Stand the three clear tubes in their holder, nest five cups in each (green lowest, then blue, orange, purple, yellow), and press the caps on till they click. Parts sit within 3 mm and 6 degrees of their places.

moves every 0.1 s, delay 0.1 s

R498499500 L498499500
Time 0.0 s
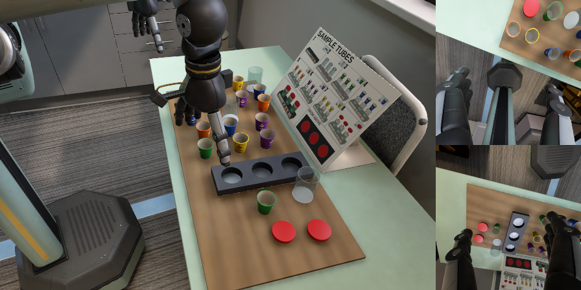C545 R496602361501600500449500586126t500425645i523574647m500574647r477574647e430526327 L449610486500600500552500414126t500576645i523426647m500426647r477426647e390531530

R498496500 L498497500
R498490500e502491502 L499491500e501492499
R498482500e502483501 L499483501e501484499
R498476500e502478502 L498476501e501479499
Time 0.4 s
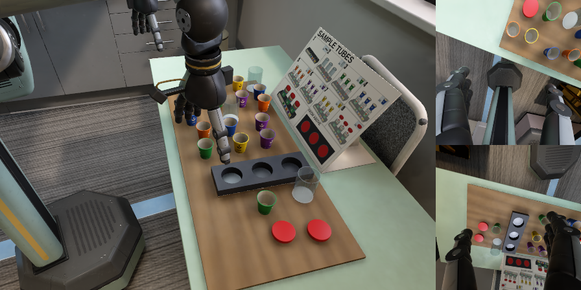C545 R496599361500600500449500586126t500425645i523574647m500574647r477574647e430524327 L449607486500600500552500414126t500576645i523426647m500426647r477426647e390529530

R498474501e501477503 L497474500e500478498
R499474501e501477503 L498474500e500477497
R499479500e502480502 L499479500e502481498
R499481500e502480501 L499481500e502482499
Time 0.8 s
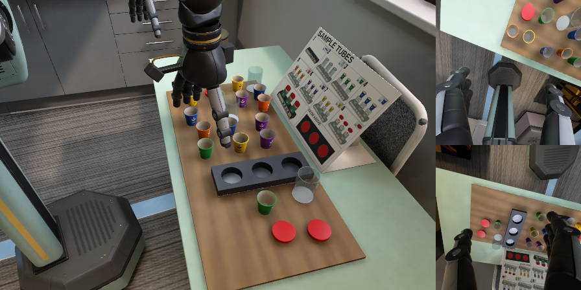C545 R496589361501600500449500586126t500425645i523574647m500574647r477574647e429514328 L449596486500600500552500414126t500576645i523426647m500426647r477426647e390519530

R498480500e502480501 L499480500e501480499
R498479500e502480501 L498480501e501480499
R498482501e503482500 L498484500e502483500
R498491501e503489500 L498492500e503490500
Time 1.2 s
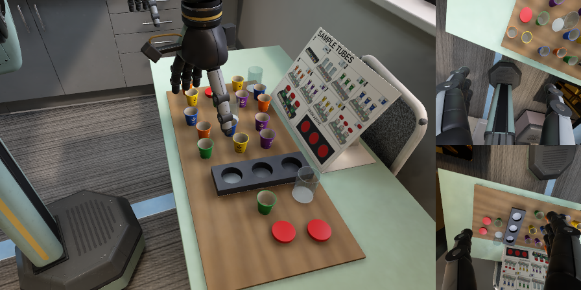C545 R496580360500600500449500586126t500425645i523574647m500574647r477574647e429506328 L449588486500600500552500414126t500576645i523426647m500426647r477426647e390511530

hold
hold
hold
hold
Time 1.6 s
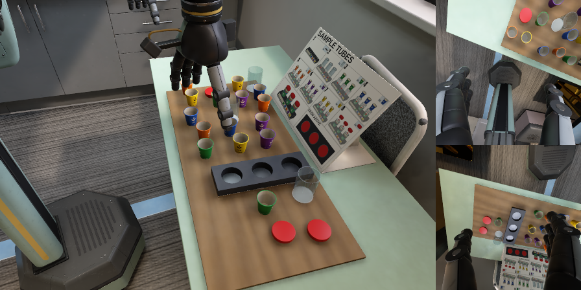C545 R496580361500600500449500586126t500425645i523574647m500574647r477574647e430503327 L449587486500600500552500414126t500576645i523426647m500426647r477426647e390508530

hold
Li500497499r500497499
Li500488494r500488494
Li500482490r500482490
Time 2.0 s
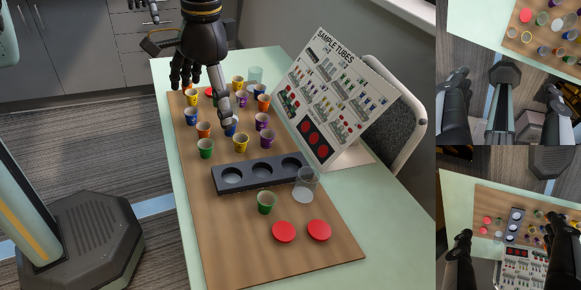C545 R496579361501600500449500586126t500425645i523574647m500574647r477574647e430503327 L449587486500600500552500414126t500576645i523425646m500426647r477425646e390508530

Li500481489r500481489
Li500486491r500486491
Li500489493r500489493
Li500492493r500492493
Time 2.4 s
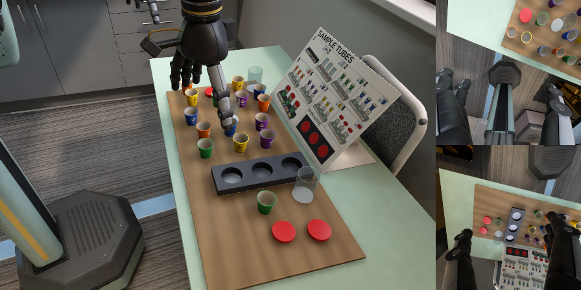C545 R496579361500600500449500586126t500425645i523574647m500574647r477574647e430503327 L449587486500600500552500414126t500576645i523405635m500426647r477405635e390508530

Li500494495r500494495
hold
Ri500504499r500504499
Ri500512494r500512494
Ri500518490r500518490
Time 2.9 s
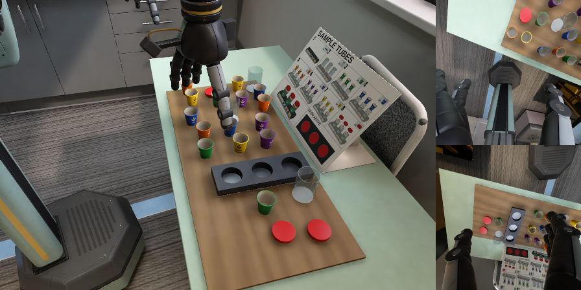C545 R496579361500600500449500586126t500425645i523575647m500574647r477575647e430503327 L449587486500600500552500414126t500576645i523398629m500426647r477398629e390508530

Ri500519489r500519489
Ri500514491r500514491
Ri500512491r500512491
Ri500508493r500508493
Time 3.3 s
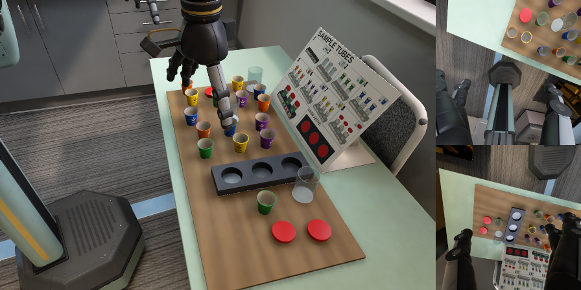C545 R496579361500600500449500586126t500424645i523595636m500574647r477595636e430503327 L449587486500600500552500414126t500576645i523397629m500426647r477397629e390508530

Ri500506495r500506495
hold
R498499500
R498500499
R497503497501501500500
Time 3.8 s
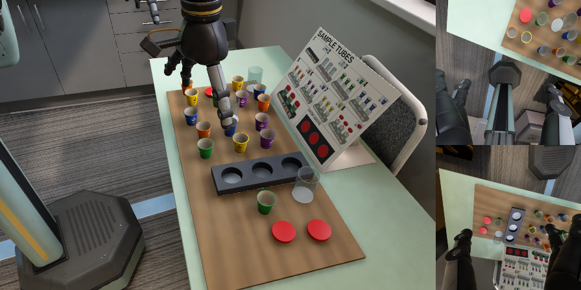C545 R496579361500600500449500586126t500424645i523603629m500574647r477603629e430503327 L449587486500600500552500414126t500576645i523397629m500426647r477397629e390508530

R496506495503502500500
R496509494504502501500
R495512493504502501500
R495515494504502501500
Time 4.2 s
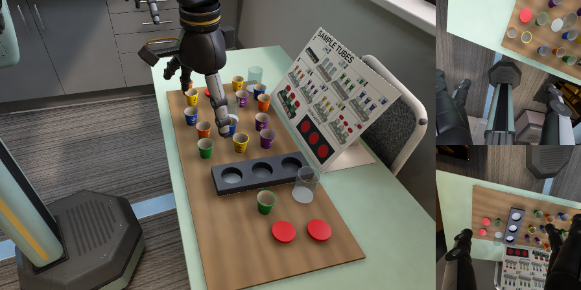C545 R495582359500600504451496587126t500424645i523603629m500574647r477603629e429506324 L449587486500600500552500414126t500576645i523397629m500426647r477397629e390508530

R494518495505502502500 L498499501
R493522497506502502500
R492524500507502502500
R491527503508502503500
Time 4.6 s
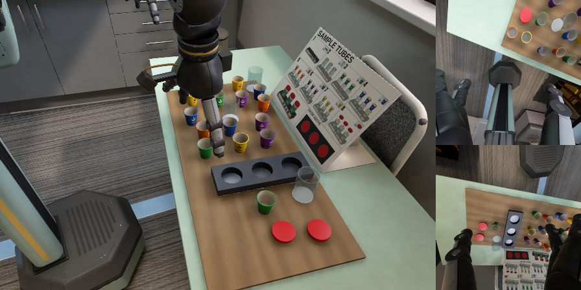C545 R493591356498599512454488588126t500424645i523603629m500574647r477603629e428515318 L449587486500600500552500414126t500576645i523397629m500426647r477397629e390508530

R491530508508501503500e503529490
R491533514508499504500e506534491
R491534520509498504500e509537494
R490535527509497504500e511538497
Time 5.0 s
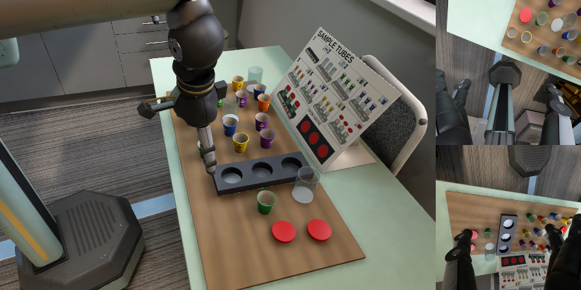C545 R490604360493597524456475586126t500424645i523603629m500574647r477603629e428527313 L449587486500600500552500414126t500576645i523397629m500426647r477397629e390508530

R490533534509495504500e514538501
R489531540509494504500e517538505
R489529546508493503500e520537510
R489525551507491502500e522535514
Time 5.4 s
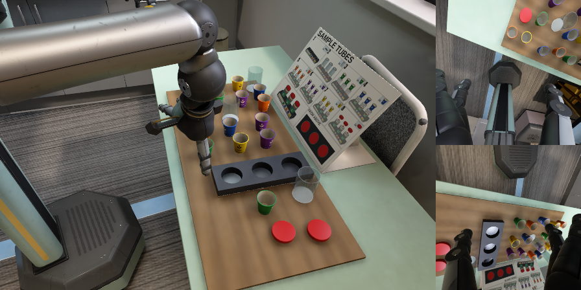C545 R487619374485592537453461579126t500424645i523603629m500574647r477603629e433543313 L449587486500600500552500414126t500576645i523397629m500426647r477397629e390508530

R487522554507489502500e525531519 Le502501498
R486518556506488501500e526526523
R486514559505486500500e529523529
R484511556504486500500e529515531
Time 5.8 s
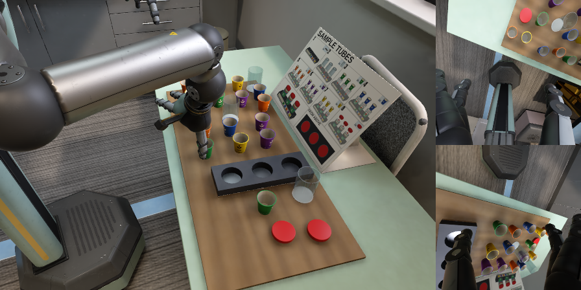C545 R483629397476587542442452566126t500424645i523603629m500574647r477603629e443556320 L449587486500600500552500414126t500576645i523397629m500426647r477397629e390508530

R485507554503485498500e529510534
R485503550501485496500e527504535
R484501547500485495500e527498537
R486499541498485495500e524493538
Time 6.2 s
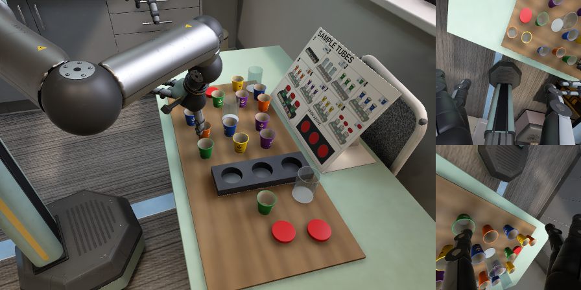C545 R477633421469586539428451550126t500424645i523603629m500574647r477603629e456561334 L449587486500600500552500414126t500576645i523397629m500426647r477397629e390508530

R488498536497485494500e522489539
R491497531497486492500e520483537
R493496525496487492500e516480535
R495495520495488491500e514477534
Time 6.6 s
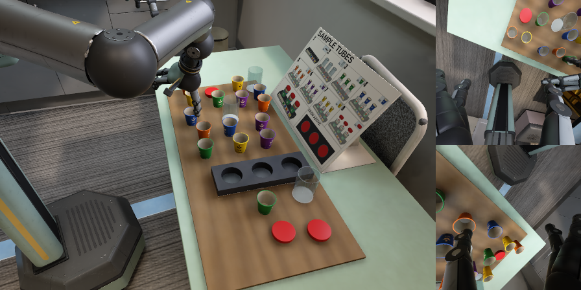C545 R473633437469591529415460534126t500424645i523603629m500574647r477603629e466555350 L449587486500600500552500414126t500576645i523397629m500426647r477397629e390508530

R497495515495489491500e510476531
R500495511494490491500e508476531
R503495508494491491500e506476528
R505494506495492491500e503476524
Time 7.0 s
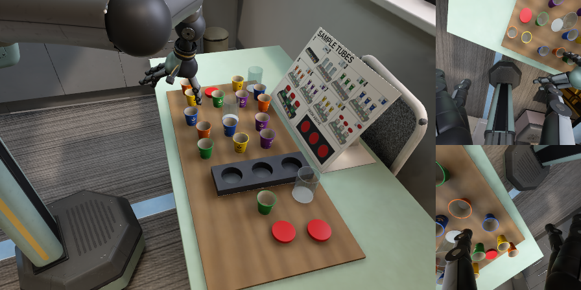C545 R472632444477596516406474521126t500424645i523603629m500574647r477603629e471545363 L449587486500600500552500414126t500576645i523397629m500426647r477397629e390508530

R506493504495493491500e501476522
R506493501495495492500e500479520
R506493500495496493500e499480518
R506494500496496494500e499484515
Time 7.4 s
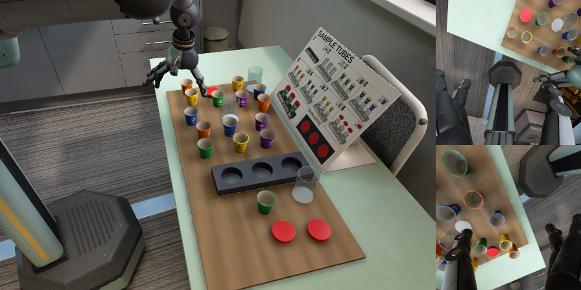C545 R476629446488599507402487513126t500424645i523603629m500574647r477603629e472535372 L449587486500600500552500414126t500576645i523397629m500426647r477397629e390508530

R505495500497497495500e498486513
R504495499498498496500
R502496499498499497500
hold
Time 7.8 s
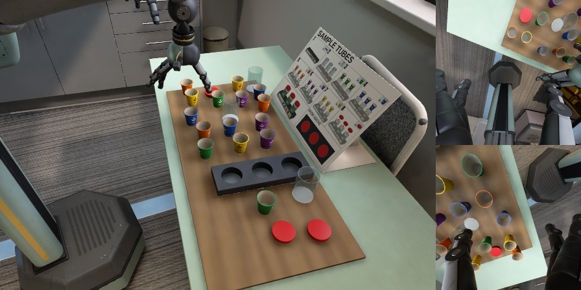C545 R479627445496600501400496508126t500424645i523603629m500574647r477603629e471528377 L449587486500600500552500414126t500576645i523397629m500426647r477397629e390508530

hold
hold
R499499501
B501498499
B504492494
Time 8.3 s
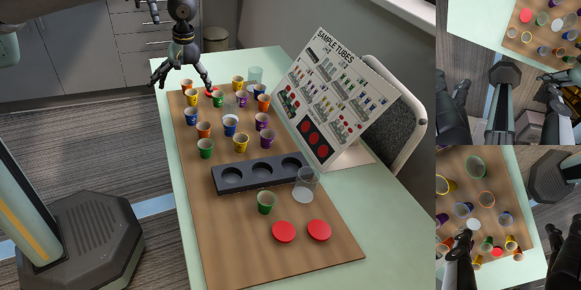C545 R479627445497600500400497508126t500424645i523603629m500574647r477603629e471528377 L449587486500600500552500414126t500576645i523397629m500426647r477397629e390508530

B509482486
B514471478
B518460471
B522451465
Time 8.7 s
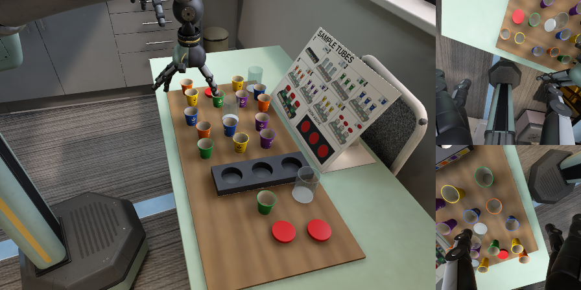C545 R485626437497600500401497512126t500424645i523603629m500574647r477603629e475528368 L456587479500600500548500412126t500576645i523397629m500426647r477397629e401508524

B524447462
B526442458
B526441457
B525443458
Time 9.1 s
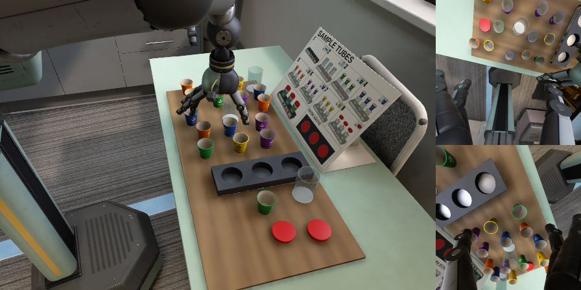C545 R507627404497600501403497523126t500424645i523603629m500574647r477603629e488528338 L483587449500600500538500407126t500576645i523397629m500426647r477397629e432508501

B524446460
B522451464
B519457469
B515467476
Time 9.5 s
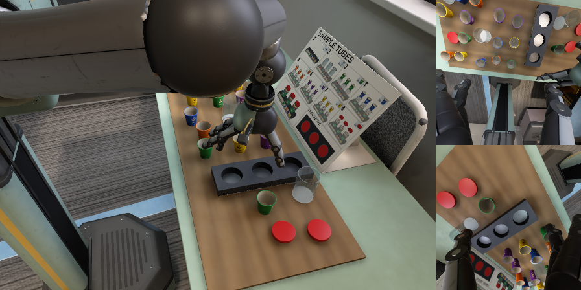C545 R523627368497600501406496535126t500424645i523603629m500574647r477603629e497528306 L505587416500600501526501404126t500576645i523397629m500426647r477397629e461508474

B511478483
B505489491
hold
hold
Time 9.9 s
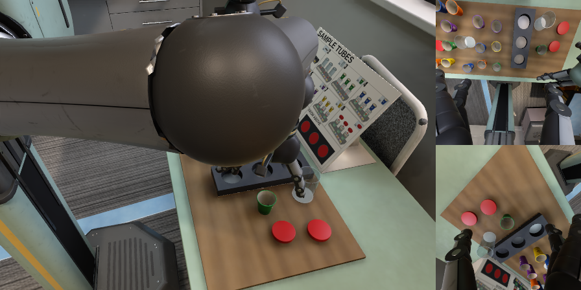C545 R529627352497600502408496540126t500424645i523603629m500574647r477603629e499528291 L514587400500600501521501402126t500576645i523397629m500426647r477397629e472508462

hold
hold
R501501497500500500500
hold
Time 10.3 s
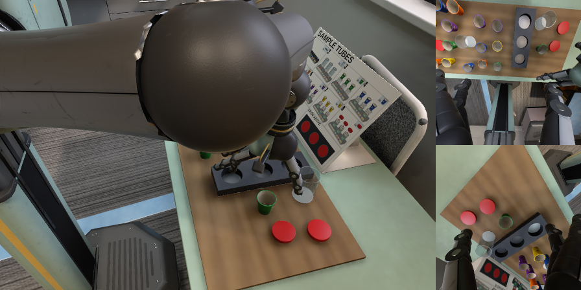C545 R529627353497600501408497540126t500424645i523603629m500574647r477603629e499528291 L513587401500600500521500402126t500576645i523397629m500426647r477397629e472508461

hold
hold
hold
R499499501 L498500502
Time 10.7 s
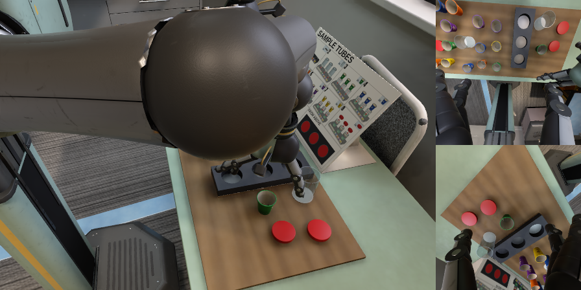C545 R529627352497600501408497540126t500424645i523603629m500574647r477603629e499528291 L513587400500600500521500402126t500576645i523397629m500426647r477397629e472508461

R502500502t500504500m500496500 L499504505t500496500m500504500e498498502
R505502504t500507500m500493500 L500510511t500493500m500508500e496495505
R509503508t500510500m500490500 L500518521500497500500t500490500m500510500e493493511
R513504511500501500500t500511500m500490500 L500526530500494500500t500489500m500510500e493499517
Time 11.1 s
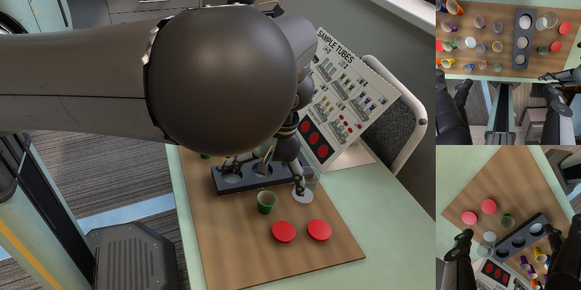C545 R530628353497600501408497540124t500428645i523603629m500570647r477603629e500528292 L514589403500600501521501402125t500572645i523397629m500430647r477397629e471507462

R518506515t500509500m500489500 L500531536500492500500t500491500m500510500e497510523
R523507517500502499500t500508500m500489500 L501534539500492500500t500492500m500511500e500518526
R526508518500503499500t500506499m500489499 L501535539500491500500t500494500m500511500
R526509518500503500500t500506499m500489499 L500535538500491500500t500494500m500511500
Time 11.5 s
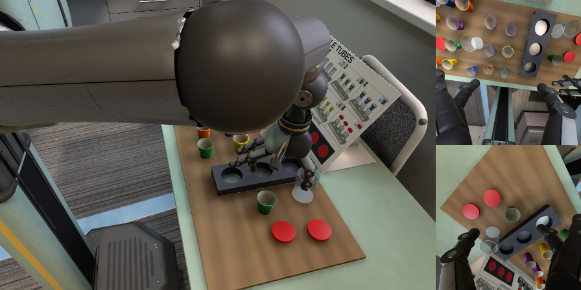C545 R539630358497600501409497542100t500439646i523603629m500557647r477603629e503530300 L515602417499600501531501405101t500561646i523397629m500443647r477397629e469509472

R526508518500502499500t500506500m500489500 L500535537501492500500t500494499m500511500
R525508518500502499500t500507500m500495500 L500535538501492500500t500493499m500504500
R523508517500503499500t500508500m500495501 L501534538500491500500t500492499m500504500
R520508515t500509500m500497500 L501534538500491500500t500491500m500504500
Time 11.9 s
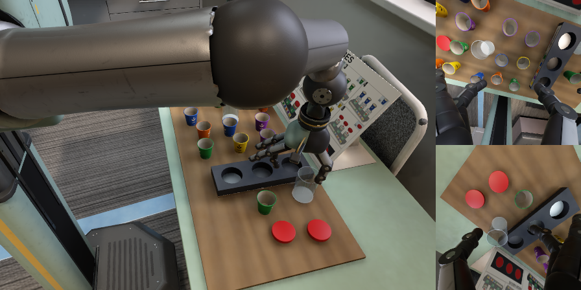C545 R552635367497600501411497546081t500446645i523603629m500545647r477603629e508536316 L516620436498600501545502411081t500553645i523397629m500454647r477397629e468521485

R517507513500502499500t500506500m500499500 L500533535501492500500t500494500m500501500
R514508510t500506500i500498502m500486498r500498502 L500531530501493499500t500494500i500502502m500514498r500502502
R512507507500501499500t500498500i500499500m500499500r500499500 L500526524501494499500t500502500i500500501m500501500r500500501
R508506505t500501500i500500499r500500499 L500521518501495500500t500499500
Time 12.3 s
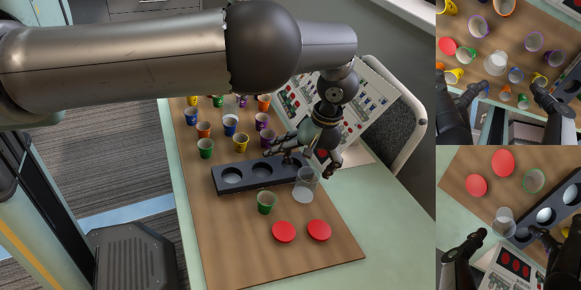C545 R559638372497600501412497548071t500453645i523603629m500541646r477603629e509539324 L517633449498600502554502416071t500547645i523398629m500458647r477398629e467528491

R505504504t500503500i500501499r500501499 L500515512t500497500
R503503502 L499509506
L499504503500499499500i500499499r500499499
Li500498498r500498498
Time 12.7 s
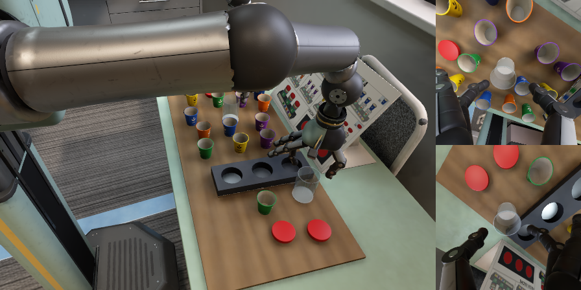C545 R562641374497600501412497548069t500454645i523603628m500541647r477603628e509541329 L517641455498600502558503418070t500545645i523399631m500458647r477399631e467532493

L499499499
hold
hold
hold
hold
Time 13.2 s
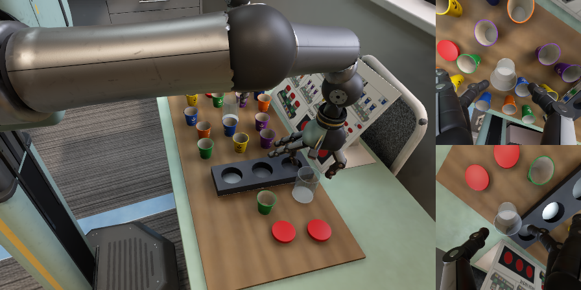C545 R562641374498600501412497548068t500456645i523603629m500541647r477603629e509541329 L517641455499600502558503419068t500544645i523399631m500458647r477399631e466533494

R498499499 L498498499
R497498498
L499498499
R499499499500501500500
hold
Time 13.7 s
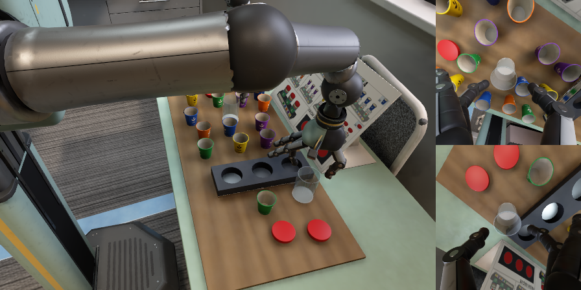C545 R562640373498600501412497548068t500456645i523603629m500541647r477603629e509541328 L517641455499600502558503419068t500544645i523399631m500458647r477399631e466533494

R498501499 L499500500
R498505498 L496502502501500500500
R498511498 L493505503e501500499
R499514498 L494509503
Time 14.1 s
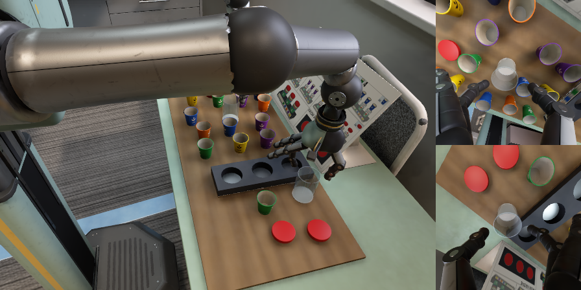C545 R562642373497600501413497549068t500456645i523603629m500541647r477603629e509542328 L516641456498600503558503419068t500544645i523399631m500458647r477399631e466533494

R499514499t500501500m500498500 L496512503
R498511499t500504500m500495500 L497515502
R498506499 L498514500t500499500i500498498m500502500r500498498
R498502499t500504500m500495500 L498510499t500495500m500505500
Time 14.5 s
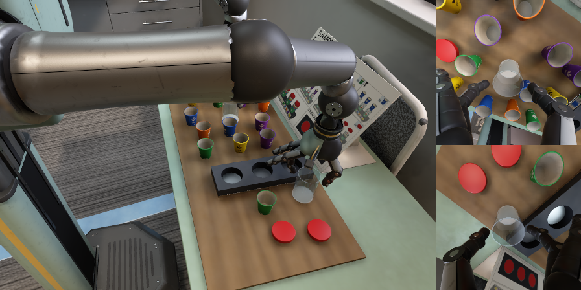C545 R562648373497600501413497549064t500457645i523603629m500539647r477603629e510545329 L515647457498600503558503419068t500544645i523399631m500458647r477399631e467535494

Rt500505500m500495500 L499506499
Rt500505500m500495500 Lt500495500m500505500
Rt500505500m500495500 Lt500495500m500505500
Rt500500499m500499500 L499499500t500495500m500505500
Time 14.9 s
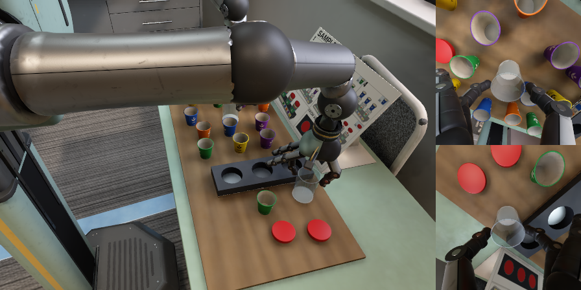C545 R562648373498600501413497549055t500462645i523603629m500535647r477603629e510546329 L515650457498600503558503419058t500539645i523400631m500463647r477400631e467537494

Rt500503499i500497502m500494499r500497502 Lt500495500m500505500
R499497499i500494505r500494505 Lt500499500m500501500
R499494499i500494505r500494505 L499498499t500497499i500499499m500506499r500499499
R499490500t500504500 L499491499i500501501r500501501
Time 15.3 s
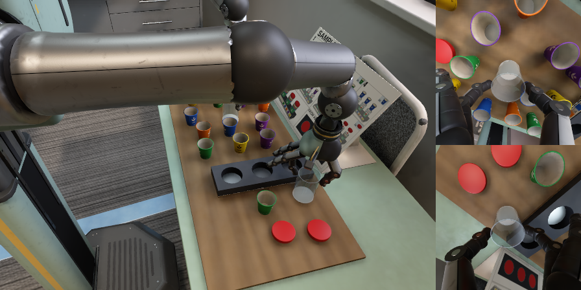C545 R562648373498600501413497549054t500462645i523599632m500534647r477599632e510546329 L515650457498600503558503419055t500537645i523400631m500465647r477400631e467537494

R499487500i500495504r500495504 L499483498i500502502m500507499r500502502
R499483499i500494504r500494504 L499470496500499500500t500496500i500502502m500506499r500502502
R499480499500499500500 L498460492500498500500i500502502r500502502
R500481499 L498462484500497501500
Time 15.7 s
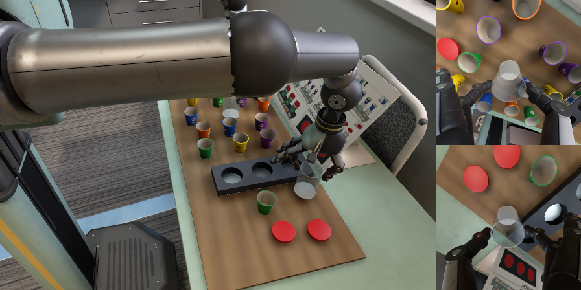C545 R562642373498600501413497549054t500462645i523593636m500534647r477593636e510543328 L515640455499600503559503419054t500537645i523402633m500466647r477402633e466533494

R503484499500498500500 L498472474500497501500
R506489499500496500500 L499484461500497500500
R507493499500496500500 L499494451500497500500e520497470
R506496498500497500500 L498501447500497501500
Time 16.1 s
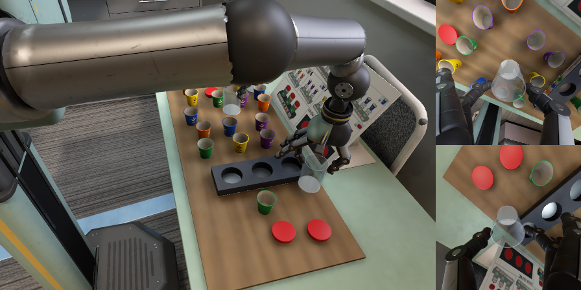C545 R564636373497600501411497545054t500462645i523591638m500534647r477591638e509539329 L514630442498600502563503422054t500537645i523403634m500466647r477403634e468527490

R505497499500497500500 L498502445500497500500
R503498499500497500500 L497503445500497500500
R501499499 L497503447500497500500
L497503446500497500500
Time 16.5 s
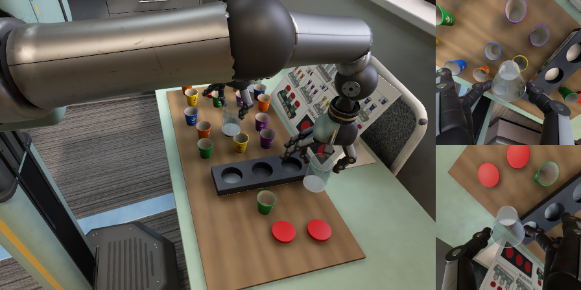C545 R567636372497600501409497541054t500462645i523591638m500534647r477591638e509539332 L514632419497600503566504425054t500537645i523403634m500466647r477403634e476528475

L498503446500497500500
R498499500 L498503447499497499500
L497504452499497499500
L498505461
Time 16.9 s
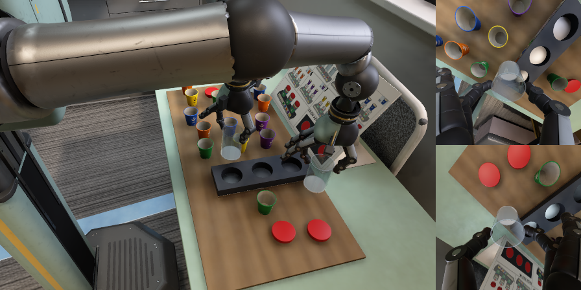C545 R567636372497600501409497541054t500462645i523591638m500534647r477591638e509539332 L513634395498600503570503429054t500537645i523403634m500466647r477403634e483532456

L498506470500499500500
L498506480500499500500
L498504487
L498502495
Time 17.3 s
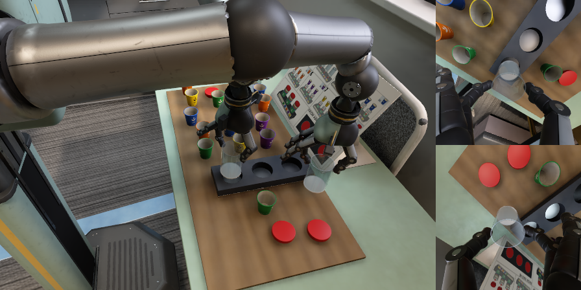C545 R567636372497600501409497541054t500462645i523591638m500534647r477591638e509539332 L512636383497600503571504430054t500537645i523403634m500466647r477403634e484535443

hold
L499499501
hold
hold
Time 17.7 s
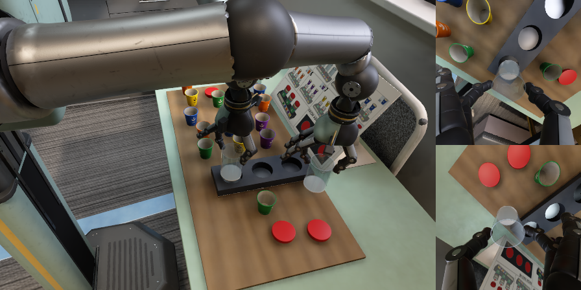C545 R567636372497600501409497541054t500462645i523591638m500534647r477591638e509539332 L512637382497600503571504430054t500537645i523403634m500466647r477403634e485536442

hold
L498499501
R498499501 L498499502
hold
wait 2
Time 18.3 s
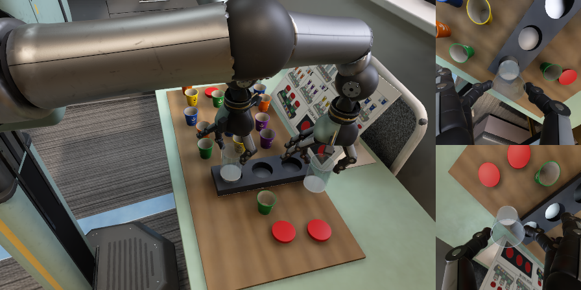C545 R567636372497600501409497541054t500462645i523591638m500534647r477591638e509540332 L512637382498600503571504430054t500537645i523403634m500466647r477403634e485536442

hold
hold
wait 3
L500499503
L501500505
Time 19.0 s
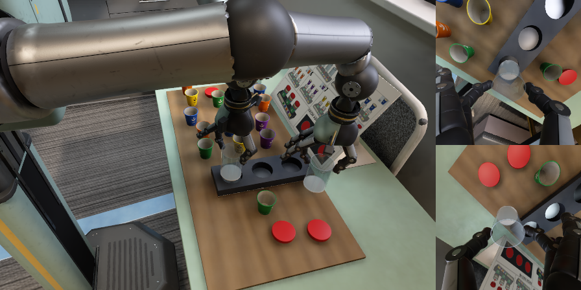C545 R567636372497600501409497541054t500462645i523591638m500534647r477591638e509540332 L512637383498600503571504430054t500537645i523403634m500466647r477403634e485536442

L501502506
L500505504
L500509502
L499513501
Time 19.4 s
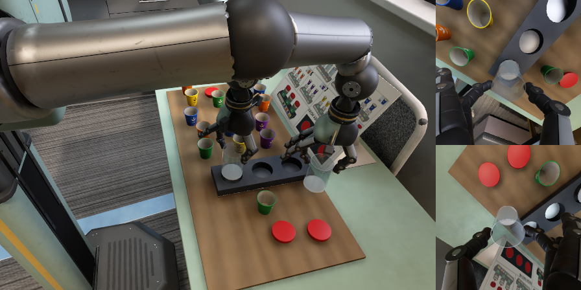C545 R567636372497600501409497541054t500462645i523591638m500534647r477591638e509540332 L513639384497600503571504430054t500537645i523403634m500466647r477403634e485537443

L499514500
L498514500t500497499m500504499
L498512501t500499500m500501500
L499508501t500501500m500499500
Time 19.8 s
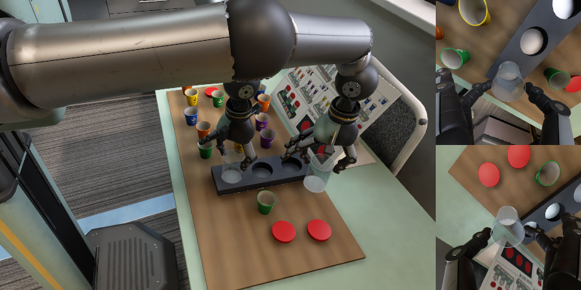C545 R567636372497600501409497541054t500462645i523591638m500534647r477591638e509540332 L513645384497600503571504430054t500537645i523403634m500466647r477403634e485541442

L499504500
Lt500501500m500499500
Lt500502500m500499500
L498498501t500504500m500497500
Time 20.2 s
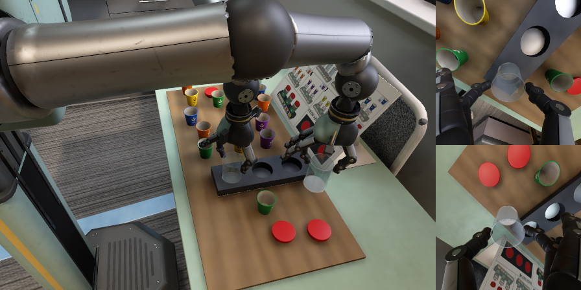C545 R567636372497600501409497541054t500462645i523591638m500534647r477591638e509540332 L513647384498600503571504430057t500538645i523403634m500464647r477403634e485542442

L499492502t500506500i500498498m500494500r500498498e499492500
Re499499504 L499484503i500496497r500496497
L500475508i500495496r500495496
L501470515i500496496r500496496
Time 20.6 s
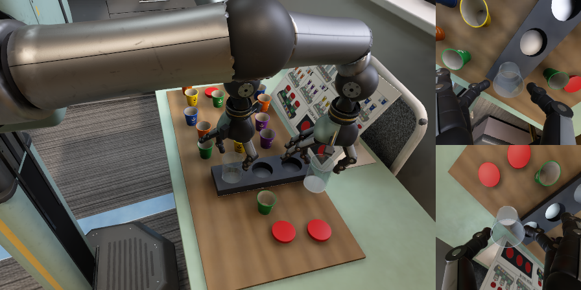C545 R567636372497600501409497541054t500462645i523591638m500534647r477591638e509539332 L513643385498600503571504430066t500543645i523401633m500459647r477401633e485539443

L505476527
R497499501 L507487539i500499499r500499499
L509495548500499500500i500496496r500496496
L510499551i500496496r500496496
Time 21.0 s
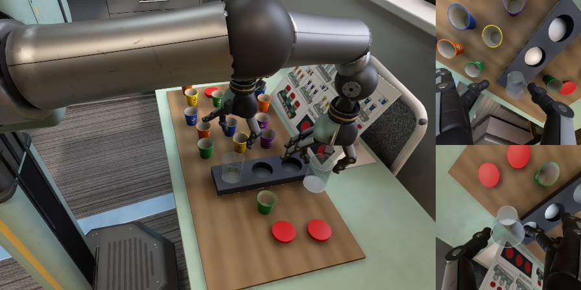C545 R567636372497600501409497541054t500462645i523591638m500534647r477591638e509539332 L516634398498600503571503430068t500544645i523401633m500458647r477401633e483533453

L510501553i500496496r500496496
L509502551
L510501552
L510501552
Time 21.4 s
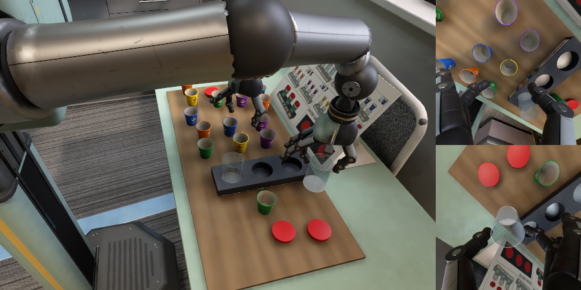C545 R567636372497600501409497541054t500462645i523591638m500534647r477591638e509539332 L522635421498600502572503430068t500544645i523401632m500458647r477401632e479532468

L510502552
L510502553
R497498502 L510501553e490499519
R495498505 L510501551e492499514
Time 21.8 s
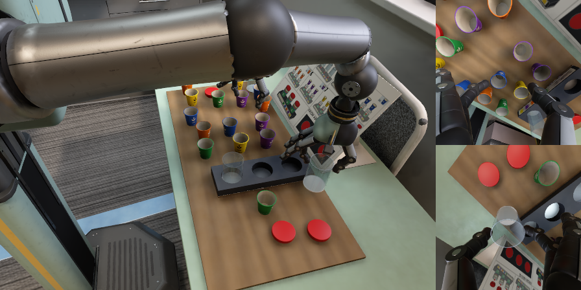C545 R567636373497600501409497541054t500462645i523591638m500534647r477591638e509539332 L527636443498600502572503430068t500544645i523401632m500458647r477401632e474532480

R493498509500499500500 L510501551
R491497513500498500500 L510502551
R489496518500496500500 L510501551e495509511
R487496521500494500500 L510502552e497513509
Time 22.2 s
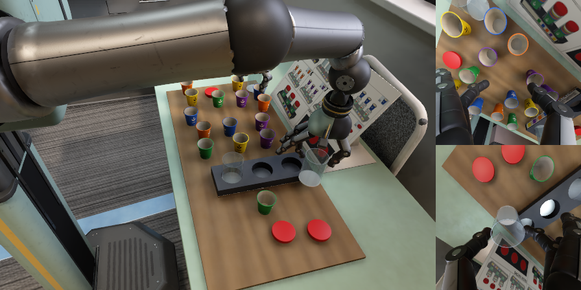C545 R564635378497600501408497539054t500462645i523591638m500534647r477591638e509539334 L532637466498600502572503430068t500544645i523401632m500458647r477401632e471532487

R487497521500493500500 L510502552e499512505
R487497520500494500500 L509502550500500500500e502511500
R489498517501494500500 L510501547e505516497
R490500514501495500500 L509502543e508520494
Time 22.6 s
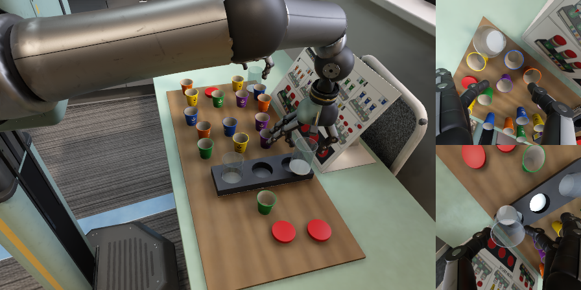C545 R559634387497600501405497530054t500462645i523591638m500534647r477591638e508537339 L537638489497600502572503430068t500544645i523401632m500458647r477401632e469536491

R492501511500496500500 L507504536500499499500e509518490
R493502509500497500500 L505505529e509518489
R495502505 L503505519e509518488
R496501502 L500504511e508516489
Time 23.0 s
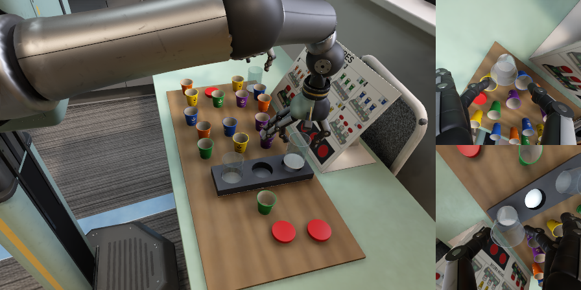C545 R557635392497600501403497525054t500462645i523591638m500534647r477591638e508538342 L541641504498600501572502431068t500544645i523401632m500458647r477401632e472543489

R498500500 L500501504e506511490
R498500499 L498500500e504506493
Le503503494
hold
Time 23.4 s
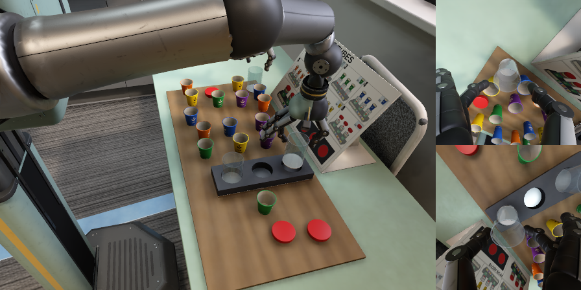C545 R557635393497600501403497525054t500462645i523591638m500534647r477591638e508538343 L542641506498600502572503431068t500544645i523401632m500458647r477401632e473546487

hold
hold
L497499497
R499500498 L497499496
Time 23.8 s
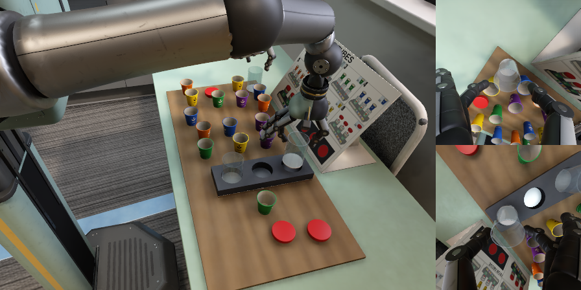C545 R557635393497600501403497525054t500462645i523591638m500534647r477591638e508538343 L542641506498600502572503431068t500544645i523401632m500458647r477401632e473546487

L497498497
hold
hold
L498499498
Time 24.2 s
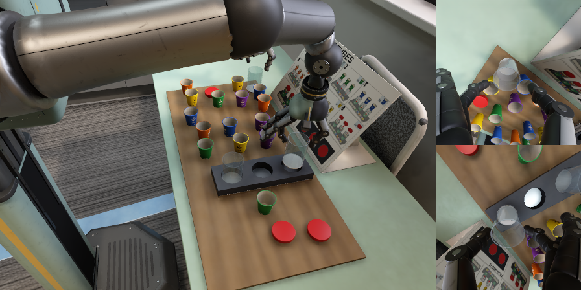C545 R557636393497600501403497525054t500462645i523591638m500534647r477591638e508538343 L542641506498600502572503431068t500544645i523401632m500458647r477401632e472546488

hold
hold
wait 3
R499501499 L495505499
R499504501 L494512500
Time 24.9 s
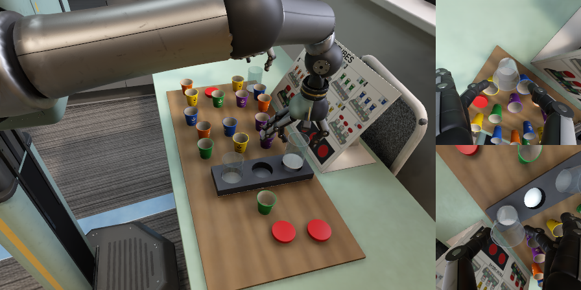C545 R557636393497600501403497525054t500462645i523591638m500534647r477591638e508538343 L542641506498600502572503431068t500544645i523401632m500458647r477401632e473546488

R498510501 L495515501
R498513500 L497514500t500499500i500496497m500502500r500496497
R499514498 L497511499t500495500m500505500
R499514498t500503499m500496499 L498506498
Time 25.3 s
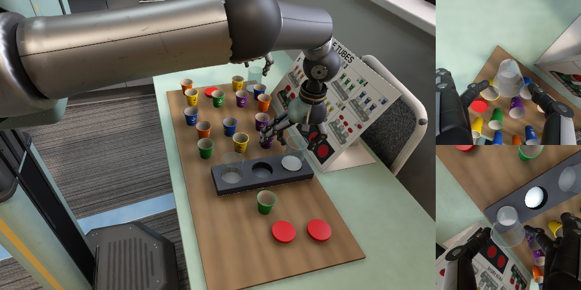C545 R557640394497600501403497525054t500462645i523591638m500534647r477591638e508541344 L541648506498600502572503431068t500544645i523401632m500458647r477401632e472549488

R499512498t500501500m500499500 L498501499501500500500m500505500
R498508498t500499500m500501500 Lt500495500m500505500
R498504499 Lt500495500m500505500
Rt500499500m500501500 L498499498t500495500m500505500
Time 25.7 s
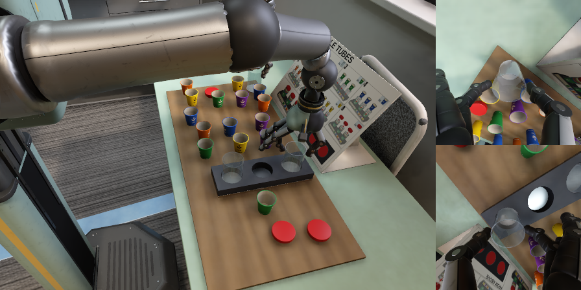C545 R557645393497600501403497525055t500462645i523591638m500535647r477591638e508544345 L540650506498600502572503431058t500539645i523397629m500464647r477397629e473550488

Rt500498500m500501500 Lt500500499m500501500
R499498498t500496500m500503500 L498498498t500497499i500502502m500506499r500502502
R499496498t500494500i500504498m500507500r500504498 L498491498i500505504r500504504
R499493498t500496500i500507495m500506500r500507495 L498482498r500505504
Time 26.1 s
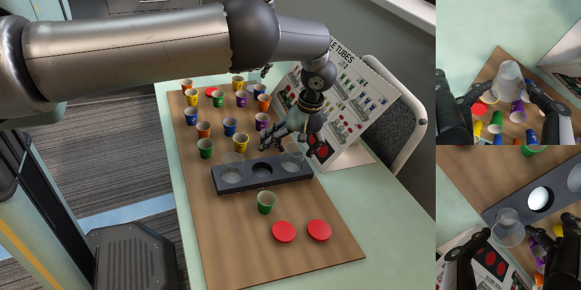C545 R557645394497600501403497525060t500459645i523591638m500537647r477591638e508544345 L540649506498600502572503431054t500537645i523398630m500466647r477398630e473550488

R498488497i500508494r500508494 L497469497t500496500i500504504r500504504
R497484496t500502500i500508493m500497500r500508493 L496460495i500506504r500503503
R497482494t500501500i500506495m500499500r500506495 L497460487i500506504r500505503
R497481492t500504500i500501500m500494500r500501500 L498468478r500503502
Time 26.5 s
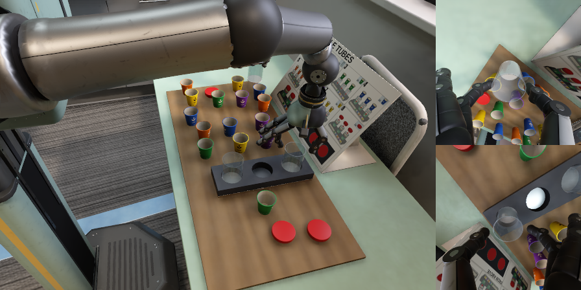C545 R556639393497600501403497525065t500457645i523601630m500540647r477601630e508540342 L540634504498600502572503431054t500537645i523406636m500466647r477403634e470540491

R496485488500499500500t500501500i500501499m500499500r500501499 L497481465i500503502r500501500
R495490484t500504500m500498500 L497491454500499501500
R493495479500499500500t500504499i500499500m500495499r500499500 L497497447
R492499475500499500500t500501500i500503497m500499500r500503497 L497500444500499500500
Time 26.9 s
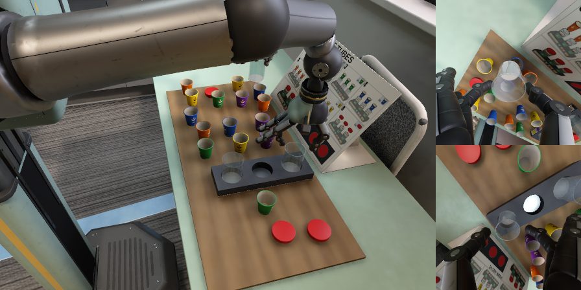C545 R555635388497600501403497524061t500459645i523599632m500538647r477599632e508536337 L540629489498600503573503431054t500537645i523409638m500466647r477409639e469536491

R491503471500499500500t500502500m500497500e501496476 L497501444e509498485
R491505471500498500500i500507494m500502500r500507494 L497502446499499500500e512496480
R490506471t500501500i500504496r500504496 L497502446e513498478
R490507471500498500500i500504496r500504496 L497501447500499500500
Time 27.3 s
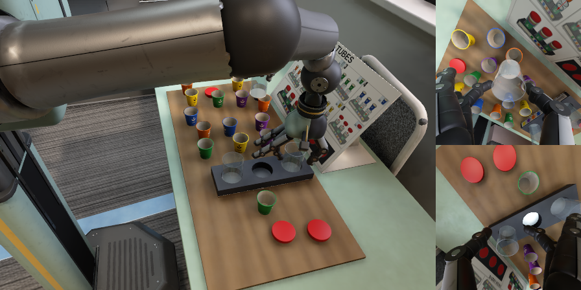C545 R551636376498600501402497521056t500461645i523600631m500536647r477600631e508534325 L538630465498600502574503432053t500537645i523409638m500466647r477409639e472534486

R490508471i500501499r500501499 L497501447500498500500
R491507470500499501500 L497502445e515500470
R491506472500499501500 L497502447e514496467
R491507473500498500500 L497502447500499500500
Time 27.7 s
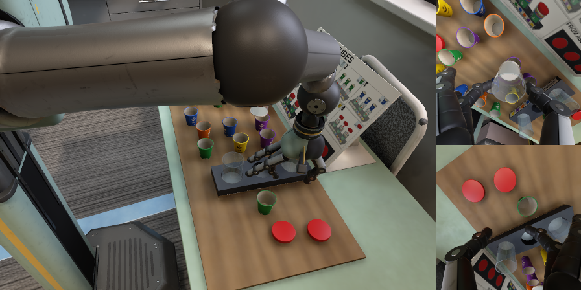C545 R547640362497600501402497519058t500462645i523603629m500537646r477603629e507534310 L537632439498600502575503434053t500537645i523409638m500466647r477409639e478533472

R491507476 L497501447
R493507479500499500500 L497502447499499500500
R494506483 L497502448
R494507486e498512486 L497502448500499500500
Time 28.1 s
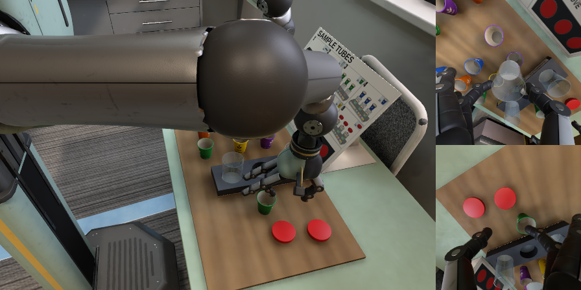C545 R544643353497600501402497517058t500462645i523603629m500537646r477603629e505535303 L536632418497600502576503435053t500537645i523409638m500466647r477409639e482534462

R495506489500499500500e499511491 L497502451500499500500
R496505491e499506494 L497503454
R497502494e500503499 L497505461500499500500
R497501497e501505501 L498506471
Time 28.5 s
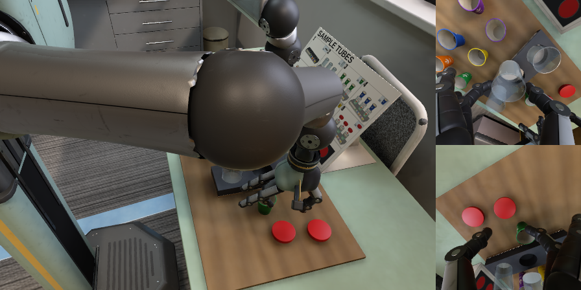C545 R543646348497600501401497516058t500462645i523603629m500537646r477603629e504538297 L535634397497600502577504436053t500537645i523409638m500466647r477409639e485537445

R498500500e501503502 L498506481
L498504489499500499500
L498502495
hold
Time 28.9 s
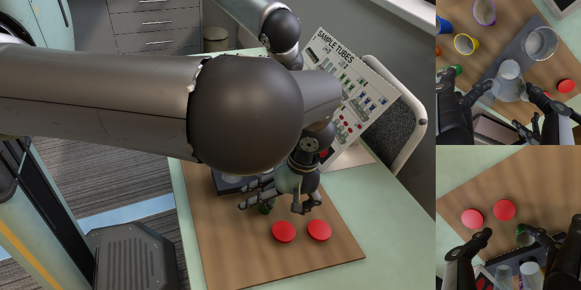C545 R543647348497600501401497516058t500462645i523603629m500537646r477603629e504539297 L535637389497600502577503436053t500537645i523409638m500466647r477409639e485540436

hold
hold
hold
hold
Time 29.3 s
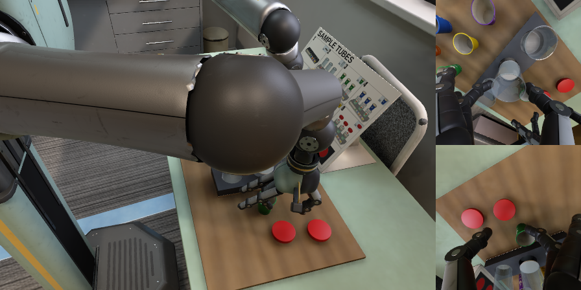C545 R543647348497600501401497516058t500462645i523603629m500537646r477603629e504539297 L535637389498600502577503436053t500537645i523409638m500466647r477409639e485540435

R499499502 L499499503
L499499504
hold
hold
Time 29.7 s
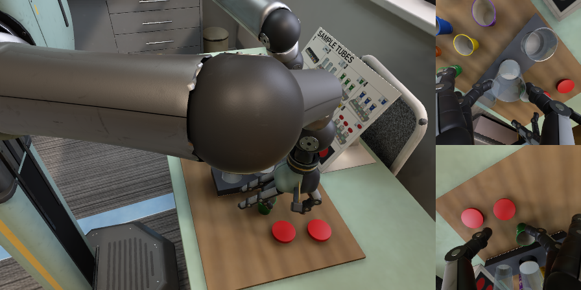C545 R543647348497600501401497516058t500462645i523603629m500537646r477603629e504539297 L535637389498600502577503436053t500537645i523409638m500466647r477409639e485540436

hold
hold
hold
hold
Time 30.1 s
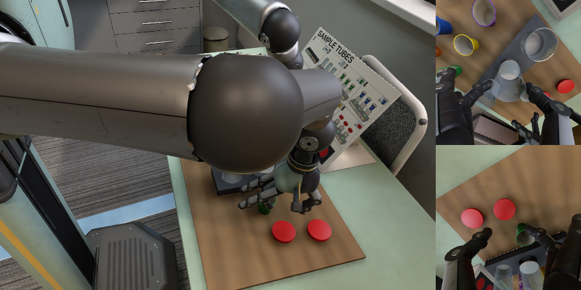C545 R543647348497600501401497516058t500462645i523603629m500537646r477603629e504539297 L535637389498600502577503436053t500537645i523409638m500466647r477409639e485540436

hold
hold
L497502501
L496506501
L497511502
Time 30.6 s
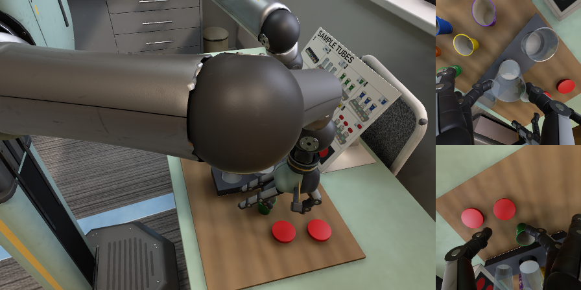C545 R543647348497600501401497516058t500462645i523603629m500537646r477603629e504539297 L535638389498600502577503436053t500537645i523409638m500466647r477409639e485540436

L498513501
L498514500
L498515501t500497499m500504499r500496497
L499512502t500499500m500501500r500499499
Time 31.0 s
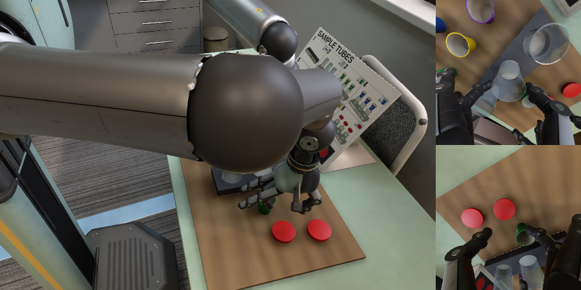C545 R543647348497600501401497516058t500462645i523603629m500537646r477603629e504539297 L535645389497600502577503436054t500537645i523409638m500466647r477409639e485545436

L499508501t500501500m500499500r500499500
hold
L498500501t500501500m500499500
Lt500502500m500499500r500499500
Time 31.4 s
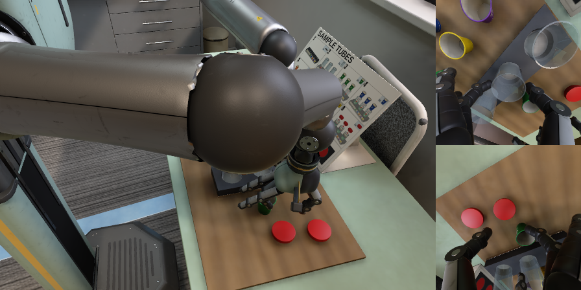C545 R543647348497600501401497516058t500462645i523603629m500537646r477603629e504539297 L535647390498600502577503436056t500538645i523409638m500465647r477409639e485547435

L498498501t500504500m500497500
L498492501t500507500i500496497m500493500r500497498
R498498501 L497485501t500500499i500492495m500499500r500493495
R497498503 L494477503t500498500i500491494r500495496
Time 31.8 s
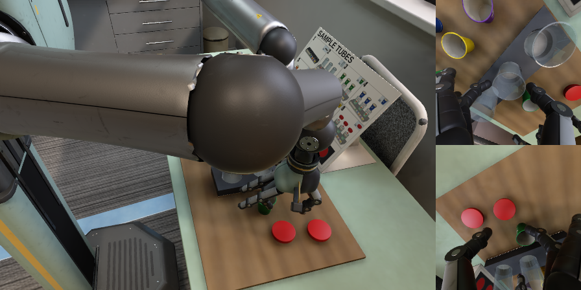C545 R543647348497600501401497516058t500462645i523603629m500537646r477603629e504539297 L534645390498600502577503436064t500542645i523408637m500461647r477408638e485546436

R496498504 L489472506i500493494r500495496
R494498507 L481478510i500496496r500496497e498481519
R492497510 L472490514r500495496e497482524
R491496513499500500500 L464500519i500498498e496489532
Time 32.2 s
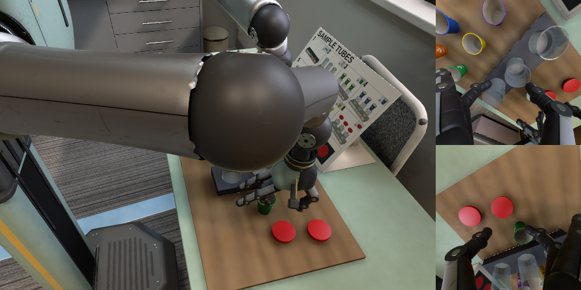C545 R541646350497600501401497516058t500462645i523603629m500537646r477603629e504539297 L529636392498600502577503436059t500539645i523402633m500462647r477404635e485538442

R489496515 L458508523i500498498r500496496
R489497515 L455512524r500496496
R490497514 L456512522
R490498512 L459512520501499501500i500497498
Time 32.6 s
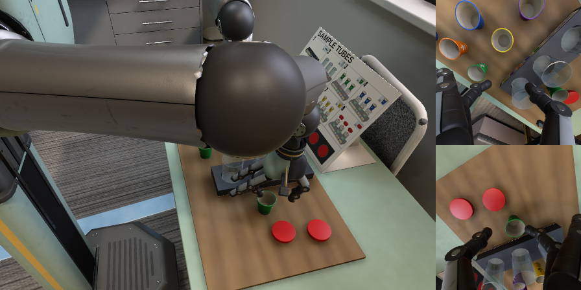C545 R537645356497600500401497516058t500462645i523603629m500537646r477603629e505538300 L511640402498600502577502436059t500539645i523403634m500463647r477402633e483536459

R491500510 L462512518
R493502508 L469512515500500500500i500496497
R495502507 L476511512i500495496
R496502505 L484509508
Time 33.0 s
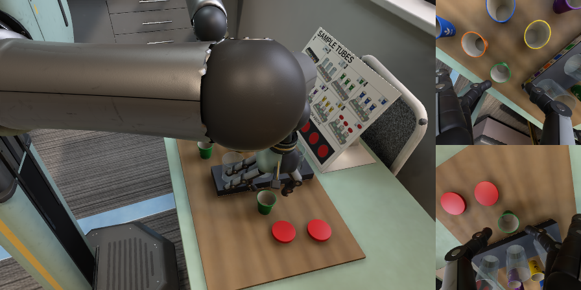C545 R534646360497600500401497516058t500462645i523603629m500537646r477603629e506539303 L497645410498600502578503437059t500539645i523400632m500463647r477402633e480539470

R497502503 L490507505
L495503503
hold
hold
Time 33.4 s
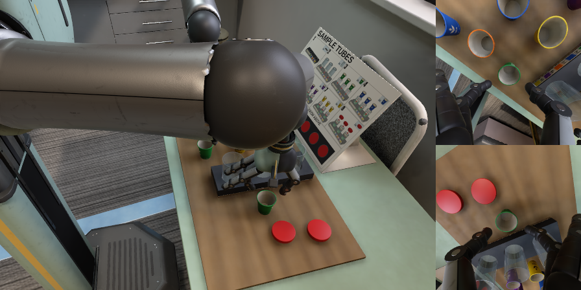C545 R534647362497600500401497516058t500462645i523603629m500537646r477603629e506539304 L493648412498600502578503437059t500539645i523397629m500463647r477402633e479541473

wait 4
L499500499
hold
hold
hold
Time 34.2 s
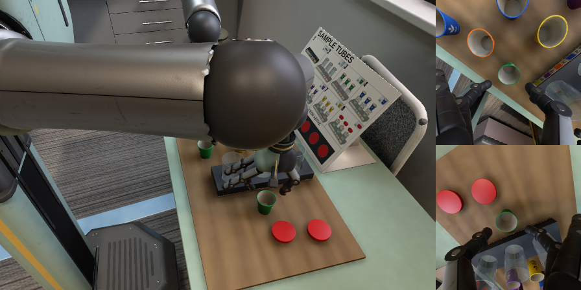C545 R534647361497600500401497516058t500462645i523603629m500537646r477603629e506539304 L493648411498600502578503437059t500539645i523397629m500463647r477402633e480541473

R500506500 L500506502
R501513500500500499500 L500513502
R501516500 L500516502
R500515500t500502500m500498500 L500516501t500498500m500502500
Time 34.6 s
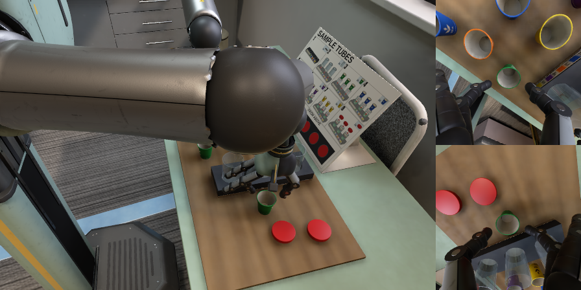C545 R534650361498600500401498516058t500462645i523603629m500537646r477603629e506541304 L493652412497600502578503437059t500539645i523397629m500463647r477402633e480543473

R498511501t500505500m500495500 L499512501t500495500m500505500e501506498
R498506501e501504503 L498507500m500505500e501504498
R499502500t500505500m500495500e501500504 L499502500t500495500m500505500e501501498
Rt500505500m500495500 L499500500t500495500m500505500
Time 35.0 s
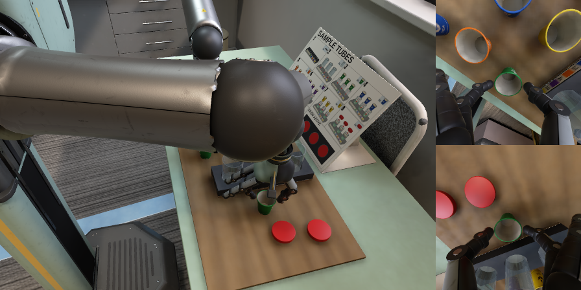C545 R535655361498600500401498516050t500465645i523603629m500533646r477603629e507544305 L494656412498600502578503437050t500535645i523397629m500467647r477402633e480546472

Rt500501500m500499500 Lt500495500m500505500
R498498500i500499501m500499500r500499501 L499498500t500499499i500501500m500502499
R498493500i500498502r500498502 L500493499i500502501r500497497
R500485501 L501487497i500502502
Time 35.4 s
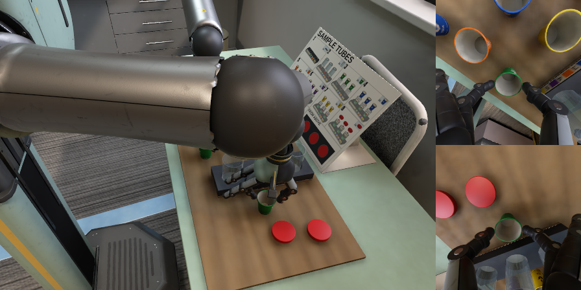C545 R534655361498600500401498516049t500466645i523602629m500532647r477602629e507544305 L494656412498600502578503437048t500533645i523398630m500468647r477402633e480546472

R502472502500502500500t500501500m500498500 L504477493t500499500i500502502r500497498
R505463503500505500500 L508468488
R513462506500506500500 L512463482
R523467510500507500500t500502500 L515463478r500499499
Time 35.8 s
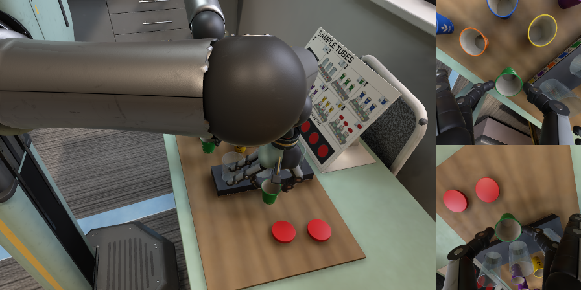C545 R536642362498600501402498521048t500466645i523601631m500532647r477601631e506539304 L497645408498600502578503437048t500534645i523401632m500468646r477400632e480540470

R534472516500507500500 L518463474m500501500e503472472
R540480518499507500500 L519467474r500501501e502470467
R541483518500507500500 L520474472e502478467
R537486517500507500500 L519483472
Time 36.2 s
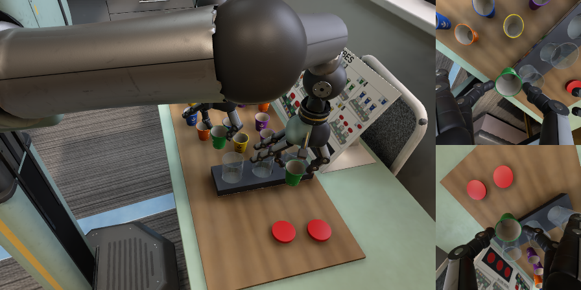C545 R554631369497600501405497532048t500467645i523601631m500532647r477601631e508534318 L506629395498600502578503437048t500534645i523401632m500468646r477400631e481527455

R530490514499505499500 L516493476r500500499
R523494511499504499500 L513500481m500502500r500499499
R516497508500503499500 L508503487r500499499
R510499505 L505503492r500501501
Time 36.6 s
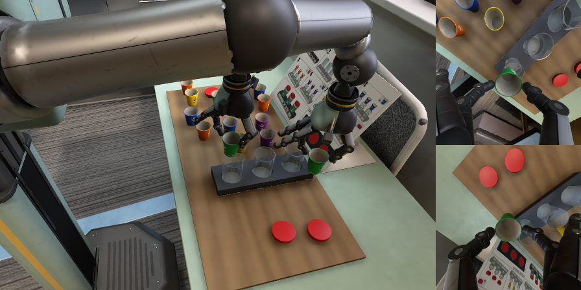C545 R566628374497600501408497539048t500467645i523601631m500532647r477601631e509536332 L512628385497600502577503437047t500534645i523401632m500469646r477399631e483527445

R504499502 L502502497
R500499501
hold
hold
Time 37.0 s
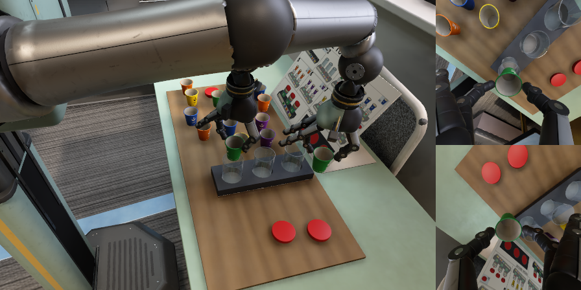C545 R567628374497600501408497539048t500467645i523601631m500532647r477601631e508537334 L513629385498600502578503437047t500534645i523401632m500469646r477401632e483528444

hold
hold
Rm500497500
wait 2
L498510500
Rm500498499 L498521499
L498525500
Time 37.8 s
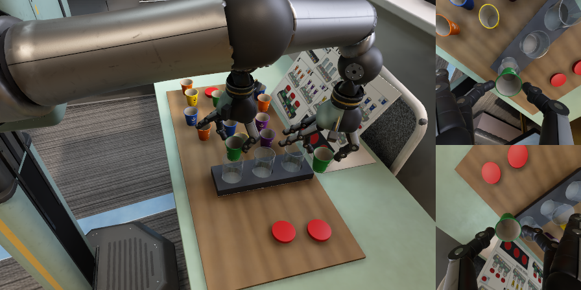C545 R567628374498600501408497539047t500467645i523601631m500531647r477601631e509537334 L513631385498600502578503437047t500534645i523401632m500469646r477401633e483529444

L499523500
L498517501
L498510501
L499504500
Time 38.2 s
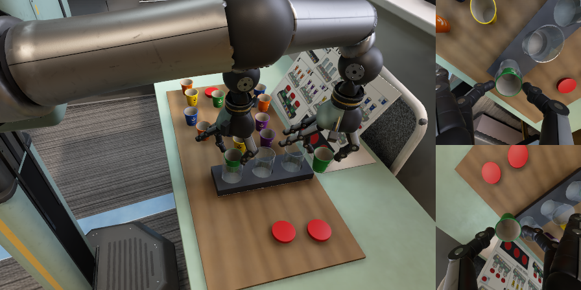C545 R567628374498600501408497539047t500467645i523601631m500531646r477601631e509537334 L513641384498600502578503437047t500534645i523401632m500469646r477401633e484535442

Lm500501500
L499500501
Lt500501500m500499500
hold
Lt500502500m500498500
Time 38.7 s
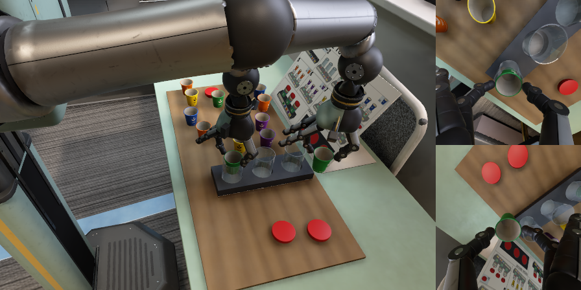C545 R567628374498600501408497539046t500467645i523601631m500531646r477601631e509537334 L513642384498600502578503437047t500534645i523401632m500469647r477401633e485536442

Lt500502500
Lt500504500m500497500
Lt500504500i500499499m500496500r500499499
Li500498498r500497498
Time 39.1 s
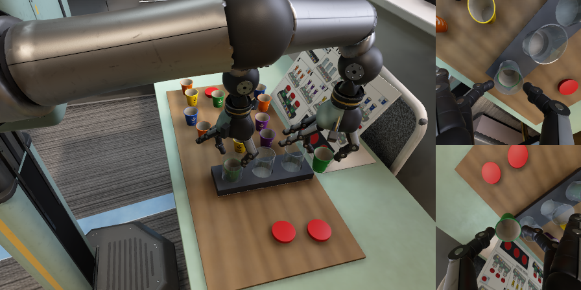C545 R567628374498600501408497539046t500467645i523601631m500531646r477601631e509537334 L513642384498600502578503437051t500535645i523401632m500467646r477401633e485536442

Li500497498r500497497
hold
Li500498499r500498498
L498498501
L498493503
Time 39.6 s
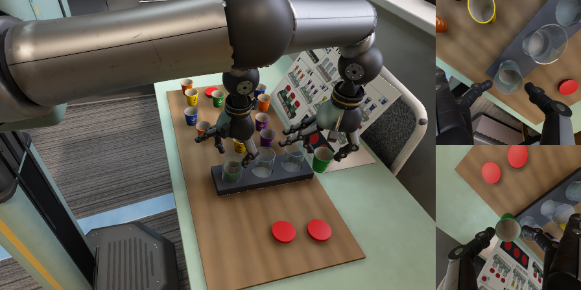C545 R567628374498600501408497539046t500467645i523601631m500531646r477601631e509537334 L513642384498600502578503437057t500538645i523397629m500464646r477399630e485536442

L498487508
Rm500499500 L497484519
L495486531i500498498
L494493543
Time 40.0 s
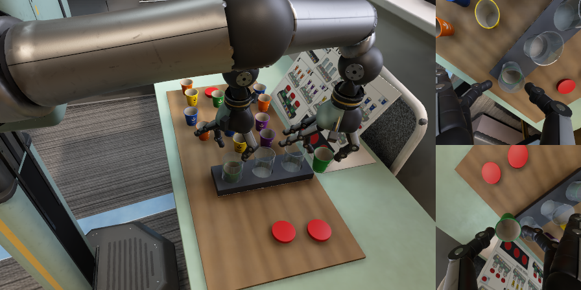C545 R567628374498600501408497539046t500467645i523601631m500531646r477601631e509537334 L512638388498600502578503437057t500538645i523399631m500464646r477398629e484533447

L494500549
L493504552
R498499501 L492505552e487497540
R497499502 L493505553
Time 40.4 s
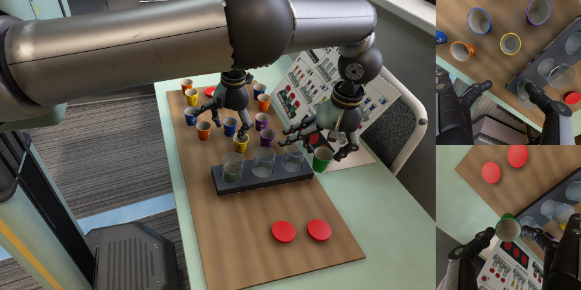C545 R567628375498600501408497539047t500467645i523601631m500531646r477601631e509537334 L511637408498600502578503437057t500538645i523399631m500464646r477398629e480531465

R495498505 L493505552
R492497509 L493505551
R491496513500501500500 L493505551
R489496517500503500500 L493505552
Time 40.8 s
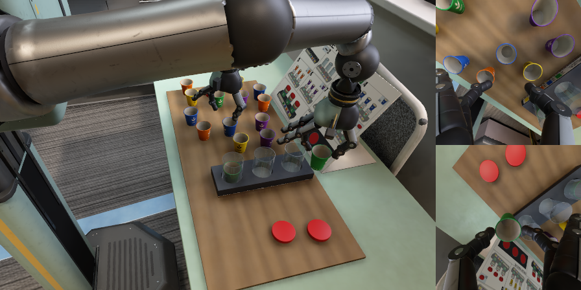C545 R566628377498600501408497539047t500467645i523601631m500531646r477601631e508536335 L508640431498600502578503437057t500538645i523399631m500464646r477398629e473530483

R486496520500504500500 L493506551e479500529
R486496520500504500500 L493505551e478500527
R487496519500504500500 L494505551e476507529
R489498517501504500500 L494506549e476515529
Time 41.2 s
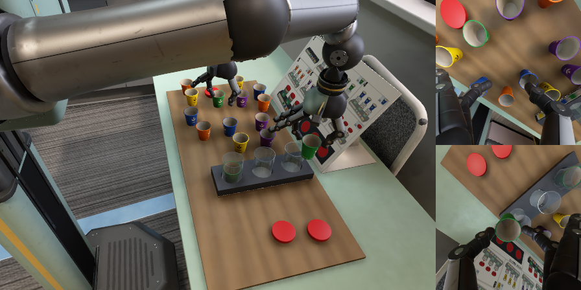C545 R561626385498600501410497543047t500467645i523601631m500531646r477601631e508536338 L506642454498600502578503437057t500538645i523399631m500464646r477398629e463530497

R490501514501503500500 L494506544
R492504510500503500500 L495506536e483511517
R494504507 L496507527e487513513
R495503504 L497507519e493512508
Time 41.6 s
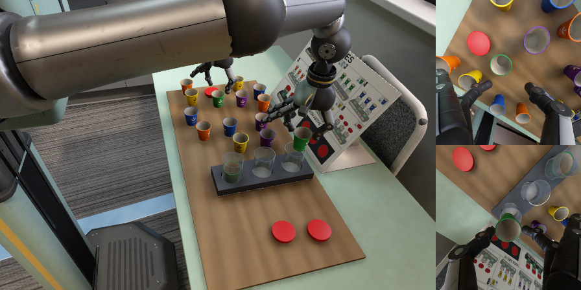C545 R558627392498600501412497548047t500467645i523601631m500531646r477601631e508537341 L504645473498600501577503437057t500538645i523399631m500464646r477398629e453535508

R497502502 L498504511
L499502504
R498500498 L499500500
hold
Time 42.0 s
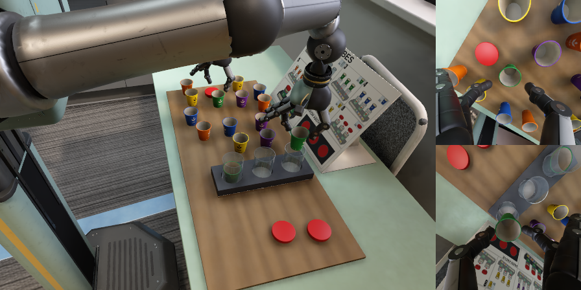C545 R557628394498600501413497549047t500467645i523601631m500531646r477601631e508537342 L504648479497600502578503437057t500538645i523399631m500464646r477398629e450538511

hold
hold
hold
L500498498
R499500497
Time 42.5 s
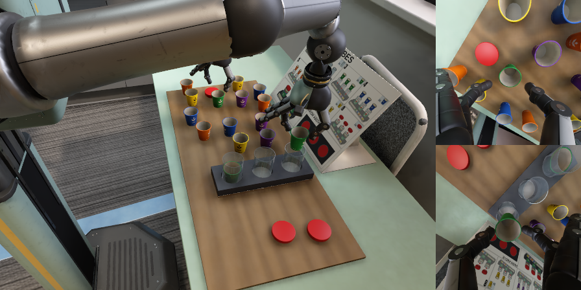C545 R557628394498600501413497549047t500467645i523601631m500531646r477601631e508537342 L504648479497600502578503437057t500538645i523399631m500464646r477398629e450538511

hold
L499499498
hold
hold
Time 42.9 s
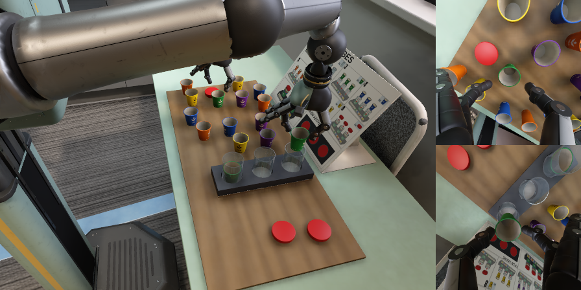C545 R557628394498600501413497549047t500467645i523601631m500531646r477601631e508537342 L504648479498600502578503437057t500538645i523399631m500464646r477398629e451538511

hold
R498499498
hold
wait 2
R498509499 L499505499
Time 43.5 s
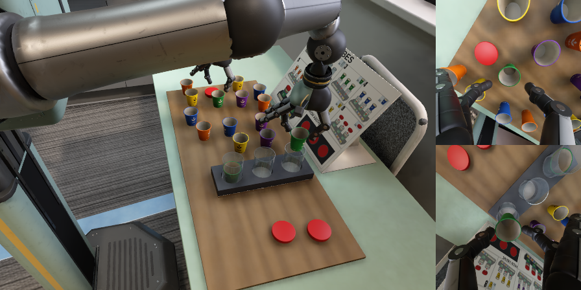C545 R557628394498600501413497548047t500467645i523601631m500531646r477601631e508537342 L504648479498600502578503437057t500538645i523399631m500464646r477398629e451538511

R498519499 L499512498
R499525499 L500516498
R499523498 L500516499t500498500i500498498m500502500
R499516498 L499512499t500495500m500505500
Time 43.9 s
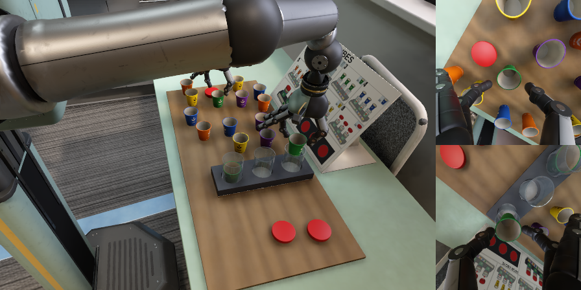C545 R557635394497600501413497549047t500467645i523601631m500531646r477601631e508541343 L504652479497600502577503437057t500538645i523399631m500464646r477398629e452541510

R498509499 L498507498
R498504499 Lt500495500m500505500
Lt500495500m500505500
R499500498m500499500 Lt500499500m500501500
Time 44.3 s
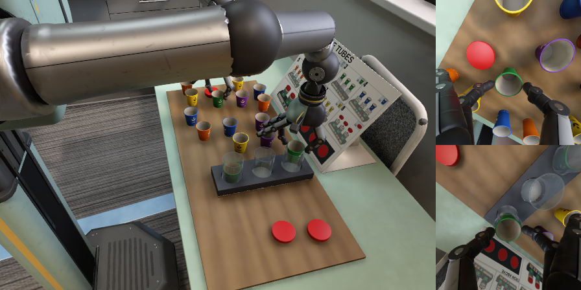C545 R557640394498600501413497549047t500467645i523601631m500531646r477601631e508545343 L504656479497600502578503437049t500535645i523400631m500468647r477398629e453543510

Rt500499500m500501500 Li500499499m500501500r500501501
Lr500502502
Rt500498500m500501500
Rt500498500m500502500 Lt500499500i500499499m500503500r500502502
Rt500496500m500503500 Lr500502502
Rt500496500m500504500
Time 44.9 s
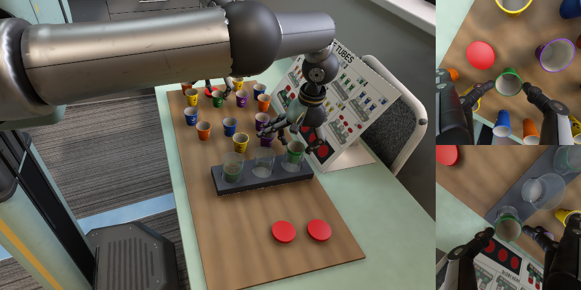C545 R557641394498600501413497549049t500466645i523601631m500533646r477601631e508545343 L504656479498600502578503437048t500534645i523401632m500468647r477399631e453543510

Rt500496500i500501499r500501499
Lm500501500r500499499
Ri500502498r500502498 L500498499r500499499
L500493497
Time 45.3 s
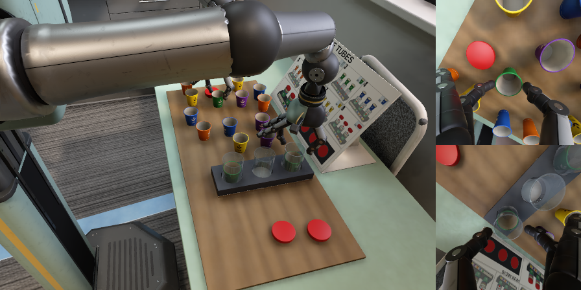C545 R557641394498600501413497549057t500462645i523600631m500536646r477600631e508545343 L504656479497600502578503437048t500534645i523402633m500469647r477400632e453543510

R498498498 L501487494
R495492498i500503497r500503497 L504479486500499499500t500498499m500502499r500501501
R490486496 L507475477500497500500
R479484493500501500500e502486480 L511476466500496500500t500498500
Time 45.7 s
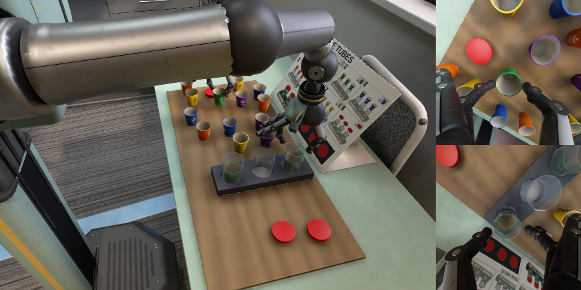C545 R556639394498600501413497548057t500461645i523600631m500536646r477600631e508544342 L505650475498600502578502438047t500534645i523402633m500469647r477400631e453541509

R466485491501502500500e502485472 L514480458500495500500r500500499e525490476
R456492488 L515484456500495500500r500499499
R449498487500502501500e501493469 L516485455500495500500
R446502487500502501500e499491475 L515486455500495501500r500500501
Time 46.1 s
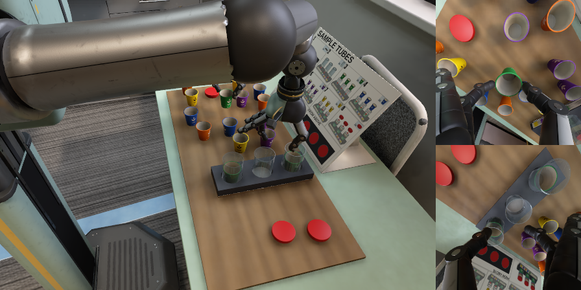C545 R540634390498600502414498550057t500461645i523600631m500536646r477600631e509538329 L511642457498600502583502444047t500533645i523402633m500469646r477400632e461536501

R445502487500502501500e498493478 L515487455500495500500
R445503487500502501500 L515488455500495500500r500501501
R446502487500502501500 L515488455500495500500r500500499
R446504487 L515488455500496500500
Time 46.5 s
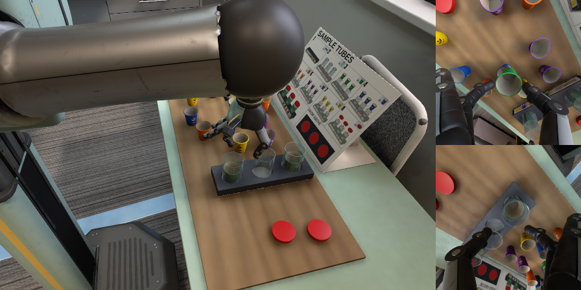C545 R517636385498600502415498553057t500461645i523600631m500536646r477600631e508535318 L518637438497600502587503450047t500533645i523402633m500469646r477401633e472535487

R446506487500501501500 L515489455500496500500e519494459
R449510488500502501500 L516488455500495499500e517488454
R454514490500502501500 L516488456500495499500e514491455
R462516492 L515488456500495500500
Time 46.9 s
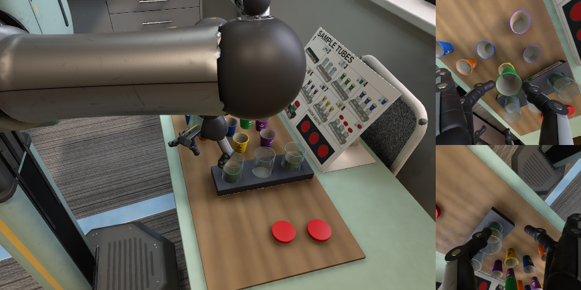C545 R492640380498600502417497556057t500461645i523600631m500536646r477600631e508540314 L526631415497600502590503457046t500533645i523402633m500469646r477404635e481531464

R471516494500501500500 L515489456499495500500
R481513496 L514491459499495499500e507497454
R488508498 L512493464500496499500e504496455
R494503499 L510497470500497500500e503502461
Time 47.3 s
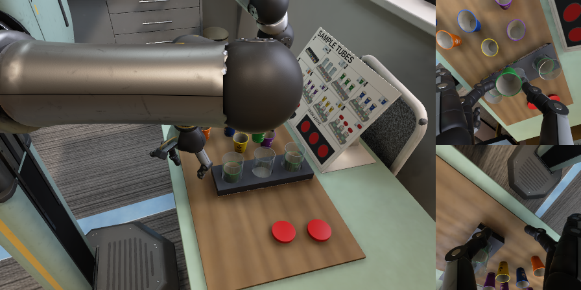C545 R484646378498600502418497556057t500461645i523600631m500536646r477600631e509545315 L532627397497600501593503464046t500533645i523402633m500469646r477404635e483530445

L507502477500497500500
L505504485
R499500501 L502504492
L500502497
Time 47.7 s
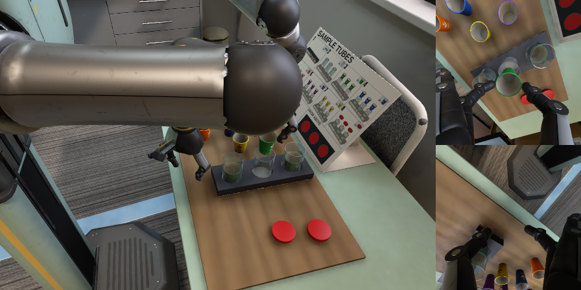C545 R483647378498600502417497556057t500461645i523600631m500536646r477600631e509545315 L535629389497600502594503467046t500533645i523402633m500469646r477404635e484532436

hold
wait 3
R499499501
R499499502 L498500502
L498500503
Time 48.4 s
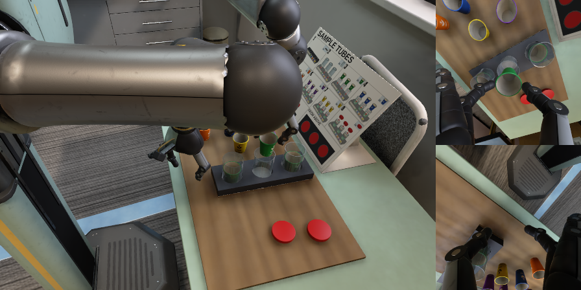C545 R483647378498600502417497556057t500461645i523600631m500536646r477600631e509545315 L535629389497600501594503466046t500533645i523402633m500469646r477404635e484533435

R499500502
L498499501
hold
hold
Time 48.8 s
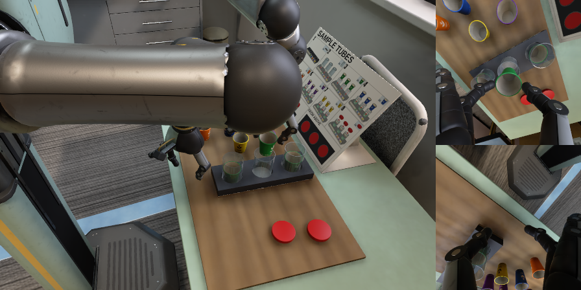C545 R483647378498600502417497556057t500461645i523600631m500536646r477600631e509545316 L535629389497600501594503466046t500533645i523402633m500469646r477404635e484533436

hold
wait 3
L498510501
L497520501
L497525501
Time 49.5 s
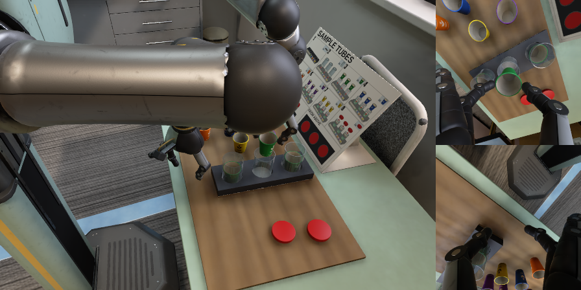C545 R483647378498600502417497556057t500461645i523600631m500536646r477600631e509545316 L535631389497600501594503466046t500533645i523402633m500469646r477404635e484534436

L498523501
L499516501
L499510501
L498504501
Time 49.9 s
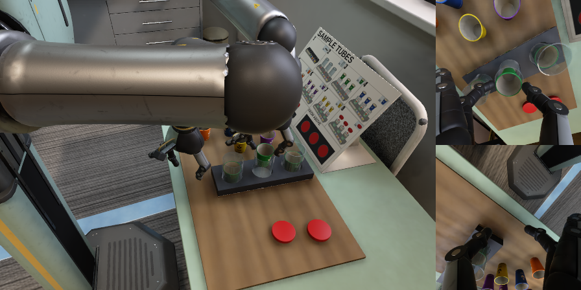C545 R483647378498600502417497556057t500461645i523600631m500536646r477600631e509545316 L535641389497600501594503466046t500533645i523402633m500469646r477404635e485540435

Li500498499m500501500r500496497
Lt500499500i500499500r500499499
Lt500501500m500499500r500500501
Lr500501501
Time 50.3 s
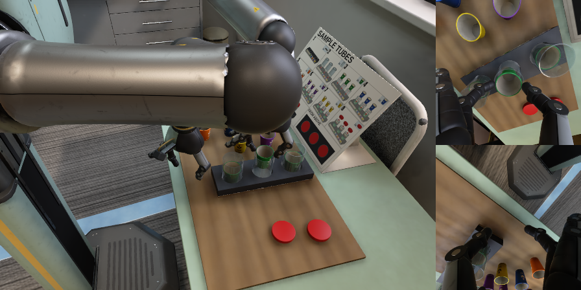C545 R483647378498600502417497556057t500461645i523600631m500536646r477600631e509545316 L535642389497600501594503466046t500533645i523401632m500469646r477403634e485541435

Lt500502500i500501501m500499500r500501501
Lt500502500m500498500
Lt500504500m500497500
Lt500505500m500496500
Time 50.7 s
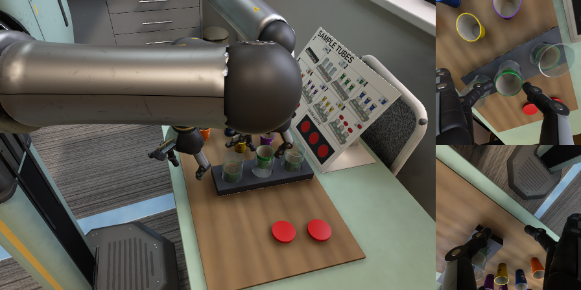C545 R483647378498600502417497556057t500461645i523600631m500536646r477600631e509545316 L535642389497600501594503466050t500535645i523402633m500467646r477404635e485541435

Lt500504500i500498498m500496500r500497498
Li500497497r500495496
R499499501 Li500496497
R500498503 Lr500496496
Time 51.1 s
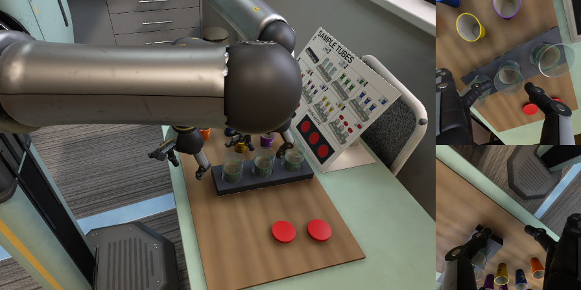C545 R483647378498600502417497556057t500461645i523600631m500536646r477600631e509545316 L535642389497600501594503466057t500538645i523402633m500464646r477402633e485541435

R502497507 L499499501r500497497
R505497513 L499494505r500497497
R508496519 L499488511r500497498
R511495525e501495518 L500487524500498500500i500499499
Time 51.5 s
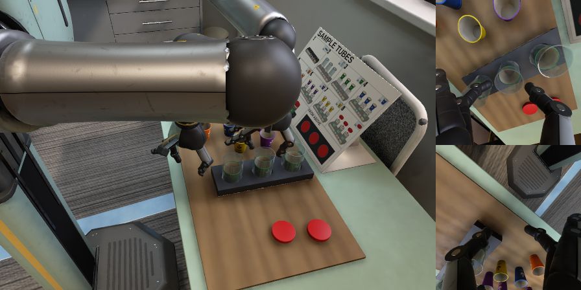C545 R485646382498600502417497556057t500461645i523600631m500536646r477600631e509545318 L535641390497600501594503466058t500539645i523398630m500463646r477401633e485540436

R513494529e500494523 L501490537500497500500r500496496
R514494532 L502495548499496500500r500498498
R515495533i500504497 L502501553499496500500
R514498532 L502504554500496500500
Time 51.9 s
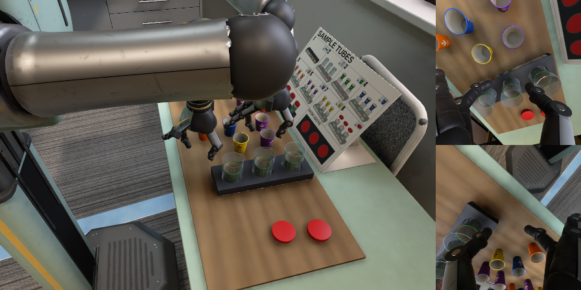C545 R492644395497600502417497556057t500461645i523600631m500536646r477600631e510543328 L536638407497600501596503471058t500539645i523397629m500463646r477398630e484536448

R514499532i500502498 L503504554500496500500
R515499531 L503504552500496500500
R515499532 L503504553500496500500
R514500532 L502504553501496500500
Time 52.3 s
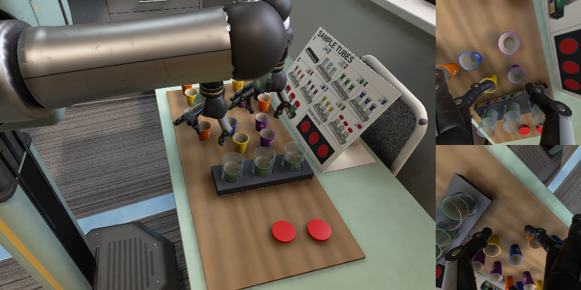C545 R499643408497600502418497556057t500461645i523603629m500536646r477600631e509543339 L538640431497600500597503477058t500539645i523397629m500463646r477398629e482537464

R514501532 L503504554501495500500
R515501531 L503505554500495500500
R515500531e489500532 L503504553500496500500
R514500529 L502504553500496500500
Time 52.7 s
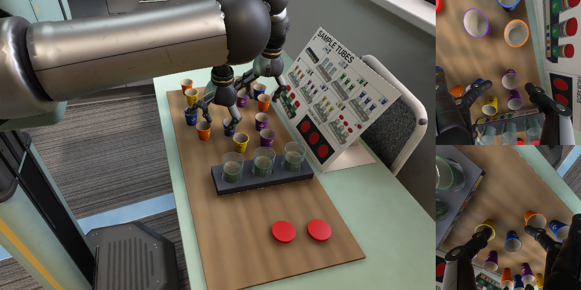C545 R506644422497600502418497556057t500461645i523603629m500536646r477600631e506545352 L541642454497600500599503483058t500539645i523397629m500463646r477398629e478538475

R513500527 L503504552500496499500
R511502522 L502504551500496499500
R509503519 L503504546501496500500e500517505
R507503515 L502506538501496500500e502520501
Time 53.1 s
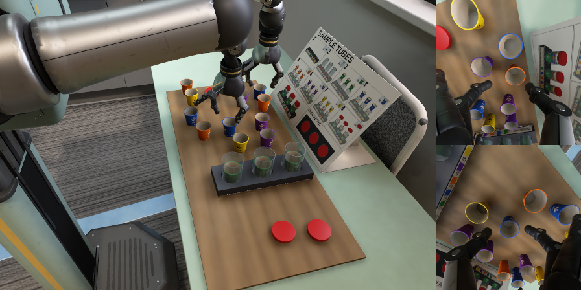C545 R512645435497600502418496556057t500461645i523603629m500536646r477600631e500546366 L543645480497600500599503490058t500539645i523397629m500463646r477398629e475543483

R506503511500500499500 L501507529e503518497
R504503507 L500506520500499500500
R501502504 L499504510500499500500
L499501504
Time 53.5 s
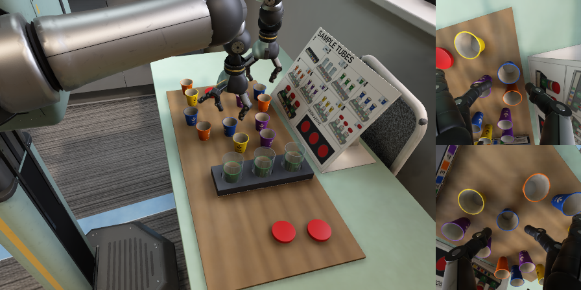C545 R515647439497600501418497556057t500461645i523603629m500536646r477600631e498547371 L544648489497600499600503492058t500539645i523397629m500463646r477398629e475547483

L499499500
hold
hold
hold
hold
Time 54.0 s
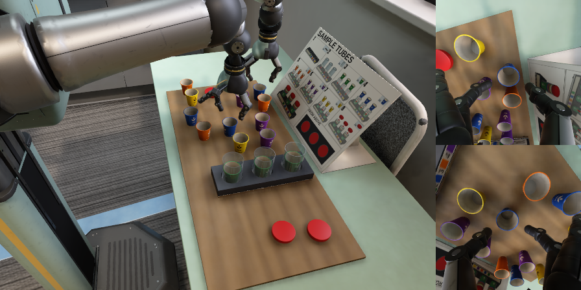C545 R515647439498600501418497556057t500461645i523603629m500536646r477600631e498548371 L544648490497600500600503493058t500539645i523397629m500463646r477398629e475548483

hold
R499499498 L498498497
R499499497 L498498496
R500499497
hold
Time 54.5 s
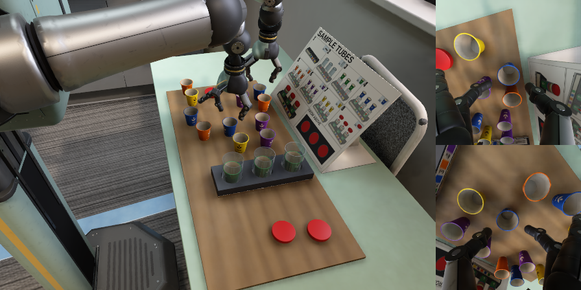C545 R515647439498600501418497556057t500461645i523603629m500536646r477600631e498547371 L544648489497600500600503493058t500539645i523397629m500463646r477398629e475548483

R499499498 L498499499
hold
R499501498 L498501499
R498506497 L497506500
R498512497 L497512500501500500500
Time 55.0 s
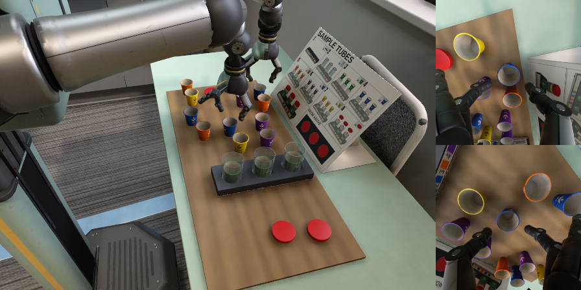C545 R515647438498600502418497556057t500461645i523603629m500536646r477600631e498548371 L544649489497600500600503493058t500539645i523397629m500463646r477398629e475548483

R498515497 L498515500
R498515498t500503500m500498500r500502498 L498515499t500498500m500502500e503519491
R499510499t500505500m500495500 L498510499t500495500m500505500
R499506499501500500500 L497506499
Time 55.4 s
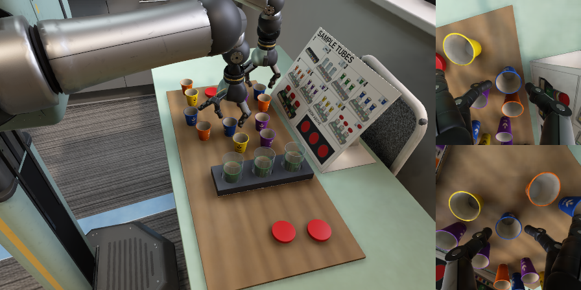C545 R514654438497600501418497557056t500462645i523603629m500536646r477600632e498551371 L544655490497600500600503493057t500538645i523397629m500464646r477398629e476553482

Rt500505500m500495500r500503497 Lt500495500m500505500
Rt500505500m500495500 Lt500495500m500505500
Rt500501500m500499500 Lt500499500m500501500
R499497498i500499501m500499500r500503498 L498497499i500501501m500501500r500501501
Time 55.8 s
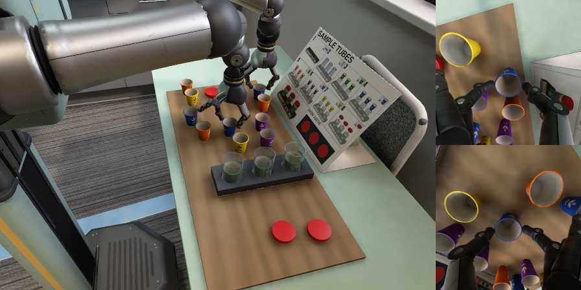C545 R514655438497600502418497557048t500466645i523603629m500532647r477599632e498553371 L544656490497600500600503493048t500534645i523397629m500468647r477398629e476554481

R500490497i500498502r500502498 L498491498i500502502r500502502
R504481494i500497502 L497481495i500503502
R509469488t500502499i500497502m500497499 L495469489500501500500t500498500m500502500r500502502
R515463481r500499501 L494462482500503500500i500502501
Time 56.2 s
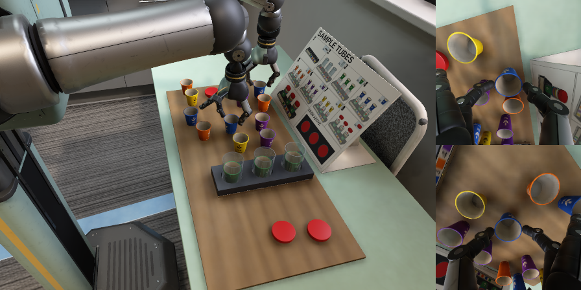C545 R516649436498600502418497557048t500466645i523600631m500532647r477601631e499550369 L543651489497600500600503492049t500534645i523400631m500468647r477399631e476552483

R523464472 L491464472500503500500
R529471466m500498500 L488472462500503500500i500500501
R534477462i500500501 L486480454500503500500r500500499
R534483461t500501500r500499501e507486476 L486488451500503500500
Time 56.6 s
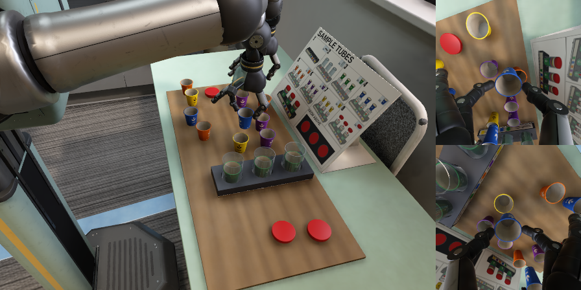C545 R526635424498600503418497556047t500467645i523599632m500531646r477600632e504540358 L539637476498600500599502488048t500533645i523400631m500468647r477400632e472541488

R536484460 L486492449500504501500e505489489
R535485461 L486492449500504501500i500499499e507487485
R535487460499500500500i500501499r500501499 L485492450500503500500m500502499e507492486
R535489460 L485493450500503500500e508497485
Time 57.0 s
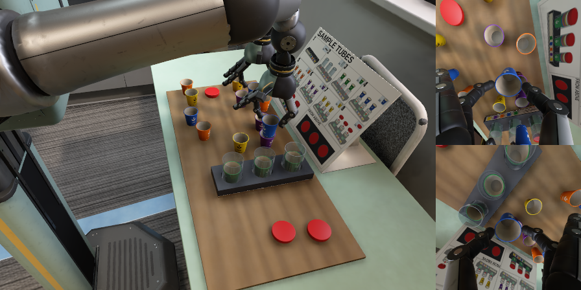C545 R542629407497600502417497556047t500466645i523599632m500531647r477599632e506534346 L533634454498600501598503483048t500533645i523401632m500468647r477404635e473536485

R536492460 L485493449499504501500e510495480
R536495460i500499500 L486493450499503501500m500502500e511489474
R536497459 L485493450500503500500e510490474
R536498459i500499501 L484493449500504500500e510495474
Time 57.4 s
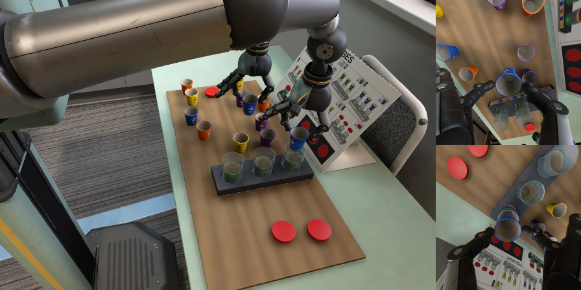C545 R558626389497600502417497556047t500466645i523599632m500531647r477598633e507533339 L527631432497600501598503478047t500533645i523401633m500469646r477404635e476532478

R534499461 L485493449500504500500
R531500465 L485493450500503500500
R526502471 L485493450499503500500e509492465
R519503478 L485493451499504500500e507488463
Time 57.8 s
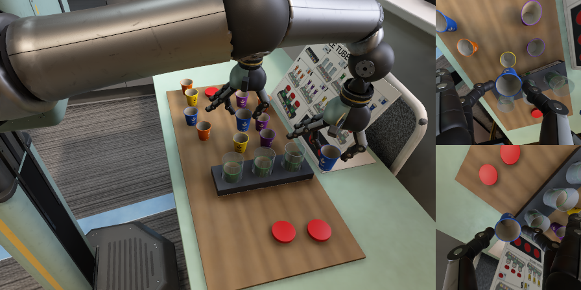C545 R572626372497600502417496556047t500466645i523599632m500531647r477598633e508535338 L520629410497600501596503473047t500533645i523401633m500469647r477404635e480530466

R511504485 L486494455500503500500
R506503491 L487497458500503500500
L490501466
R499500499 L491504474499502500500
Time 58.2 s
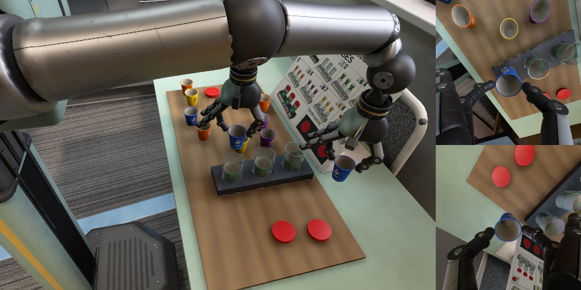C545 R578628366497600502417496556047t500466645i523599632m500531647r477598633e508540341 L515627391497600502595503468047t500533645i523401633m500469647r477404635e482527451

L494505483
L496505491
hold
L498500500
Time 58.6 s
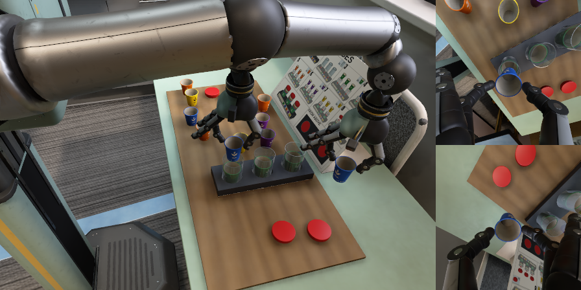C545 R578628366497600502417497556047t500466645i523599632m500531647r477598633e508540341 L513629384497600501594503467047t500533645i523401633m500469647r477404635e483529445

hold
hold
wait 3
R496499501 L499499502
R495499501 L499499503
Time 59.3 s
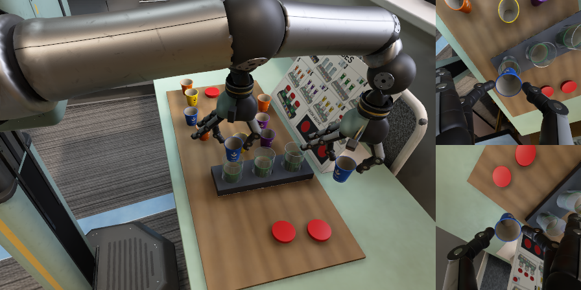C545 R578628366497600502417497556047t500466645i523599632m500531647r477598633e508540341 L513629384497600501594503467047t500533645i523401633m500469647r477404635e483529445

L499499503
hold
hold
R495498502 L499511500
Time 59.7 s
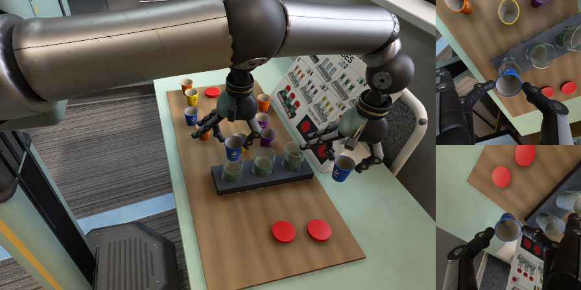C545 R578628367498600502417497556047t500466645i523599632m500531647r477598633e508540341 L513629385497600501594503467047t500533645i523401633m500469647r477404635e483529446

R493498505 L500523500
R491498508 L499527500
R488498511 L499524500
R484496516 L498518500
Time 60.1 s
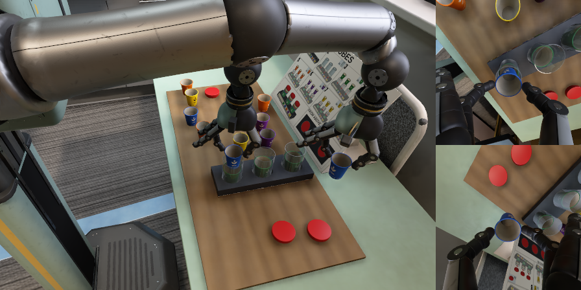C545 R576628369498600502417497556047t500466645i523599632m500531647r477598633e508538340 L513639385497600501594503467047t500533645i523401633m500469647r477404635e484534444

R482496519 L499509501i500499499m500501500r500496497
R480495521 Lt500499500r500499499
R479495522 Lt500501500i500499500m500499500r500500501
R479496522 Li500499499r500501501
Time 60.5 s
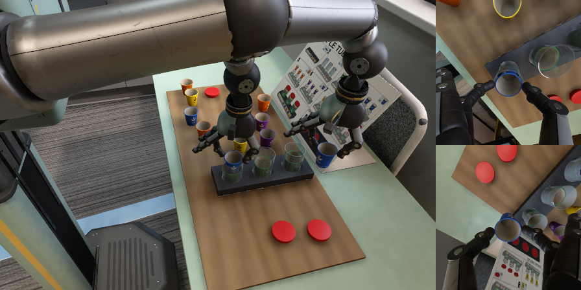C545 R569626378498600502417497556047t500467645i523599632m500531647r477598633e508535339 L513643385497600501594503467047t500533645i523402634m500469647r477403634e485537444

R480497522 L498498501t500502500m500499500
R483498520 L497493503t500502500m500498500
R485499517 L495487508t500504500i500501501m500497500
R486501515 L490486518500501500500t500505500i500501501m500495500
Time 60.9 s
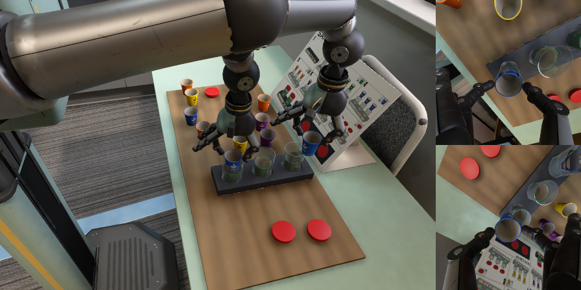C545 R562625387498600502418497556047t500467645i523599632m500531647r477598633e507534340 L513641386498600501594502467050t500535645i523401633m500467647r477404635e485537445

R487503513 L484488530t500504500i500498498m500496500r500497497e494487529
R490504511 L479495540500502500500i500497497r500495496
R492504508 L476502546i500496497
R494503505 L475506548501502500500r500494494
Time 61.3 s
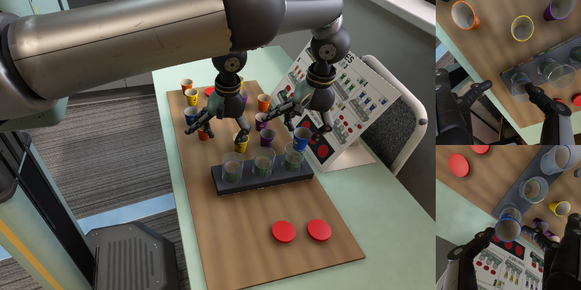C545 R558627392498600502417497556047t500467645i523599632m500531647r477598633e507535341 L506637400498600501594502465058t500538645i523400631m500463647r477403634e482532457

R496502503 L475507547501502501500r500496496
R497501501501500500500 L475507547500502501500i500499499r500497497
L475507547500502500500r500497498
L475506547500502500500r500498498e477499539
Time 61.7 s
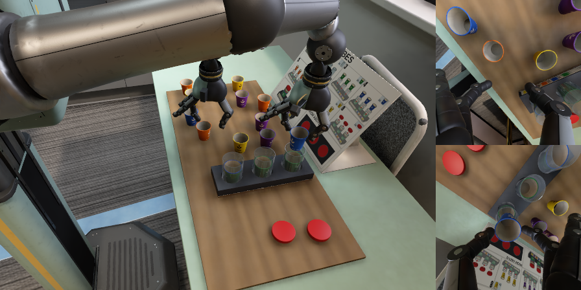C545 R557628394497600502417496556047t500467645i523599632m500531647r477598633e507535342 L496641421498600501593503463058t500539645i523398630m500463647r477401633e476532477

L476507547501502500500r500496496
L477507544501502500500r500498498
L478508541
L482508535500501501500
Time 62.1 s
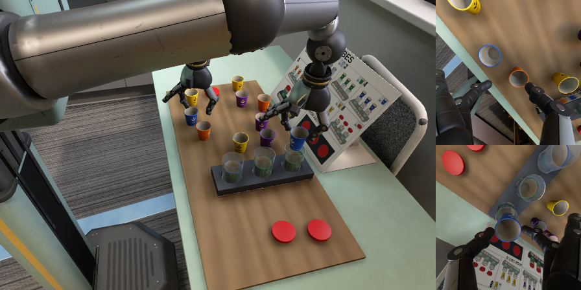C545 R556628394497600502417496556047t500467645i523599632m500531647r477598633e507535341 L486644441498600501592503460058t500539645i523397629m500463647r477398629e465532495

L486508527
L490507517500501500500e486512515
L493505510e490513511
L497502504501500500500e498508503
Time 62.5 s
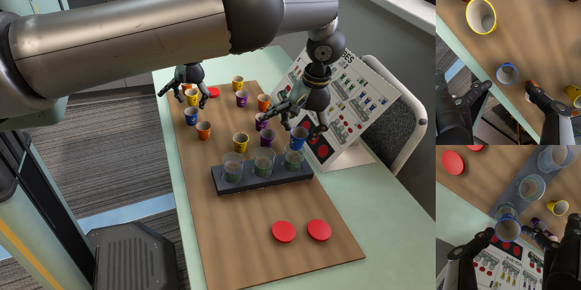C545 R556628394497600502417496556047t500467645i523599632m500531647r477598633e507535341 L481648452497600501591503459058t500539645i523397629m500463647r477398629e456536506

hold
hold
L499500499
hold
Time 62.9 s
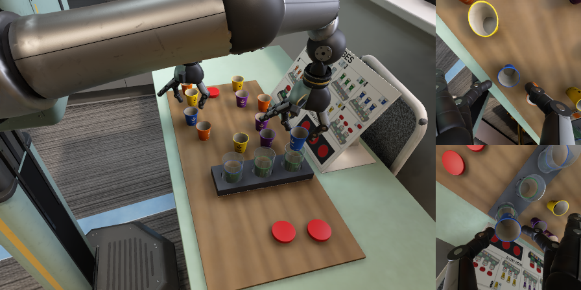C545 R557628394497600502417496556047t500467645i523599632m500531647r477598633e507535341 L481648452497600502591503459058t500539645i523397629m500463647r477398629e455537507

hold
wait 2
R499499498
R500499497 L500498498
L500498497
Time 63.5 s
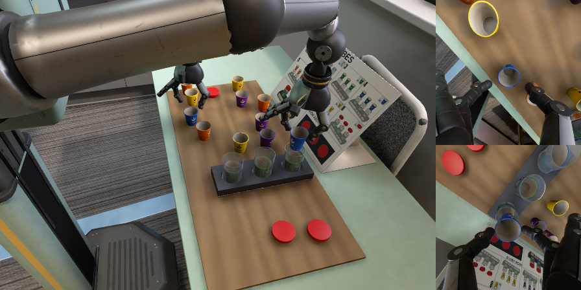C545 R557628394497600502417496556047t500467645i523599632m500531647r477598633e507535341 L481648453497600502591503459058t500539645i523397629m500463647r477398629e455537507

L500499498
R499500499
hold
R499500499 L499500499
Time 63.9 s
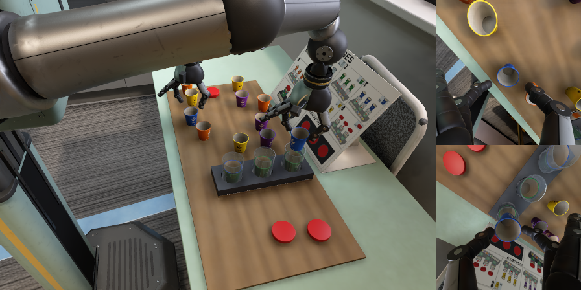C545 R557628393497600502417496556047t500467645i523599632m500531647r477598633e507535341 L481648452497600502591503459058t500539645i523397629m500463647r477398629e455537507

R499509500 L498505499
R498520500 L498511499
R498525500 L498515499
R499525500 L499516499t500498500m500501500
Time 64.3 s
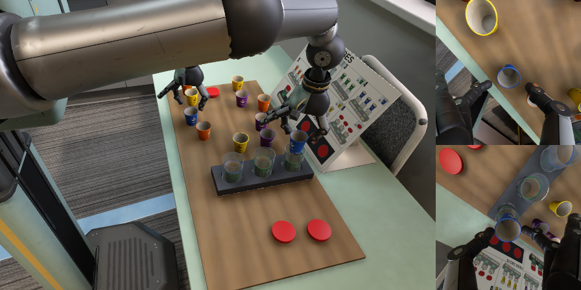C545 R557633394497600502417497556047t500467645i523599632m500531647r477598633e508538342 L481651452497600502591503459058t500539645i523397629m500463647r477398629e456539507

R499518499 L499512499t500495500m500505500
R498509499 L499507499
Rm500499500r500501499 Lt500495500m500505500
Rt500499500m500501500r500501500 Lt500494500m500505500
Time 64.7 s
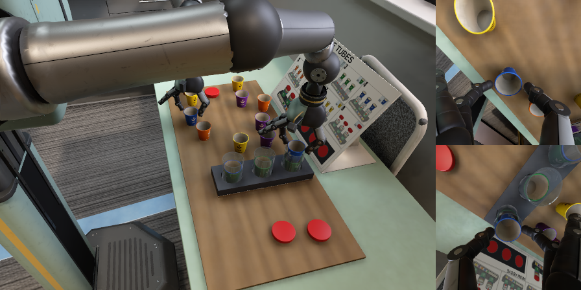C545 R557641394497600502417497556047t500467645i523599632m500531647r477598633e508543343 L481656452497600502591503459051t500535645i523397629m500467647r477398629e457543506

L499499499t500498500m500505500
Rt500498500m500501500r500501499 Li500501501m500502500r500501501
Rt500498500m500502500r500500501 Lt500500499i500502502r500502502
Rt500497500m500503500r500498502 Li500503503
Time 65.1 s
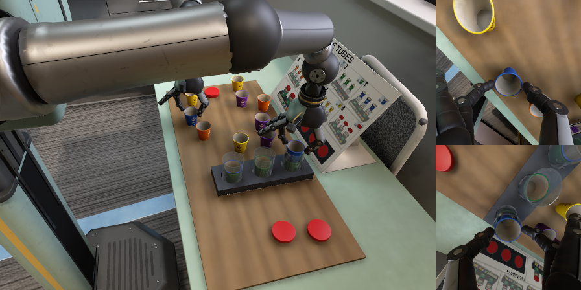C545 R557641394497600502417497556048t500466645i523599632m500532647r477598633e508543343 L480656452497600502591503459048t500534646i523397629m500468647r477398629e457543506

Rt500496500m500504500r500499501 Lr500502502
Ri500502498m500504500r500502498 Li500501501
Ri500503498r500504496 Lt500499500
Ri500503497r500504496 Lt500498500
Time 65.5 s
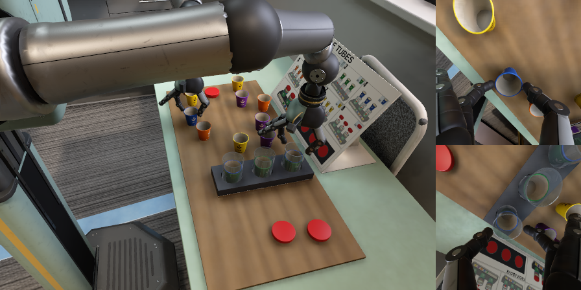C545 R557641394497600502417497556056t500462645i523599632m500536647r477598633e508543343 L480656452497600502591503459048t500534645i523400631m500468647r477400631e457543506

hold
Ri500501499r500503498 Lr500500499
R496493498i500504496
R491487497i500504496r500504496 Lr500499499
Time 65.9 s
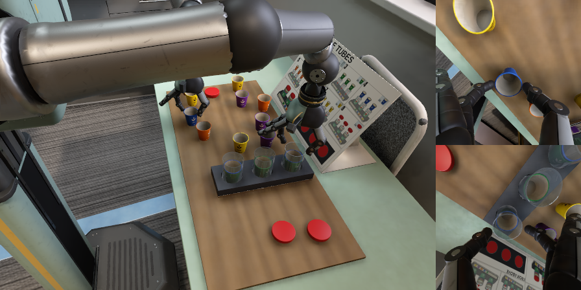C545 R557641394497600502417497556057t500462645i523599632m500536647r477598633e508543343 L481656452497600502591503459048t500534645i523400631m500468647r477401632e457543506

R480484494r500504497 Lr500500501
R468485491i500503498e502485474
R456490488i500502498e502488470 L500493497
R448497487i500504496e501494469 L502484495r500500499
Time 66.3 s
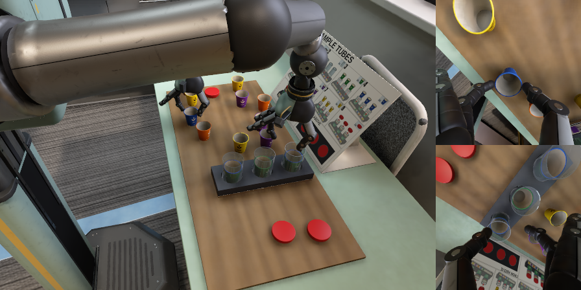C545 R544634391498600502417497556057t500462645i523601631m500536647r477602629e509536330 L481655452497600502591503459048t500533645i523400631m500468647r477402633e457542506

R446502486i500502498e500498472 L507472490500501500500m500502499
R446502486500500501500 L513464484500502500500
R445502486 L521463475500503500500
R446503487 L527470468500503500500e523479471
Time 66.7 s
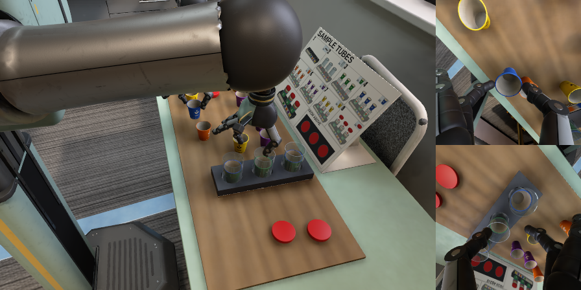C545 R523635387498600502418497556057t500462645i523603629m500536647r477602629e508536320 L485644447497600501590503457047t500533645i523400631m500469646r477404635e458536504

R447504487 L532478463500503500500
R446506486 L535484461500503500500
R450510488499500501500 L534489461500503500500
R452514489e502510502 L535490460500503500500
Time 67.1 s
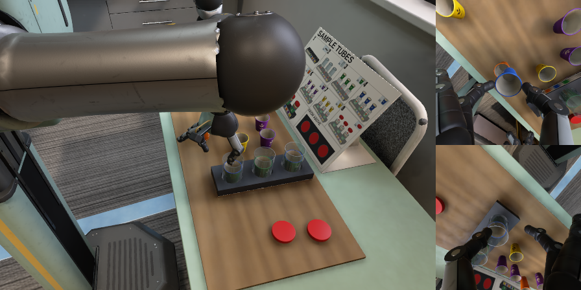C545 R501638382498600502418497556057t500462645i523603629m500536647r477602629e508538314 L499635431497600502588503453047t500533645i523400631m500469646r477404635e468530490

R461516491e502511504 L535490459500503500500
R471516494e502512505 L534489460500503500500
R480513496 L534489460499503499500
R487509497 L535489460499503499500
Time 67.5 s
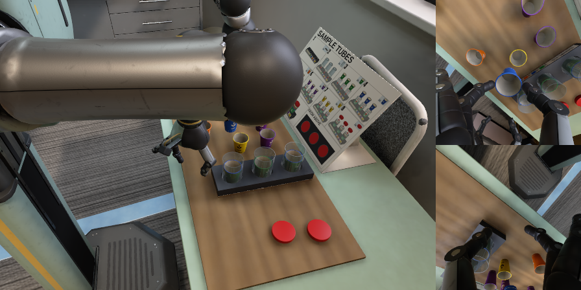C545 R486645379498600501417497556057t500462645i523603629m500536647r477602629e509542316 L514631413497600502586504449047t500533645i523400631m500469646r477404635e478529470

R493504499 L533491462500503499500
L532492464500503499500
L527497469500503499500
R499499500 L520502477
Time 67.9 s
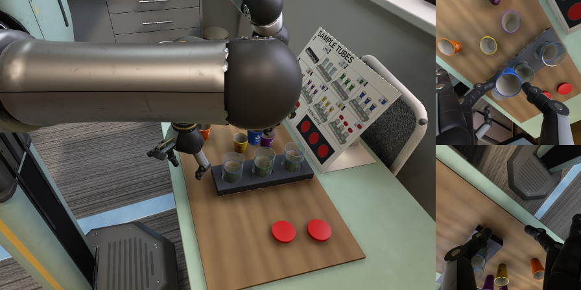C545 R483647378497600501418497556057t500462645i523603629m500536647r477602629e509545317 L529627396497600502583503445047t500533645i523400631m500469646r477404635e483529449

L513504485
L508504491499501500500
L503502496
L500500499500500499500
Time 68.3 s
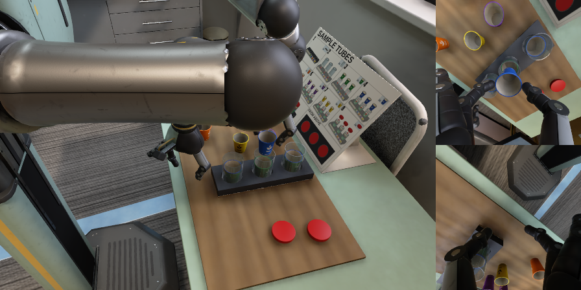C545 R483647378497600501418497556057t500462645i523603629m500536647r477602629e509545317 L535629389497600501582503443047t500533645i523400631m500469646r477404635e484533436

hold
L498499501
hold
hold
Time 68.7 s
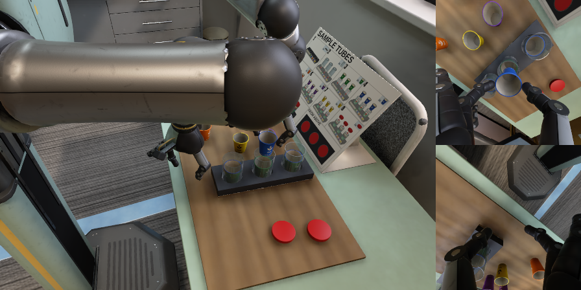C545 R483647378497600501417497556057t500462645i523603629m500536647r477602629e509545316 L535629389498600502583503444047t500533645i523400631m500469646r477404635e484533436

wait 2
R499500502 L498500502
R499500503 L498500503
hold
L498499501
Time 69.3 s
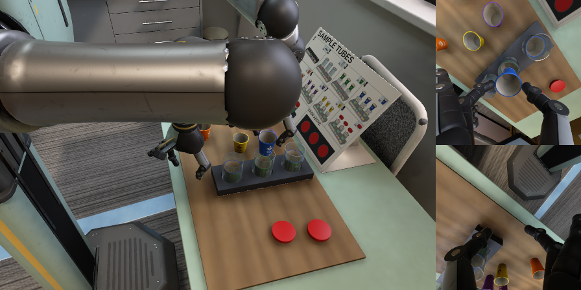C545 R483647379497600501417497556057t500462645i523603629m500536647r477602629e509545317 L535629390498600502583503444047t500533645i523400631m500469646r477404635e484533436

hold
hold
L498507501
L498518500
L498525500
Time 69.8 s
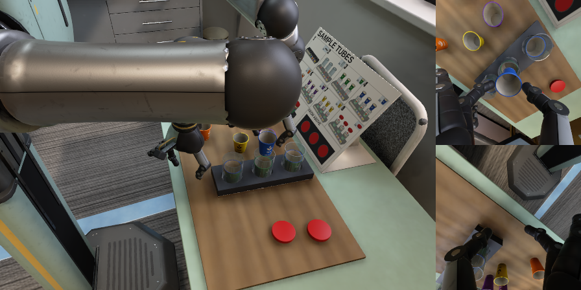C545 R483647379497600501417497556057t500462645i523603629m500536647r477602629e509545317 L535631390498600502583503444047t500533645i523400631m500469646r477404635e484534436

L498526501
L499519501
L498511501m500501500r500496497
R499499502 L498504501t500499500r500498499
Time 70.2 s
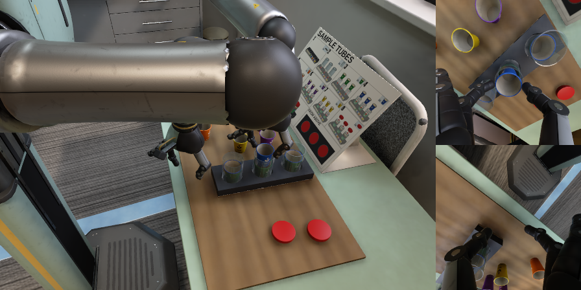C545 R484647379497600501418497556057t500462645i523603629m500536647r477602629e509545317 L535642389498600502582503444047t500533645i523400631m500469646r477404635e485541435

R499499505 Lt500501500m500499500r500500501
R500499510 L499499501r500501501
R501499514 Lm500499500
R502498520 L499494503t500502500m500499500
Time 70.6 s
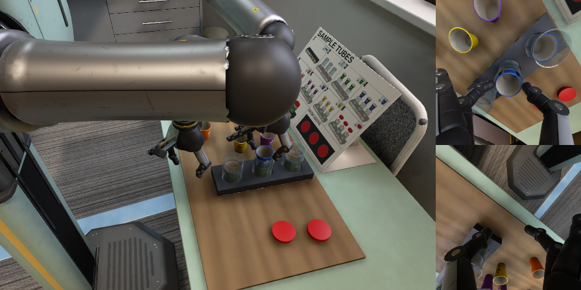C545 R484647381497600501417497556057t500462645i523603629m500536647r477602629e509545319 L534642389498600502583503444048t500534645i523400631m500468646r477403634e485541435

R502498524 L499488506t500503500m500498500
R503498527 L500484515500501500500t500504500m500496500
R503498530 L501483525500503500500r500499499
R503498531 L503489536500504500500i500499499r500497497
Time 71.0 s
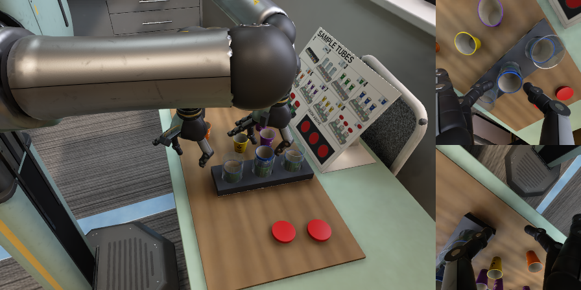C545 R486646392497600501418497556057t500462645i523603629m500536647r477602629e510545331 L535638394498600502582503443053t500536645i523400631m500465646r477403634e485536440

R504498532501500499500e497498526 L504498546500504500500i500498498r500495496
R504498531 L505504551500504500500t500501500r500496497e497497530
R504498531 L505506552500505500500e496498529
R503498530 L505506552500505500500i500497497r500496496e496500526
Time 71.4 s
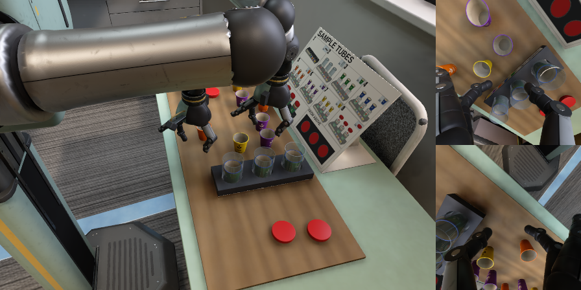C545 R488646404498600502418497557057t500462645i523603629m500536647r477602629e509545339 L538637411498600502579503438056t500538645i523400632m500464646r477402633e484535451

R503498530 L504507552500505500500
R504498530 L505506552500505500500r500497497
R503499528 L505506550500504500500i500496496e495509523
R503499525 L505506551500504500500e495512522
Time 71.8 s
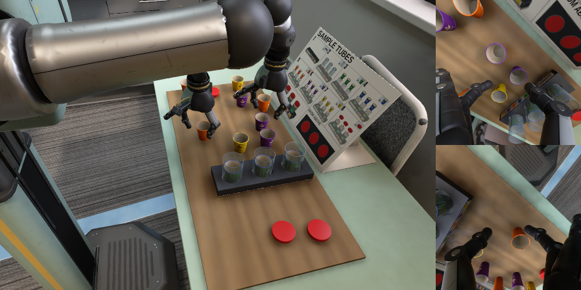C545 R490645417497600502418497557057t500462645i523603629m500536647r477602629e506545351 L541640434498600502573503432057t500538645i523400632m500464646r477399630e482534463

R503499523 L505506551500505500500i500497497e495515521
R502500520 L505506549500505500500e496516517
R501502516 L504506545500504499500e496516514
R501502512 L503507538501503499500i500497498e498516507
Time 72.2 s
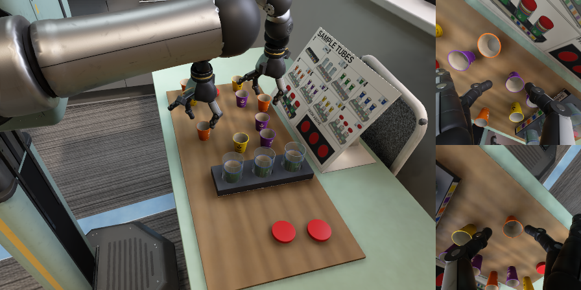C545 R492645428497600502418497557057t500462645i523603629m500536647r477602629e503546360 L544643456497600501569503427057t500538645i523400632m500464646r477398629e479540473

R501502509 L502508530501503500500
R501502507 L501507521i500497497
R501501504 L501505512
R500500502 L500503505i500499499
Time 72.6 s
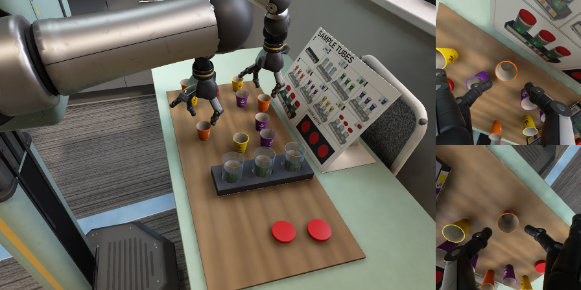C545 R493647433497600502418497557057t500462645i523603629m500536647r477602629e501547365 L546647471498600502565503424057t500538645i523398630m500464646r477398629e478545477

hold
hold
L499498499
hold
hold
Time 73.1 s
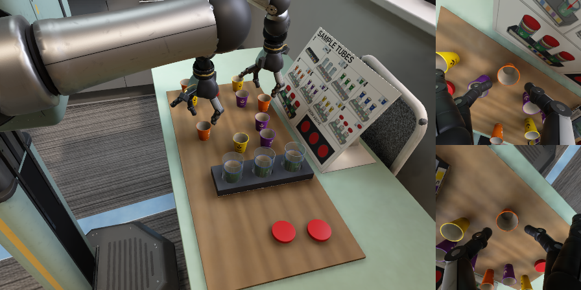C545 R493647434497600502418497556057t500462645i523603629m500536647r477602629e501547365 L546648472498600502565503424057t500538645i523397629m500464646r477398629e478545477

hold
hold
R499499498 L498499498
R499499497 L498498497
R499499497 L498498497
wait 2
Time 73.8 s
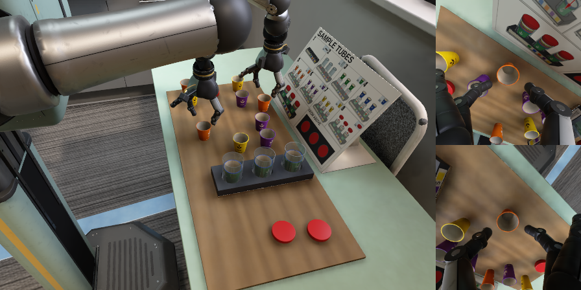C545 R493647433498600502418497557057t500462645i523603629m500536647r477602629e501547364 L546648472498600502565503424057t500538645i523397629m500464646r477398629e478545477

R499505499 L499505500
R499512498 L499512500
R499515498 L499516500
R499514499500499499500t500502500m500498500 L498515499t500498500m500501500
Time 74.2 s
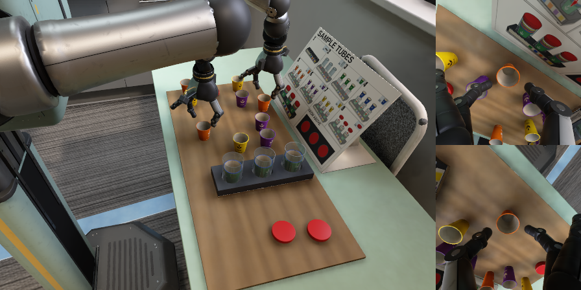C545 R493650433497600502418497557057t500462645i523603629m500536647r477602629e501549365 L546650472498600502565503424057t500538645i523397629m500464646r477398629e479547476

R499511499t500505500m500495500 L498511499t500495500m500505500
R499507499500500500500 L498507499
Rt500505500m500495500 Lt500495500
Rt500505500m500495500 Lt500495500m500504500
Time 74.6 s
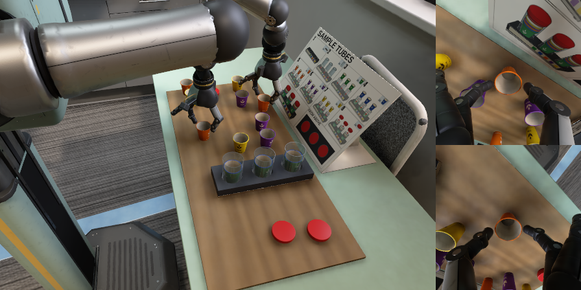C545 R493655433498600501417497556051t500464645i523603629m500533647r477602629e501552366 L546656472498600502565503424051t500535645i523397629m500467646r477398629e479550475

Rt500501500m500499500 Lt500499500m500501500
Ri500498501m500499500r500499501 L499497498i500502502r500501501
R499495497i500497502r500498502 L499492496r500502502
R499490494i500497502r500497502 L498484492i500503503m500502500r500503503
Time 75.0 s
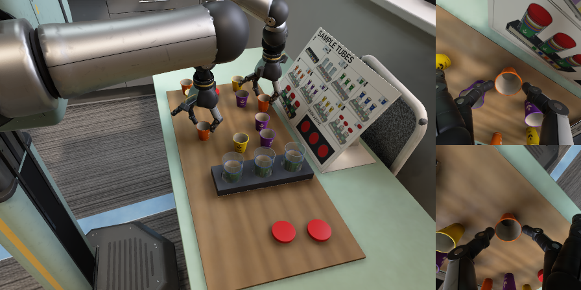C545 R493655433498600501417497556048t500466645i523602629m500532647r477602629e501552366 L546656472498600502565503424048t500533645i523397629m500467646r477398629e479550475

R498484489t500501500i500499501m500497500 L496474482
R496479484500501500500 L495468471500498500500t500499500i500501501
R495478475 L494468461500497500500
R495480467500501500500i500499501r500500501 L493473455500497500500m500502500r500499499
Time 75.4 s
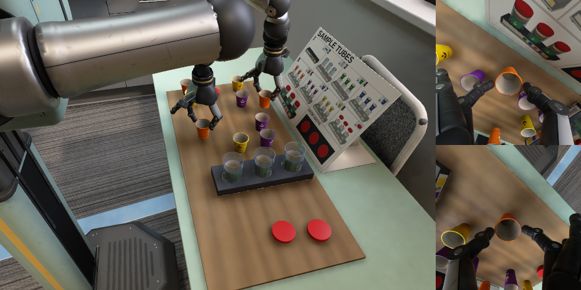C545 R492649429498600501418498557048t500466645i523600631m500531647r477599632e503548361 L545646465498600502566503425048t500534645i523400632m500468647r477400632e478543476

R495482463500502500500e510482469 L493478451500497500500
R494483463e507474471 L493483449500497501500r500499499
R493483462500502501500e505476470 L493485446500497501500r500501501
R493484462r500501499 L493487446500497500500
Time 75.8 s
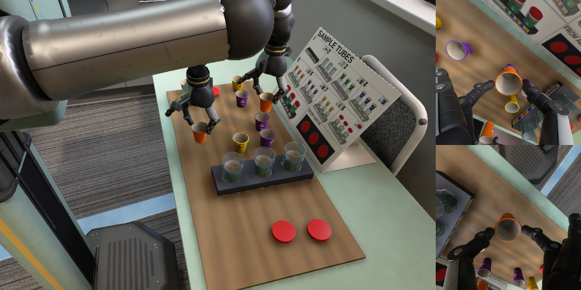C545 R490641414499600502419498558047t500466645i523599632m500531647r477600632e507540348 L542637444498600502570503429048t500534645i523400631m500468647r477400631e480538471

R494484463500502500500 L493488448500497500500e508493469
R494484463499502500500 L493488447500498500500r500500499
R494485463r500499500 L492487447500498500500r500499499e506491464
R494485464499501501500r500499501 L492487447500497500500e505491461
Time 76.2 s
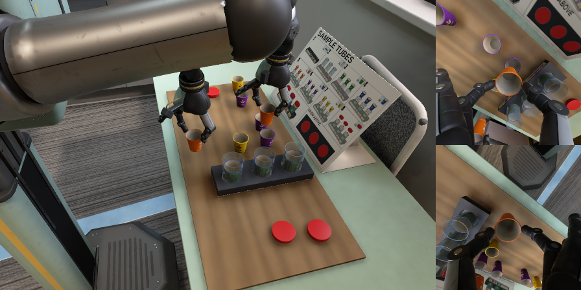C545 R487634398499600502420498561047t500466645i523599632m500531647r477600631e508534333 L539631421498600502573503431048t500534645i523400631m500468647r477401632e482534459

R494487468500502500500 L493489449500497500500r500500501e504496461
R495490473 L493491453499497500500e503500464
R496494479m500499499 L494497461499498500500r500501501
R497496483499501501500t500502500m500498499r500501499 L495503471500498500500r500500499
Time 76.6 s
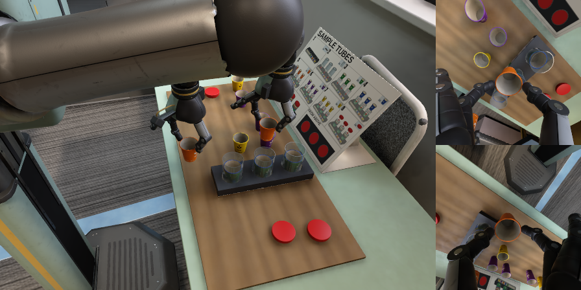C545 R485629384499600502422497562047t500466645i523599632m500531647r477600632e507530319 L536627399498600502576503435048t500534645i523400631m500468647r477400632e484531444

R497498488 L496506481
R498500493 L497506489
R498500497r500499500 L498503496
Rr500499501
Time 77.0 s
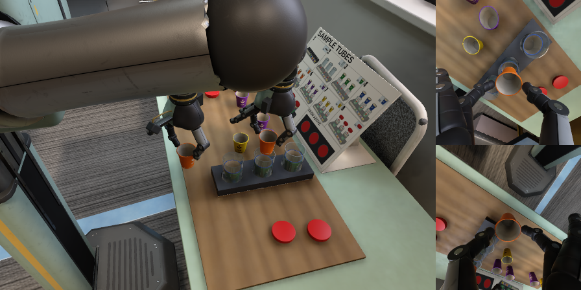C545 R484628378498600502422497563046t500466645i523599632m500530646r477600631e506530313 L535629389497600502577503436047t500534645i523400631m500469647r477404634e484534435

hold
hold
hold
Rr500501499
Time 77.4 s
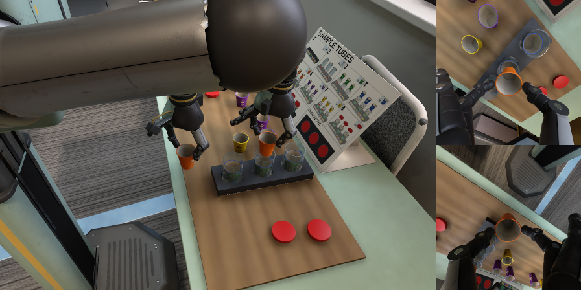C545 R484628378498600502422497563046t500467645i523599632m500530646r477599632e506530313 L535629389498600502577503436047t500534645i523400631m500469647r477404635e484534435

R499499502 L499500502
L499500503
R498500502r500499500
Rr500499501
Rr500499501
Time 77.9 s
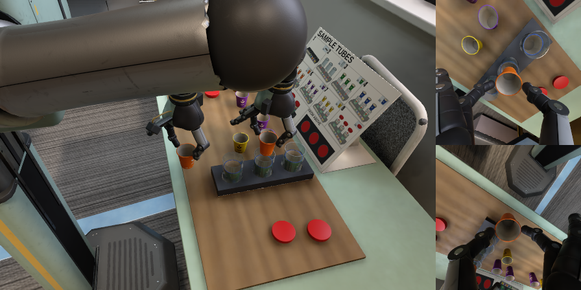C545 R484628378498600502422497563046t500467645i523599632m500530646r477600632e506530313 L535630390498600502577503436047t500533645i523400631m500469647r477404635e484534436

hold
R499499501 L497504500
Rm500499500 L496514500
L496523501
Rr500500499 L498526501
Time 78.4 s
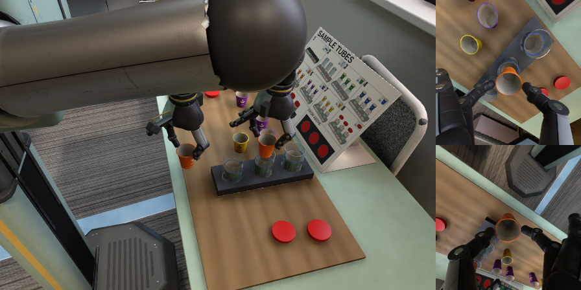C545 R484628378498600502422497563046t500467645i523599632m500530646r477599632e506530313 L535632389498600502577503436047t500533645i523400631m500469647r477404635e484536436

L499522500
Rr500500499 L499513500
L498505501r500497498
L498501501t500499500m500501500r500499500
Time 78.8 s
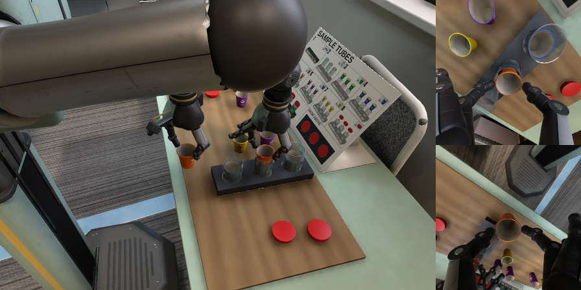C545 R484628378498600502422497563046t500467645i523599632m500531646r477599632e506530313 L534642389497600502577503436047t500533645i523400631m500469647r477404635e485542435

Rr500501500 Lt500501500m500499500
hold
Lt500502500m500498500
Rr500499501 Lt500502500m500498500
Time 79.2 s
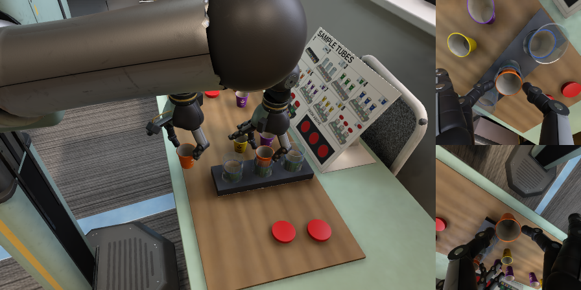C545 R484628378498600502422497563046t500467645i523599632m500531646r477600631e506530313 L534642389498600502577503436049t500534645i523400631m500468647r477405635e485542435

Lt500505500m500495500
Lt500504500i500499499m500496500r500496497
Li500498498r500495495
Lr500495496
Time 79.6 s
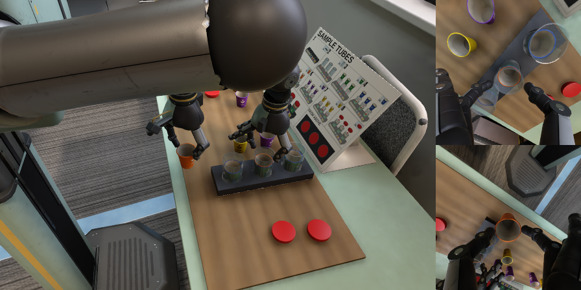C545 R484628378498600502422497563046t500467645i523599632m500531646r477599632e506530313 L534642389498600502577503436056t500537645i523400631m500464647r477404635e485542435

Lr500495496
Li500497497
L498496502i500496497
L496489504r500499499
L492483511
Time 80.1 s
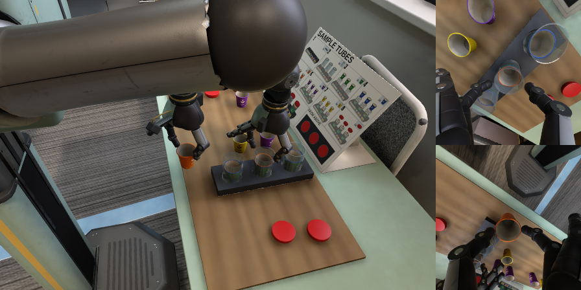C545 R484628378498600502422497563046t500467645i523599632m500531646r477599632e506530313 L534642389498600502577503436057t500538645i523400632m500463647r477399630e485542435

L487481522i500499499
L481486533r500498498
L475495542
L472501546
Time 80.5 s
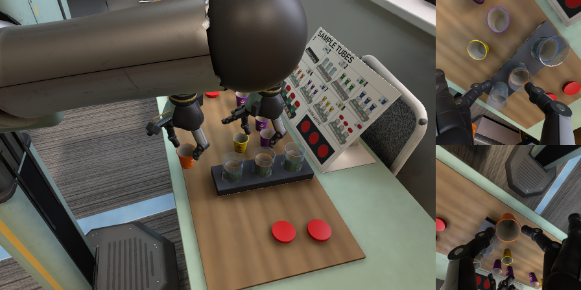C545 R484628378498600502422497563046t500467645i523599632m500531646r477599632e506530313 L529635398498600502577503436057t500538645i523397629m500463647r477399631e484535448

L471504549
R502499501 L472504548
R508498502 L471505548
R518498504 L471505548
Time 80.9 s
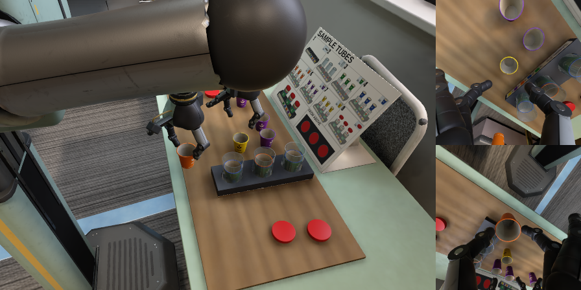C545 R485628379498600502422497563046t500467645i523599632m500531646r477599632e506530313 L517637421498600502577503436057t500538645i523397629m500463647r477399631e477534477

R530497507 L472504547500499500500e476498542
R539497509 L472504547e473496540
R545497511500500499500e500497505 L472504547
R548497511e500496510 L471505547
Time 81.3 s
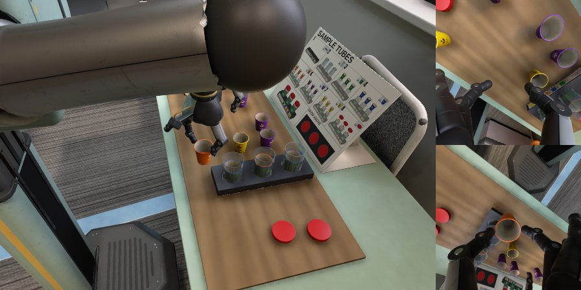C545 R497627381497600502422497563046t500467645i523599632m500531646r477599632e506530312 L506639440498600502577502437057t500538645i523397629m500463647r477399631e468533491

R550497512 L472505548
R548497512 L472504547
R548497511 L472504547
R548497510 L472504546
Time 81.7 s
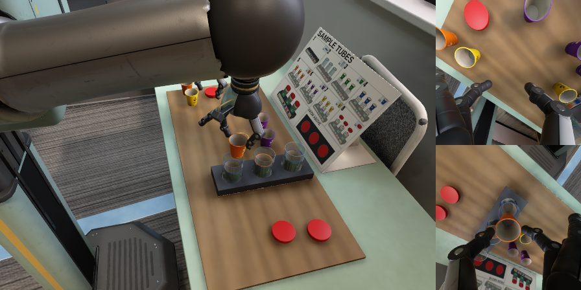C545 R519626386498600501422497563046t500467645i523599632m500531646r477599632e507529317 L495641461498600501577502437057t500538645i523397629m500463647r477399631e453534508

R548498510 L472504546
R549498510e500501530 L472505546
R546499510 L473505545e456514520
R540500509 L476505540
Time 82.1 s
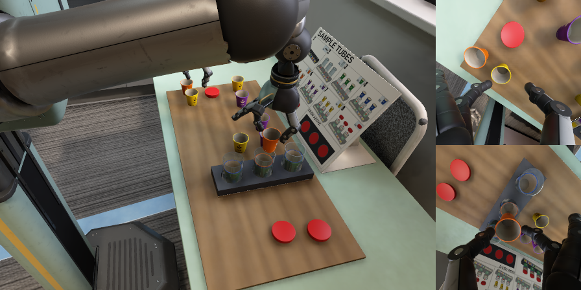C545 R540625390497600502422497563046t500467645i523599632m500531646r477599632e507530328 L483644482498600501577503437057t500538645i523397629m500463647r477399631e433537521

R531504507 L480507532
R523505504 L486506523
R515506501 L490505514
R508504500 L494503507
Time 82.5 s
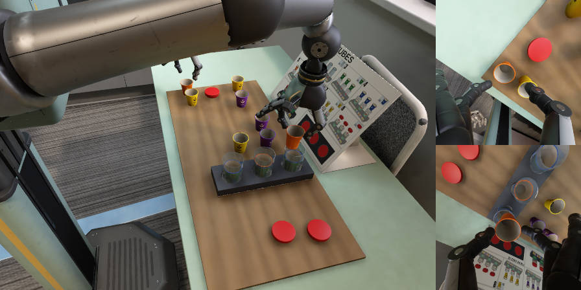C545 R556627394497600502422497563046t500467645i523599632m500531646r477599632e507534342 L474647498498600501577503437057t500538645i523397629m500463647r477399631e417543527

L497501502
R500499499500501499500
L499499499
hold
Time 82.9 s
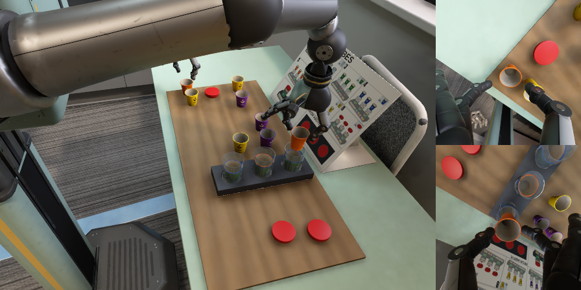C545 R557628394498600502423497563046t500467645i523599632m500531646r477599632e507534342 L473648499498600502577503437057t500538645i523397629m500463647r477399631e416543527

hold
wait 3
R498500497 L500499497
R498500496
L500498498
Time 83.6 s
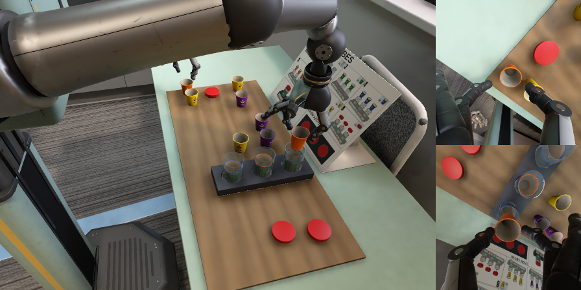C545 R557628394498600502423498563046t500467645i523599632m500531646r477599632e507534342 L473648499498600502577503437057t500538645i523397629m500463647r477399631e416543527

hold
hold
R498510499 L499506498
R497521499 L500512497
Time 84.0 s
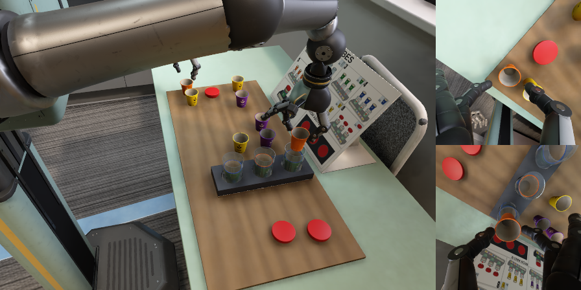C545 R557628394498600502423498563046t500467645i523599632m500531646r477599632e507534342 L474648499498600502577503437057t500538645i523397629m500463647r477399631e416543527

R498526498 L500515497e506510500
R499524499 L500515498t500498500m500502500r500498498
R498517499 L499512499t500495500m500505500
R498508499 L499506499
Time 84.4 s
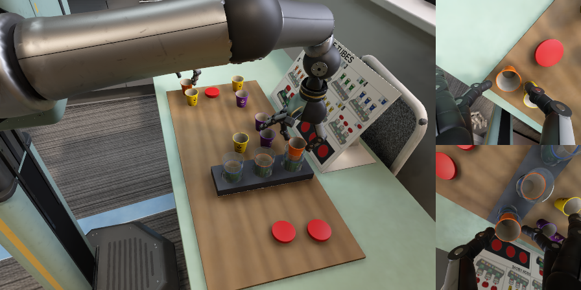C545 R557638394498600501423498564046t500467645i523599632m500531646r477599632e508540343 L474654498497600502577503437057t500538645i523397629m500464647r477399631e419547527

R499501499t500501500m500499500 L499502499t500495500m500505500
Rt500499500m500501500 Lt500495500m500505500
Lt500499500m500501500
Rt500498500m500501500 Li500501501m500502500r500498499
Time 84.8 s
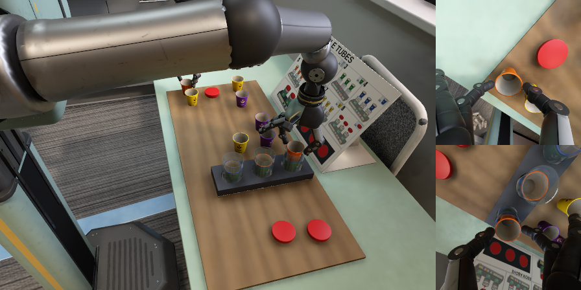C545 R557641394498600501423498564047t500466645i523599632m500531647r477599632e508542343 L474656498498600502577503437048t500533645i523397629m500468647r477400631e419547527

Rt500498500m500502500 Li500502502r500499499
Rt500496500m500503500 Li500503502
Rt500495500m500505500 Li500502502r500501501
Rt500496500i500501499r500501499
Rt500498500i500502498r500502498 Li500501501r500502502
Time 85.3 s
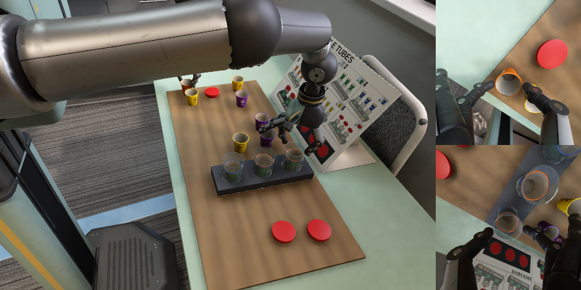C545 R557641394498600501423498563053t500463645i523599632m500534647r477599632e508542343 L474656498498600502577503437048t500534645i523400631m500468647r477399630e419547527

Ri500503498r500503498 Li500501500r500501500
hold
R499499498 L499498498i500501500r500499499
R499497497 L499492498
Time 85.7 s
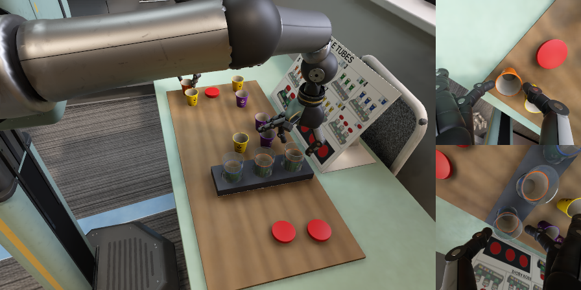C545 R557641394498600501423498563057t500462645i523603629m500537647r477602629e508542343 L474656498498600502577503437048t500534645i523401632m500468647r477403634e419547527

R500494496 L500484497t500498499i500500501m500502499
R500490493 L501471492
R501488489i500500499 L503462487t500498500
R502490482 L507463477500499500500
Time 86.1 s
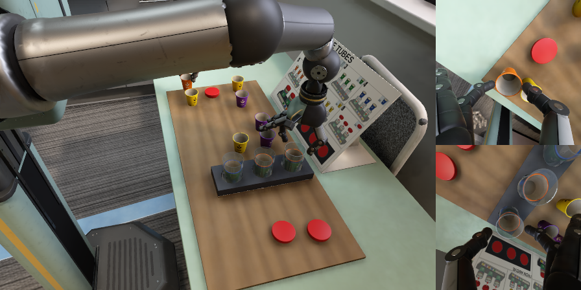C545 R557637391499600502423498563057t500462645i523602630m500537647r477602629e508539340 L475645495498600502578502437047t500533645i523401632m500469646r477402633e418544527

R503494478i500501499 L510470467i500499499
R505498476501500501500i500504496 L514480459e537484487
R505502475i500504496 L516488453500499501500
R504504478 L517492451
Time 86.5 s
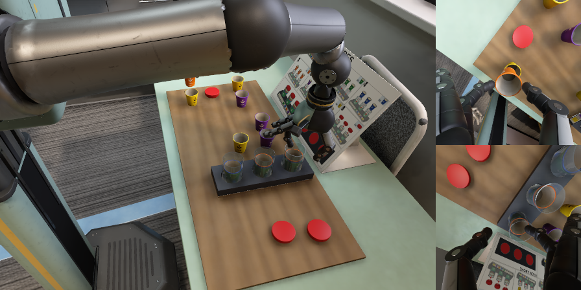C545 R559636382498600502423497563057t500462645i523600631m500537647r477602629e509538332 L481636479498600502578503438047t500533645i523401633m500469646r477402633e431538522

R503504481i500504497 L517493449500499500500e548483474
R501504485 L517493450e547481470
R500504488i500503497 L517493450500499500500m500502500e544487469
R500504492i500501499 L516494450e541494468
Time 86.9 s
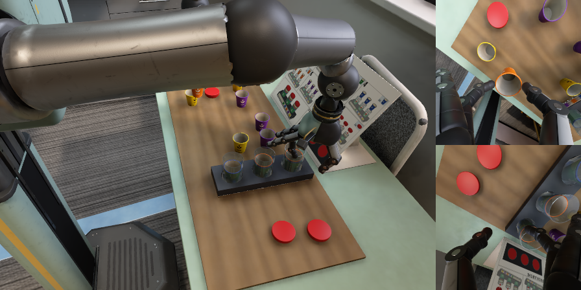C545 R560638375498600502423497563057t500462645i523603629m500537647r477602630e509539327 L488633457497600502579503439047t500533645i523402633m500469646r477402633e450531509

R500503495 L517494451499499500500e538496466
L517493451
R499499498 L516494451500499499500e533491460
L516494451500499499500e530486455
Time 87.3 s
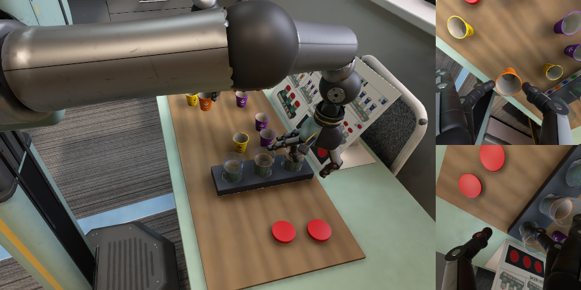C545 R561639374498600502423497563057t500462645i523603629m500537647r477602630e509539327 L495631438497600502580503440047t500533645i523402633m500469646r477402633e462530498

L517493451500499500500e527491456
L516493451500499500500e524498458
L517493451e522500457
L517494451499499500500e519501456
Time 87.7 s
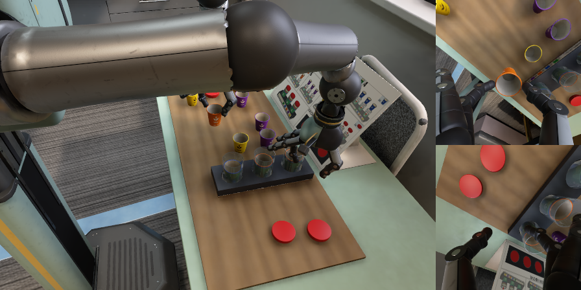C545 R561639374498600502423497563057t500462645i523603629m500537647r477602630e509539327 L502629416497600502581504442047t500533645i523402633m500469646r477402633e474526478

L516495452499498500500
L515496455
L514496458
L511500465
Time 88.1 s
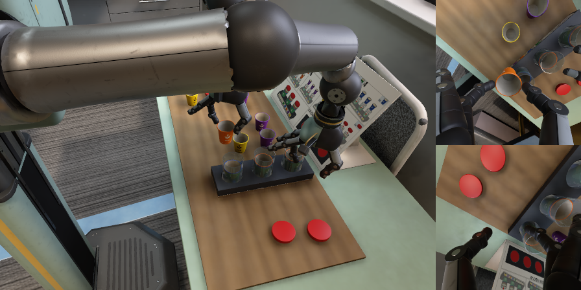C545 R561639374498600502423497563057t500462645i523603629m500537647r477602630e509539327 L509627396497600502582504443046t500533645i523402633m500469646r477402633e481526458

L508505474500499499500
L505506483
L503505490
L501503496
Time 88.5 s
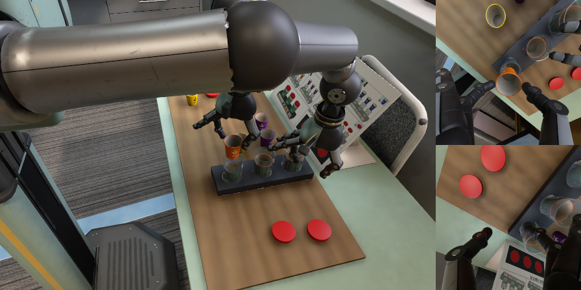C545 R561639373498600503423497563057t500462645i523603629m500537647r477602630e509539327 L513629385497600502583503444046t500533645i523402633m500469646r477402633e483529445

hold
hold
hold
hold
hold
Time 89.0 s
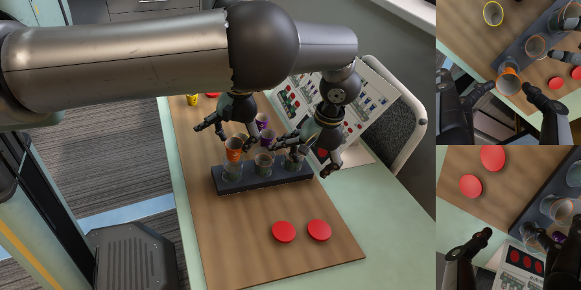C545 R561639374498600503423497563057t500462645i523603629m500537647r477602630e509539327 L513629384498600502583503444046t500533645i523402633m500469646r477402633e483530444

R498499502 L498499502
L498499503
hold
hold
hold
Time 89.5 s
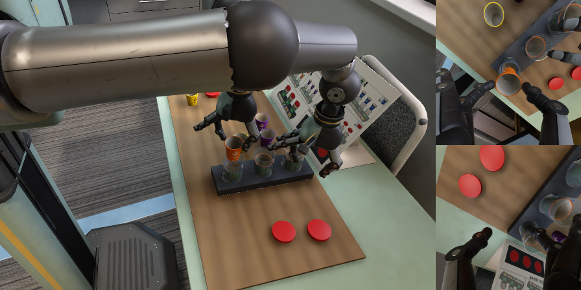C545 R561639374498600502423497563057t500462645i523603629m500537647r477602630e509539327 L513629385498600502583503444046t500533645i523402633m500469646r477402633e483529445

L499511500
L499523500
R499499501 L498527500
L499524501
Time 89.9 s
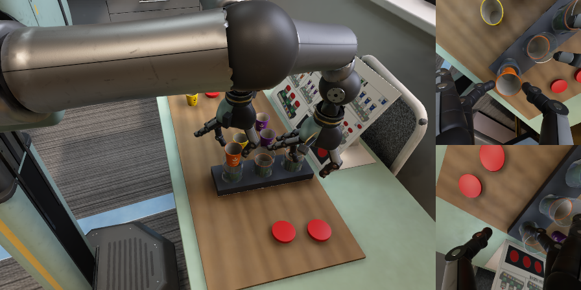C545 R561639374498600503423497563057t500462645i523603629m500537647r477602630e509539327 L513636385498600502583503444046t500533645i523402633m500469646r477402633e484533444

L498518501
L498509500m500501500r500498499
L499503501t500499500i500499500r500499499
Lt500501500m500499500r500501500
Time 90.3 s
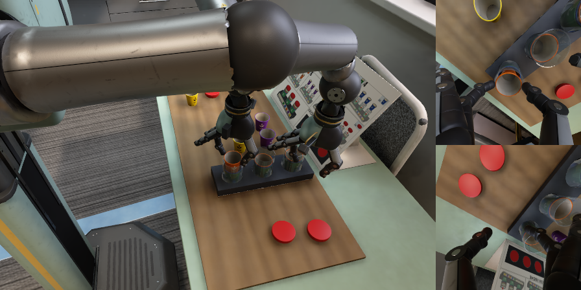C545 R561639374498600502423497563057t500462645i523603629m500537647r477602630e509539327 L513643384498600502583503444046t500533645i523402633m500469647r477401633e485538443

Lr500500501
Lt500502500i500500501m500499500
Lt500502500i500502502m500498500
Lt500504500i500502502m500497500
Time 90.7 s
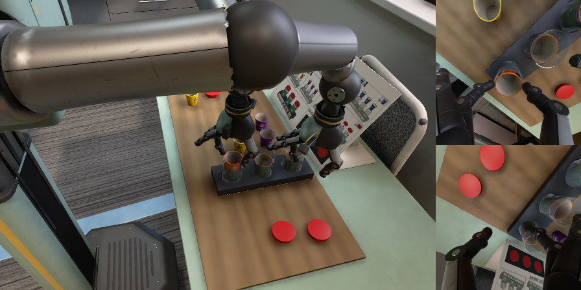C545 R561639374498600503423497563057t500462645i523603629m500537647r477602630e509539327 L513643385498600502583503444049t500534645i523401633m500468647r477402633e485538443

Lt500506500i500501500m500495500
Lt500505500i500499499m500496500
Lt500503500i500496497r500498498
Lt500501500i500496497r500497498
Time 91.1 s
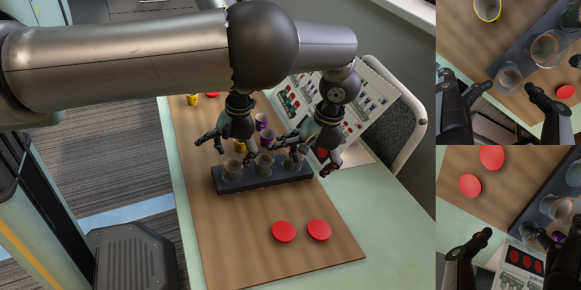C545 R561639374498600503423497563057t500462645i523603629m500537647r477602630e509539327 L513643385498600502583503444057t500539645i523405635m500464647r477402633e485538443

Li500496496r500496497
L498498501i500496496
L499493504r500499499
L500487508i500496496
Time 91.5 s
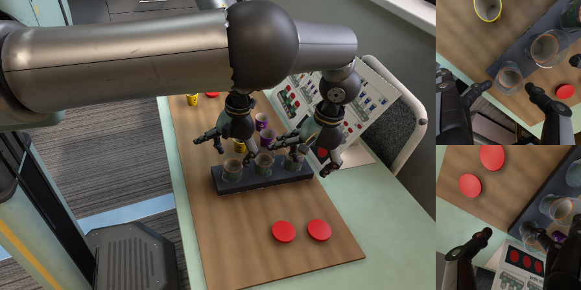C545 R561639374498600503423497563057t500462645i523603629m500537647r477602630e509539327 L513642385498600502583503444058t500539645i523402633m500463646r477398629e485538443

L501484518501502499500
L501486529502504499500r500498498
L504492541502506498500i500494494
L505500549503507498500e493490530
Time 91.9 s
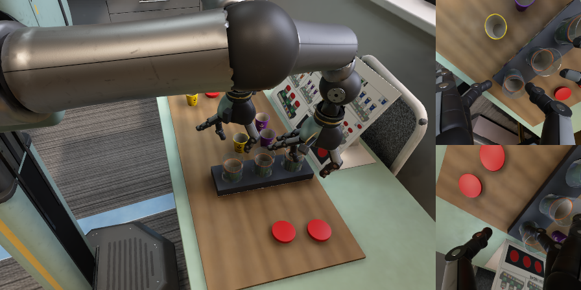C545 R561639374498600503423497563057t500462645i523603629m500537647r477602630e509539327 L515636397500600504579503439058t500539645i523402633m500463646r477399631e483532453

L505504552503507498500
L504505551503507497500i500496496
L505505550503507497500
R498498501 L505505552504506497500
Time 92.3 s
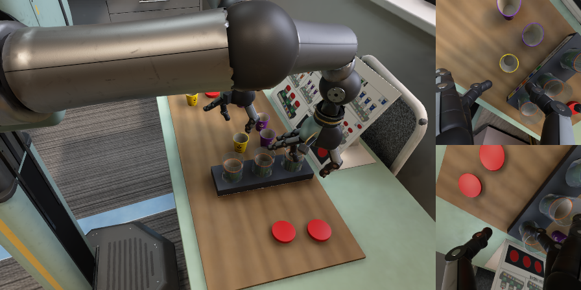C545 R561639374498600502423497563057t500462645i523603629m500537647r477602630e509540327 L517638417504600508573502432058t500539645i523401632m500463646r477399631e480530463

R496497506 L505505551504506497500
R493496514 L505505552503507497500
R489495526500501500500e499499522 L505505551503507497500i500496496e487497526
R485495537500502500500e497499530 L504505551503507497500e486499526
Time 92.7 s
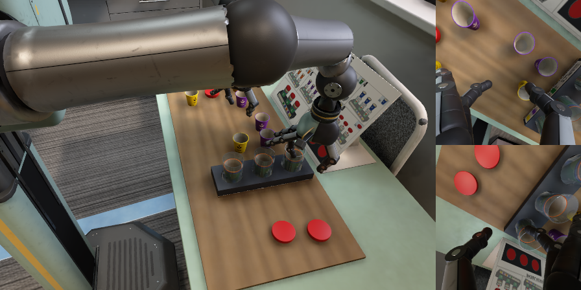C545 R559638378498600502423497564057t500462645i523603629m500537647r477602630e509539329 L521641439509599512566503425058t500539645i523402633m500463646r477399631e475529477

R482495545500503500500 L505505552503507496500e483510533
R480497547499503500500 L505506551502507496500e480523539
R480500548 L505506548502506497500i500496496e479527537
R481504547500502500500 L504506544503505497500e482519527
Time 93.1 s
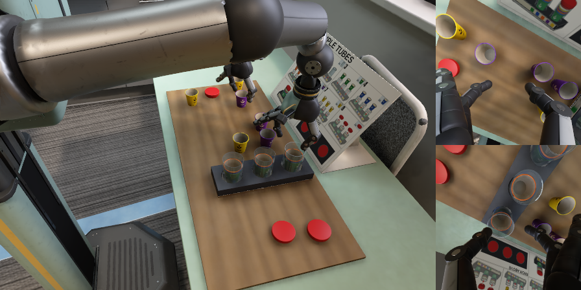C545 R552637398497600502425497567057t500462645i523603629m500537647r477602630e508539342 L524644461515598514558502419058t500539645i523402633m500463646r477399631e468532492

R482509543500503500500 L503506536503505497500e486511518
R484513538 L502506527502504497500e489511514
R487514529501501499500 L501506517501502498500i500496496e492511510
R490514521501501499500 L501504510500501499500e497511505
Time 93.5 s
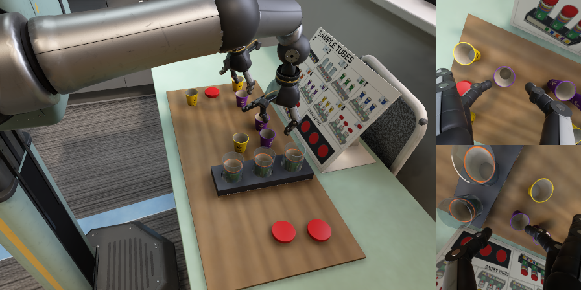C545 R546642417497600501427497569057t500462645i523603629m500537647r477602630e503544360 L526647477520597516553503415058t500539645i523402633m500463646r477399631e460539502

R493512513 L501502504
R496508507
R498504502 Li500496496
hold
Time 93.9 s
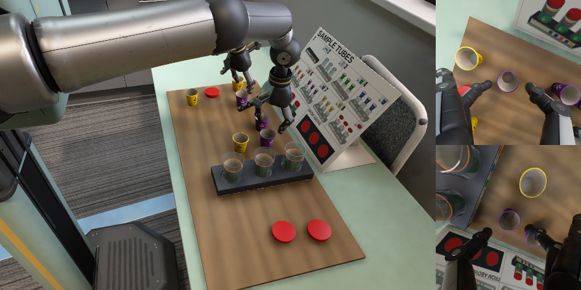C545 R544647423498600502428497569057t500462645i523603629m500537647r477602630e500549367 L526648479520597515552503415058t500539645i523402634m500463646r477399631e459541504

R499498498500501500500
hold
hold
Li500496496
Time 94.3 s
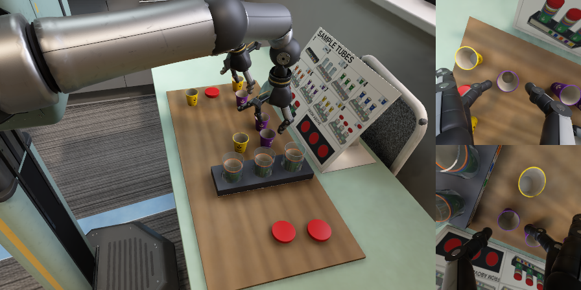C545 R544647423497600502429497570057t500462645i523603629m500537647r477602630e500549368 L526648479521597515552502415058t500539645i523403634m500463646r477399631e459541504

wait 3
Li500496497
R499499497 L499498497
R499500496
Li500496496
R498499498 Li500496497
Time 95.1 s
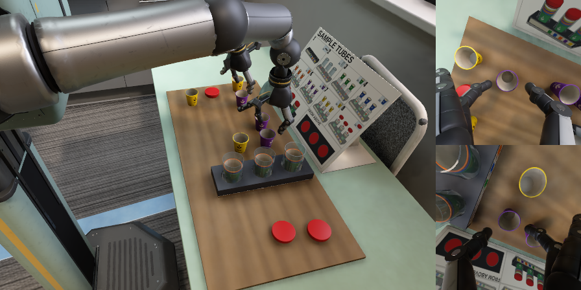C545 R544647423498600502429497570057t500462645i523603629m500537647r477602630e500549367 L526648478521597515552502415058t500539645i523401632m500463646r477399631e459541504

hold
L499500499
R497504499 L499505499501500500500
R495511499501500499500 L498511500
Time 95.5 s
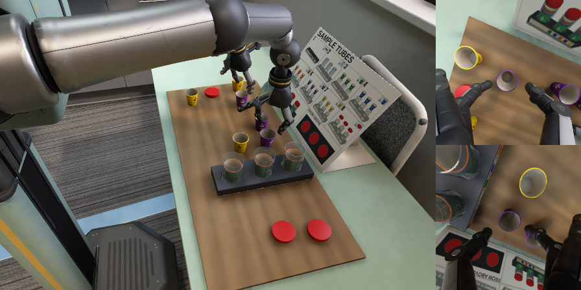C545 R544647423498600502429497570057t500462645i523603629m500537647r477602630e500549367 L526648478521597515552502415058t500539645i523398630m500463646r477399631e459541504

R495515499 L497514500
R497515498t500501500m500499500 L498515500t500499500m500501500r500498498
R498512499t500505500m500496500 L498512499t500495500m500504500
R498507499m500495500 L498508499m500505500
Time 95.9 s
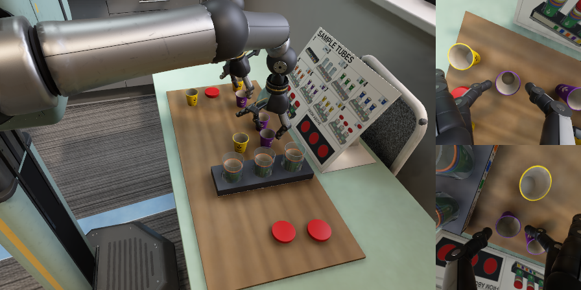C545 R543654423498600502429497570057t500462645i523603629m500536647r477602630e500554367 L526655478520597516552503415058t500539645i523397629m500464647r477399631e460545503

R498503498t500505500m500495500 L499503499t500495500m500505500r500498498
Rt500505500m500495500 Lt500495500m500505500
R499499498t500505500m500495500 Lt500495500m500505500
Rt500501500i500498501m500498500r500499501 Lt500499500i500501501m500502500r500498498
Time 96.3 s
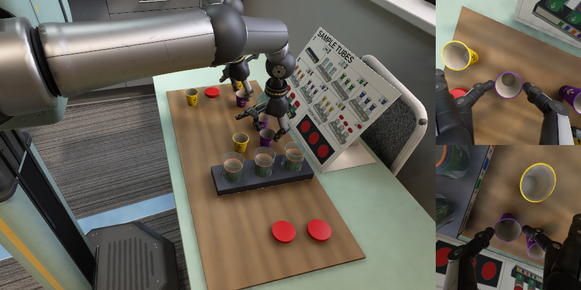C545 R543655423498600502429497570048t500467645i523603629m500532647r477602630e500554367 L526656478520597516552503415048t500534645i523397629m500468647r477400631e460546503

R497494497i500497502 L500494498i500502502r500499499
R495487494i500497502 L501487495i500503502
R490477487500499500500i500498502r500499501 L504479486500502500500i500503502r500499499
R484468479 L507472476500504500500
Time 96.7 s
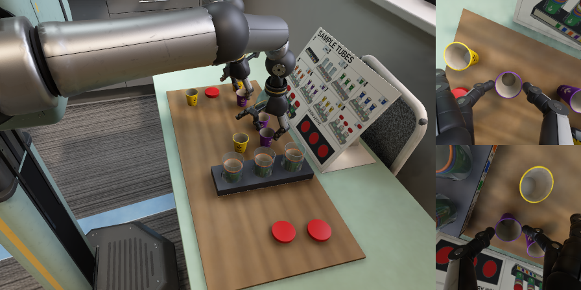C545 R542653422498600502429497570048t500467645i523600631m500532647r477602630e501552365 L526654478521597516552503415048t500534645i523399630m500468647r477401632e460545503

R478466471500499500500 L511473466500505500500
R472469466500498501500t500502499m500497499 L515477458501505500500t500498499i500500501m500502499
R470472464500498501500 L516482454501505500500
R470473463500498501500 L517483454500505500500
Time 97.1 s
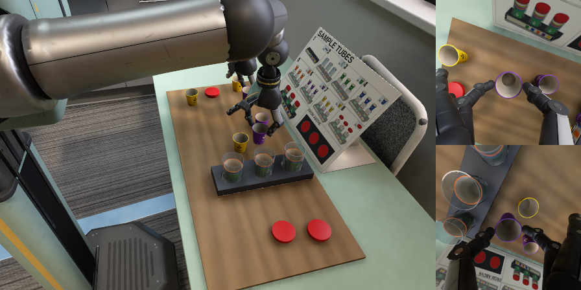C545 R531638410499600502426497568047t500467645i523599632m500531647r477601631e508539340 L532643462522596515545503411047t500534645i523400631m500469647r477402633e468539493

R469476463500498501500m500498500e502482459 L516485455500506500500t500499500m500502500
R468477462e497473462 L517486454500506500500i500499499e521493463
R466483460499498501500t500501500e495475464 L517486452500506500500
R466490459e496488462 L516486453500505500500
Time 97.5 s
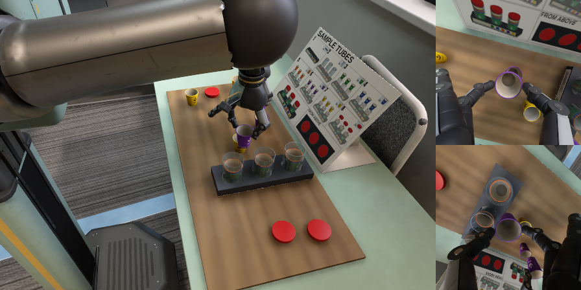C545 R520629396499600503425497566047t500467645i523599632m500531647r477601631e508531326 L538637444523597513538503408047t500533645i523401632m500469646r477402633e475537482

R467495460500498501500e496497461 L517487453500505500500i500501500
R468498462e494497465 L517488453500506500500i500501501
R472501468500499501500e494499472 L517487453500506499500
R477504475499499501500e497505479 L517487454500506499500
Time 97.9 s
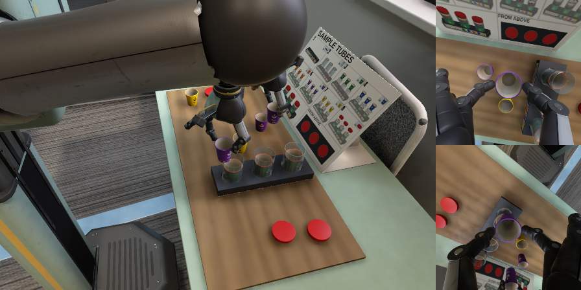C545 R506626379499600503423497564046t500467645i523599632m500531647r477601631e505527310 L546632423523597511531504405047t500534645i523401632m500469647r477402633e481535464

R484504483e498504487 L516488456499505500500
R490504489e499503492 L514491460499505500500i500499499
R494502495 L512496466500505500500
L510502473500504499500
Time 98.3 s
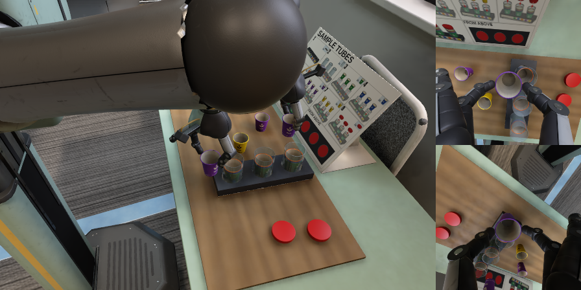C545 R498628371498600502423497563046t500467645i523599632m500531647r477601631e503528302 L554627402524597509522503402047t500533645i523400632m500469647r477402633e484535441

L506505482i500501500
L503505490i500501501
L500503495i500501501
L499501499
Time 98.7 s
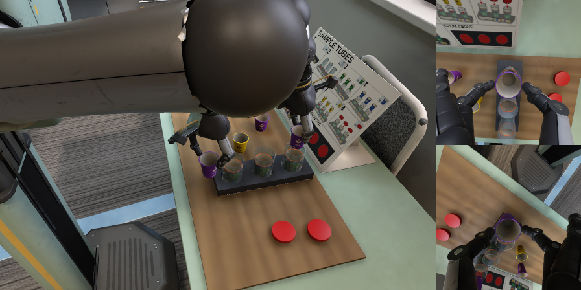C545 R498628371498600502423497563046t500467645i523599632m500531647r477601631e503528302 L557629394525597508519503402047t500533645i523401632m500469647r477402633e484538435

hold
hold
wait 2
L498499502
R499499503 L497499503
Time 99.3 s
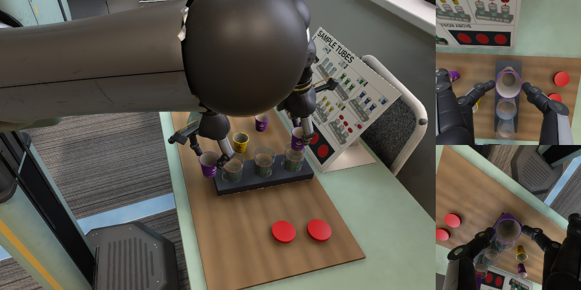C545 R498628371498600502423497563046t500467645i523599632m500531647r477601631e503528302 L557629394525596508519503402047t500533645i523401632m500469647r477402633e484538434

hold
hold
R499500501
L499499501
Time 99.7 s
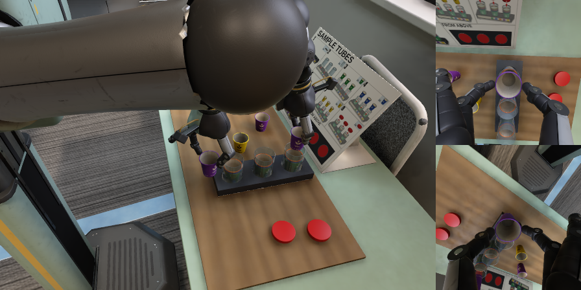C545 R498628371498600502423497563046t500467645i523599632m500531647r477601631e504528303 L556629395525596508519503402047t500533645i523401632m500469647r477402633e485538435

L499501501
L498509501500500502500
L497519500499500503500
L497524500
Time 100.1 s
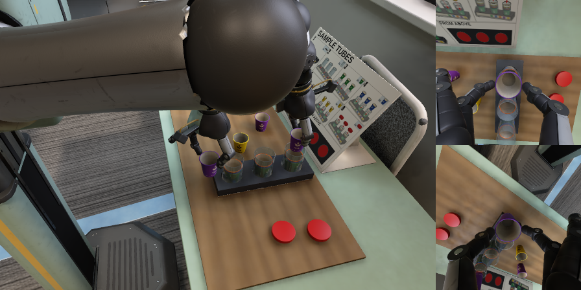C545 R498628371498600502423497563046t500467645i523599632m500531647r477601631e504528303 L556632395523597508519503402047t500533645i523401632m500469647r477402633e485539434

L498524501
L498517501500500500500
L498509501r500498499
L498503501m500501500r500499499
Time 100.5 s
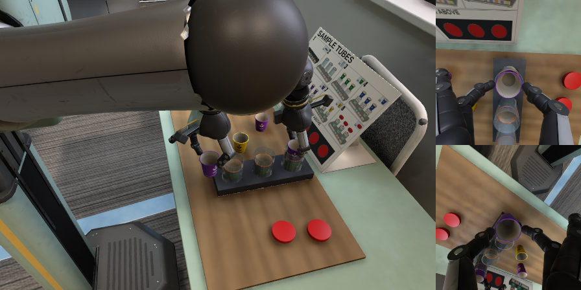C545 R498628371498600502423497563046t500467645i523599632m500531647r477601631e504528303 L556641394522597507519503402047t500533645i523401632m500469647r477402633e485545433

Lt500501500m500499500r500501500
Lr500500501
Lt500502500m500499500r500502502
Lt500502500m500498500r500502502
Lt500503500m500497500
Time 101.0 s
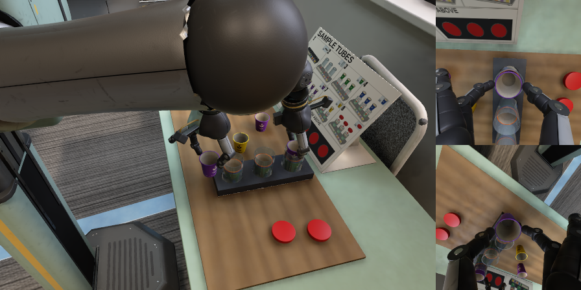C545 R498628371498600502423497563046t500467645i523599632m500531647r477601631e504528303 L556642394522597507519503402049t500534645i523401632m500468647r477402633e485546432

Lt500504500m500496500r500499499
Li500498499m500496500r500496497
Li500498498r500495496
Li500498498r500496496
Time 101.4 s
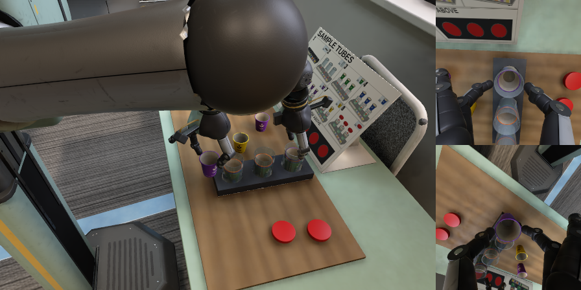C545 R498628371498600502423497563046t500467645i523599632m500531647r477601631e504528303 L556642394522597507519503402055t500537645i523400632m500465647r477402633e485546432

Li500498498
L498498501i500496496r500499499
R500499502500499500500 L497493503i500496496r500496496
R502498504 L496486508r500496496
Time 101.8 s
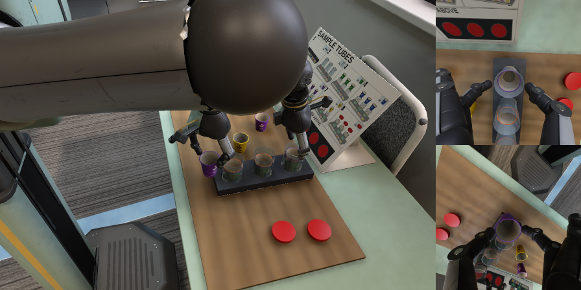C545 R498628371498600502423497563046t500467645i523599632m500531647r477601631e504528303 L556642394522597507519503402057t500538645i523401632m500463647r477401633e485546432

R505498507500499500500 L493485518499497502500
R508497510500498500500 L490488528499493504500r500498498
R512497514500498500500 L486496540498489506500
R515497516500498500500 L484505548498487507500r500498498
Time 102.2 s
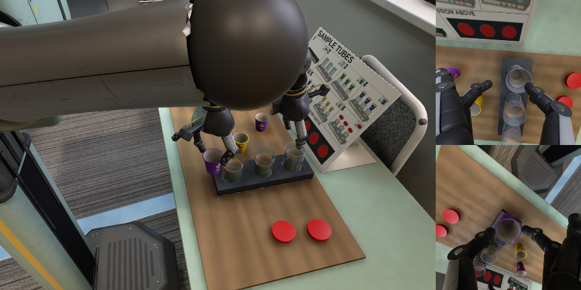C545 R501628374498600502421497561046t500467645i523599632m500531647r477601631e504528305 L554637401519598508524503403057t500538645i523401632m500463647r477401633e485542440

R515498516500497500500 L483510552498487507500
R514498514500497500500 L483511551497487507500
R512499512500498499500 L482511549497487507500r500495495
R510500511500498499500 L483511546497488506500
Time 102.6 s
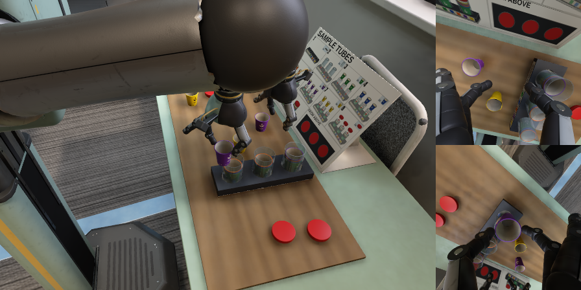C545 R508627380497600502419496558046t500467645i523599632m500531647r477601631e506528311 L547641423507599507543503410057t500538645i523401633m500463647r477403634e484543457

R508502508 L486511538497490504500
R506503506500499500500 L489512531497492504500
R504502504 L492510521498495503500
R502501503 L495506512500497501500
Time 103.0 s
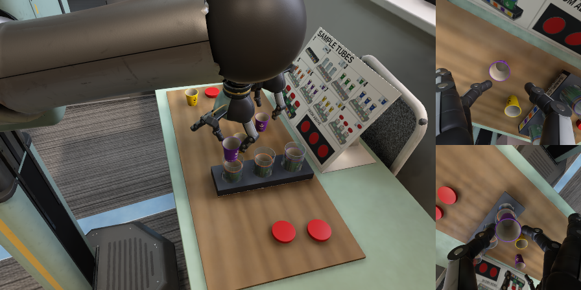C545 R512628384497600502418497557046t500467645i523599632m500531647r477601631e506529315 L542646440499600503556503417057t500538645i523401633m500463647r477402633e481547470

L497503506
R499500500500499499500
hold
R499499499500500500500
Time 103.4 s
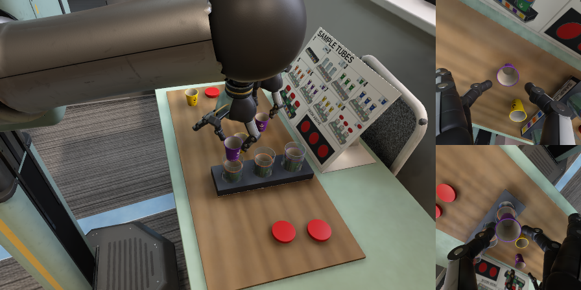C545 R513628385498600502417497556046t500467645i523599632m500531647r477601631e507529316 L541648444498600503558503419057t500538645i523401633m500463647r477402633e480548472

hold
R499499500
hold
hold
hold
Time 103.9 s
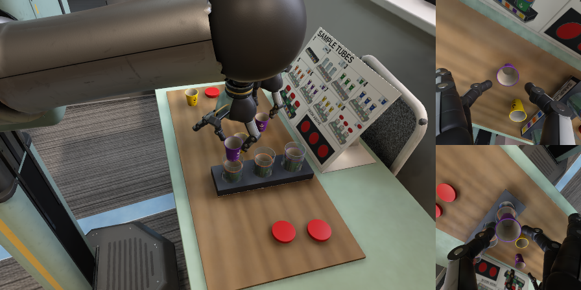C545 R513628385498600502417497556046t500467645i523599632m500531647r477601631e507529316 L541648444498600503558503419057t500538645i523401633m500463647r477402633e480548472

hold
L499499499
R498500499 L499499498
hold
R499499499
hold
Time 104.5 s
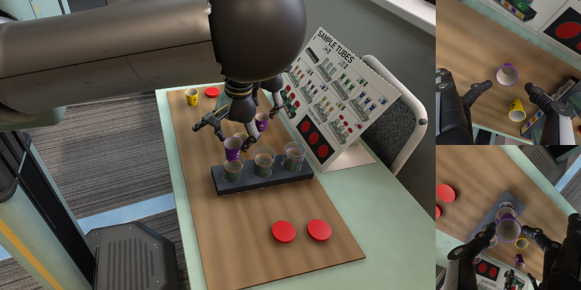C545 R513628384498600502417497556046t500467645i523599632m500531647r477601631e507529316 L541648443498600503558503419057t500538645i523401633m500463647r477402633e480548471

hold
R500510499 L498506502
R501521499e503511505 L497512503499500500500
R501526499e503512507 L497516503
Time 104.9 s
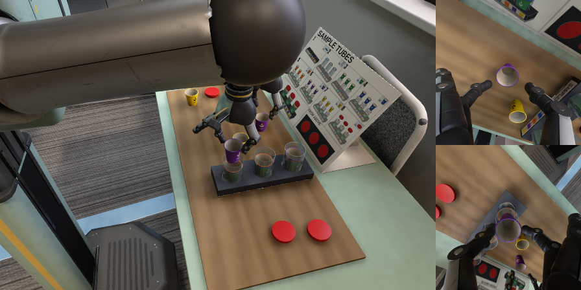C545 R513632384497600502417497556046t500467645i523599632m500531647r477601631e507530316 L541650444498600503558503419057t500538645i523401633m500463647r477402633e480548472

R500523500e503514506 L498515502t500498500m500502500
R499516500 L498512500t500495500m500505500
R498508500m500499500 L498506499
R498503499 L498502500t500495500m500505500
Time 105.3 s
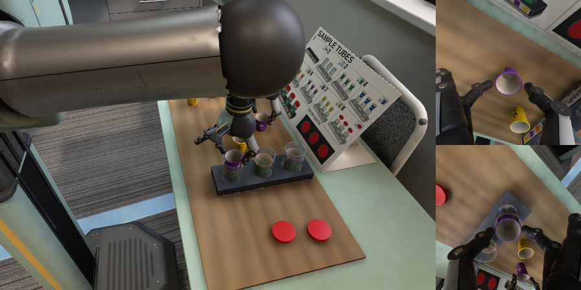C545 R514640384497600502417497556046t500467645i523599632m500531647r477601631e508535318 L541656444498600502558503419053t500536645i523401633m500466647r477402633e480552472

Rt500499500m500501500 Lt500495500m500505500
R499499500 Lt500499500m500501500
Rt500498500m500501500 Li500497497m500501500r500496497
Rt500498500m500502500 Li500498498
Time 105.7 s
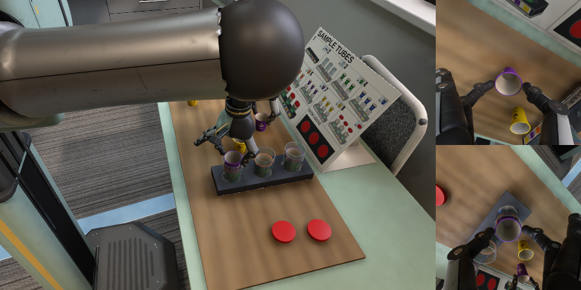C545 R514641384498600502417497556048t500466645i523599632m500532647r477601631e508536318 L540656445498600502558503419048t500534645i523401633m500468647r477402633e480553472

Rt500496500m500503500 Lr500497498
Rt500496500m500504500
Ri500502499m500504500r500501499 Lt500499500m500502500
Ri500502498 Li500497497
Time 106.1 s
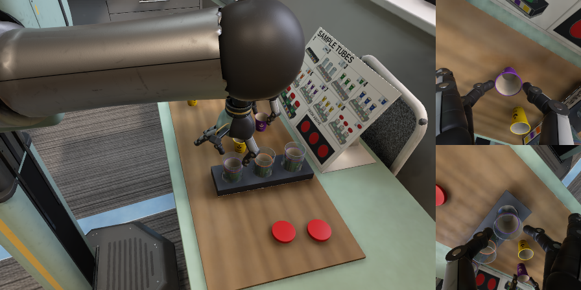C545 R514641384498600502417497556054t500463645i523599632m500535647r477601631e508536318 L540656445498600502558503419048t500534645i523403634m500468647r477400631e480553472

Ri500502498
Ri500502498r500502498 Lr500499499
L499498499
R498496500 L499493497
R496493500r500503497 L498486494t500498500
R492489501 L497476485500498500500
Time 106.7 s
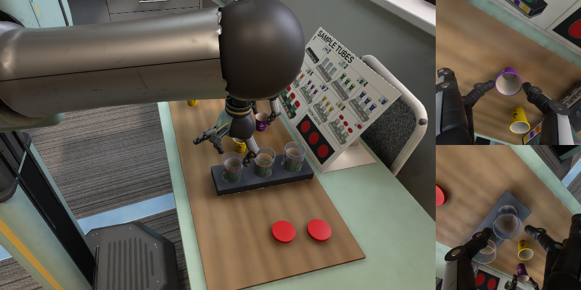C545 R513640384498600502417497556057t500462645i523602629m500537647r477600631e508536318 L541655444498600502558503419048t500534645i523404635m500468647r477402633e480552471

R487487502 L496470474500497500500
R481489503 L495470463500496500500m500502499e506479481
R475494504 L495473457500496500500e507479475
R471500505 L495475455501496500500e507479469
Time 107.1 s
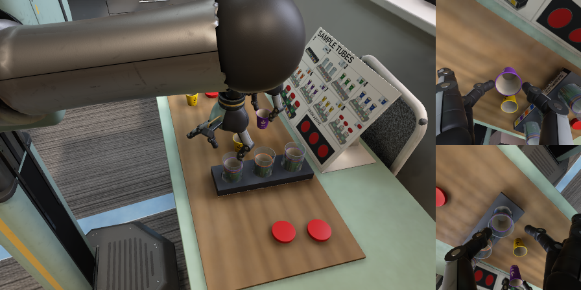C545 R507636386498600502417497556057t500462645i523602629m500537647r477600631e508533318 L539643431498600502562502422047t500533645i523404635m500468647r477402633e482543466

R469505506 L494477454500496500500e506481468
R470510505 L495477454500496500500e505483465
R474512505 L495478456500496501500e504487464
R479514504 L495481457500496501500e502487464
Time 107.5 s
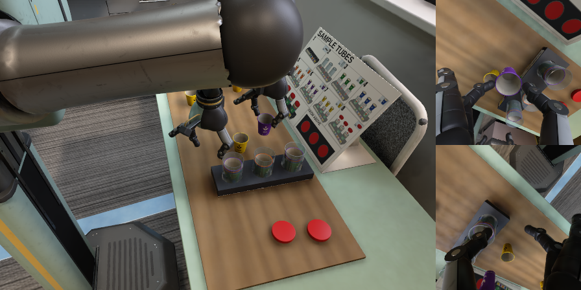C545 R496638388498600502417497556057t500462645i523602629m500537647r477600631e508535322 L537634413498600502566503425047t500533645i523404635m500469646r477402633e483536455

R483514503 L495485458499496500500e501489465
R487513502 L495492463500497500500
R490510502 L496498471500498500500
R493507501 L497502481m500502500
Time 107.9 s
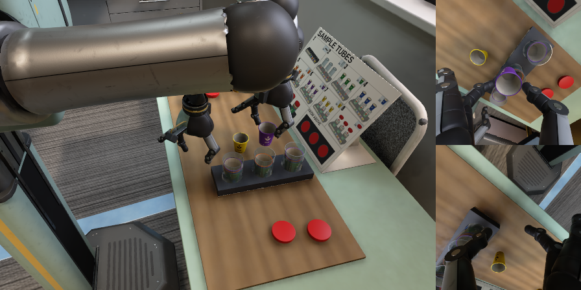C545 R488645389498600502417497556057t500462645i523602629m500537647r477600631e509540327 L535628394497600502571503429047t500533645i523404635m500469646r477402633e484532439

R495505501 L497503489499499500500
R498502501 L498502496
hold
L498499501500500499500
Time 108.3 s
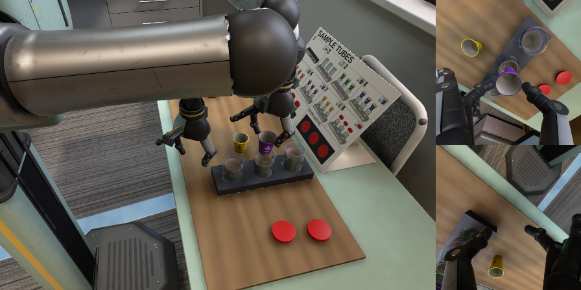C545 R487647390498600502417497556057t500462645i523602629m500537647r477600631e509542327 L535629389497600501571503430047t500533645i523404635m500469646r477402633e484533436

hold
hold
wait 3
L499499502
hold
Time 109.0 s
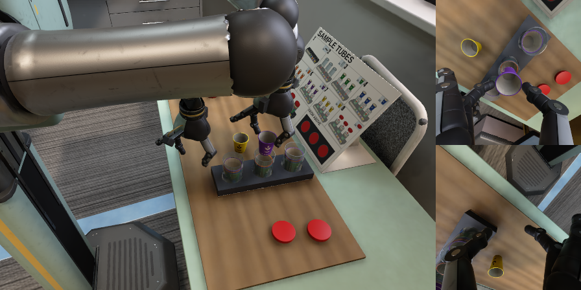C545 R487647390498600502417497556057t500462645i523602629m500537647r477600631e509542327 L535629390498600501571502430047t500533645i523404635m500469646r477402633e484533437

hold
hold
L498511500
L498523499
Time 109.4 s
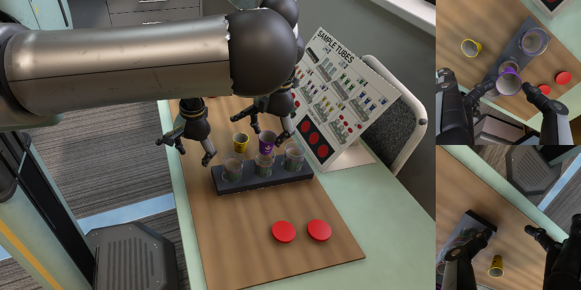C545 R487647390498600502417497556057t500462645i523602629m500537647r477600631e509542327 L535629390498600501571502430047t500533645i523404635m500469646r477402633e484533437

L498528499
L499525500
L498517501
L498508501i500496497m500501500
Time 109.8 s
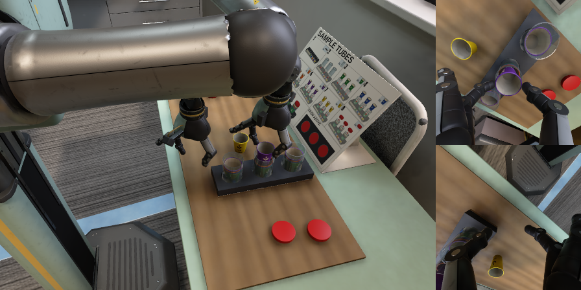C545 R487647390498600502417497556057t500462645i523602629m500537647r477600631e509542327 L534640390498600502571503430046t500533645i523404635m500469646r477402633e485540436

L498503501t500499500i500499499r500499499
Lt500501500i500500501m500499500r500499500
Li500501501
Lt500502500m500499500r500499499
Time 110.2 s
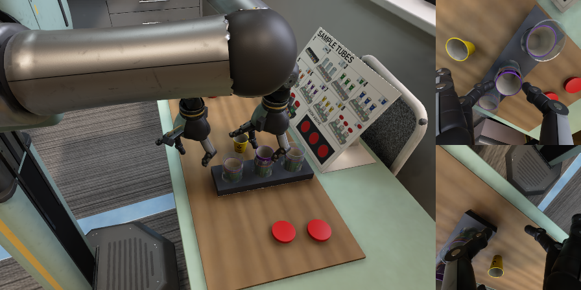C545 R487647390498600502417497556057t500462645i523602629m500537647r477600631e509542327 L534642390498600501571502430047t500533645i523403634m500469647r477402634e485541436

Lt500502500m500498500r500500501
Lt500504500m500497500r500502502
Lt500506500m500496500r500501501
Lt500504500r500499500
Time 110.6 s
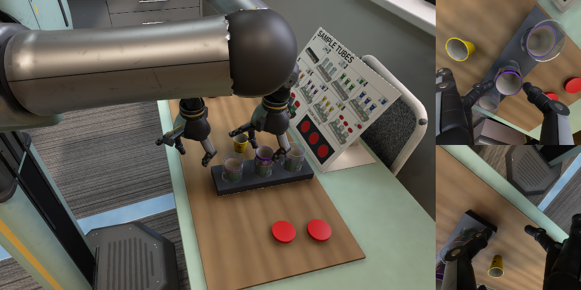C545 R487647390498600502417497556057t500462645i523602629m500537647r477600631e509542327 L534643390498600501571502430051t500535645i523404635m500467647r477402633e485541436

Li500497497r500497497
Li500495496m500498500r500496496
Lr500496496
L499498501i500494494m500499500r500496496
L498492503i500496496
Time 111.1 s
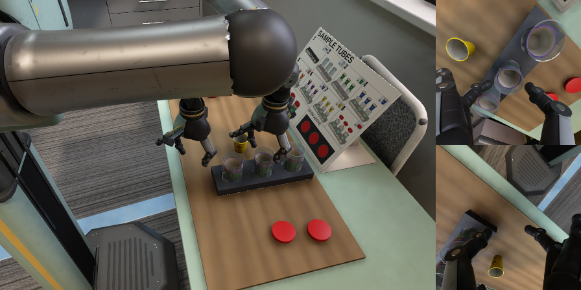C545 R487647390498600502417497556057t500462645i523602629m500537647r477600631e509542327 L534643390498600501571503430058t500539645i523402633m500463646r477403634e485541436

L495486506i500497497
L489482514i500497498
L483483524500499500500i500498498r500496497
L478490535i500496496
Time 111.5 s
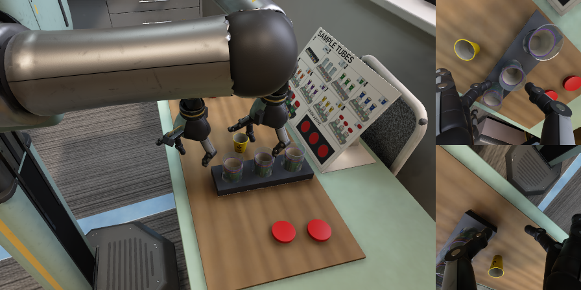C545 R487647390498600502417497556057t500462645i523602629m500537647r477600631e509542327 L533638392498600502571503430058t500539645i523401632m500463646r477403634e485538441

L473499543500499500500i500498498
L471504546i500498498r500496496
L471505545500499501500
L471505544500498501500r500496497e485497542
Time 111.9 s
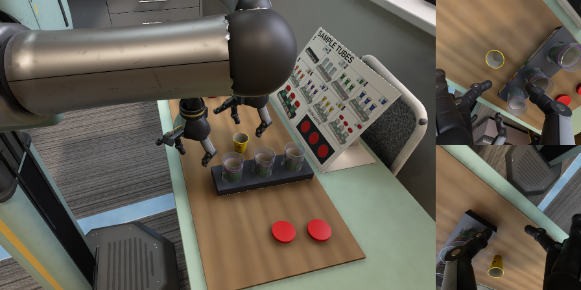C545 R487647390498600502417497556057t500462645i523602629m500537647r477600631e509542327 L522636410499600501573502431058t500539645i523398629m500463646r477400632e482534462

L471505544
L471505544501499500500
R500498501 L471505544501499500500
R504495504 L471505545
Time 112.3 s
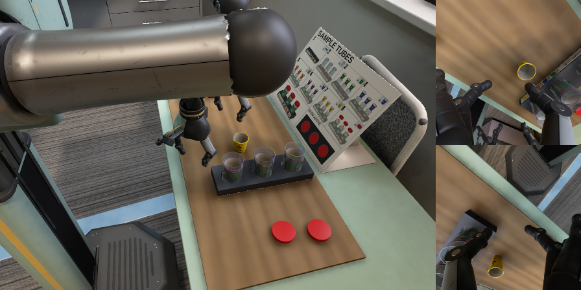C545 R487647390498600502417497556057t500462645i523602629m500537647r477600631e509542327 L511639429498600502574502433058t500539645i523398629m500463646r477398629e474533482

R510490509 L472505544500499501500
R520485518 L471505545500498501500
R529483526e497488516 L472505543e468499534
R536490531e497492523 L472505544501499500500
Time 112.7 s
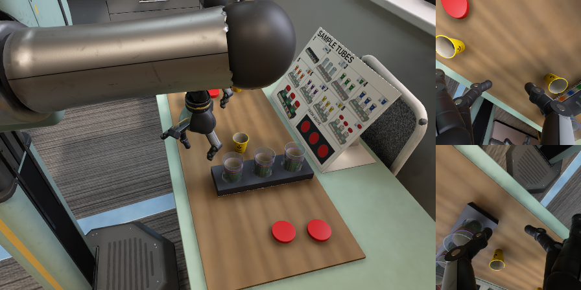C545 R492643394498600502417497556057t500462645i523602629m500537647r477600631e509539329 L499641449498600502575503434058t500539645i523398629m500463646r477397629e462534500

R540499534 L471505544501498500500
R539506533500500500500 L473506541
R536509531 L476506537500499500500e462516526
R531510526 L479506532e465517522
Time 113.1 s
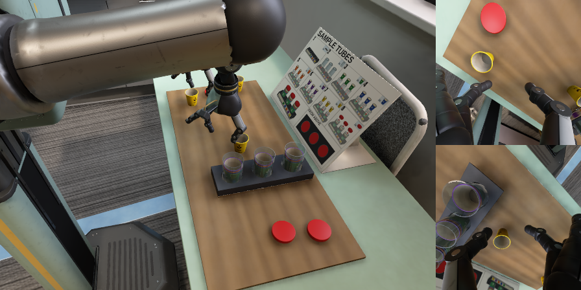C545 R511642410497600501417497556057t500462645i523602629m500537647r477600631e507540344 L486645471498600502577503436058t500539645i523398629m500463646r477397629e441537517

R523510519 L483507524
R517508512 L488506516501499500500
R509506506 L493504508
R504503502 L497502503
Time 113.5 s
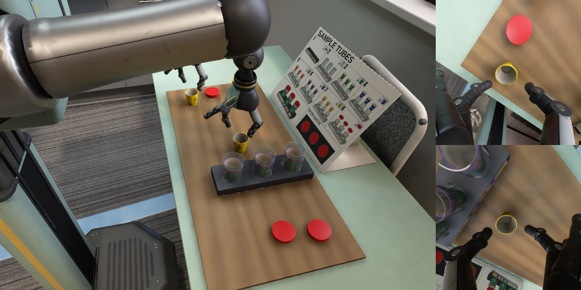C545 R520646418497600501417497556057t500462645i523602629m500537647r477600631e506543351 L480647480498600502577503437058t500539645i523398629m500463646r477397629e433540521

hold
L499499499
R499499499
hold
hold
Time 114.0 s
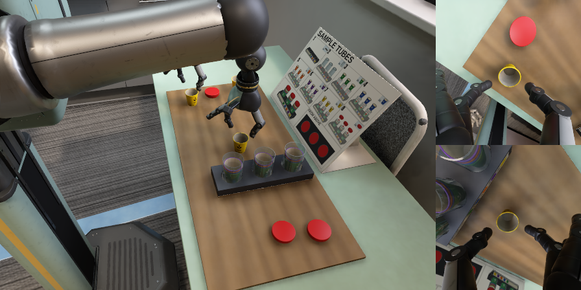C545 R522647418497600501417497556057t500462645i523602629m500537647r477600631e506543352 L479648481498600502577503437058t500539645i523398629m500463646r477397629e432541522

hold
hold
R499499498 L500499497
hold
R500499498 L500499498
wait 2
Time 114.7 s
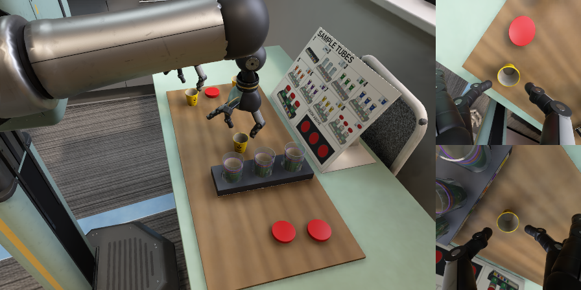C545 R522647418497600501417497556057t500462645i523602629m500537647r477600631e506543352 L480648481498600502577503437058t500539645i523398629m500463646r477397629e433541521

R499506499 L499505499
R499512499 L499511499e503510500
R499515499 L499515499e502515501
R499514499t500502500m500498500r500502498 L499515499t500498500m500502500
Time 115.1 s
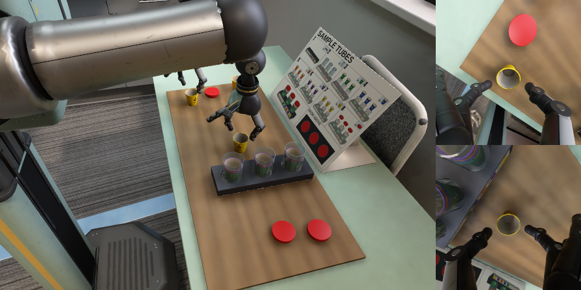C545 R522650418497600501417497556057t500462645i523602629m500537647r477600631e506545353 L480652481498600502578503437058t500539645i523398629m500463646r477397629e433542521

R499512499t500505500m500495500 L499511499t500495500m500505500
R499506499 L499506499500500500500
R498502499t500505500m500495500 L499502498t500495500m500505500
Rt500505500m500495500 Lt500495500m500505500
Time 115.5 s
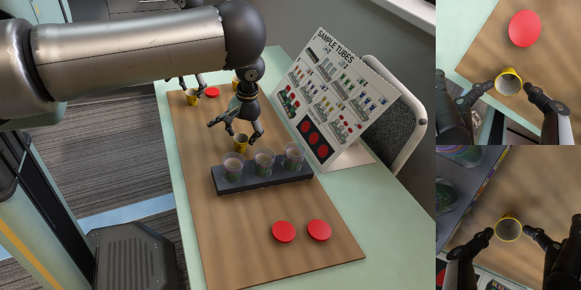C545 R522655418497600501417497556050t500465645i523602629m500533647r477600632e506548354 L480656481497600502577503437051t500535645i523398629m500467647r477397629e434546521

Rt500501500m500498500 L499499499t500495500m500505500
R500498498i500499501r500502498 L499498499t500499500i500501501m500501500r500502501
R501492497i500498502 L500492496i500502502r500503502
R504484495r500501499 L502484492r500503503
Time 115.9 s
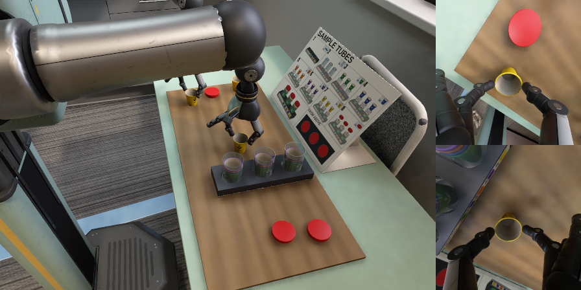C545 R522655418497600501417497556048t500466645i523602629m500532647r477599632e506549354 L479656481497600502577503437048t500533645i523398629m500468647r477398629e434546521

R510472489500501500500i500498502e502480491 L507477480i500502502m500502499r500501501
R516464481500503500500 L511474468500499500500t500499499i500502502m500503499r500502502
R523460475500504500500t500501500i500498501m500498499 L515477456
R527462472500504500500 L518482450501499500500m500502500
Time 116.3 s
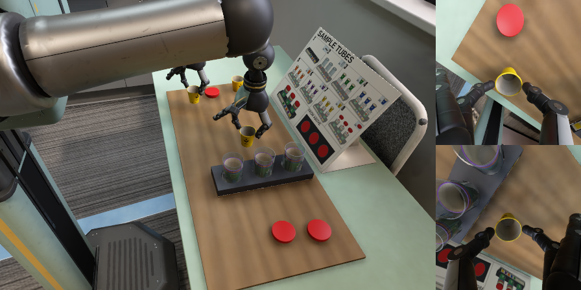C545 R527642413498600502419497558048t500466645i523600631m500532647r477598633e507541349 L483646471498600502578503438047t500534645i523400631m500469646r477400632e439542519

R531465470500505500500 L518485447500499500500t500498500
R533469468500505500500 L518486447500498500500i500499499e542492466
R535478465499504500500 L518487447e541485461
R537487463499504500500 L518487447500499500500e539481455
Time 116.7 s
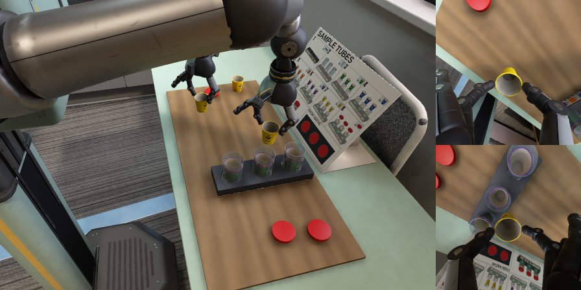C545 R541628400498600502423497564048t500466645i523598632m500532646r477598633e507532338 L491640448498600502579503439047t500533645i523400632m500469647r477401632e456539506

R537494463500504500500 L518486447i500501501e534486456
R534498465500504500500 L518486449499499500500t500499500e529494457
R529502470500503499500 L518487448499498500500e526494457
R522504477500502499500 L517487449i500499499e523486450
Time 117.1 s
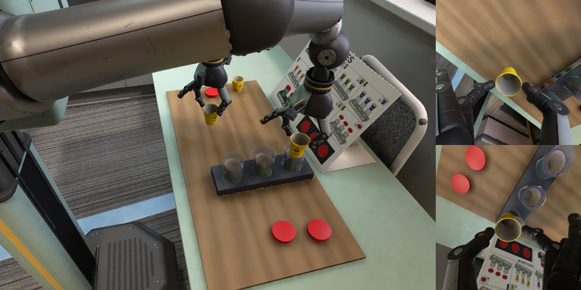C545 R557626384497600502427497568048t500466645i523598632m500532646r477598633e508531332 L499635425497600502580504441047t500533645i523400632m500469647r477401632e471532487

R515504484 L517486449i500499499e519485449
R508503490500501500500 L517486449500499499500e516493452
R503501496 L517488451499498500500e514500454
L516490453e511500454
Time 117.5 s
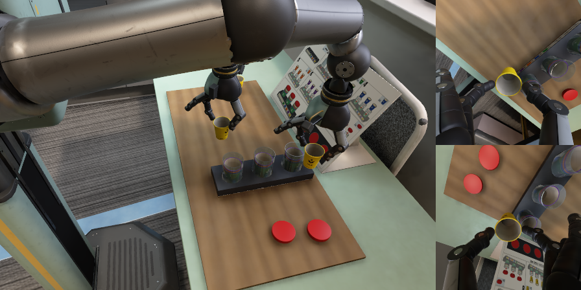C545 R563628377497600502428496569048t500466645i523598632m500531646r477598633e508533331 L507629403497600502581503442047t500533645i523401633m500469647r477401632e479527465

R498499501499500499500 L513495461500499499500
L510500469500499499500
L507503479
L503504489
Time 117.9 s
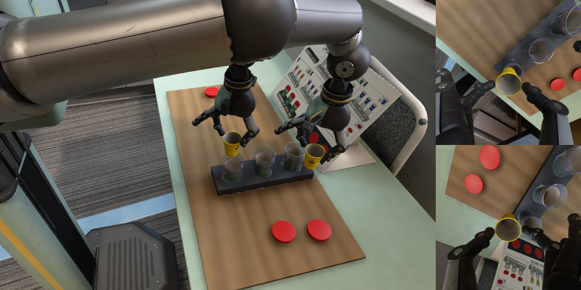C545 R563628377498600502428498569048t500466645i523598632m500531646r477598633e508533331 L512628386497600502582504443047t500533645i523402633m500469647r477401632e483528447

L501503495
hold
hold
L498499501
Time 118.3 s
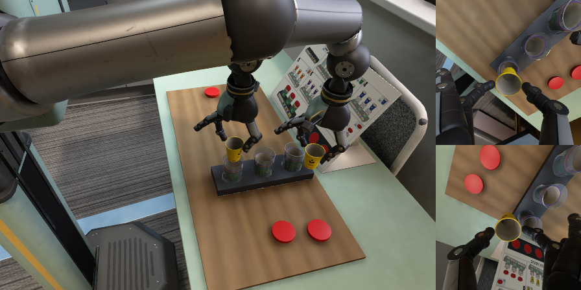C545 R563628377498600502428498569047t500466645i523598632m500531646r477598633e508533332 L513629384497600502582503443047t500533645i523402633m500469647r477401632e483529444

hold
hold
L498499502
R498499502 L498499503
hold
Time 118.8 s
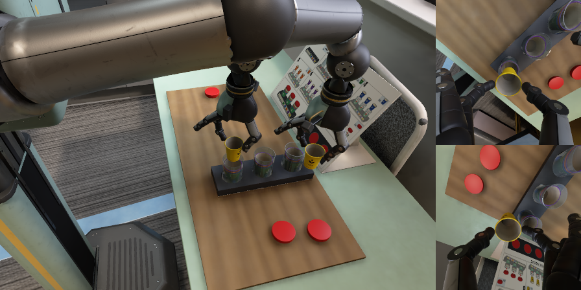C545 R563628377498600502428498569047t500466645i523598632m500531646r477598633e508533331 L513629385497600502582503443047t500533645i523402633m500469647r477401632e483529444

hold
hold
L498511500
L498523499
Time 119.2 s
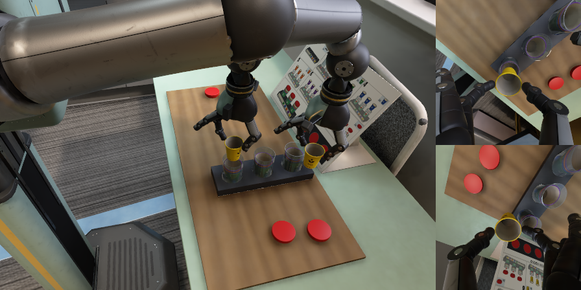C545 R563628378498600502428498569047t500466645i523598632m500531646r477598633e508533332 L513630385498600502582503443047t500533645i523402633m500469647r477401632e483529445

L499527500
L499525501
L499517500
L499509500
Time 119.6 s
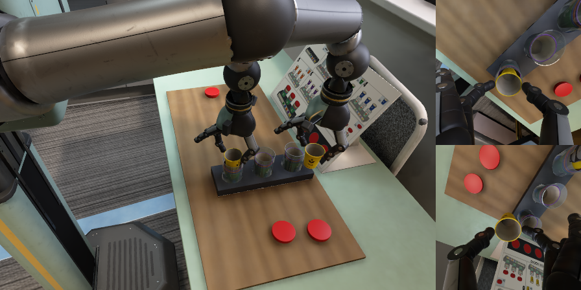C545 R563628378498600502428498569047t500466645i523598632m500531646r477598633e508533332 L513642384497600502582503443047t500533645i523402633m500469647r477401632e485537443

L498503501t500499500i500499499m500501500
R498499500 Lt500501500i500499500m500499500
hold
Lt500502500i500499499m500498500
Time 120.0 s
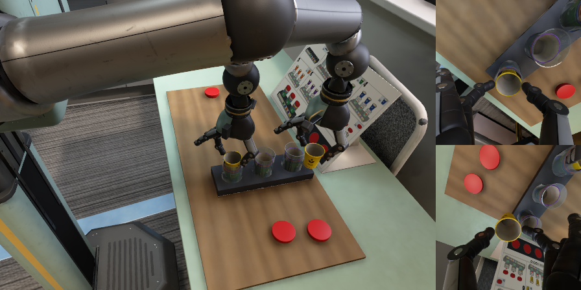C545 R563628378498600502428498569047t500466645i523598632m500531646r477598633e508533332 L513643384497600502582503443047t500533645i523402634m500468647r477401632e485538443

Lt500502500i500500501
Lt500504500i500499500m500497500
Lt500505500i500499500m500496500r500499499
Lt500504500i500498498m500496500r500498498
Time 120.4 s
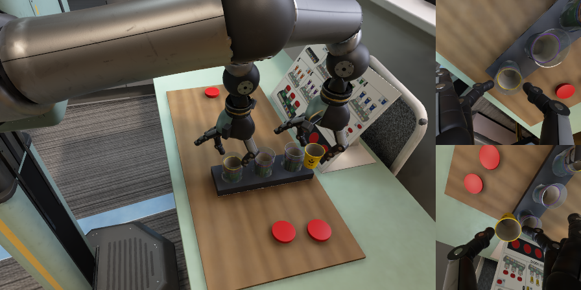C545 R563628378498600502428498569047t500466645i523598632m500531646r477598633e508533332 L513643385497600502582503443053t500536645i523401633m500466647r477401632e485537443

Li500497497r500497498
Lt500501500i500497497r500497498
hold
L499498501
L499493504
L499487509
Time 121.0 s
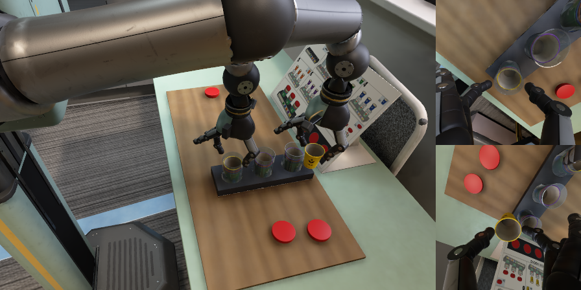C545 R563628378498600502428498569047t500466645i523598632m500531646r477598633e508533332 L513642385497600502582503443058t500538645i523402633m500463647r477397629e485537443

L500484520
L501486532
L502492543
L502499550
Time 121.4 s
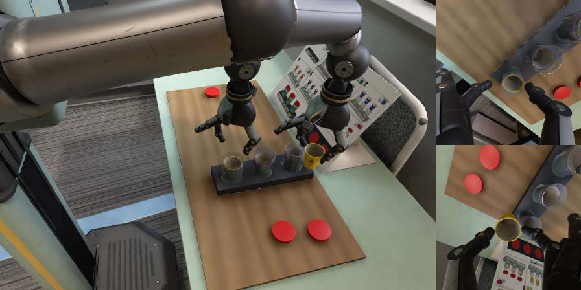C545 R563628378498600502428498569047t500466645i523598632m500531646r477598633e508533332 L514637393498600502582503443058t500538645i523401633m500463647r477398629e483533451

L503503553
L503504554
L502504554e487497535
L503504553
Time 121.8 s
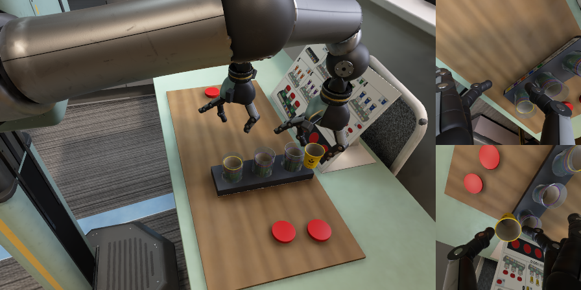C545 R563628378498600502428498569047t500466645i523598632m500531646r477598633e508533332 L516638418497600502582503443058t500538645i523401633m500463647r477398629e478531472

L503504553
R498499500 L503504552
R498499502 L503503552
R497498504 L503504553
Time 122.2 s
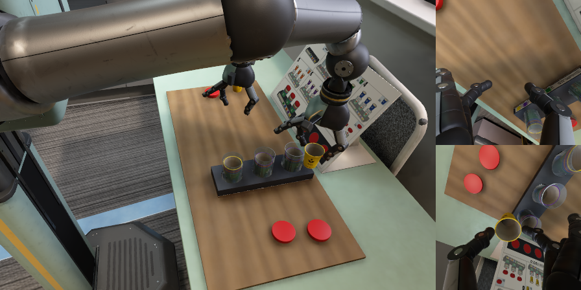C545 R563628378498600502428498569047t500466645i523598632m500531646r477598633e508533332 L518640441497600502582503443058t500538645i523401633m500463647r477398629e471532486

R495497507 L502504552
R495497510 L503504551
R494497513 L503503552e487509519
R493497515501501500500 L503504552e487513519
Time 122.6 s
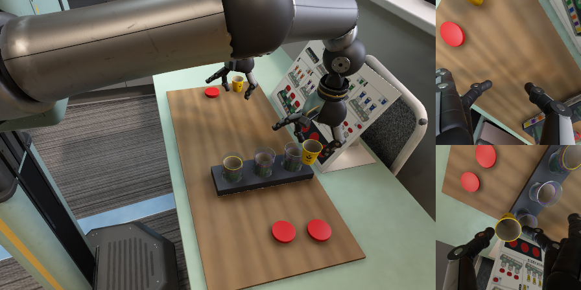C545 R562627381498600502428498569047t500466645i523598632m500531646r477598633e508533334 L520642461497600501582503443058t500538645i523401633m500463647r477398629e466532494

R492497516 L503504552e488515517
R492498514 L503504551e491511512
R493500513 L502504549e494509508
R495501511 L503504545e496511506
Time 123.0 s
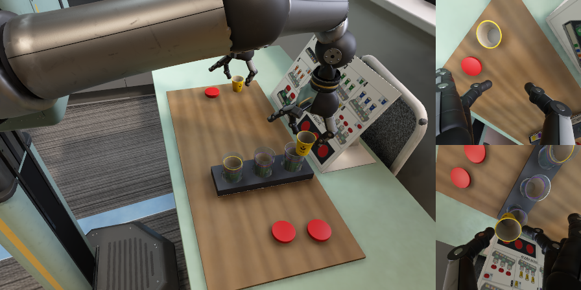C545 R559626389498600502429497570047t500466645i523598632m500531646r477598633e507533339 L522644487497600501582503443058t500538645i523401633m500463647r477398629e459538503

R496502508 L502506537e498514504
R496503505 L501507529e501514501
R497503503 L501505518e503507498
R498501501 L500503511e503504498
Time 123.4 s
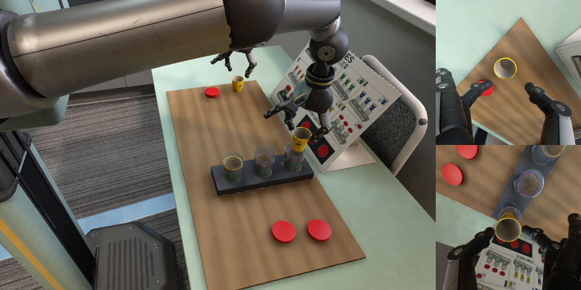C545 R558628393498600502429497570047t500466645i523598632m500531646r477598633e507534341 L524647501497600501582503443058t500538645i523401633m500463647r477398629e458542505

hold
L499499500
R498500498 L499499499500499500500
hold
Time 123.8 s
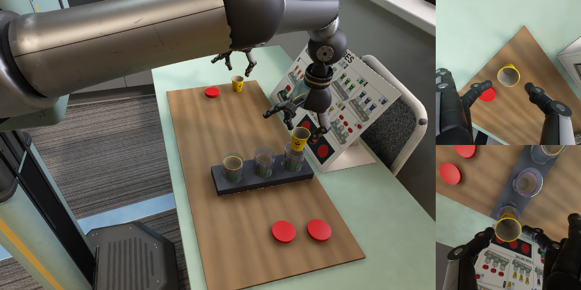C545 R558628394498600502429497570047t500466645i523598632m500531646r477598633e507534341 L524648505497600502582503443058t500538645i523401633m500463647r477398629e458543505

hold
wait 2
L499499498
R499499497 L499499497
L499498496
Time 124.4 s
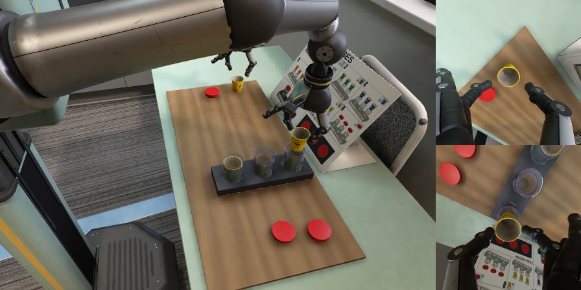C545 R557628394498600502429497570047t500466645i523598632m500531646r477598633e507534341 L524648505497600502583503444058t500538645i523401633m500463647r477398629e458543505

R499499497 L499498497
hold
hold
R497510500 L498505499
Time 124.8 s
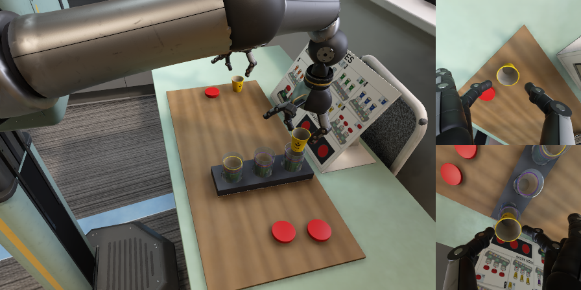C545 R558628393498600502429497570047t500466645i523598632m500531646r477598633e507534341 L524648504497600502583503444058t500538645i523401633m500463647r477398629e458543505

R495521502 L498512500500500499500
R496527501 L498515500
R499523500 L499514499t500498500m500502500
R499516498 L499511499t500495500m500505500
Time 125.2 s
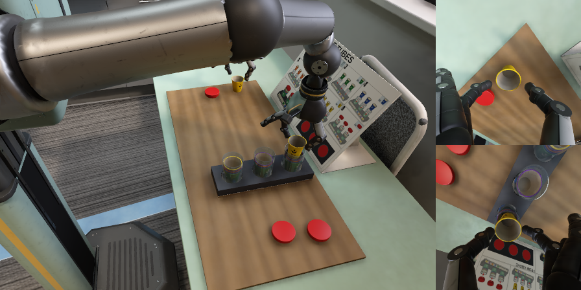C545 R557637394498600502429497570047t500466645i523598632m500531646r477598633e508539342 L524653504498600501583503444058t500538645i523401633m500463647r477398629e458545505

R498508498m500499500r500502498 L499506499
Rr500501499 Lt500495500m500505500
Rt500499500m500501500r500501500 Lt500495500m500505500
R499499499r500501499 Lt500499500m500501500
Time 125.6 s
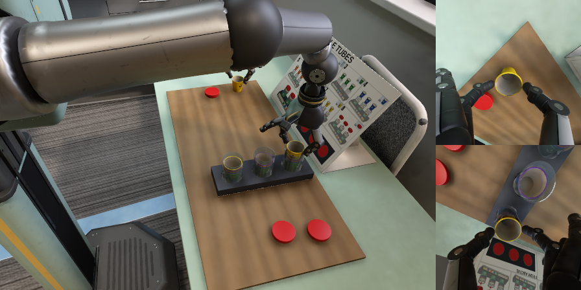C545 R557641394498600502429497570047t500466645i523598632m500531646r477597634e508542342 L524656504498600501583503444049t500534645i523401633m500468647r477398629e459548505

Rt500498500m500502500 Li500497497m500501500
Rt500498500 Lr500501501
Rt500496500m500503500r500499501 Li500498498
Ri500502499m500504500r500502499 Lt500498500m500503500
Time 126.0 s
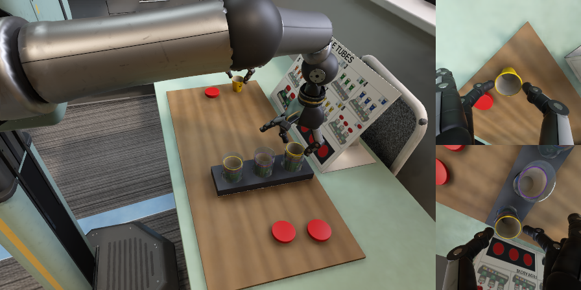C545 R557641394498600502429497570050t500465645i523598632m500533646r477598633e508542342 L524656504498600501583503444049t500534645i523402633m500468647r477398630e459547505

Ri500503498r500503497 Lr500501501
Ri500503498r500504497
Rr500504497
Ri500501499 Lm500502499
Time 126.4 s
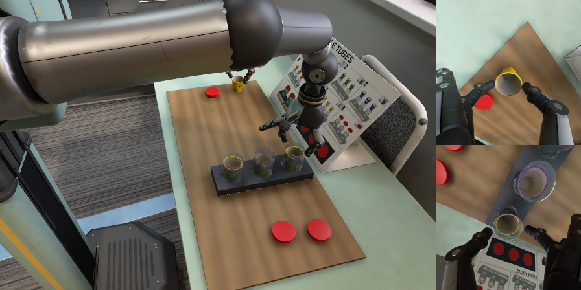C545 R557641394498600502429497570056t500462645i523602630m500536646r477598633e508542342 L524656504498600501583503444048t500533645i523403634m500468647r477399631e459547505

L499498498
R499497497 L499493496
R499494495 L499485492
R500491491 L500478482
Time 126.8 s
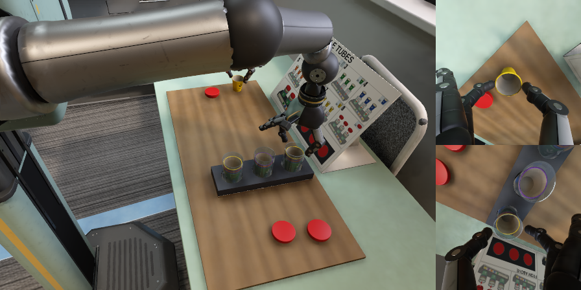C545 R557640393498600502429497570057t500462645i523602629m500537646r477602630e508542342 L524654503498600501583502444047t500533645i523403634m500469646r477399631e459547505

R501489487 L502475471
R502492481500501501500 L504479459
R502497476500502501500e501494488 L505484451
R504502472e502498482 L505488448
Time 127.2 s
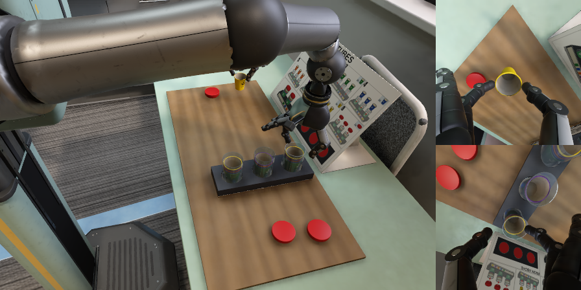C545 R558637387498600502429497571057t500462645i523602629m500537646r477602629e509539337 L525646490498600502583502444047t500533645i523403634m500469646r477399631e460542504

R505504469500501500500t500498500m500502500e502501481 L505488448
R504507468500502500500t500494500m500505500 L505488448
R504507468 L505489449
R503508469500501500500 L505489449
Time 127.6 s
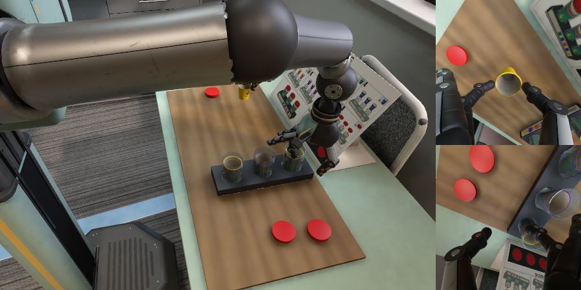C545 R560639375498600502431497572062t500460645i523602629m500539646r477602629e509538328 L527641467498600502583502444047t500533645i523403634m500469646r477399631e466540496

R503509470500501500500t500498500 L504489449
R504510470500502500500 L504488448e521493466
R505511469 L505488448500501501500e520487462
R504511471500501500500 L505489449e518490462
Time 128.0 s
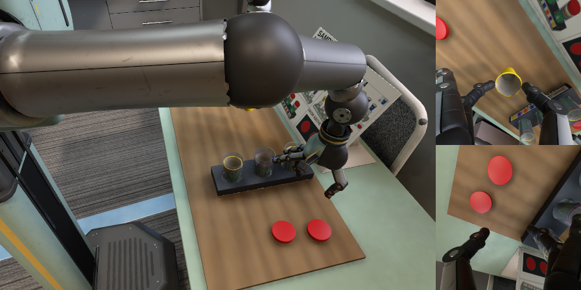C545 R562644362498600502432497574067t500457645i523602629m500541646r477602629e509540319 L529636445498600502583503444047t500533645i523403634m500469646r477399631e473538485

R503512473500501500500 L505489449e516493462
R503512476500501500500e500515489 L505489451e514495462
R503512478500501500500e500516490 L504489449e513492457
R502511482 L504489449e511492455
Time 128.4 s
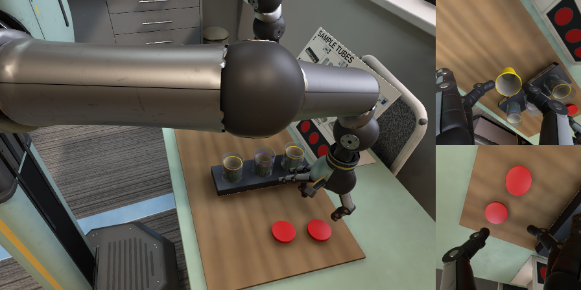C545 R564649350497600503434496575067t500457645i523602629m500541646r477602629e508544312 L532632423497600502582503444047t500533645i523403634m500469646r477399631e480533469

R501509485500501499500 L505488450
R500508489 L504490452
R499507492499501500500 L503493457
R500505495 L503498464
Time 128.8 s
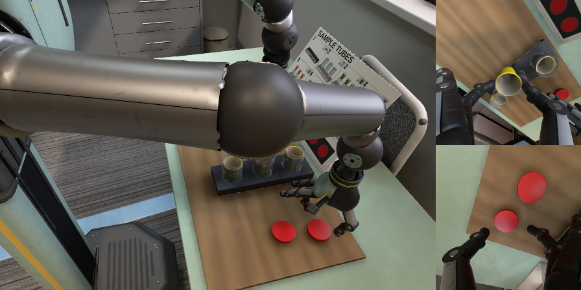C545 R565654344498600503434497575067t500457645i523602629m500541646r477602629e508547308 L534628401497600502582503444047t500533645i523403634m500469646r477399631e483531450

R500502498 L502503472
R499500499 L500505482
L500504489
L499502496
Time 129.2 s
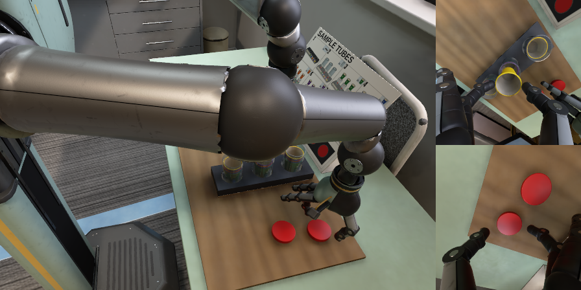C545 R565655342498600502435497576067t500457645i523602629m500541646r477602629e508548309 L535629389497600502582503444047t500533645i523403634m500469646r477399631e484534436

hold
L498499501
hold
hold
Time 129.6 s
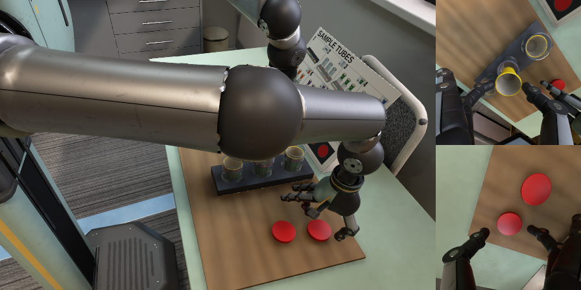C545 R565655342498600502435497576067t500457645i523602629m500541646r477602629e508548309 L535629389498600502582503443047t500533645i523403634m500469646r477399631e484534436

hold
hold
R498498503 L498500503
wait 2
L498499501
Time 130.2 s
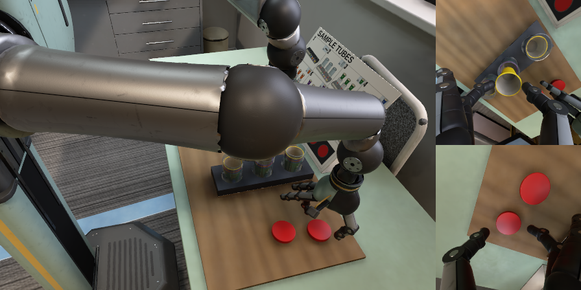C545 R565655343498600502435497576067t500457645i523602629m500541646r477602629e508548309 L535630390498600502582503443047t500533645i523403634m500469646r477399631e484534436

hold
L498500501
R499505502 L498508501499500499500
R500513503501500499500 L497518501498500498500
R500518503 L497525501498500498500
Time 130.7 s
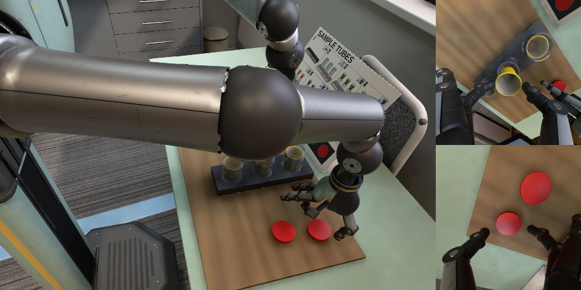C545 R565657343498600502435497576067t500457645i523602629m500541646r477602629e508549309 L535632389498600501582502443047t500533645i523403634m500469646r477399631e484535437

R500518502500500500500t500501500m500499500 L498525502
R499514502t500505500m500495500 L498518501
R498509501 L498510500m500501500
R498503500t500505500m500495500 L498503500t500499500i500499499
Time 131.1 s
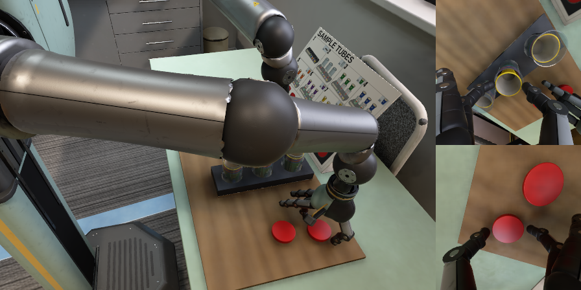C545 R566664344498600503435497576063t500459645i523602629m500539646r477602629e509554312 L535642390499600500582500443047t500533645i523403634m500469646r477399631e485541439

Rt500505500m500495500 L498500501t500501500i500499500m500499500
Rt500505500m500495500
Rt500505500m500495500 Lt500502500i500499499m500499500
Rt500501500m500499500 Lm500498500
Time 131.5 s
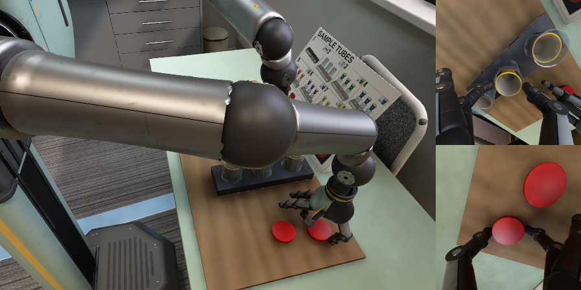C545 R566665344498600503435497576054t500463645i523602629m500535646r477602629e509555312 L534642390500600500582500443048t500534645i523404634m500468646r477399631e485542439

Ri500498501r500498501 Lt500503500i500502502m500497500
Ri500498502r500498502 Lt500505500m500496500
Ri500498502r500498502 Li500497498r500499499
Lt500503500i500495496
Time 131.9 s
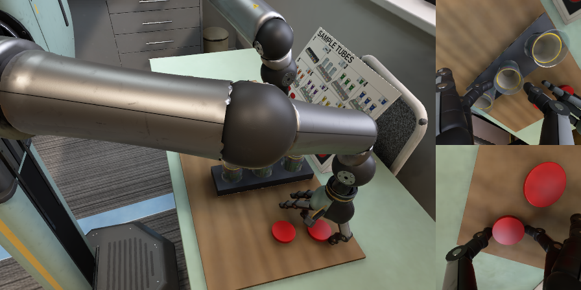C545 R566665344498600503435497576054t500463645i523601630m500535646r477601630e509555312 L534642390500600500582500443054t500537645i523404635m500465646r477399631e485542439

Ri500498502r500499501
Li500496496m500499500r500498498
Li500497497
L498493503
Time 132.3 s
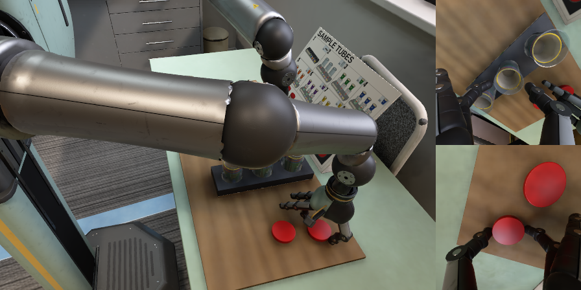C545 R566665344498600503435497576054t500463645i523599632m500535646r477600631e509555312 L534642390500600500582500443057t500538645i523400631m500464646r477400631e485542439

Ri500501499 L496486507r500497497
R498496501 L493484517
R498492503 L489486529
R497486506i500499500 L485493540
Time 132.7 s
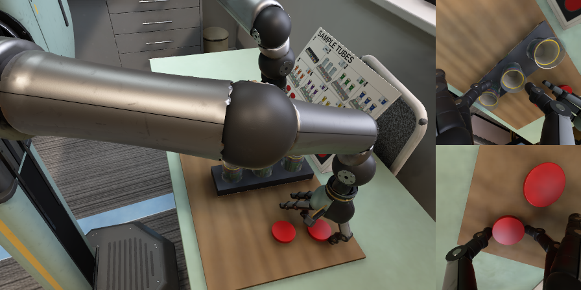C545 R566664344498600503435497576054t500463645i523600632m500535646r477600631e509555312 L533637395500600500582500443057t500538645i523398629m500464646r477399631e485538443

R497480508500499500500i500499501 L482502548
R496475513500498500500 L480508552
R495472518500497500500 L479509553501500501500m500499500
R494472523500497500500 L479509553t500504500m500495501e485497540
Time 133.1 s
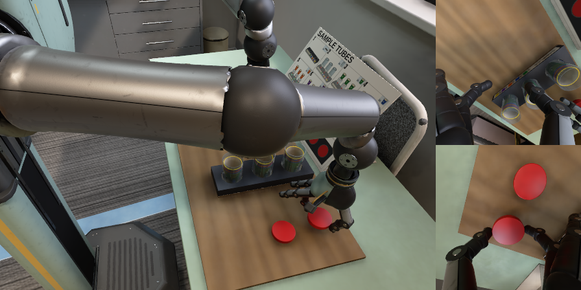C545 R565655348498600503433497574054t500463645i523600632m500535646r477600631e509550311 L526639415500600500582500443057t500538645i523398629m500463646r477399631e482536464

R494473525500497500500i500501499 L480509552t500505499m500495500e483498539
R493474527499497500500 L481508552t500505500
R493475528499497500500 L480509552
R493478531500497500500i500499500 L480509553m500499500
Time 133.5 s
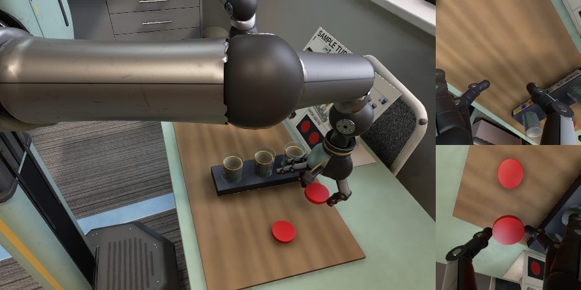C545 R563644359498600502430497571054t500463645i523600632m500535646r477600631e509543315 L518643438499600500582501443066t500543645i523398629m500459647r477399631e474535483

R493480531500497500500i500499501 L481509551
R492483532500497500500 L481509551501500500500
R492486533500497500500e499494529 L480509552
R492489533500497500500e498494530 L480508551
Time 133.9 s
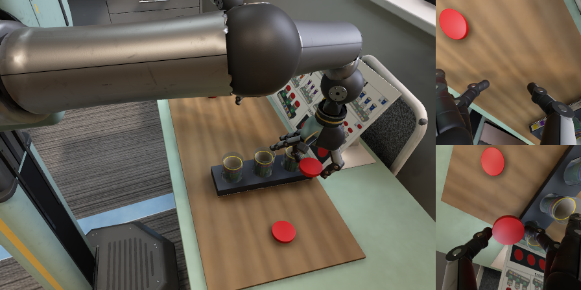C545 R560636374498600502427497568054t500463645i523600632m500535646r477600631e509539324 L510647461499600501582501443068t500544645i523398629m500458647r477399631e463537499

R493490531500497500500i500501499 L481508551e471508526
R494493527500498500500 L482508549501499501500e473511523
R494495523501498500500 L482509547e475513520
R495498518501498500500i500499500 L485509540e478515516
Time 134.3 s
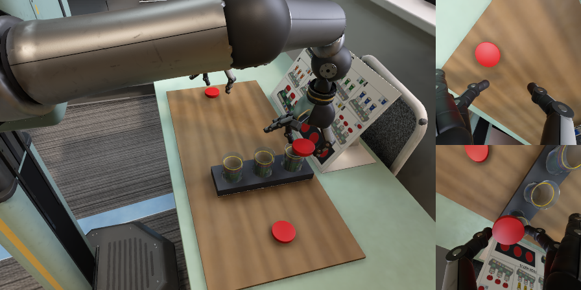C545 R558633387498600502424497565054t500463645i523600632m500535646r477600631e508537335 L503651483498600501583502444068t500544645i523398629m500458647r477399631e450540512

R496500514i500499501 L488510530e484513511
R496500510500499500500 L491509520
R498500506 L495506513
R498501502 L497503505
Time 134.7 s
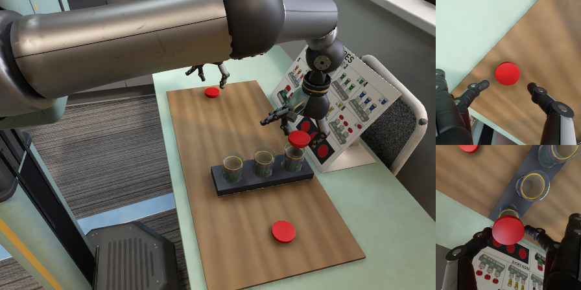C545 R557633393498600502423497563054t500463645i523600632m500535646r477600631e508537341 L499656496498600501583502444068t500544645i523398629m500458647r477399631e441545518

Ri500501499 L498500501
hold
hold
Ri500499500
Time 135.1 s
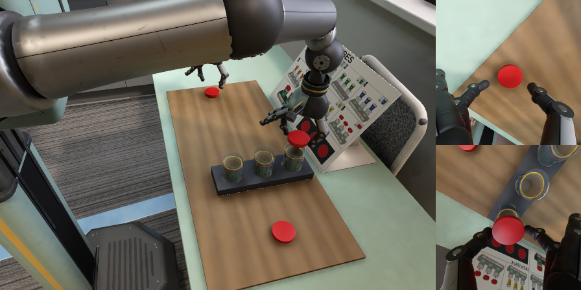C545 R557633394498600502423497563054t500463645i523600631m500535646r477600631e508538342 L498656497498600502583503444068t500544645i523398629m500458647r477399631e440545518

Ri500499501
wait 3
Ri500501499
R499499497 L500498497
R499499496
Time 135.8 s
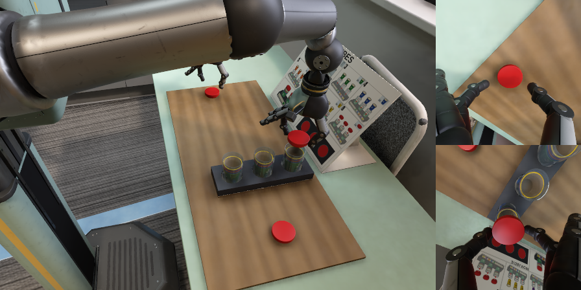C545 R557633394498600502423497563054t500463645i523599632m500535646r477600631e508538342 L498656497498600502583503444068t500544645i523398629m500458647r477399631e440545518

Ri500499500
Ri500499501
Ri500499501
L500499499
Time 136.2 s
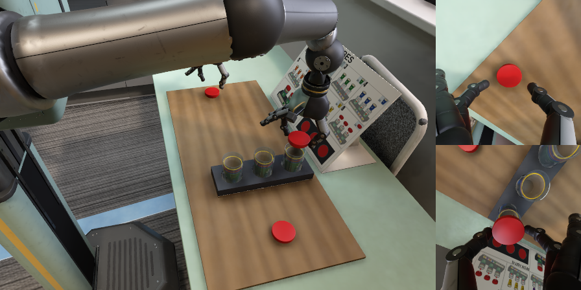C545 R557633393498600502423497563054t500463645i523600632m500535646r477600631e508537341 L498656496498600502583503444068t500544645i523398629m500458647r477399631e441545518

R498504499t500504499m500493499 L500504498
R497511500t500509498i500498502m500486497r500498502 L499512498
R498514500t500513497i500495504m500479495r500494504 L499517498
R499512500i500494505r500492506 L500519498r500498498
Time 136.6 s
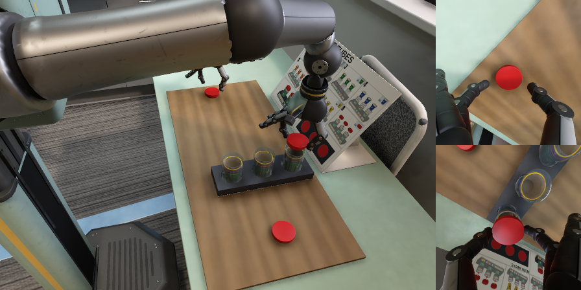C545 R557637394498600502423497563051t500464645i523598633m500533646r477598633e508540342 L498661496498600502583503444068t500544645i523398629m500458647r477399631e442547517

R499510499t500514497i500493505m500479495 L499515499t500497500m500504500
R498509498i500495504r500493504 L499510499t500495500m500505500
R498508498r500493504 L499505499m500505500
R498508498i500496503r500493504 Lt500495500m500505500
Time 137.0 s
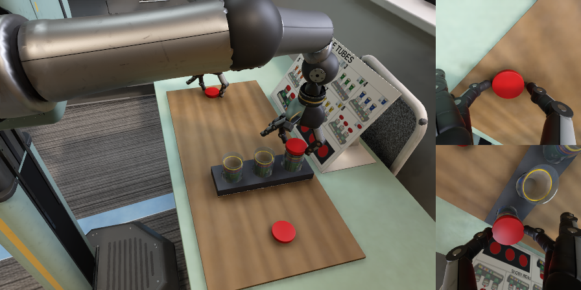C545 R557641394498600502423497563051t500465645i523591639m500533646r477590638e508542342 L499666496498600502583503444062t500541645i523398629m500462647r477400632e443550517

R499506499i500497502r500493504 Lt500495500m500505500
Rt500513498i500499501m500481496r500493503 Lt500495500m500505500
R498502499t500506499m500491498r500499501 Lt500495500m500505500
R498499499t500499500i500502498m500500501r500504498 Lt500497499m500505499
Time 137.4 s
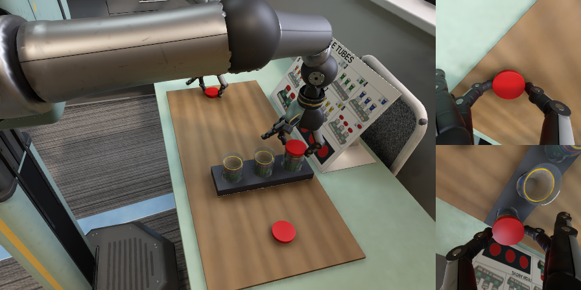C545 R557642394498600502423497563051t500465644i523588641m500533646r477582643e508543343 L498666496498600502583503444054t500537645i523398629m500465647r477400632e444550517

R499498499m500501500 L501494497t500492498i500504504m500513497r500500499
Rt500499500i500502499 L501487494t500488497i500506505m500520495r500503503
Rt500499500m500501500 L503480485t500487497i500506505m500521495r500506505
Rt500498500m500501500 L508475472500500501500t500486497i500506505m500521495r500506504
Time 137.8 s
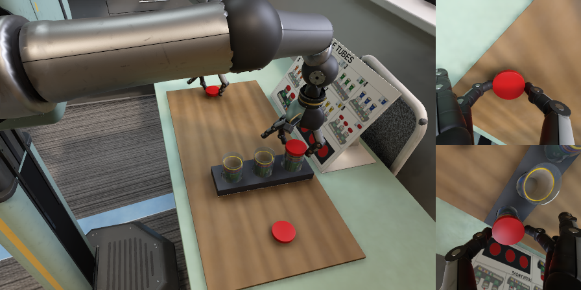C545 R557642394498600502423497563054t500463645i523590639m500535646r477587641e508543343 L499663495498600502583503444052t500536645i523402633m500467646r477403634e443549517

R498496497t500495500i500501499m500505500r500503498 L514475460i500506505r500506504
R499492496t500493500i500506495m500507500r500509494 L516481453i500507505r500505503e529490480
R498485495t500495500i500508494m500506500r500512492 L517485450r500507504
R497478492i500510492r500511492 L517486449
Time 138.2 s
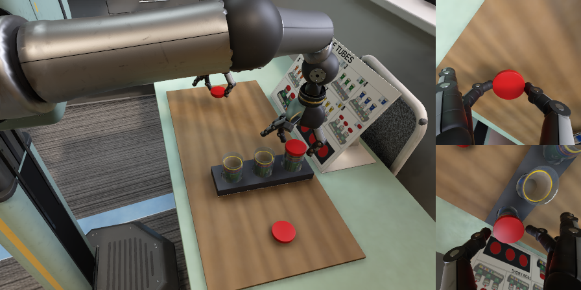C545 R557640393498600502423497563064t500458645i523593637m500540646r477591638e508542342 L505654477497600502583503444051t500536645i523409638m500467646r477410639e451545511

R495479485i500507494r500508494 L517486448i500505503r500507504
R493487478i500504496 L517486447i500505503r500506503
R492498469i500504496r500503497 L517486447
R490506462i500504496 L518486447i500504502r500504502
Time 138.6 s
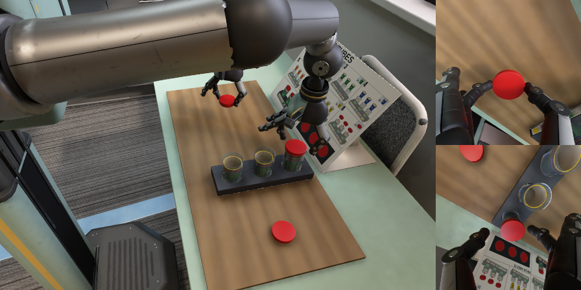C545 R555633386498600502423497563067t500457645i523598633m500542646r477602630e509537334 L512648455497600502583503444051t500536645i523414642m500467646r477418643e464543499

R489510459 L518487448r500504502
R489511459r500504496 L517487448e526491456
R489512460r500504496 L516486450i500503501e523486454
R488514460r500504496 L517485450e521488451
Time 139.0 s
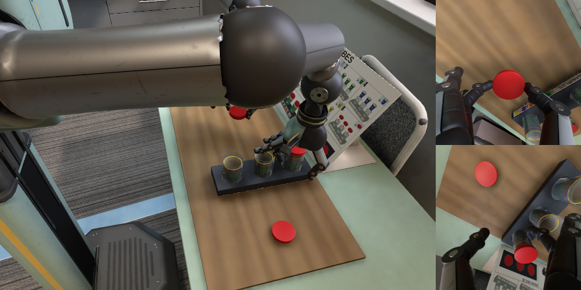C545 R550638369498600502423497563067t500457645i523598633m500542646r477599632e508537316 L520643432497600502583503444051t500536645i523417643m500467646r477422645e475541482

R488516461499500501500i500504496r500504496 L517486449i500503501
R489519463r500504496 L517487449i500503501
R491520468i500506494r500504496e495508478 L517487451
R492520473e495507483 L516488453e509494445
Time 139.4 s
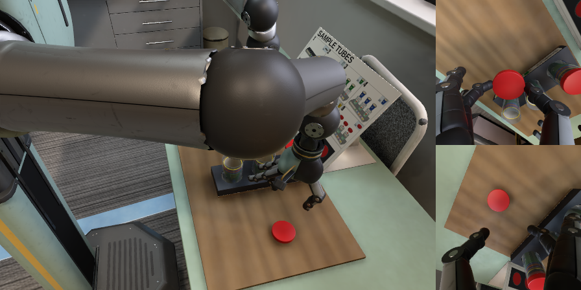C545 R546646353497600502423497563067t500457645i523598633m500542646r477599633e506540302 L528637410497600502583503444051t500536645i523421644m500467646r477422645e482537462

R493518479 L514490458e505493448
R494515483i500504496 L511494465500501499500e502498456
R496511489r500504496 L508498476e501504468
R497508494 L505500485
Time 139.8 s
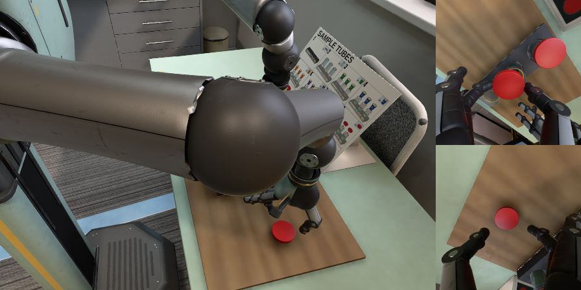C545 R543653343497600502423497563067t500457645i523599632m500542646r477598633e503543295 L534634392497600502582503443051t500536645i523422645m500467646r477422645e484535441

R498504498 L502501493
L499500498
Ri500504496r500504496
hold
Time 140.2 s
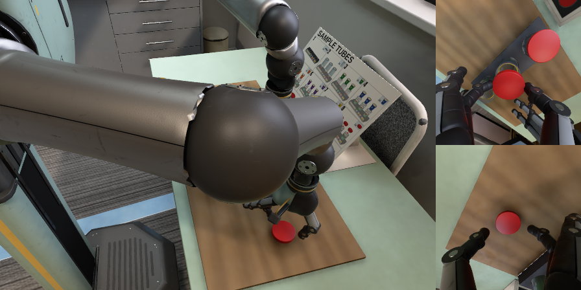C545 R543655342497600502423497563067t500457645i523598633m500542646r477598633e503544294 L535634389498600502582503443051t500536645i523422645m500467646r477422645e484536435

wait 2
Ri500504496r500506494
R499499502 L499500502
R499498503r500504496 L498500504
Rr500504496
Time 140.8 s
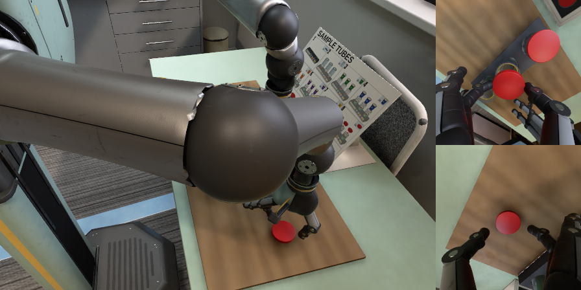C545 R543655343497600502423497563067t500457645i523598633m500542646r477599632e503544294 L535635389498600502582503443051t500536645i523422645m500467646r477422645e484536435

Ri500504496
Rr500504496
hold
R499502501 L498501501
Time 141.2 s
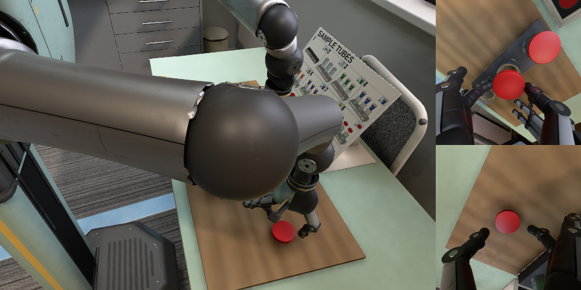C545 R543655343497600502423497563067t500457645i523598633m500542646r477598633e503544294 L535635389498600502582503443051t500536645i523422645m500467646r477422645e484536436

R499508501i500504496 L497508501
R499515501500500499500r500504496 L497514501
R499518501 L498514501
R499518501t500503500i500505495m500497500 L498512501
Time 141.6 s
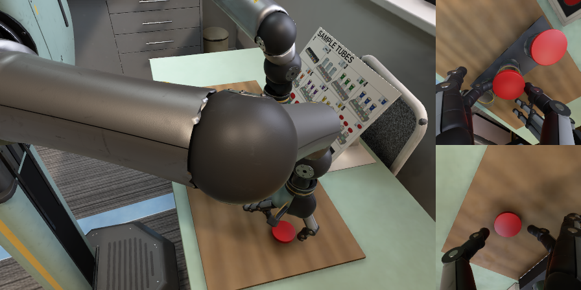C545 R543660343498600502423497563067t500457645i523597634m500542646r477598633e504546295 L534639390498600502582503443051t500536645i523422645m500467646r477422645e485538436

R499512501t500505500m500495500 L498510500500500500500
R499506501 L498509501
R499502501t500505500m500495500 L499508501
Rt500505500m500495500 L499506501
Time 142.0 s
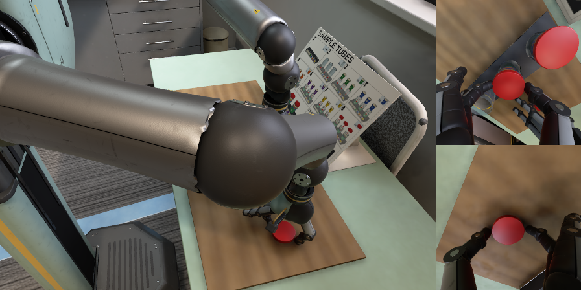C545 R543665343498600502423497563059t500461645i523598633m500537646r477598633e504550296 L535643389498600502582503443051t500535645i523422645m500467646r477422645e485542435

Rt500505500m500495500 L498505501
Rt500505500m500495500 L498504501t500492499m500514498
Rt500502500 L498502501t500498500m500504500
R499498501t500507499i500502498m500488498r500502498 L498500502t500501500m500500501
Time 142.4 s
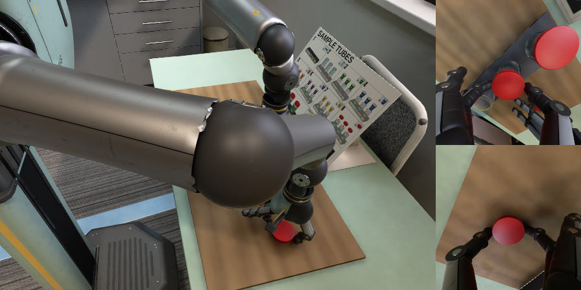C545 R543665343498600502423497563054t500464645i523598633m500535646r477598633e504550296 L535644389498600502582503443052t500535644i523422645m500466646r477422645e485542435

R498494502t500512498i500499501m500481496r500499501 L498500502m500499500
R497487503t500513497i500496503m500480495r500496503 L498500501t500501500
R495479505t500515497i500495504m500480495r500495504 Lt500501500
R493472508i500495504m500480495r500495504 L497497501t500504500m500497500
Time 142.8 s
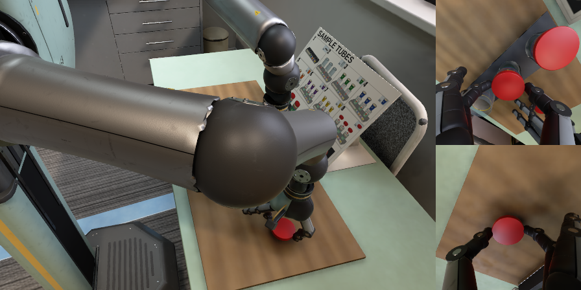C545 R543662344498600502423497563051t500464645i523595636m500533646r477595636e504549296 L535644389497600502582503443055t500537644i523422645m500464646r477422645e485542435

R489468514i500495504r500495504 L497490502t500508500i500490495m500493500r500490495
R485466518e500482504 L497480506i500486492m500494500r500486492
R482467521e500480505 L496470513t500505500i500486492r500486492
R481469525 L494466522t500502500i500487491r500487491
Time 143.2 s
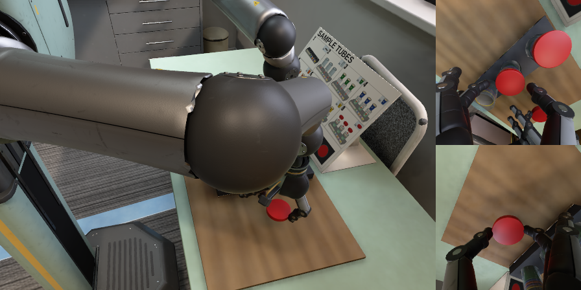C545 R537646351499600502423498563051t500464645i523588641m500533646r477588641e503540295 L534636392498600502582503443068t500543645i523411639m500458646r477411639e485537439

R478474528 L491469536i500490493r500488491
R477480529 L489476545i500492494
R476485531 L489480550i500495496r500494495
R475487532 L488481552i500496497
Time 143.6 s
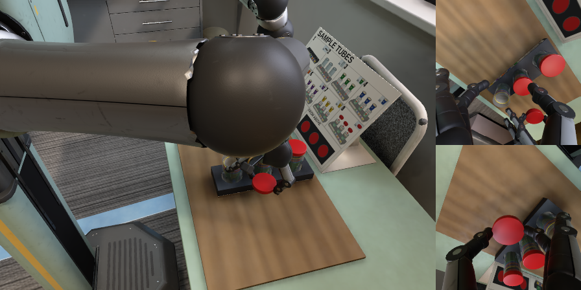C545 R529638362498600502423498563051t500465645i523587641m500533646r477587641e504536299 L531626407498600502582503443069t500544645i523401632m500458646r477400631e483530452

R475489531 L487483551e484483539
R476490530 L488483551r500499499e481478534
R478492526 L488484548e481481530
R481494523 L489485545
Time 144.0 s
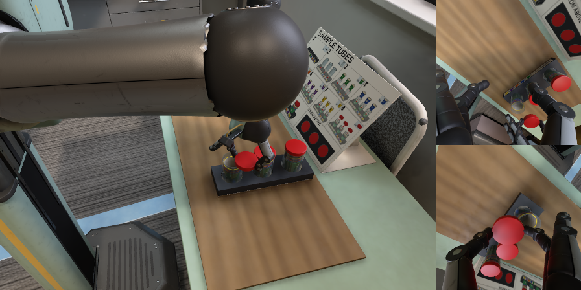C545 R519633376498600502423498563051t500465645i523587641m500533646r477587641e506534307 L527619430498600502582503443069t500544645i523398629m500458646r477398630e475521471

R485498519 L491490537
R488500515e502499514 L493495530
R491501509 L495498520
R495500505 L496500511
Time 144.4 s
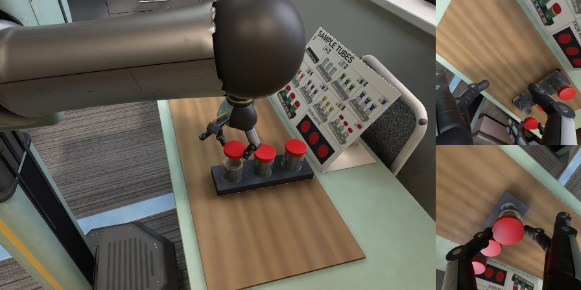C545 R514633384498600502423498563051t500465645i523587641m500533646r477587641e507533315 L524615445497600502582503443069t500544645i523398629m500458646r477398629e468517483

R497500502 L497499505
L499499501
hold
hold
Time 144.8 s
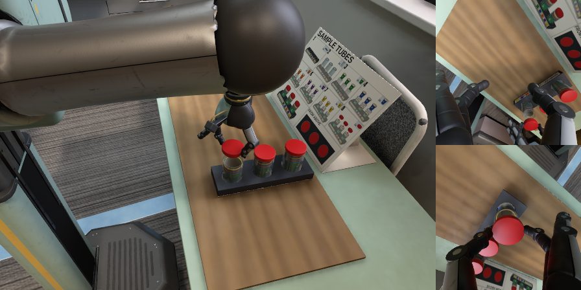C545 R513633385498600502423498563051t500465645i523587641m500533646r477587641e508533316 L523615447497600502582503443069t500544645i523398629m500458646r477398629e467517485

hold
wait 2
R499500498 L499499498
hold
hold
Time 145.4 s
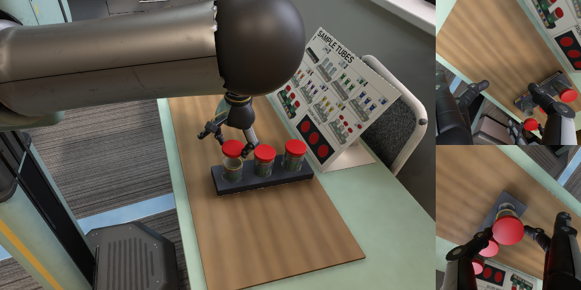C545 R513633385498600502423497563051t500465645i523587641m500533646r477587641e508534316 L523615447497600502582503443069t500544645i523398629m500458646r477398629e467517485

hold
R499506499
R500513499
R500514499
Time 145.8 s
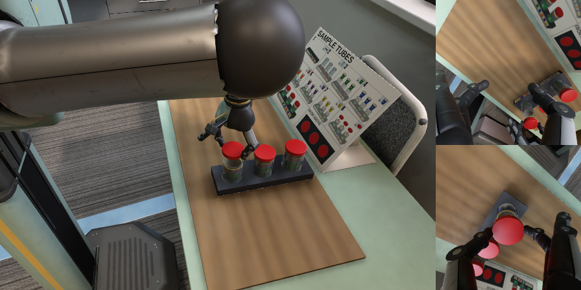C545 R513635384498600502423497563051t500465645i523587641m500533646r477587641e508534316 L523615447497600502582503443069t500544645i523398629m500458646r477398629e467517485

R499511500
R499509500
R498509500
R498508499
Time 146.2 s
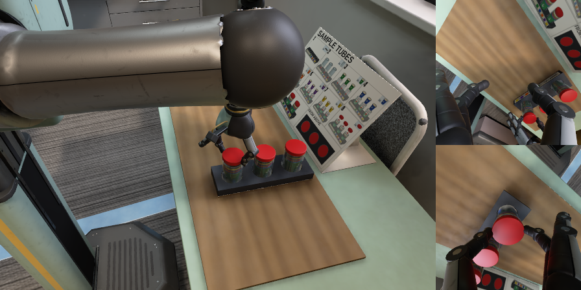C545 R513641384498600502423497563051t500465645i523587641m500533646r477587641e508538317 L523615447497600502582503443069t500544645i523398629m500458646r477398629e467517485

R499507499
hold
R499503499t500511498i500501499m500484497r500501499
R499501499t500503500i500501500m500495500r500501500
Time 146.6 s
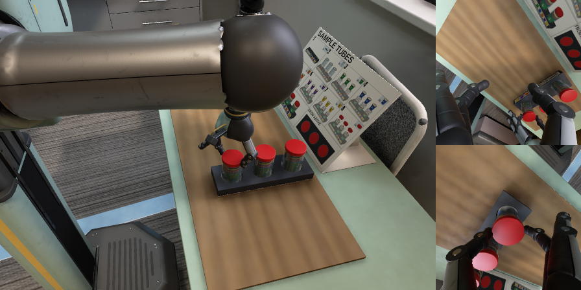C545 R513642384498600502423498563051t500465645i523587641m500533646r477587641e509539317 L523615447497600502582503443069t500544645i523398629m500458646r477398629e467517485

R499498499t500499500m500500501
Ri500501499m500501500r500501499
Rt500499500
Rt500499500i500499501m500500499r500499501
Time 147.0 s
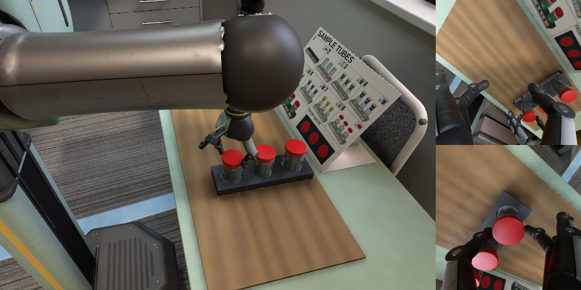C545 R513642384498600502423497563055t500463645i523587641m500535647r477587641e509539317 L523615447497600502582503443069t500544645i523398629m500458646r477398629e467517485

R499498499t500497500i500498502m500502500r500498502
R499492499t500492500i500505497m500507500r500505497
R498483497i500509494m500507500r500509494
R494471491t500495500i500511492m500505500r500511492e496482487
R490462484t500498500i500506495r500506495e493476480
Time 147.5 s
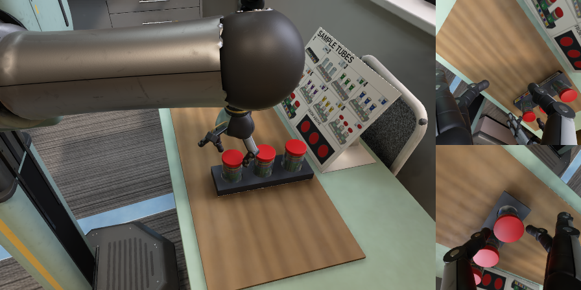C545 R513639384498600502423498563065t500458645i523590639m500540646r477590639e508537316 L523615447497600502582503443069t500544645i523398629m500458646r477398629e467517485

R487459475i500504497r500504497e488468473
R483461469i500504497r500504497e484466468
R482465467500500501500i500505496r500505496e482472465
R483468468e482480465
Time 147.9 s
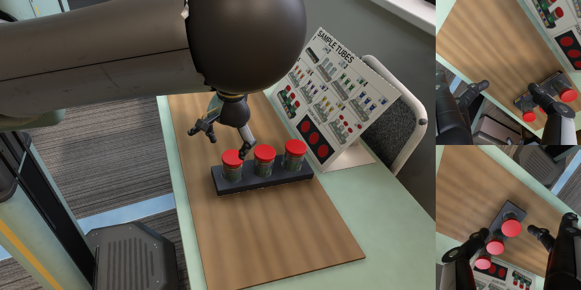C545 R506620372499600502423498563068t500456645i523596635m500542646r477596635e500521300 L523615447497600502582503443069t500544645i523398629m500458646r477398629e467517485

R485475472i500504496r500504496e482480472
R488481477e483482479
R491488483i500504496r500504496e488490485
R493494489i500502498r500502498
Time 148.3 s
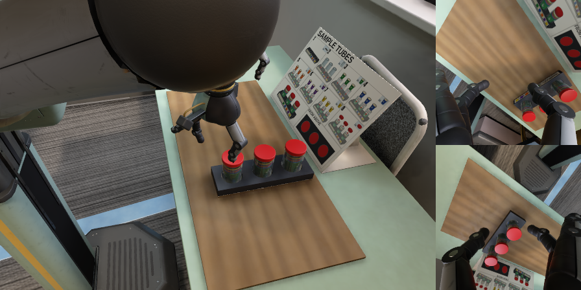C545 R501611362498600503423497563068t500456645i523597634m500542646r477597634e494515291 L523615446497600502582503443069t500544645i523398629m500458646r477398629e467517485

R495497495
hold
hold
hold
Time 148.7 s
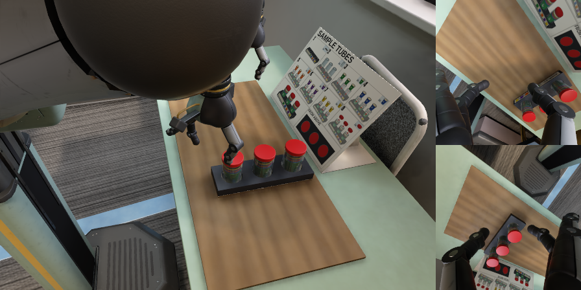C545 R499609359498600502423497563068t500456645i523596635m500542646r477596635e492514288 L523615447497600502582503443069t500544645i523398629m500458646r477398629e467517485

hold
hold
hold
hold
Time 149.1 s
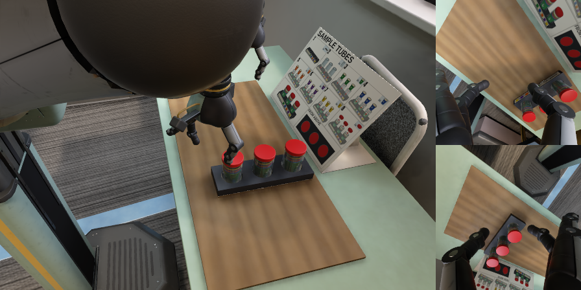C545 R499609359498600502423497563068t500456645i523596635m500542646r477596635e492514288 L523615447497600502582503443069t500544645i523398629m500458646r477398629e467517485

hold
hold
hold
hold
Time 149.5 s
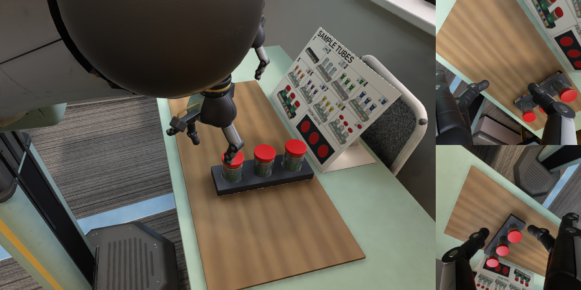C545 R499609359498600502423497563068t500456645i523596635m500542646r477596635e492514288 L523615447497600502582503443069t500544645i523398629m500458646r477398629e467517485

done
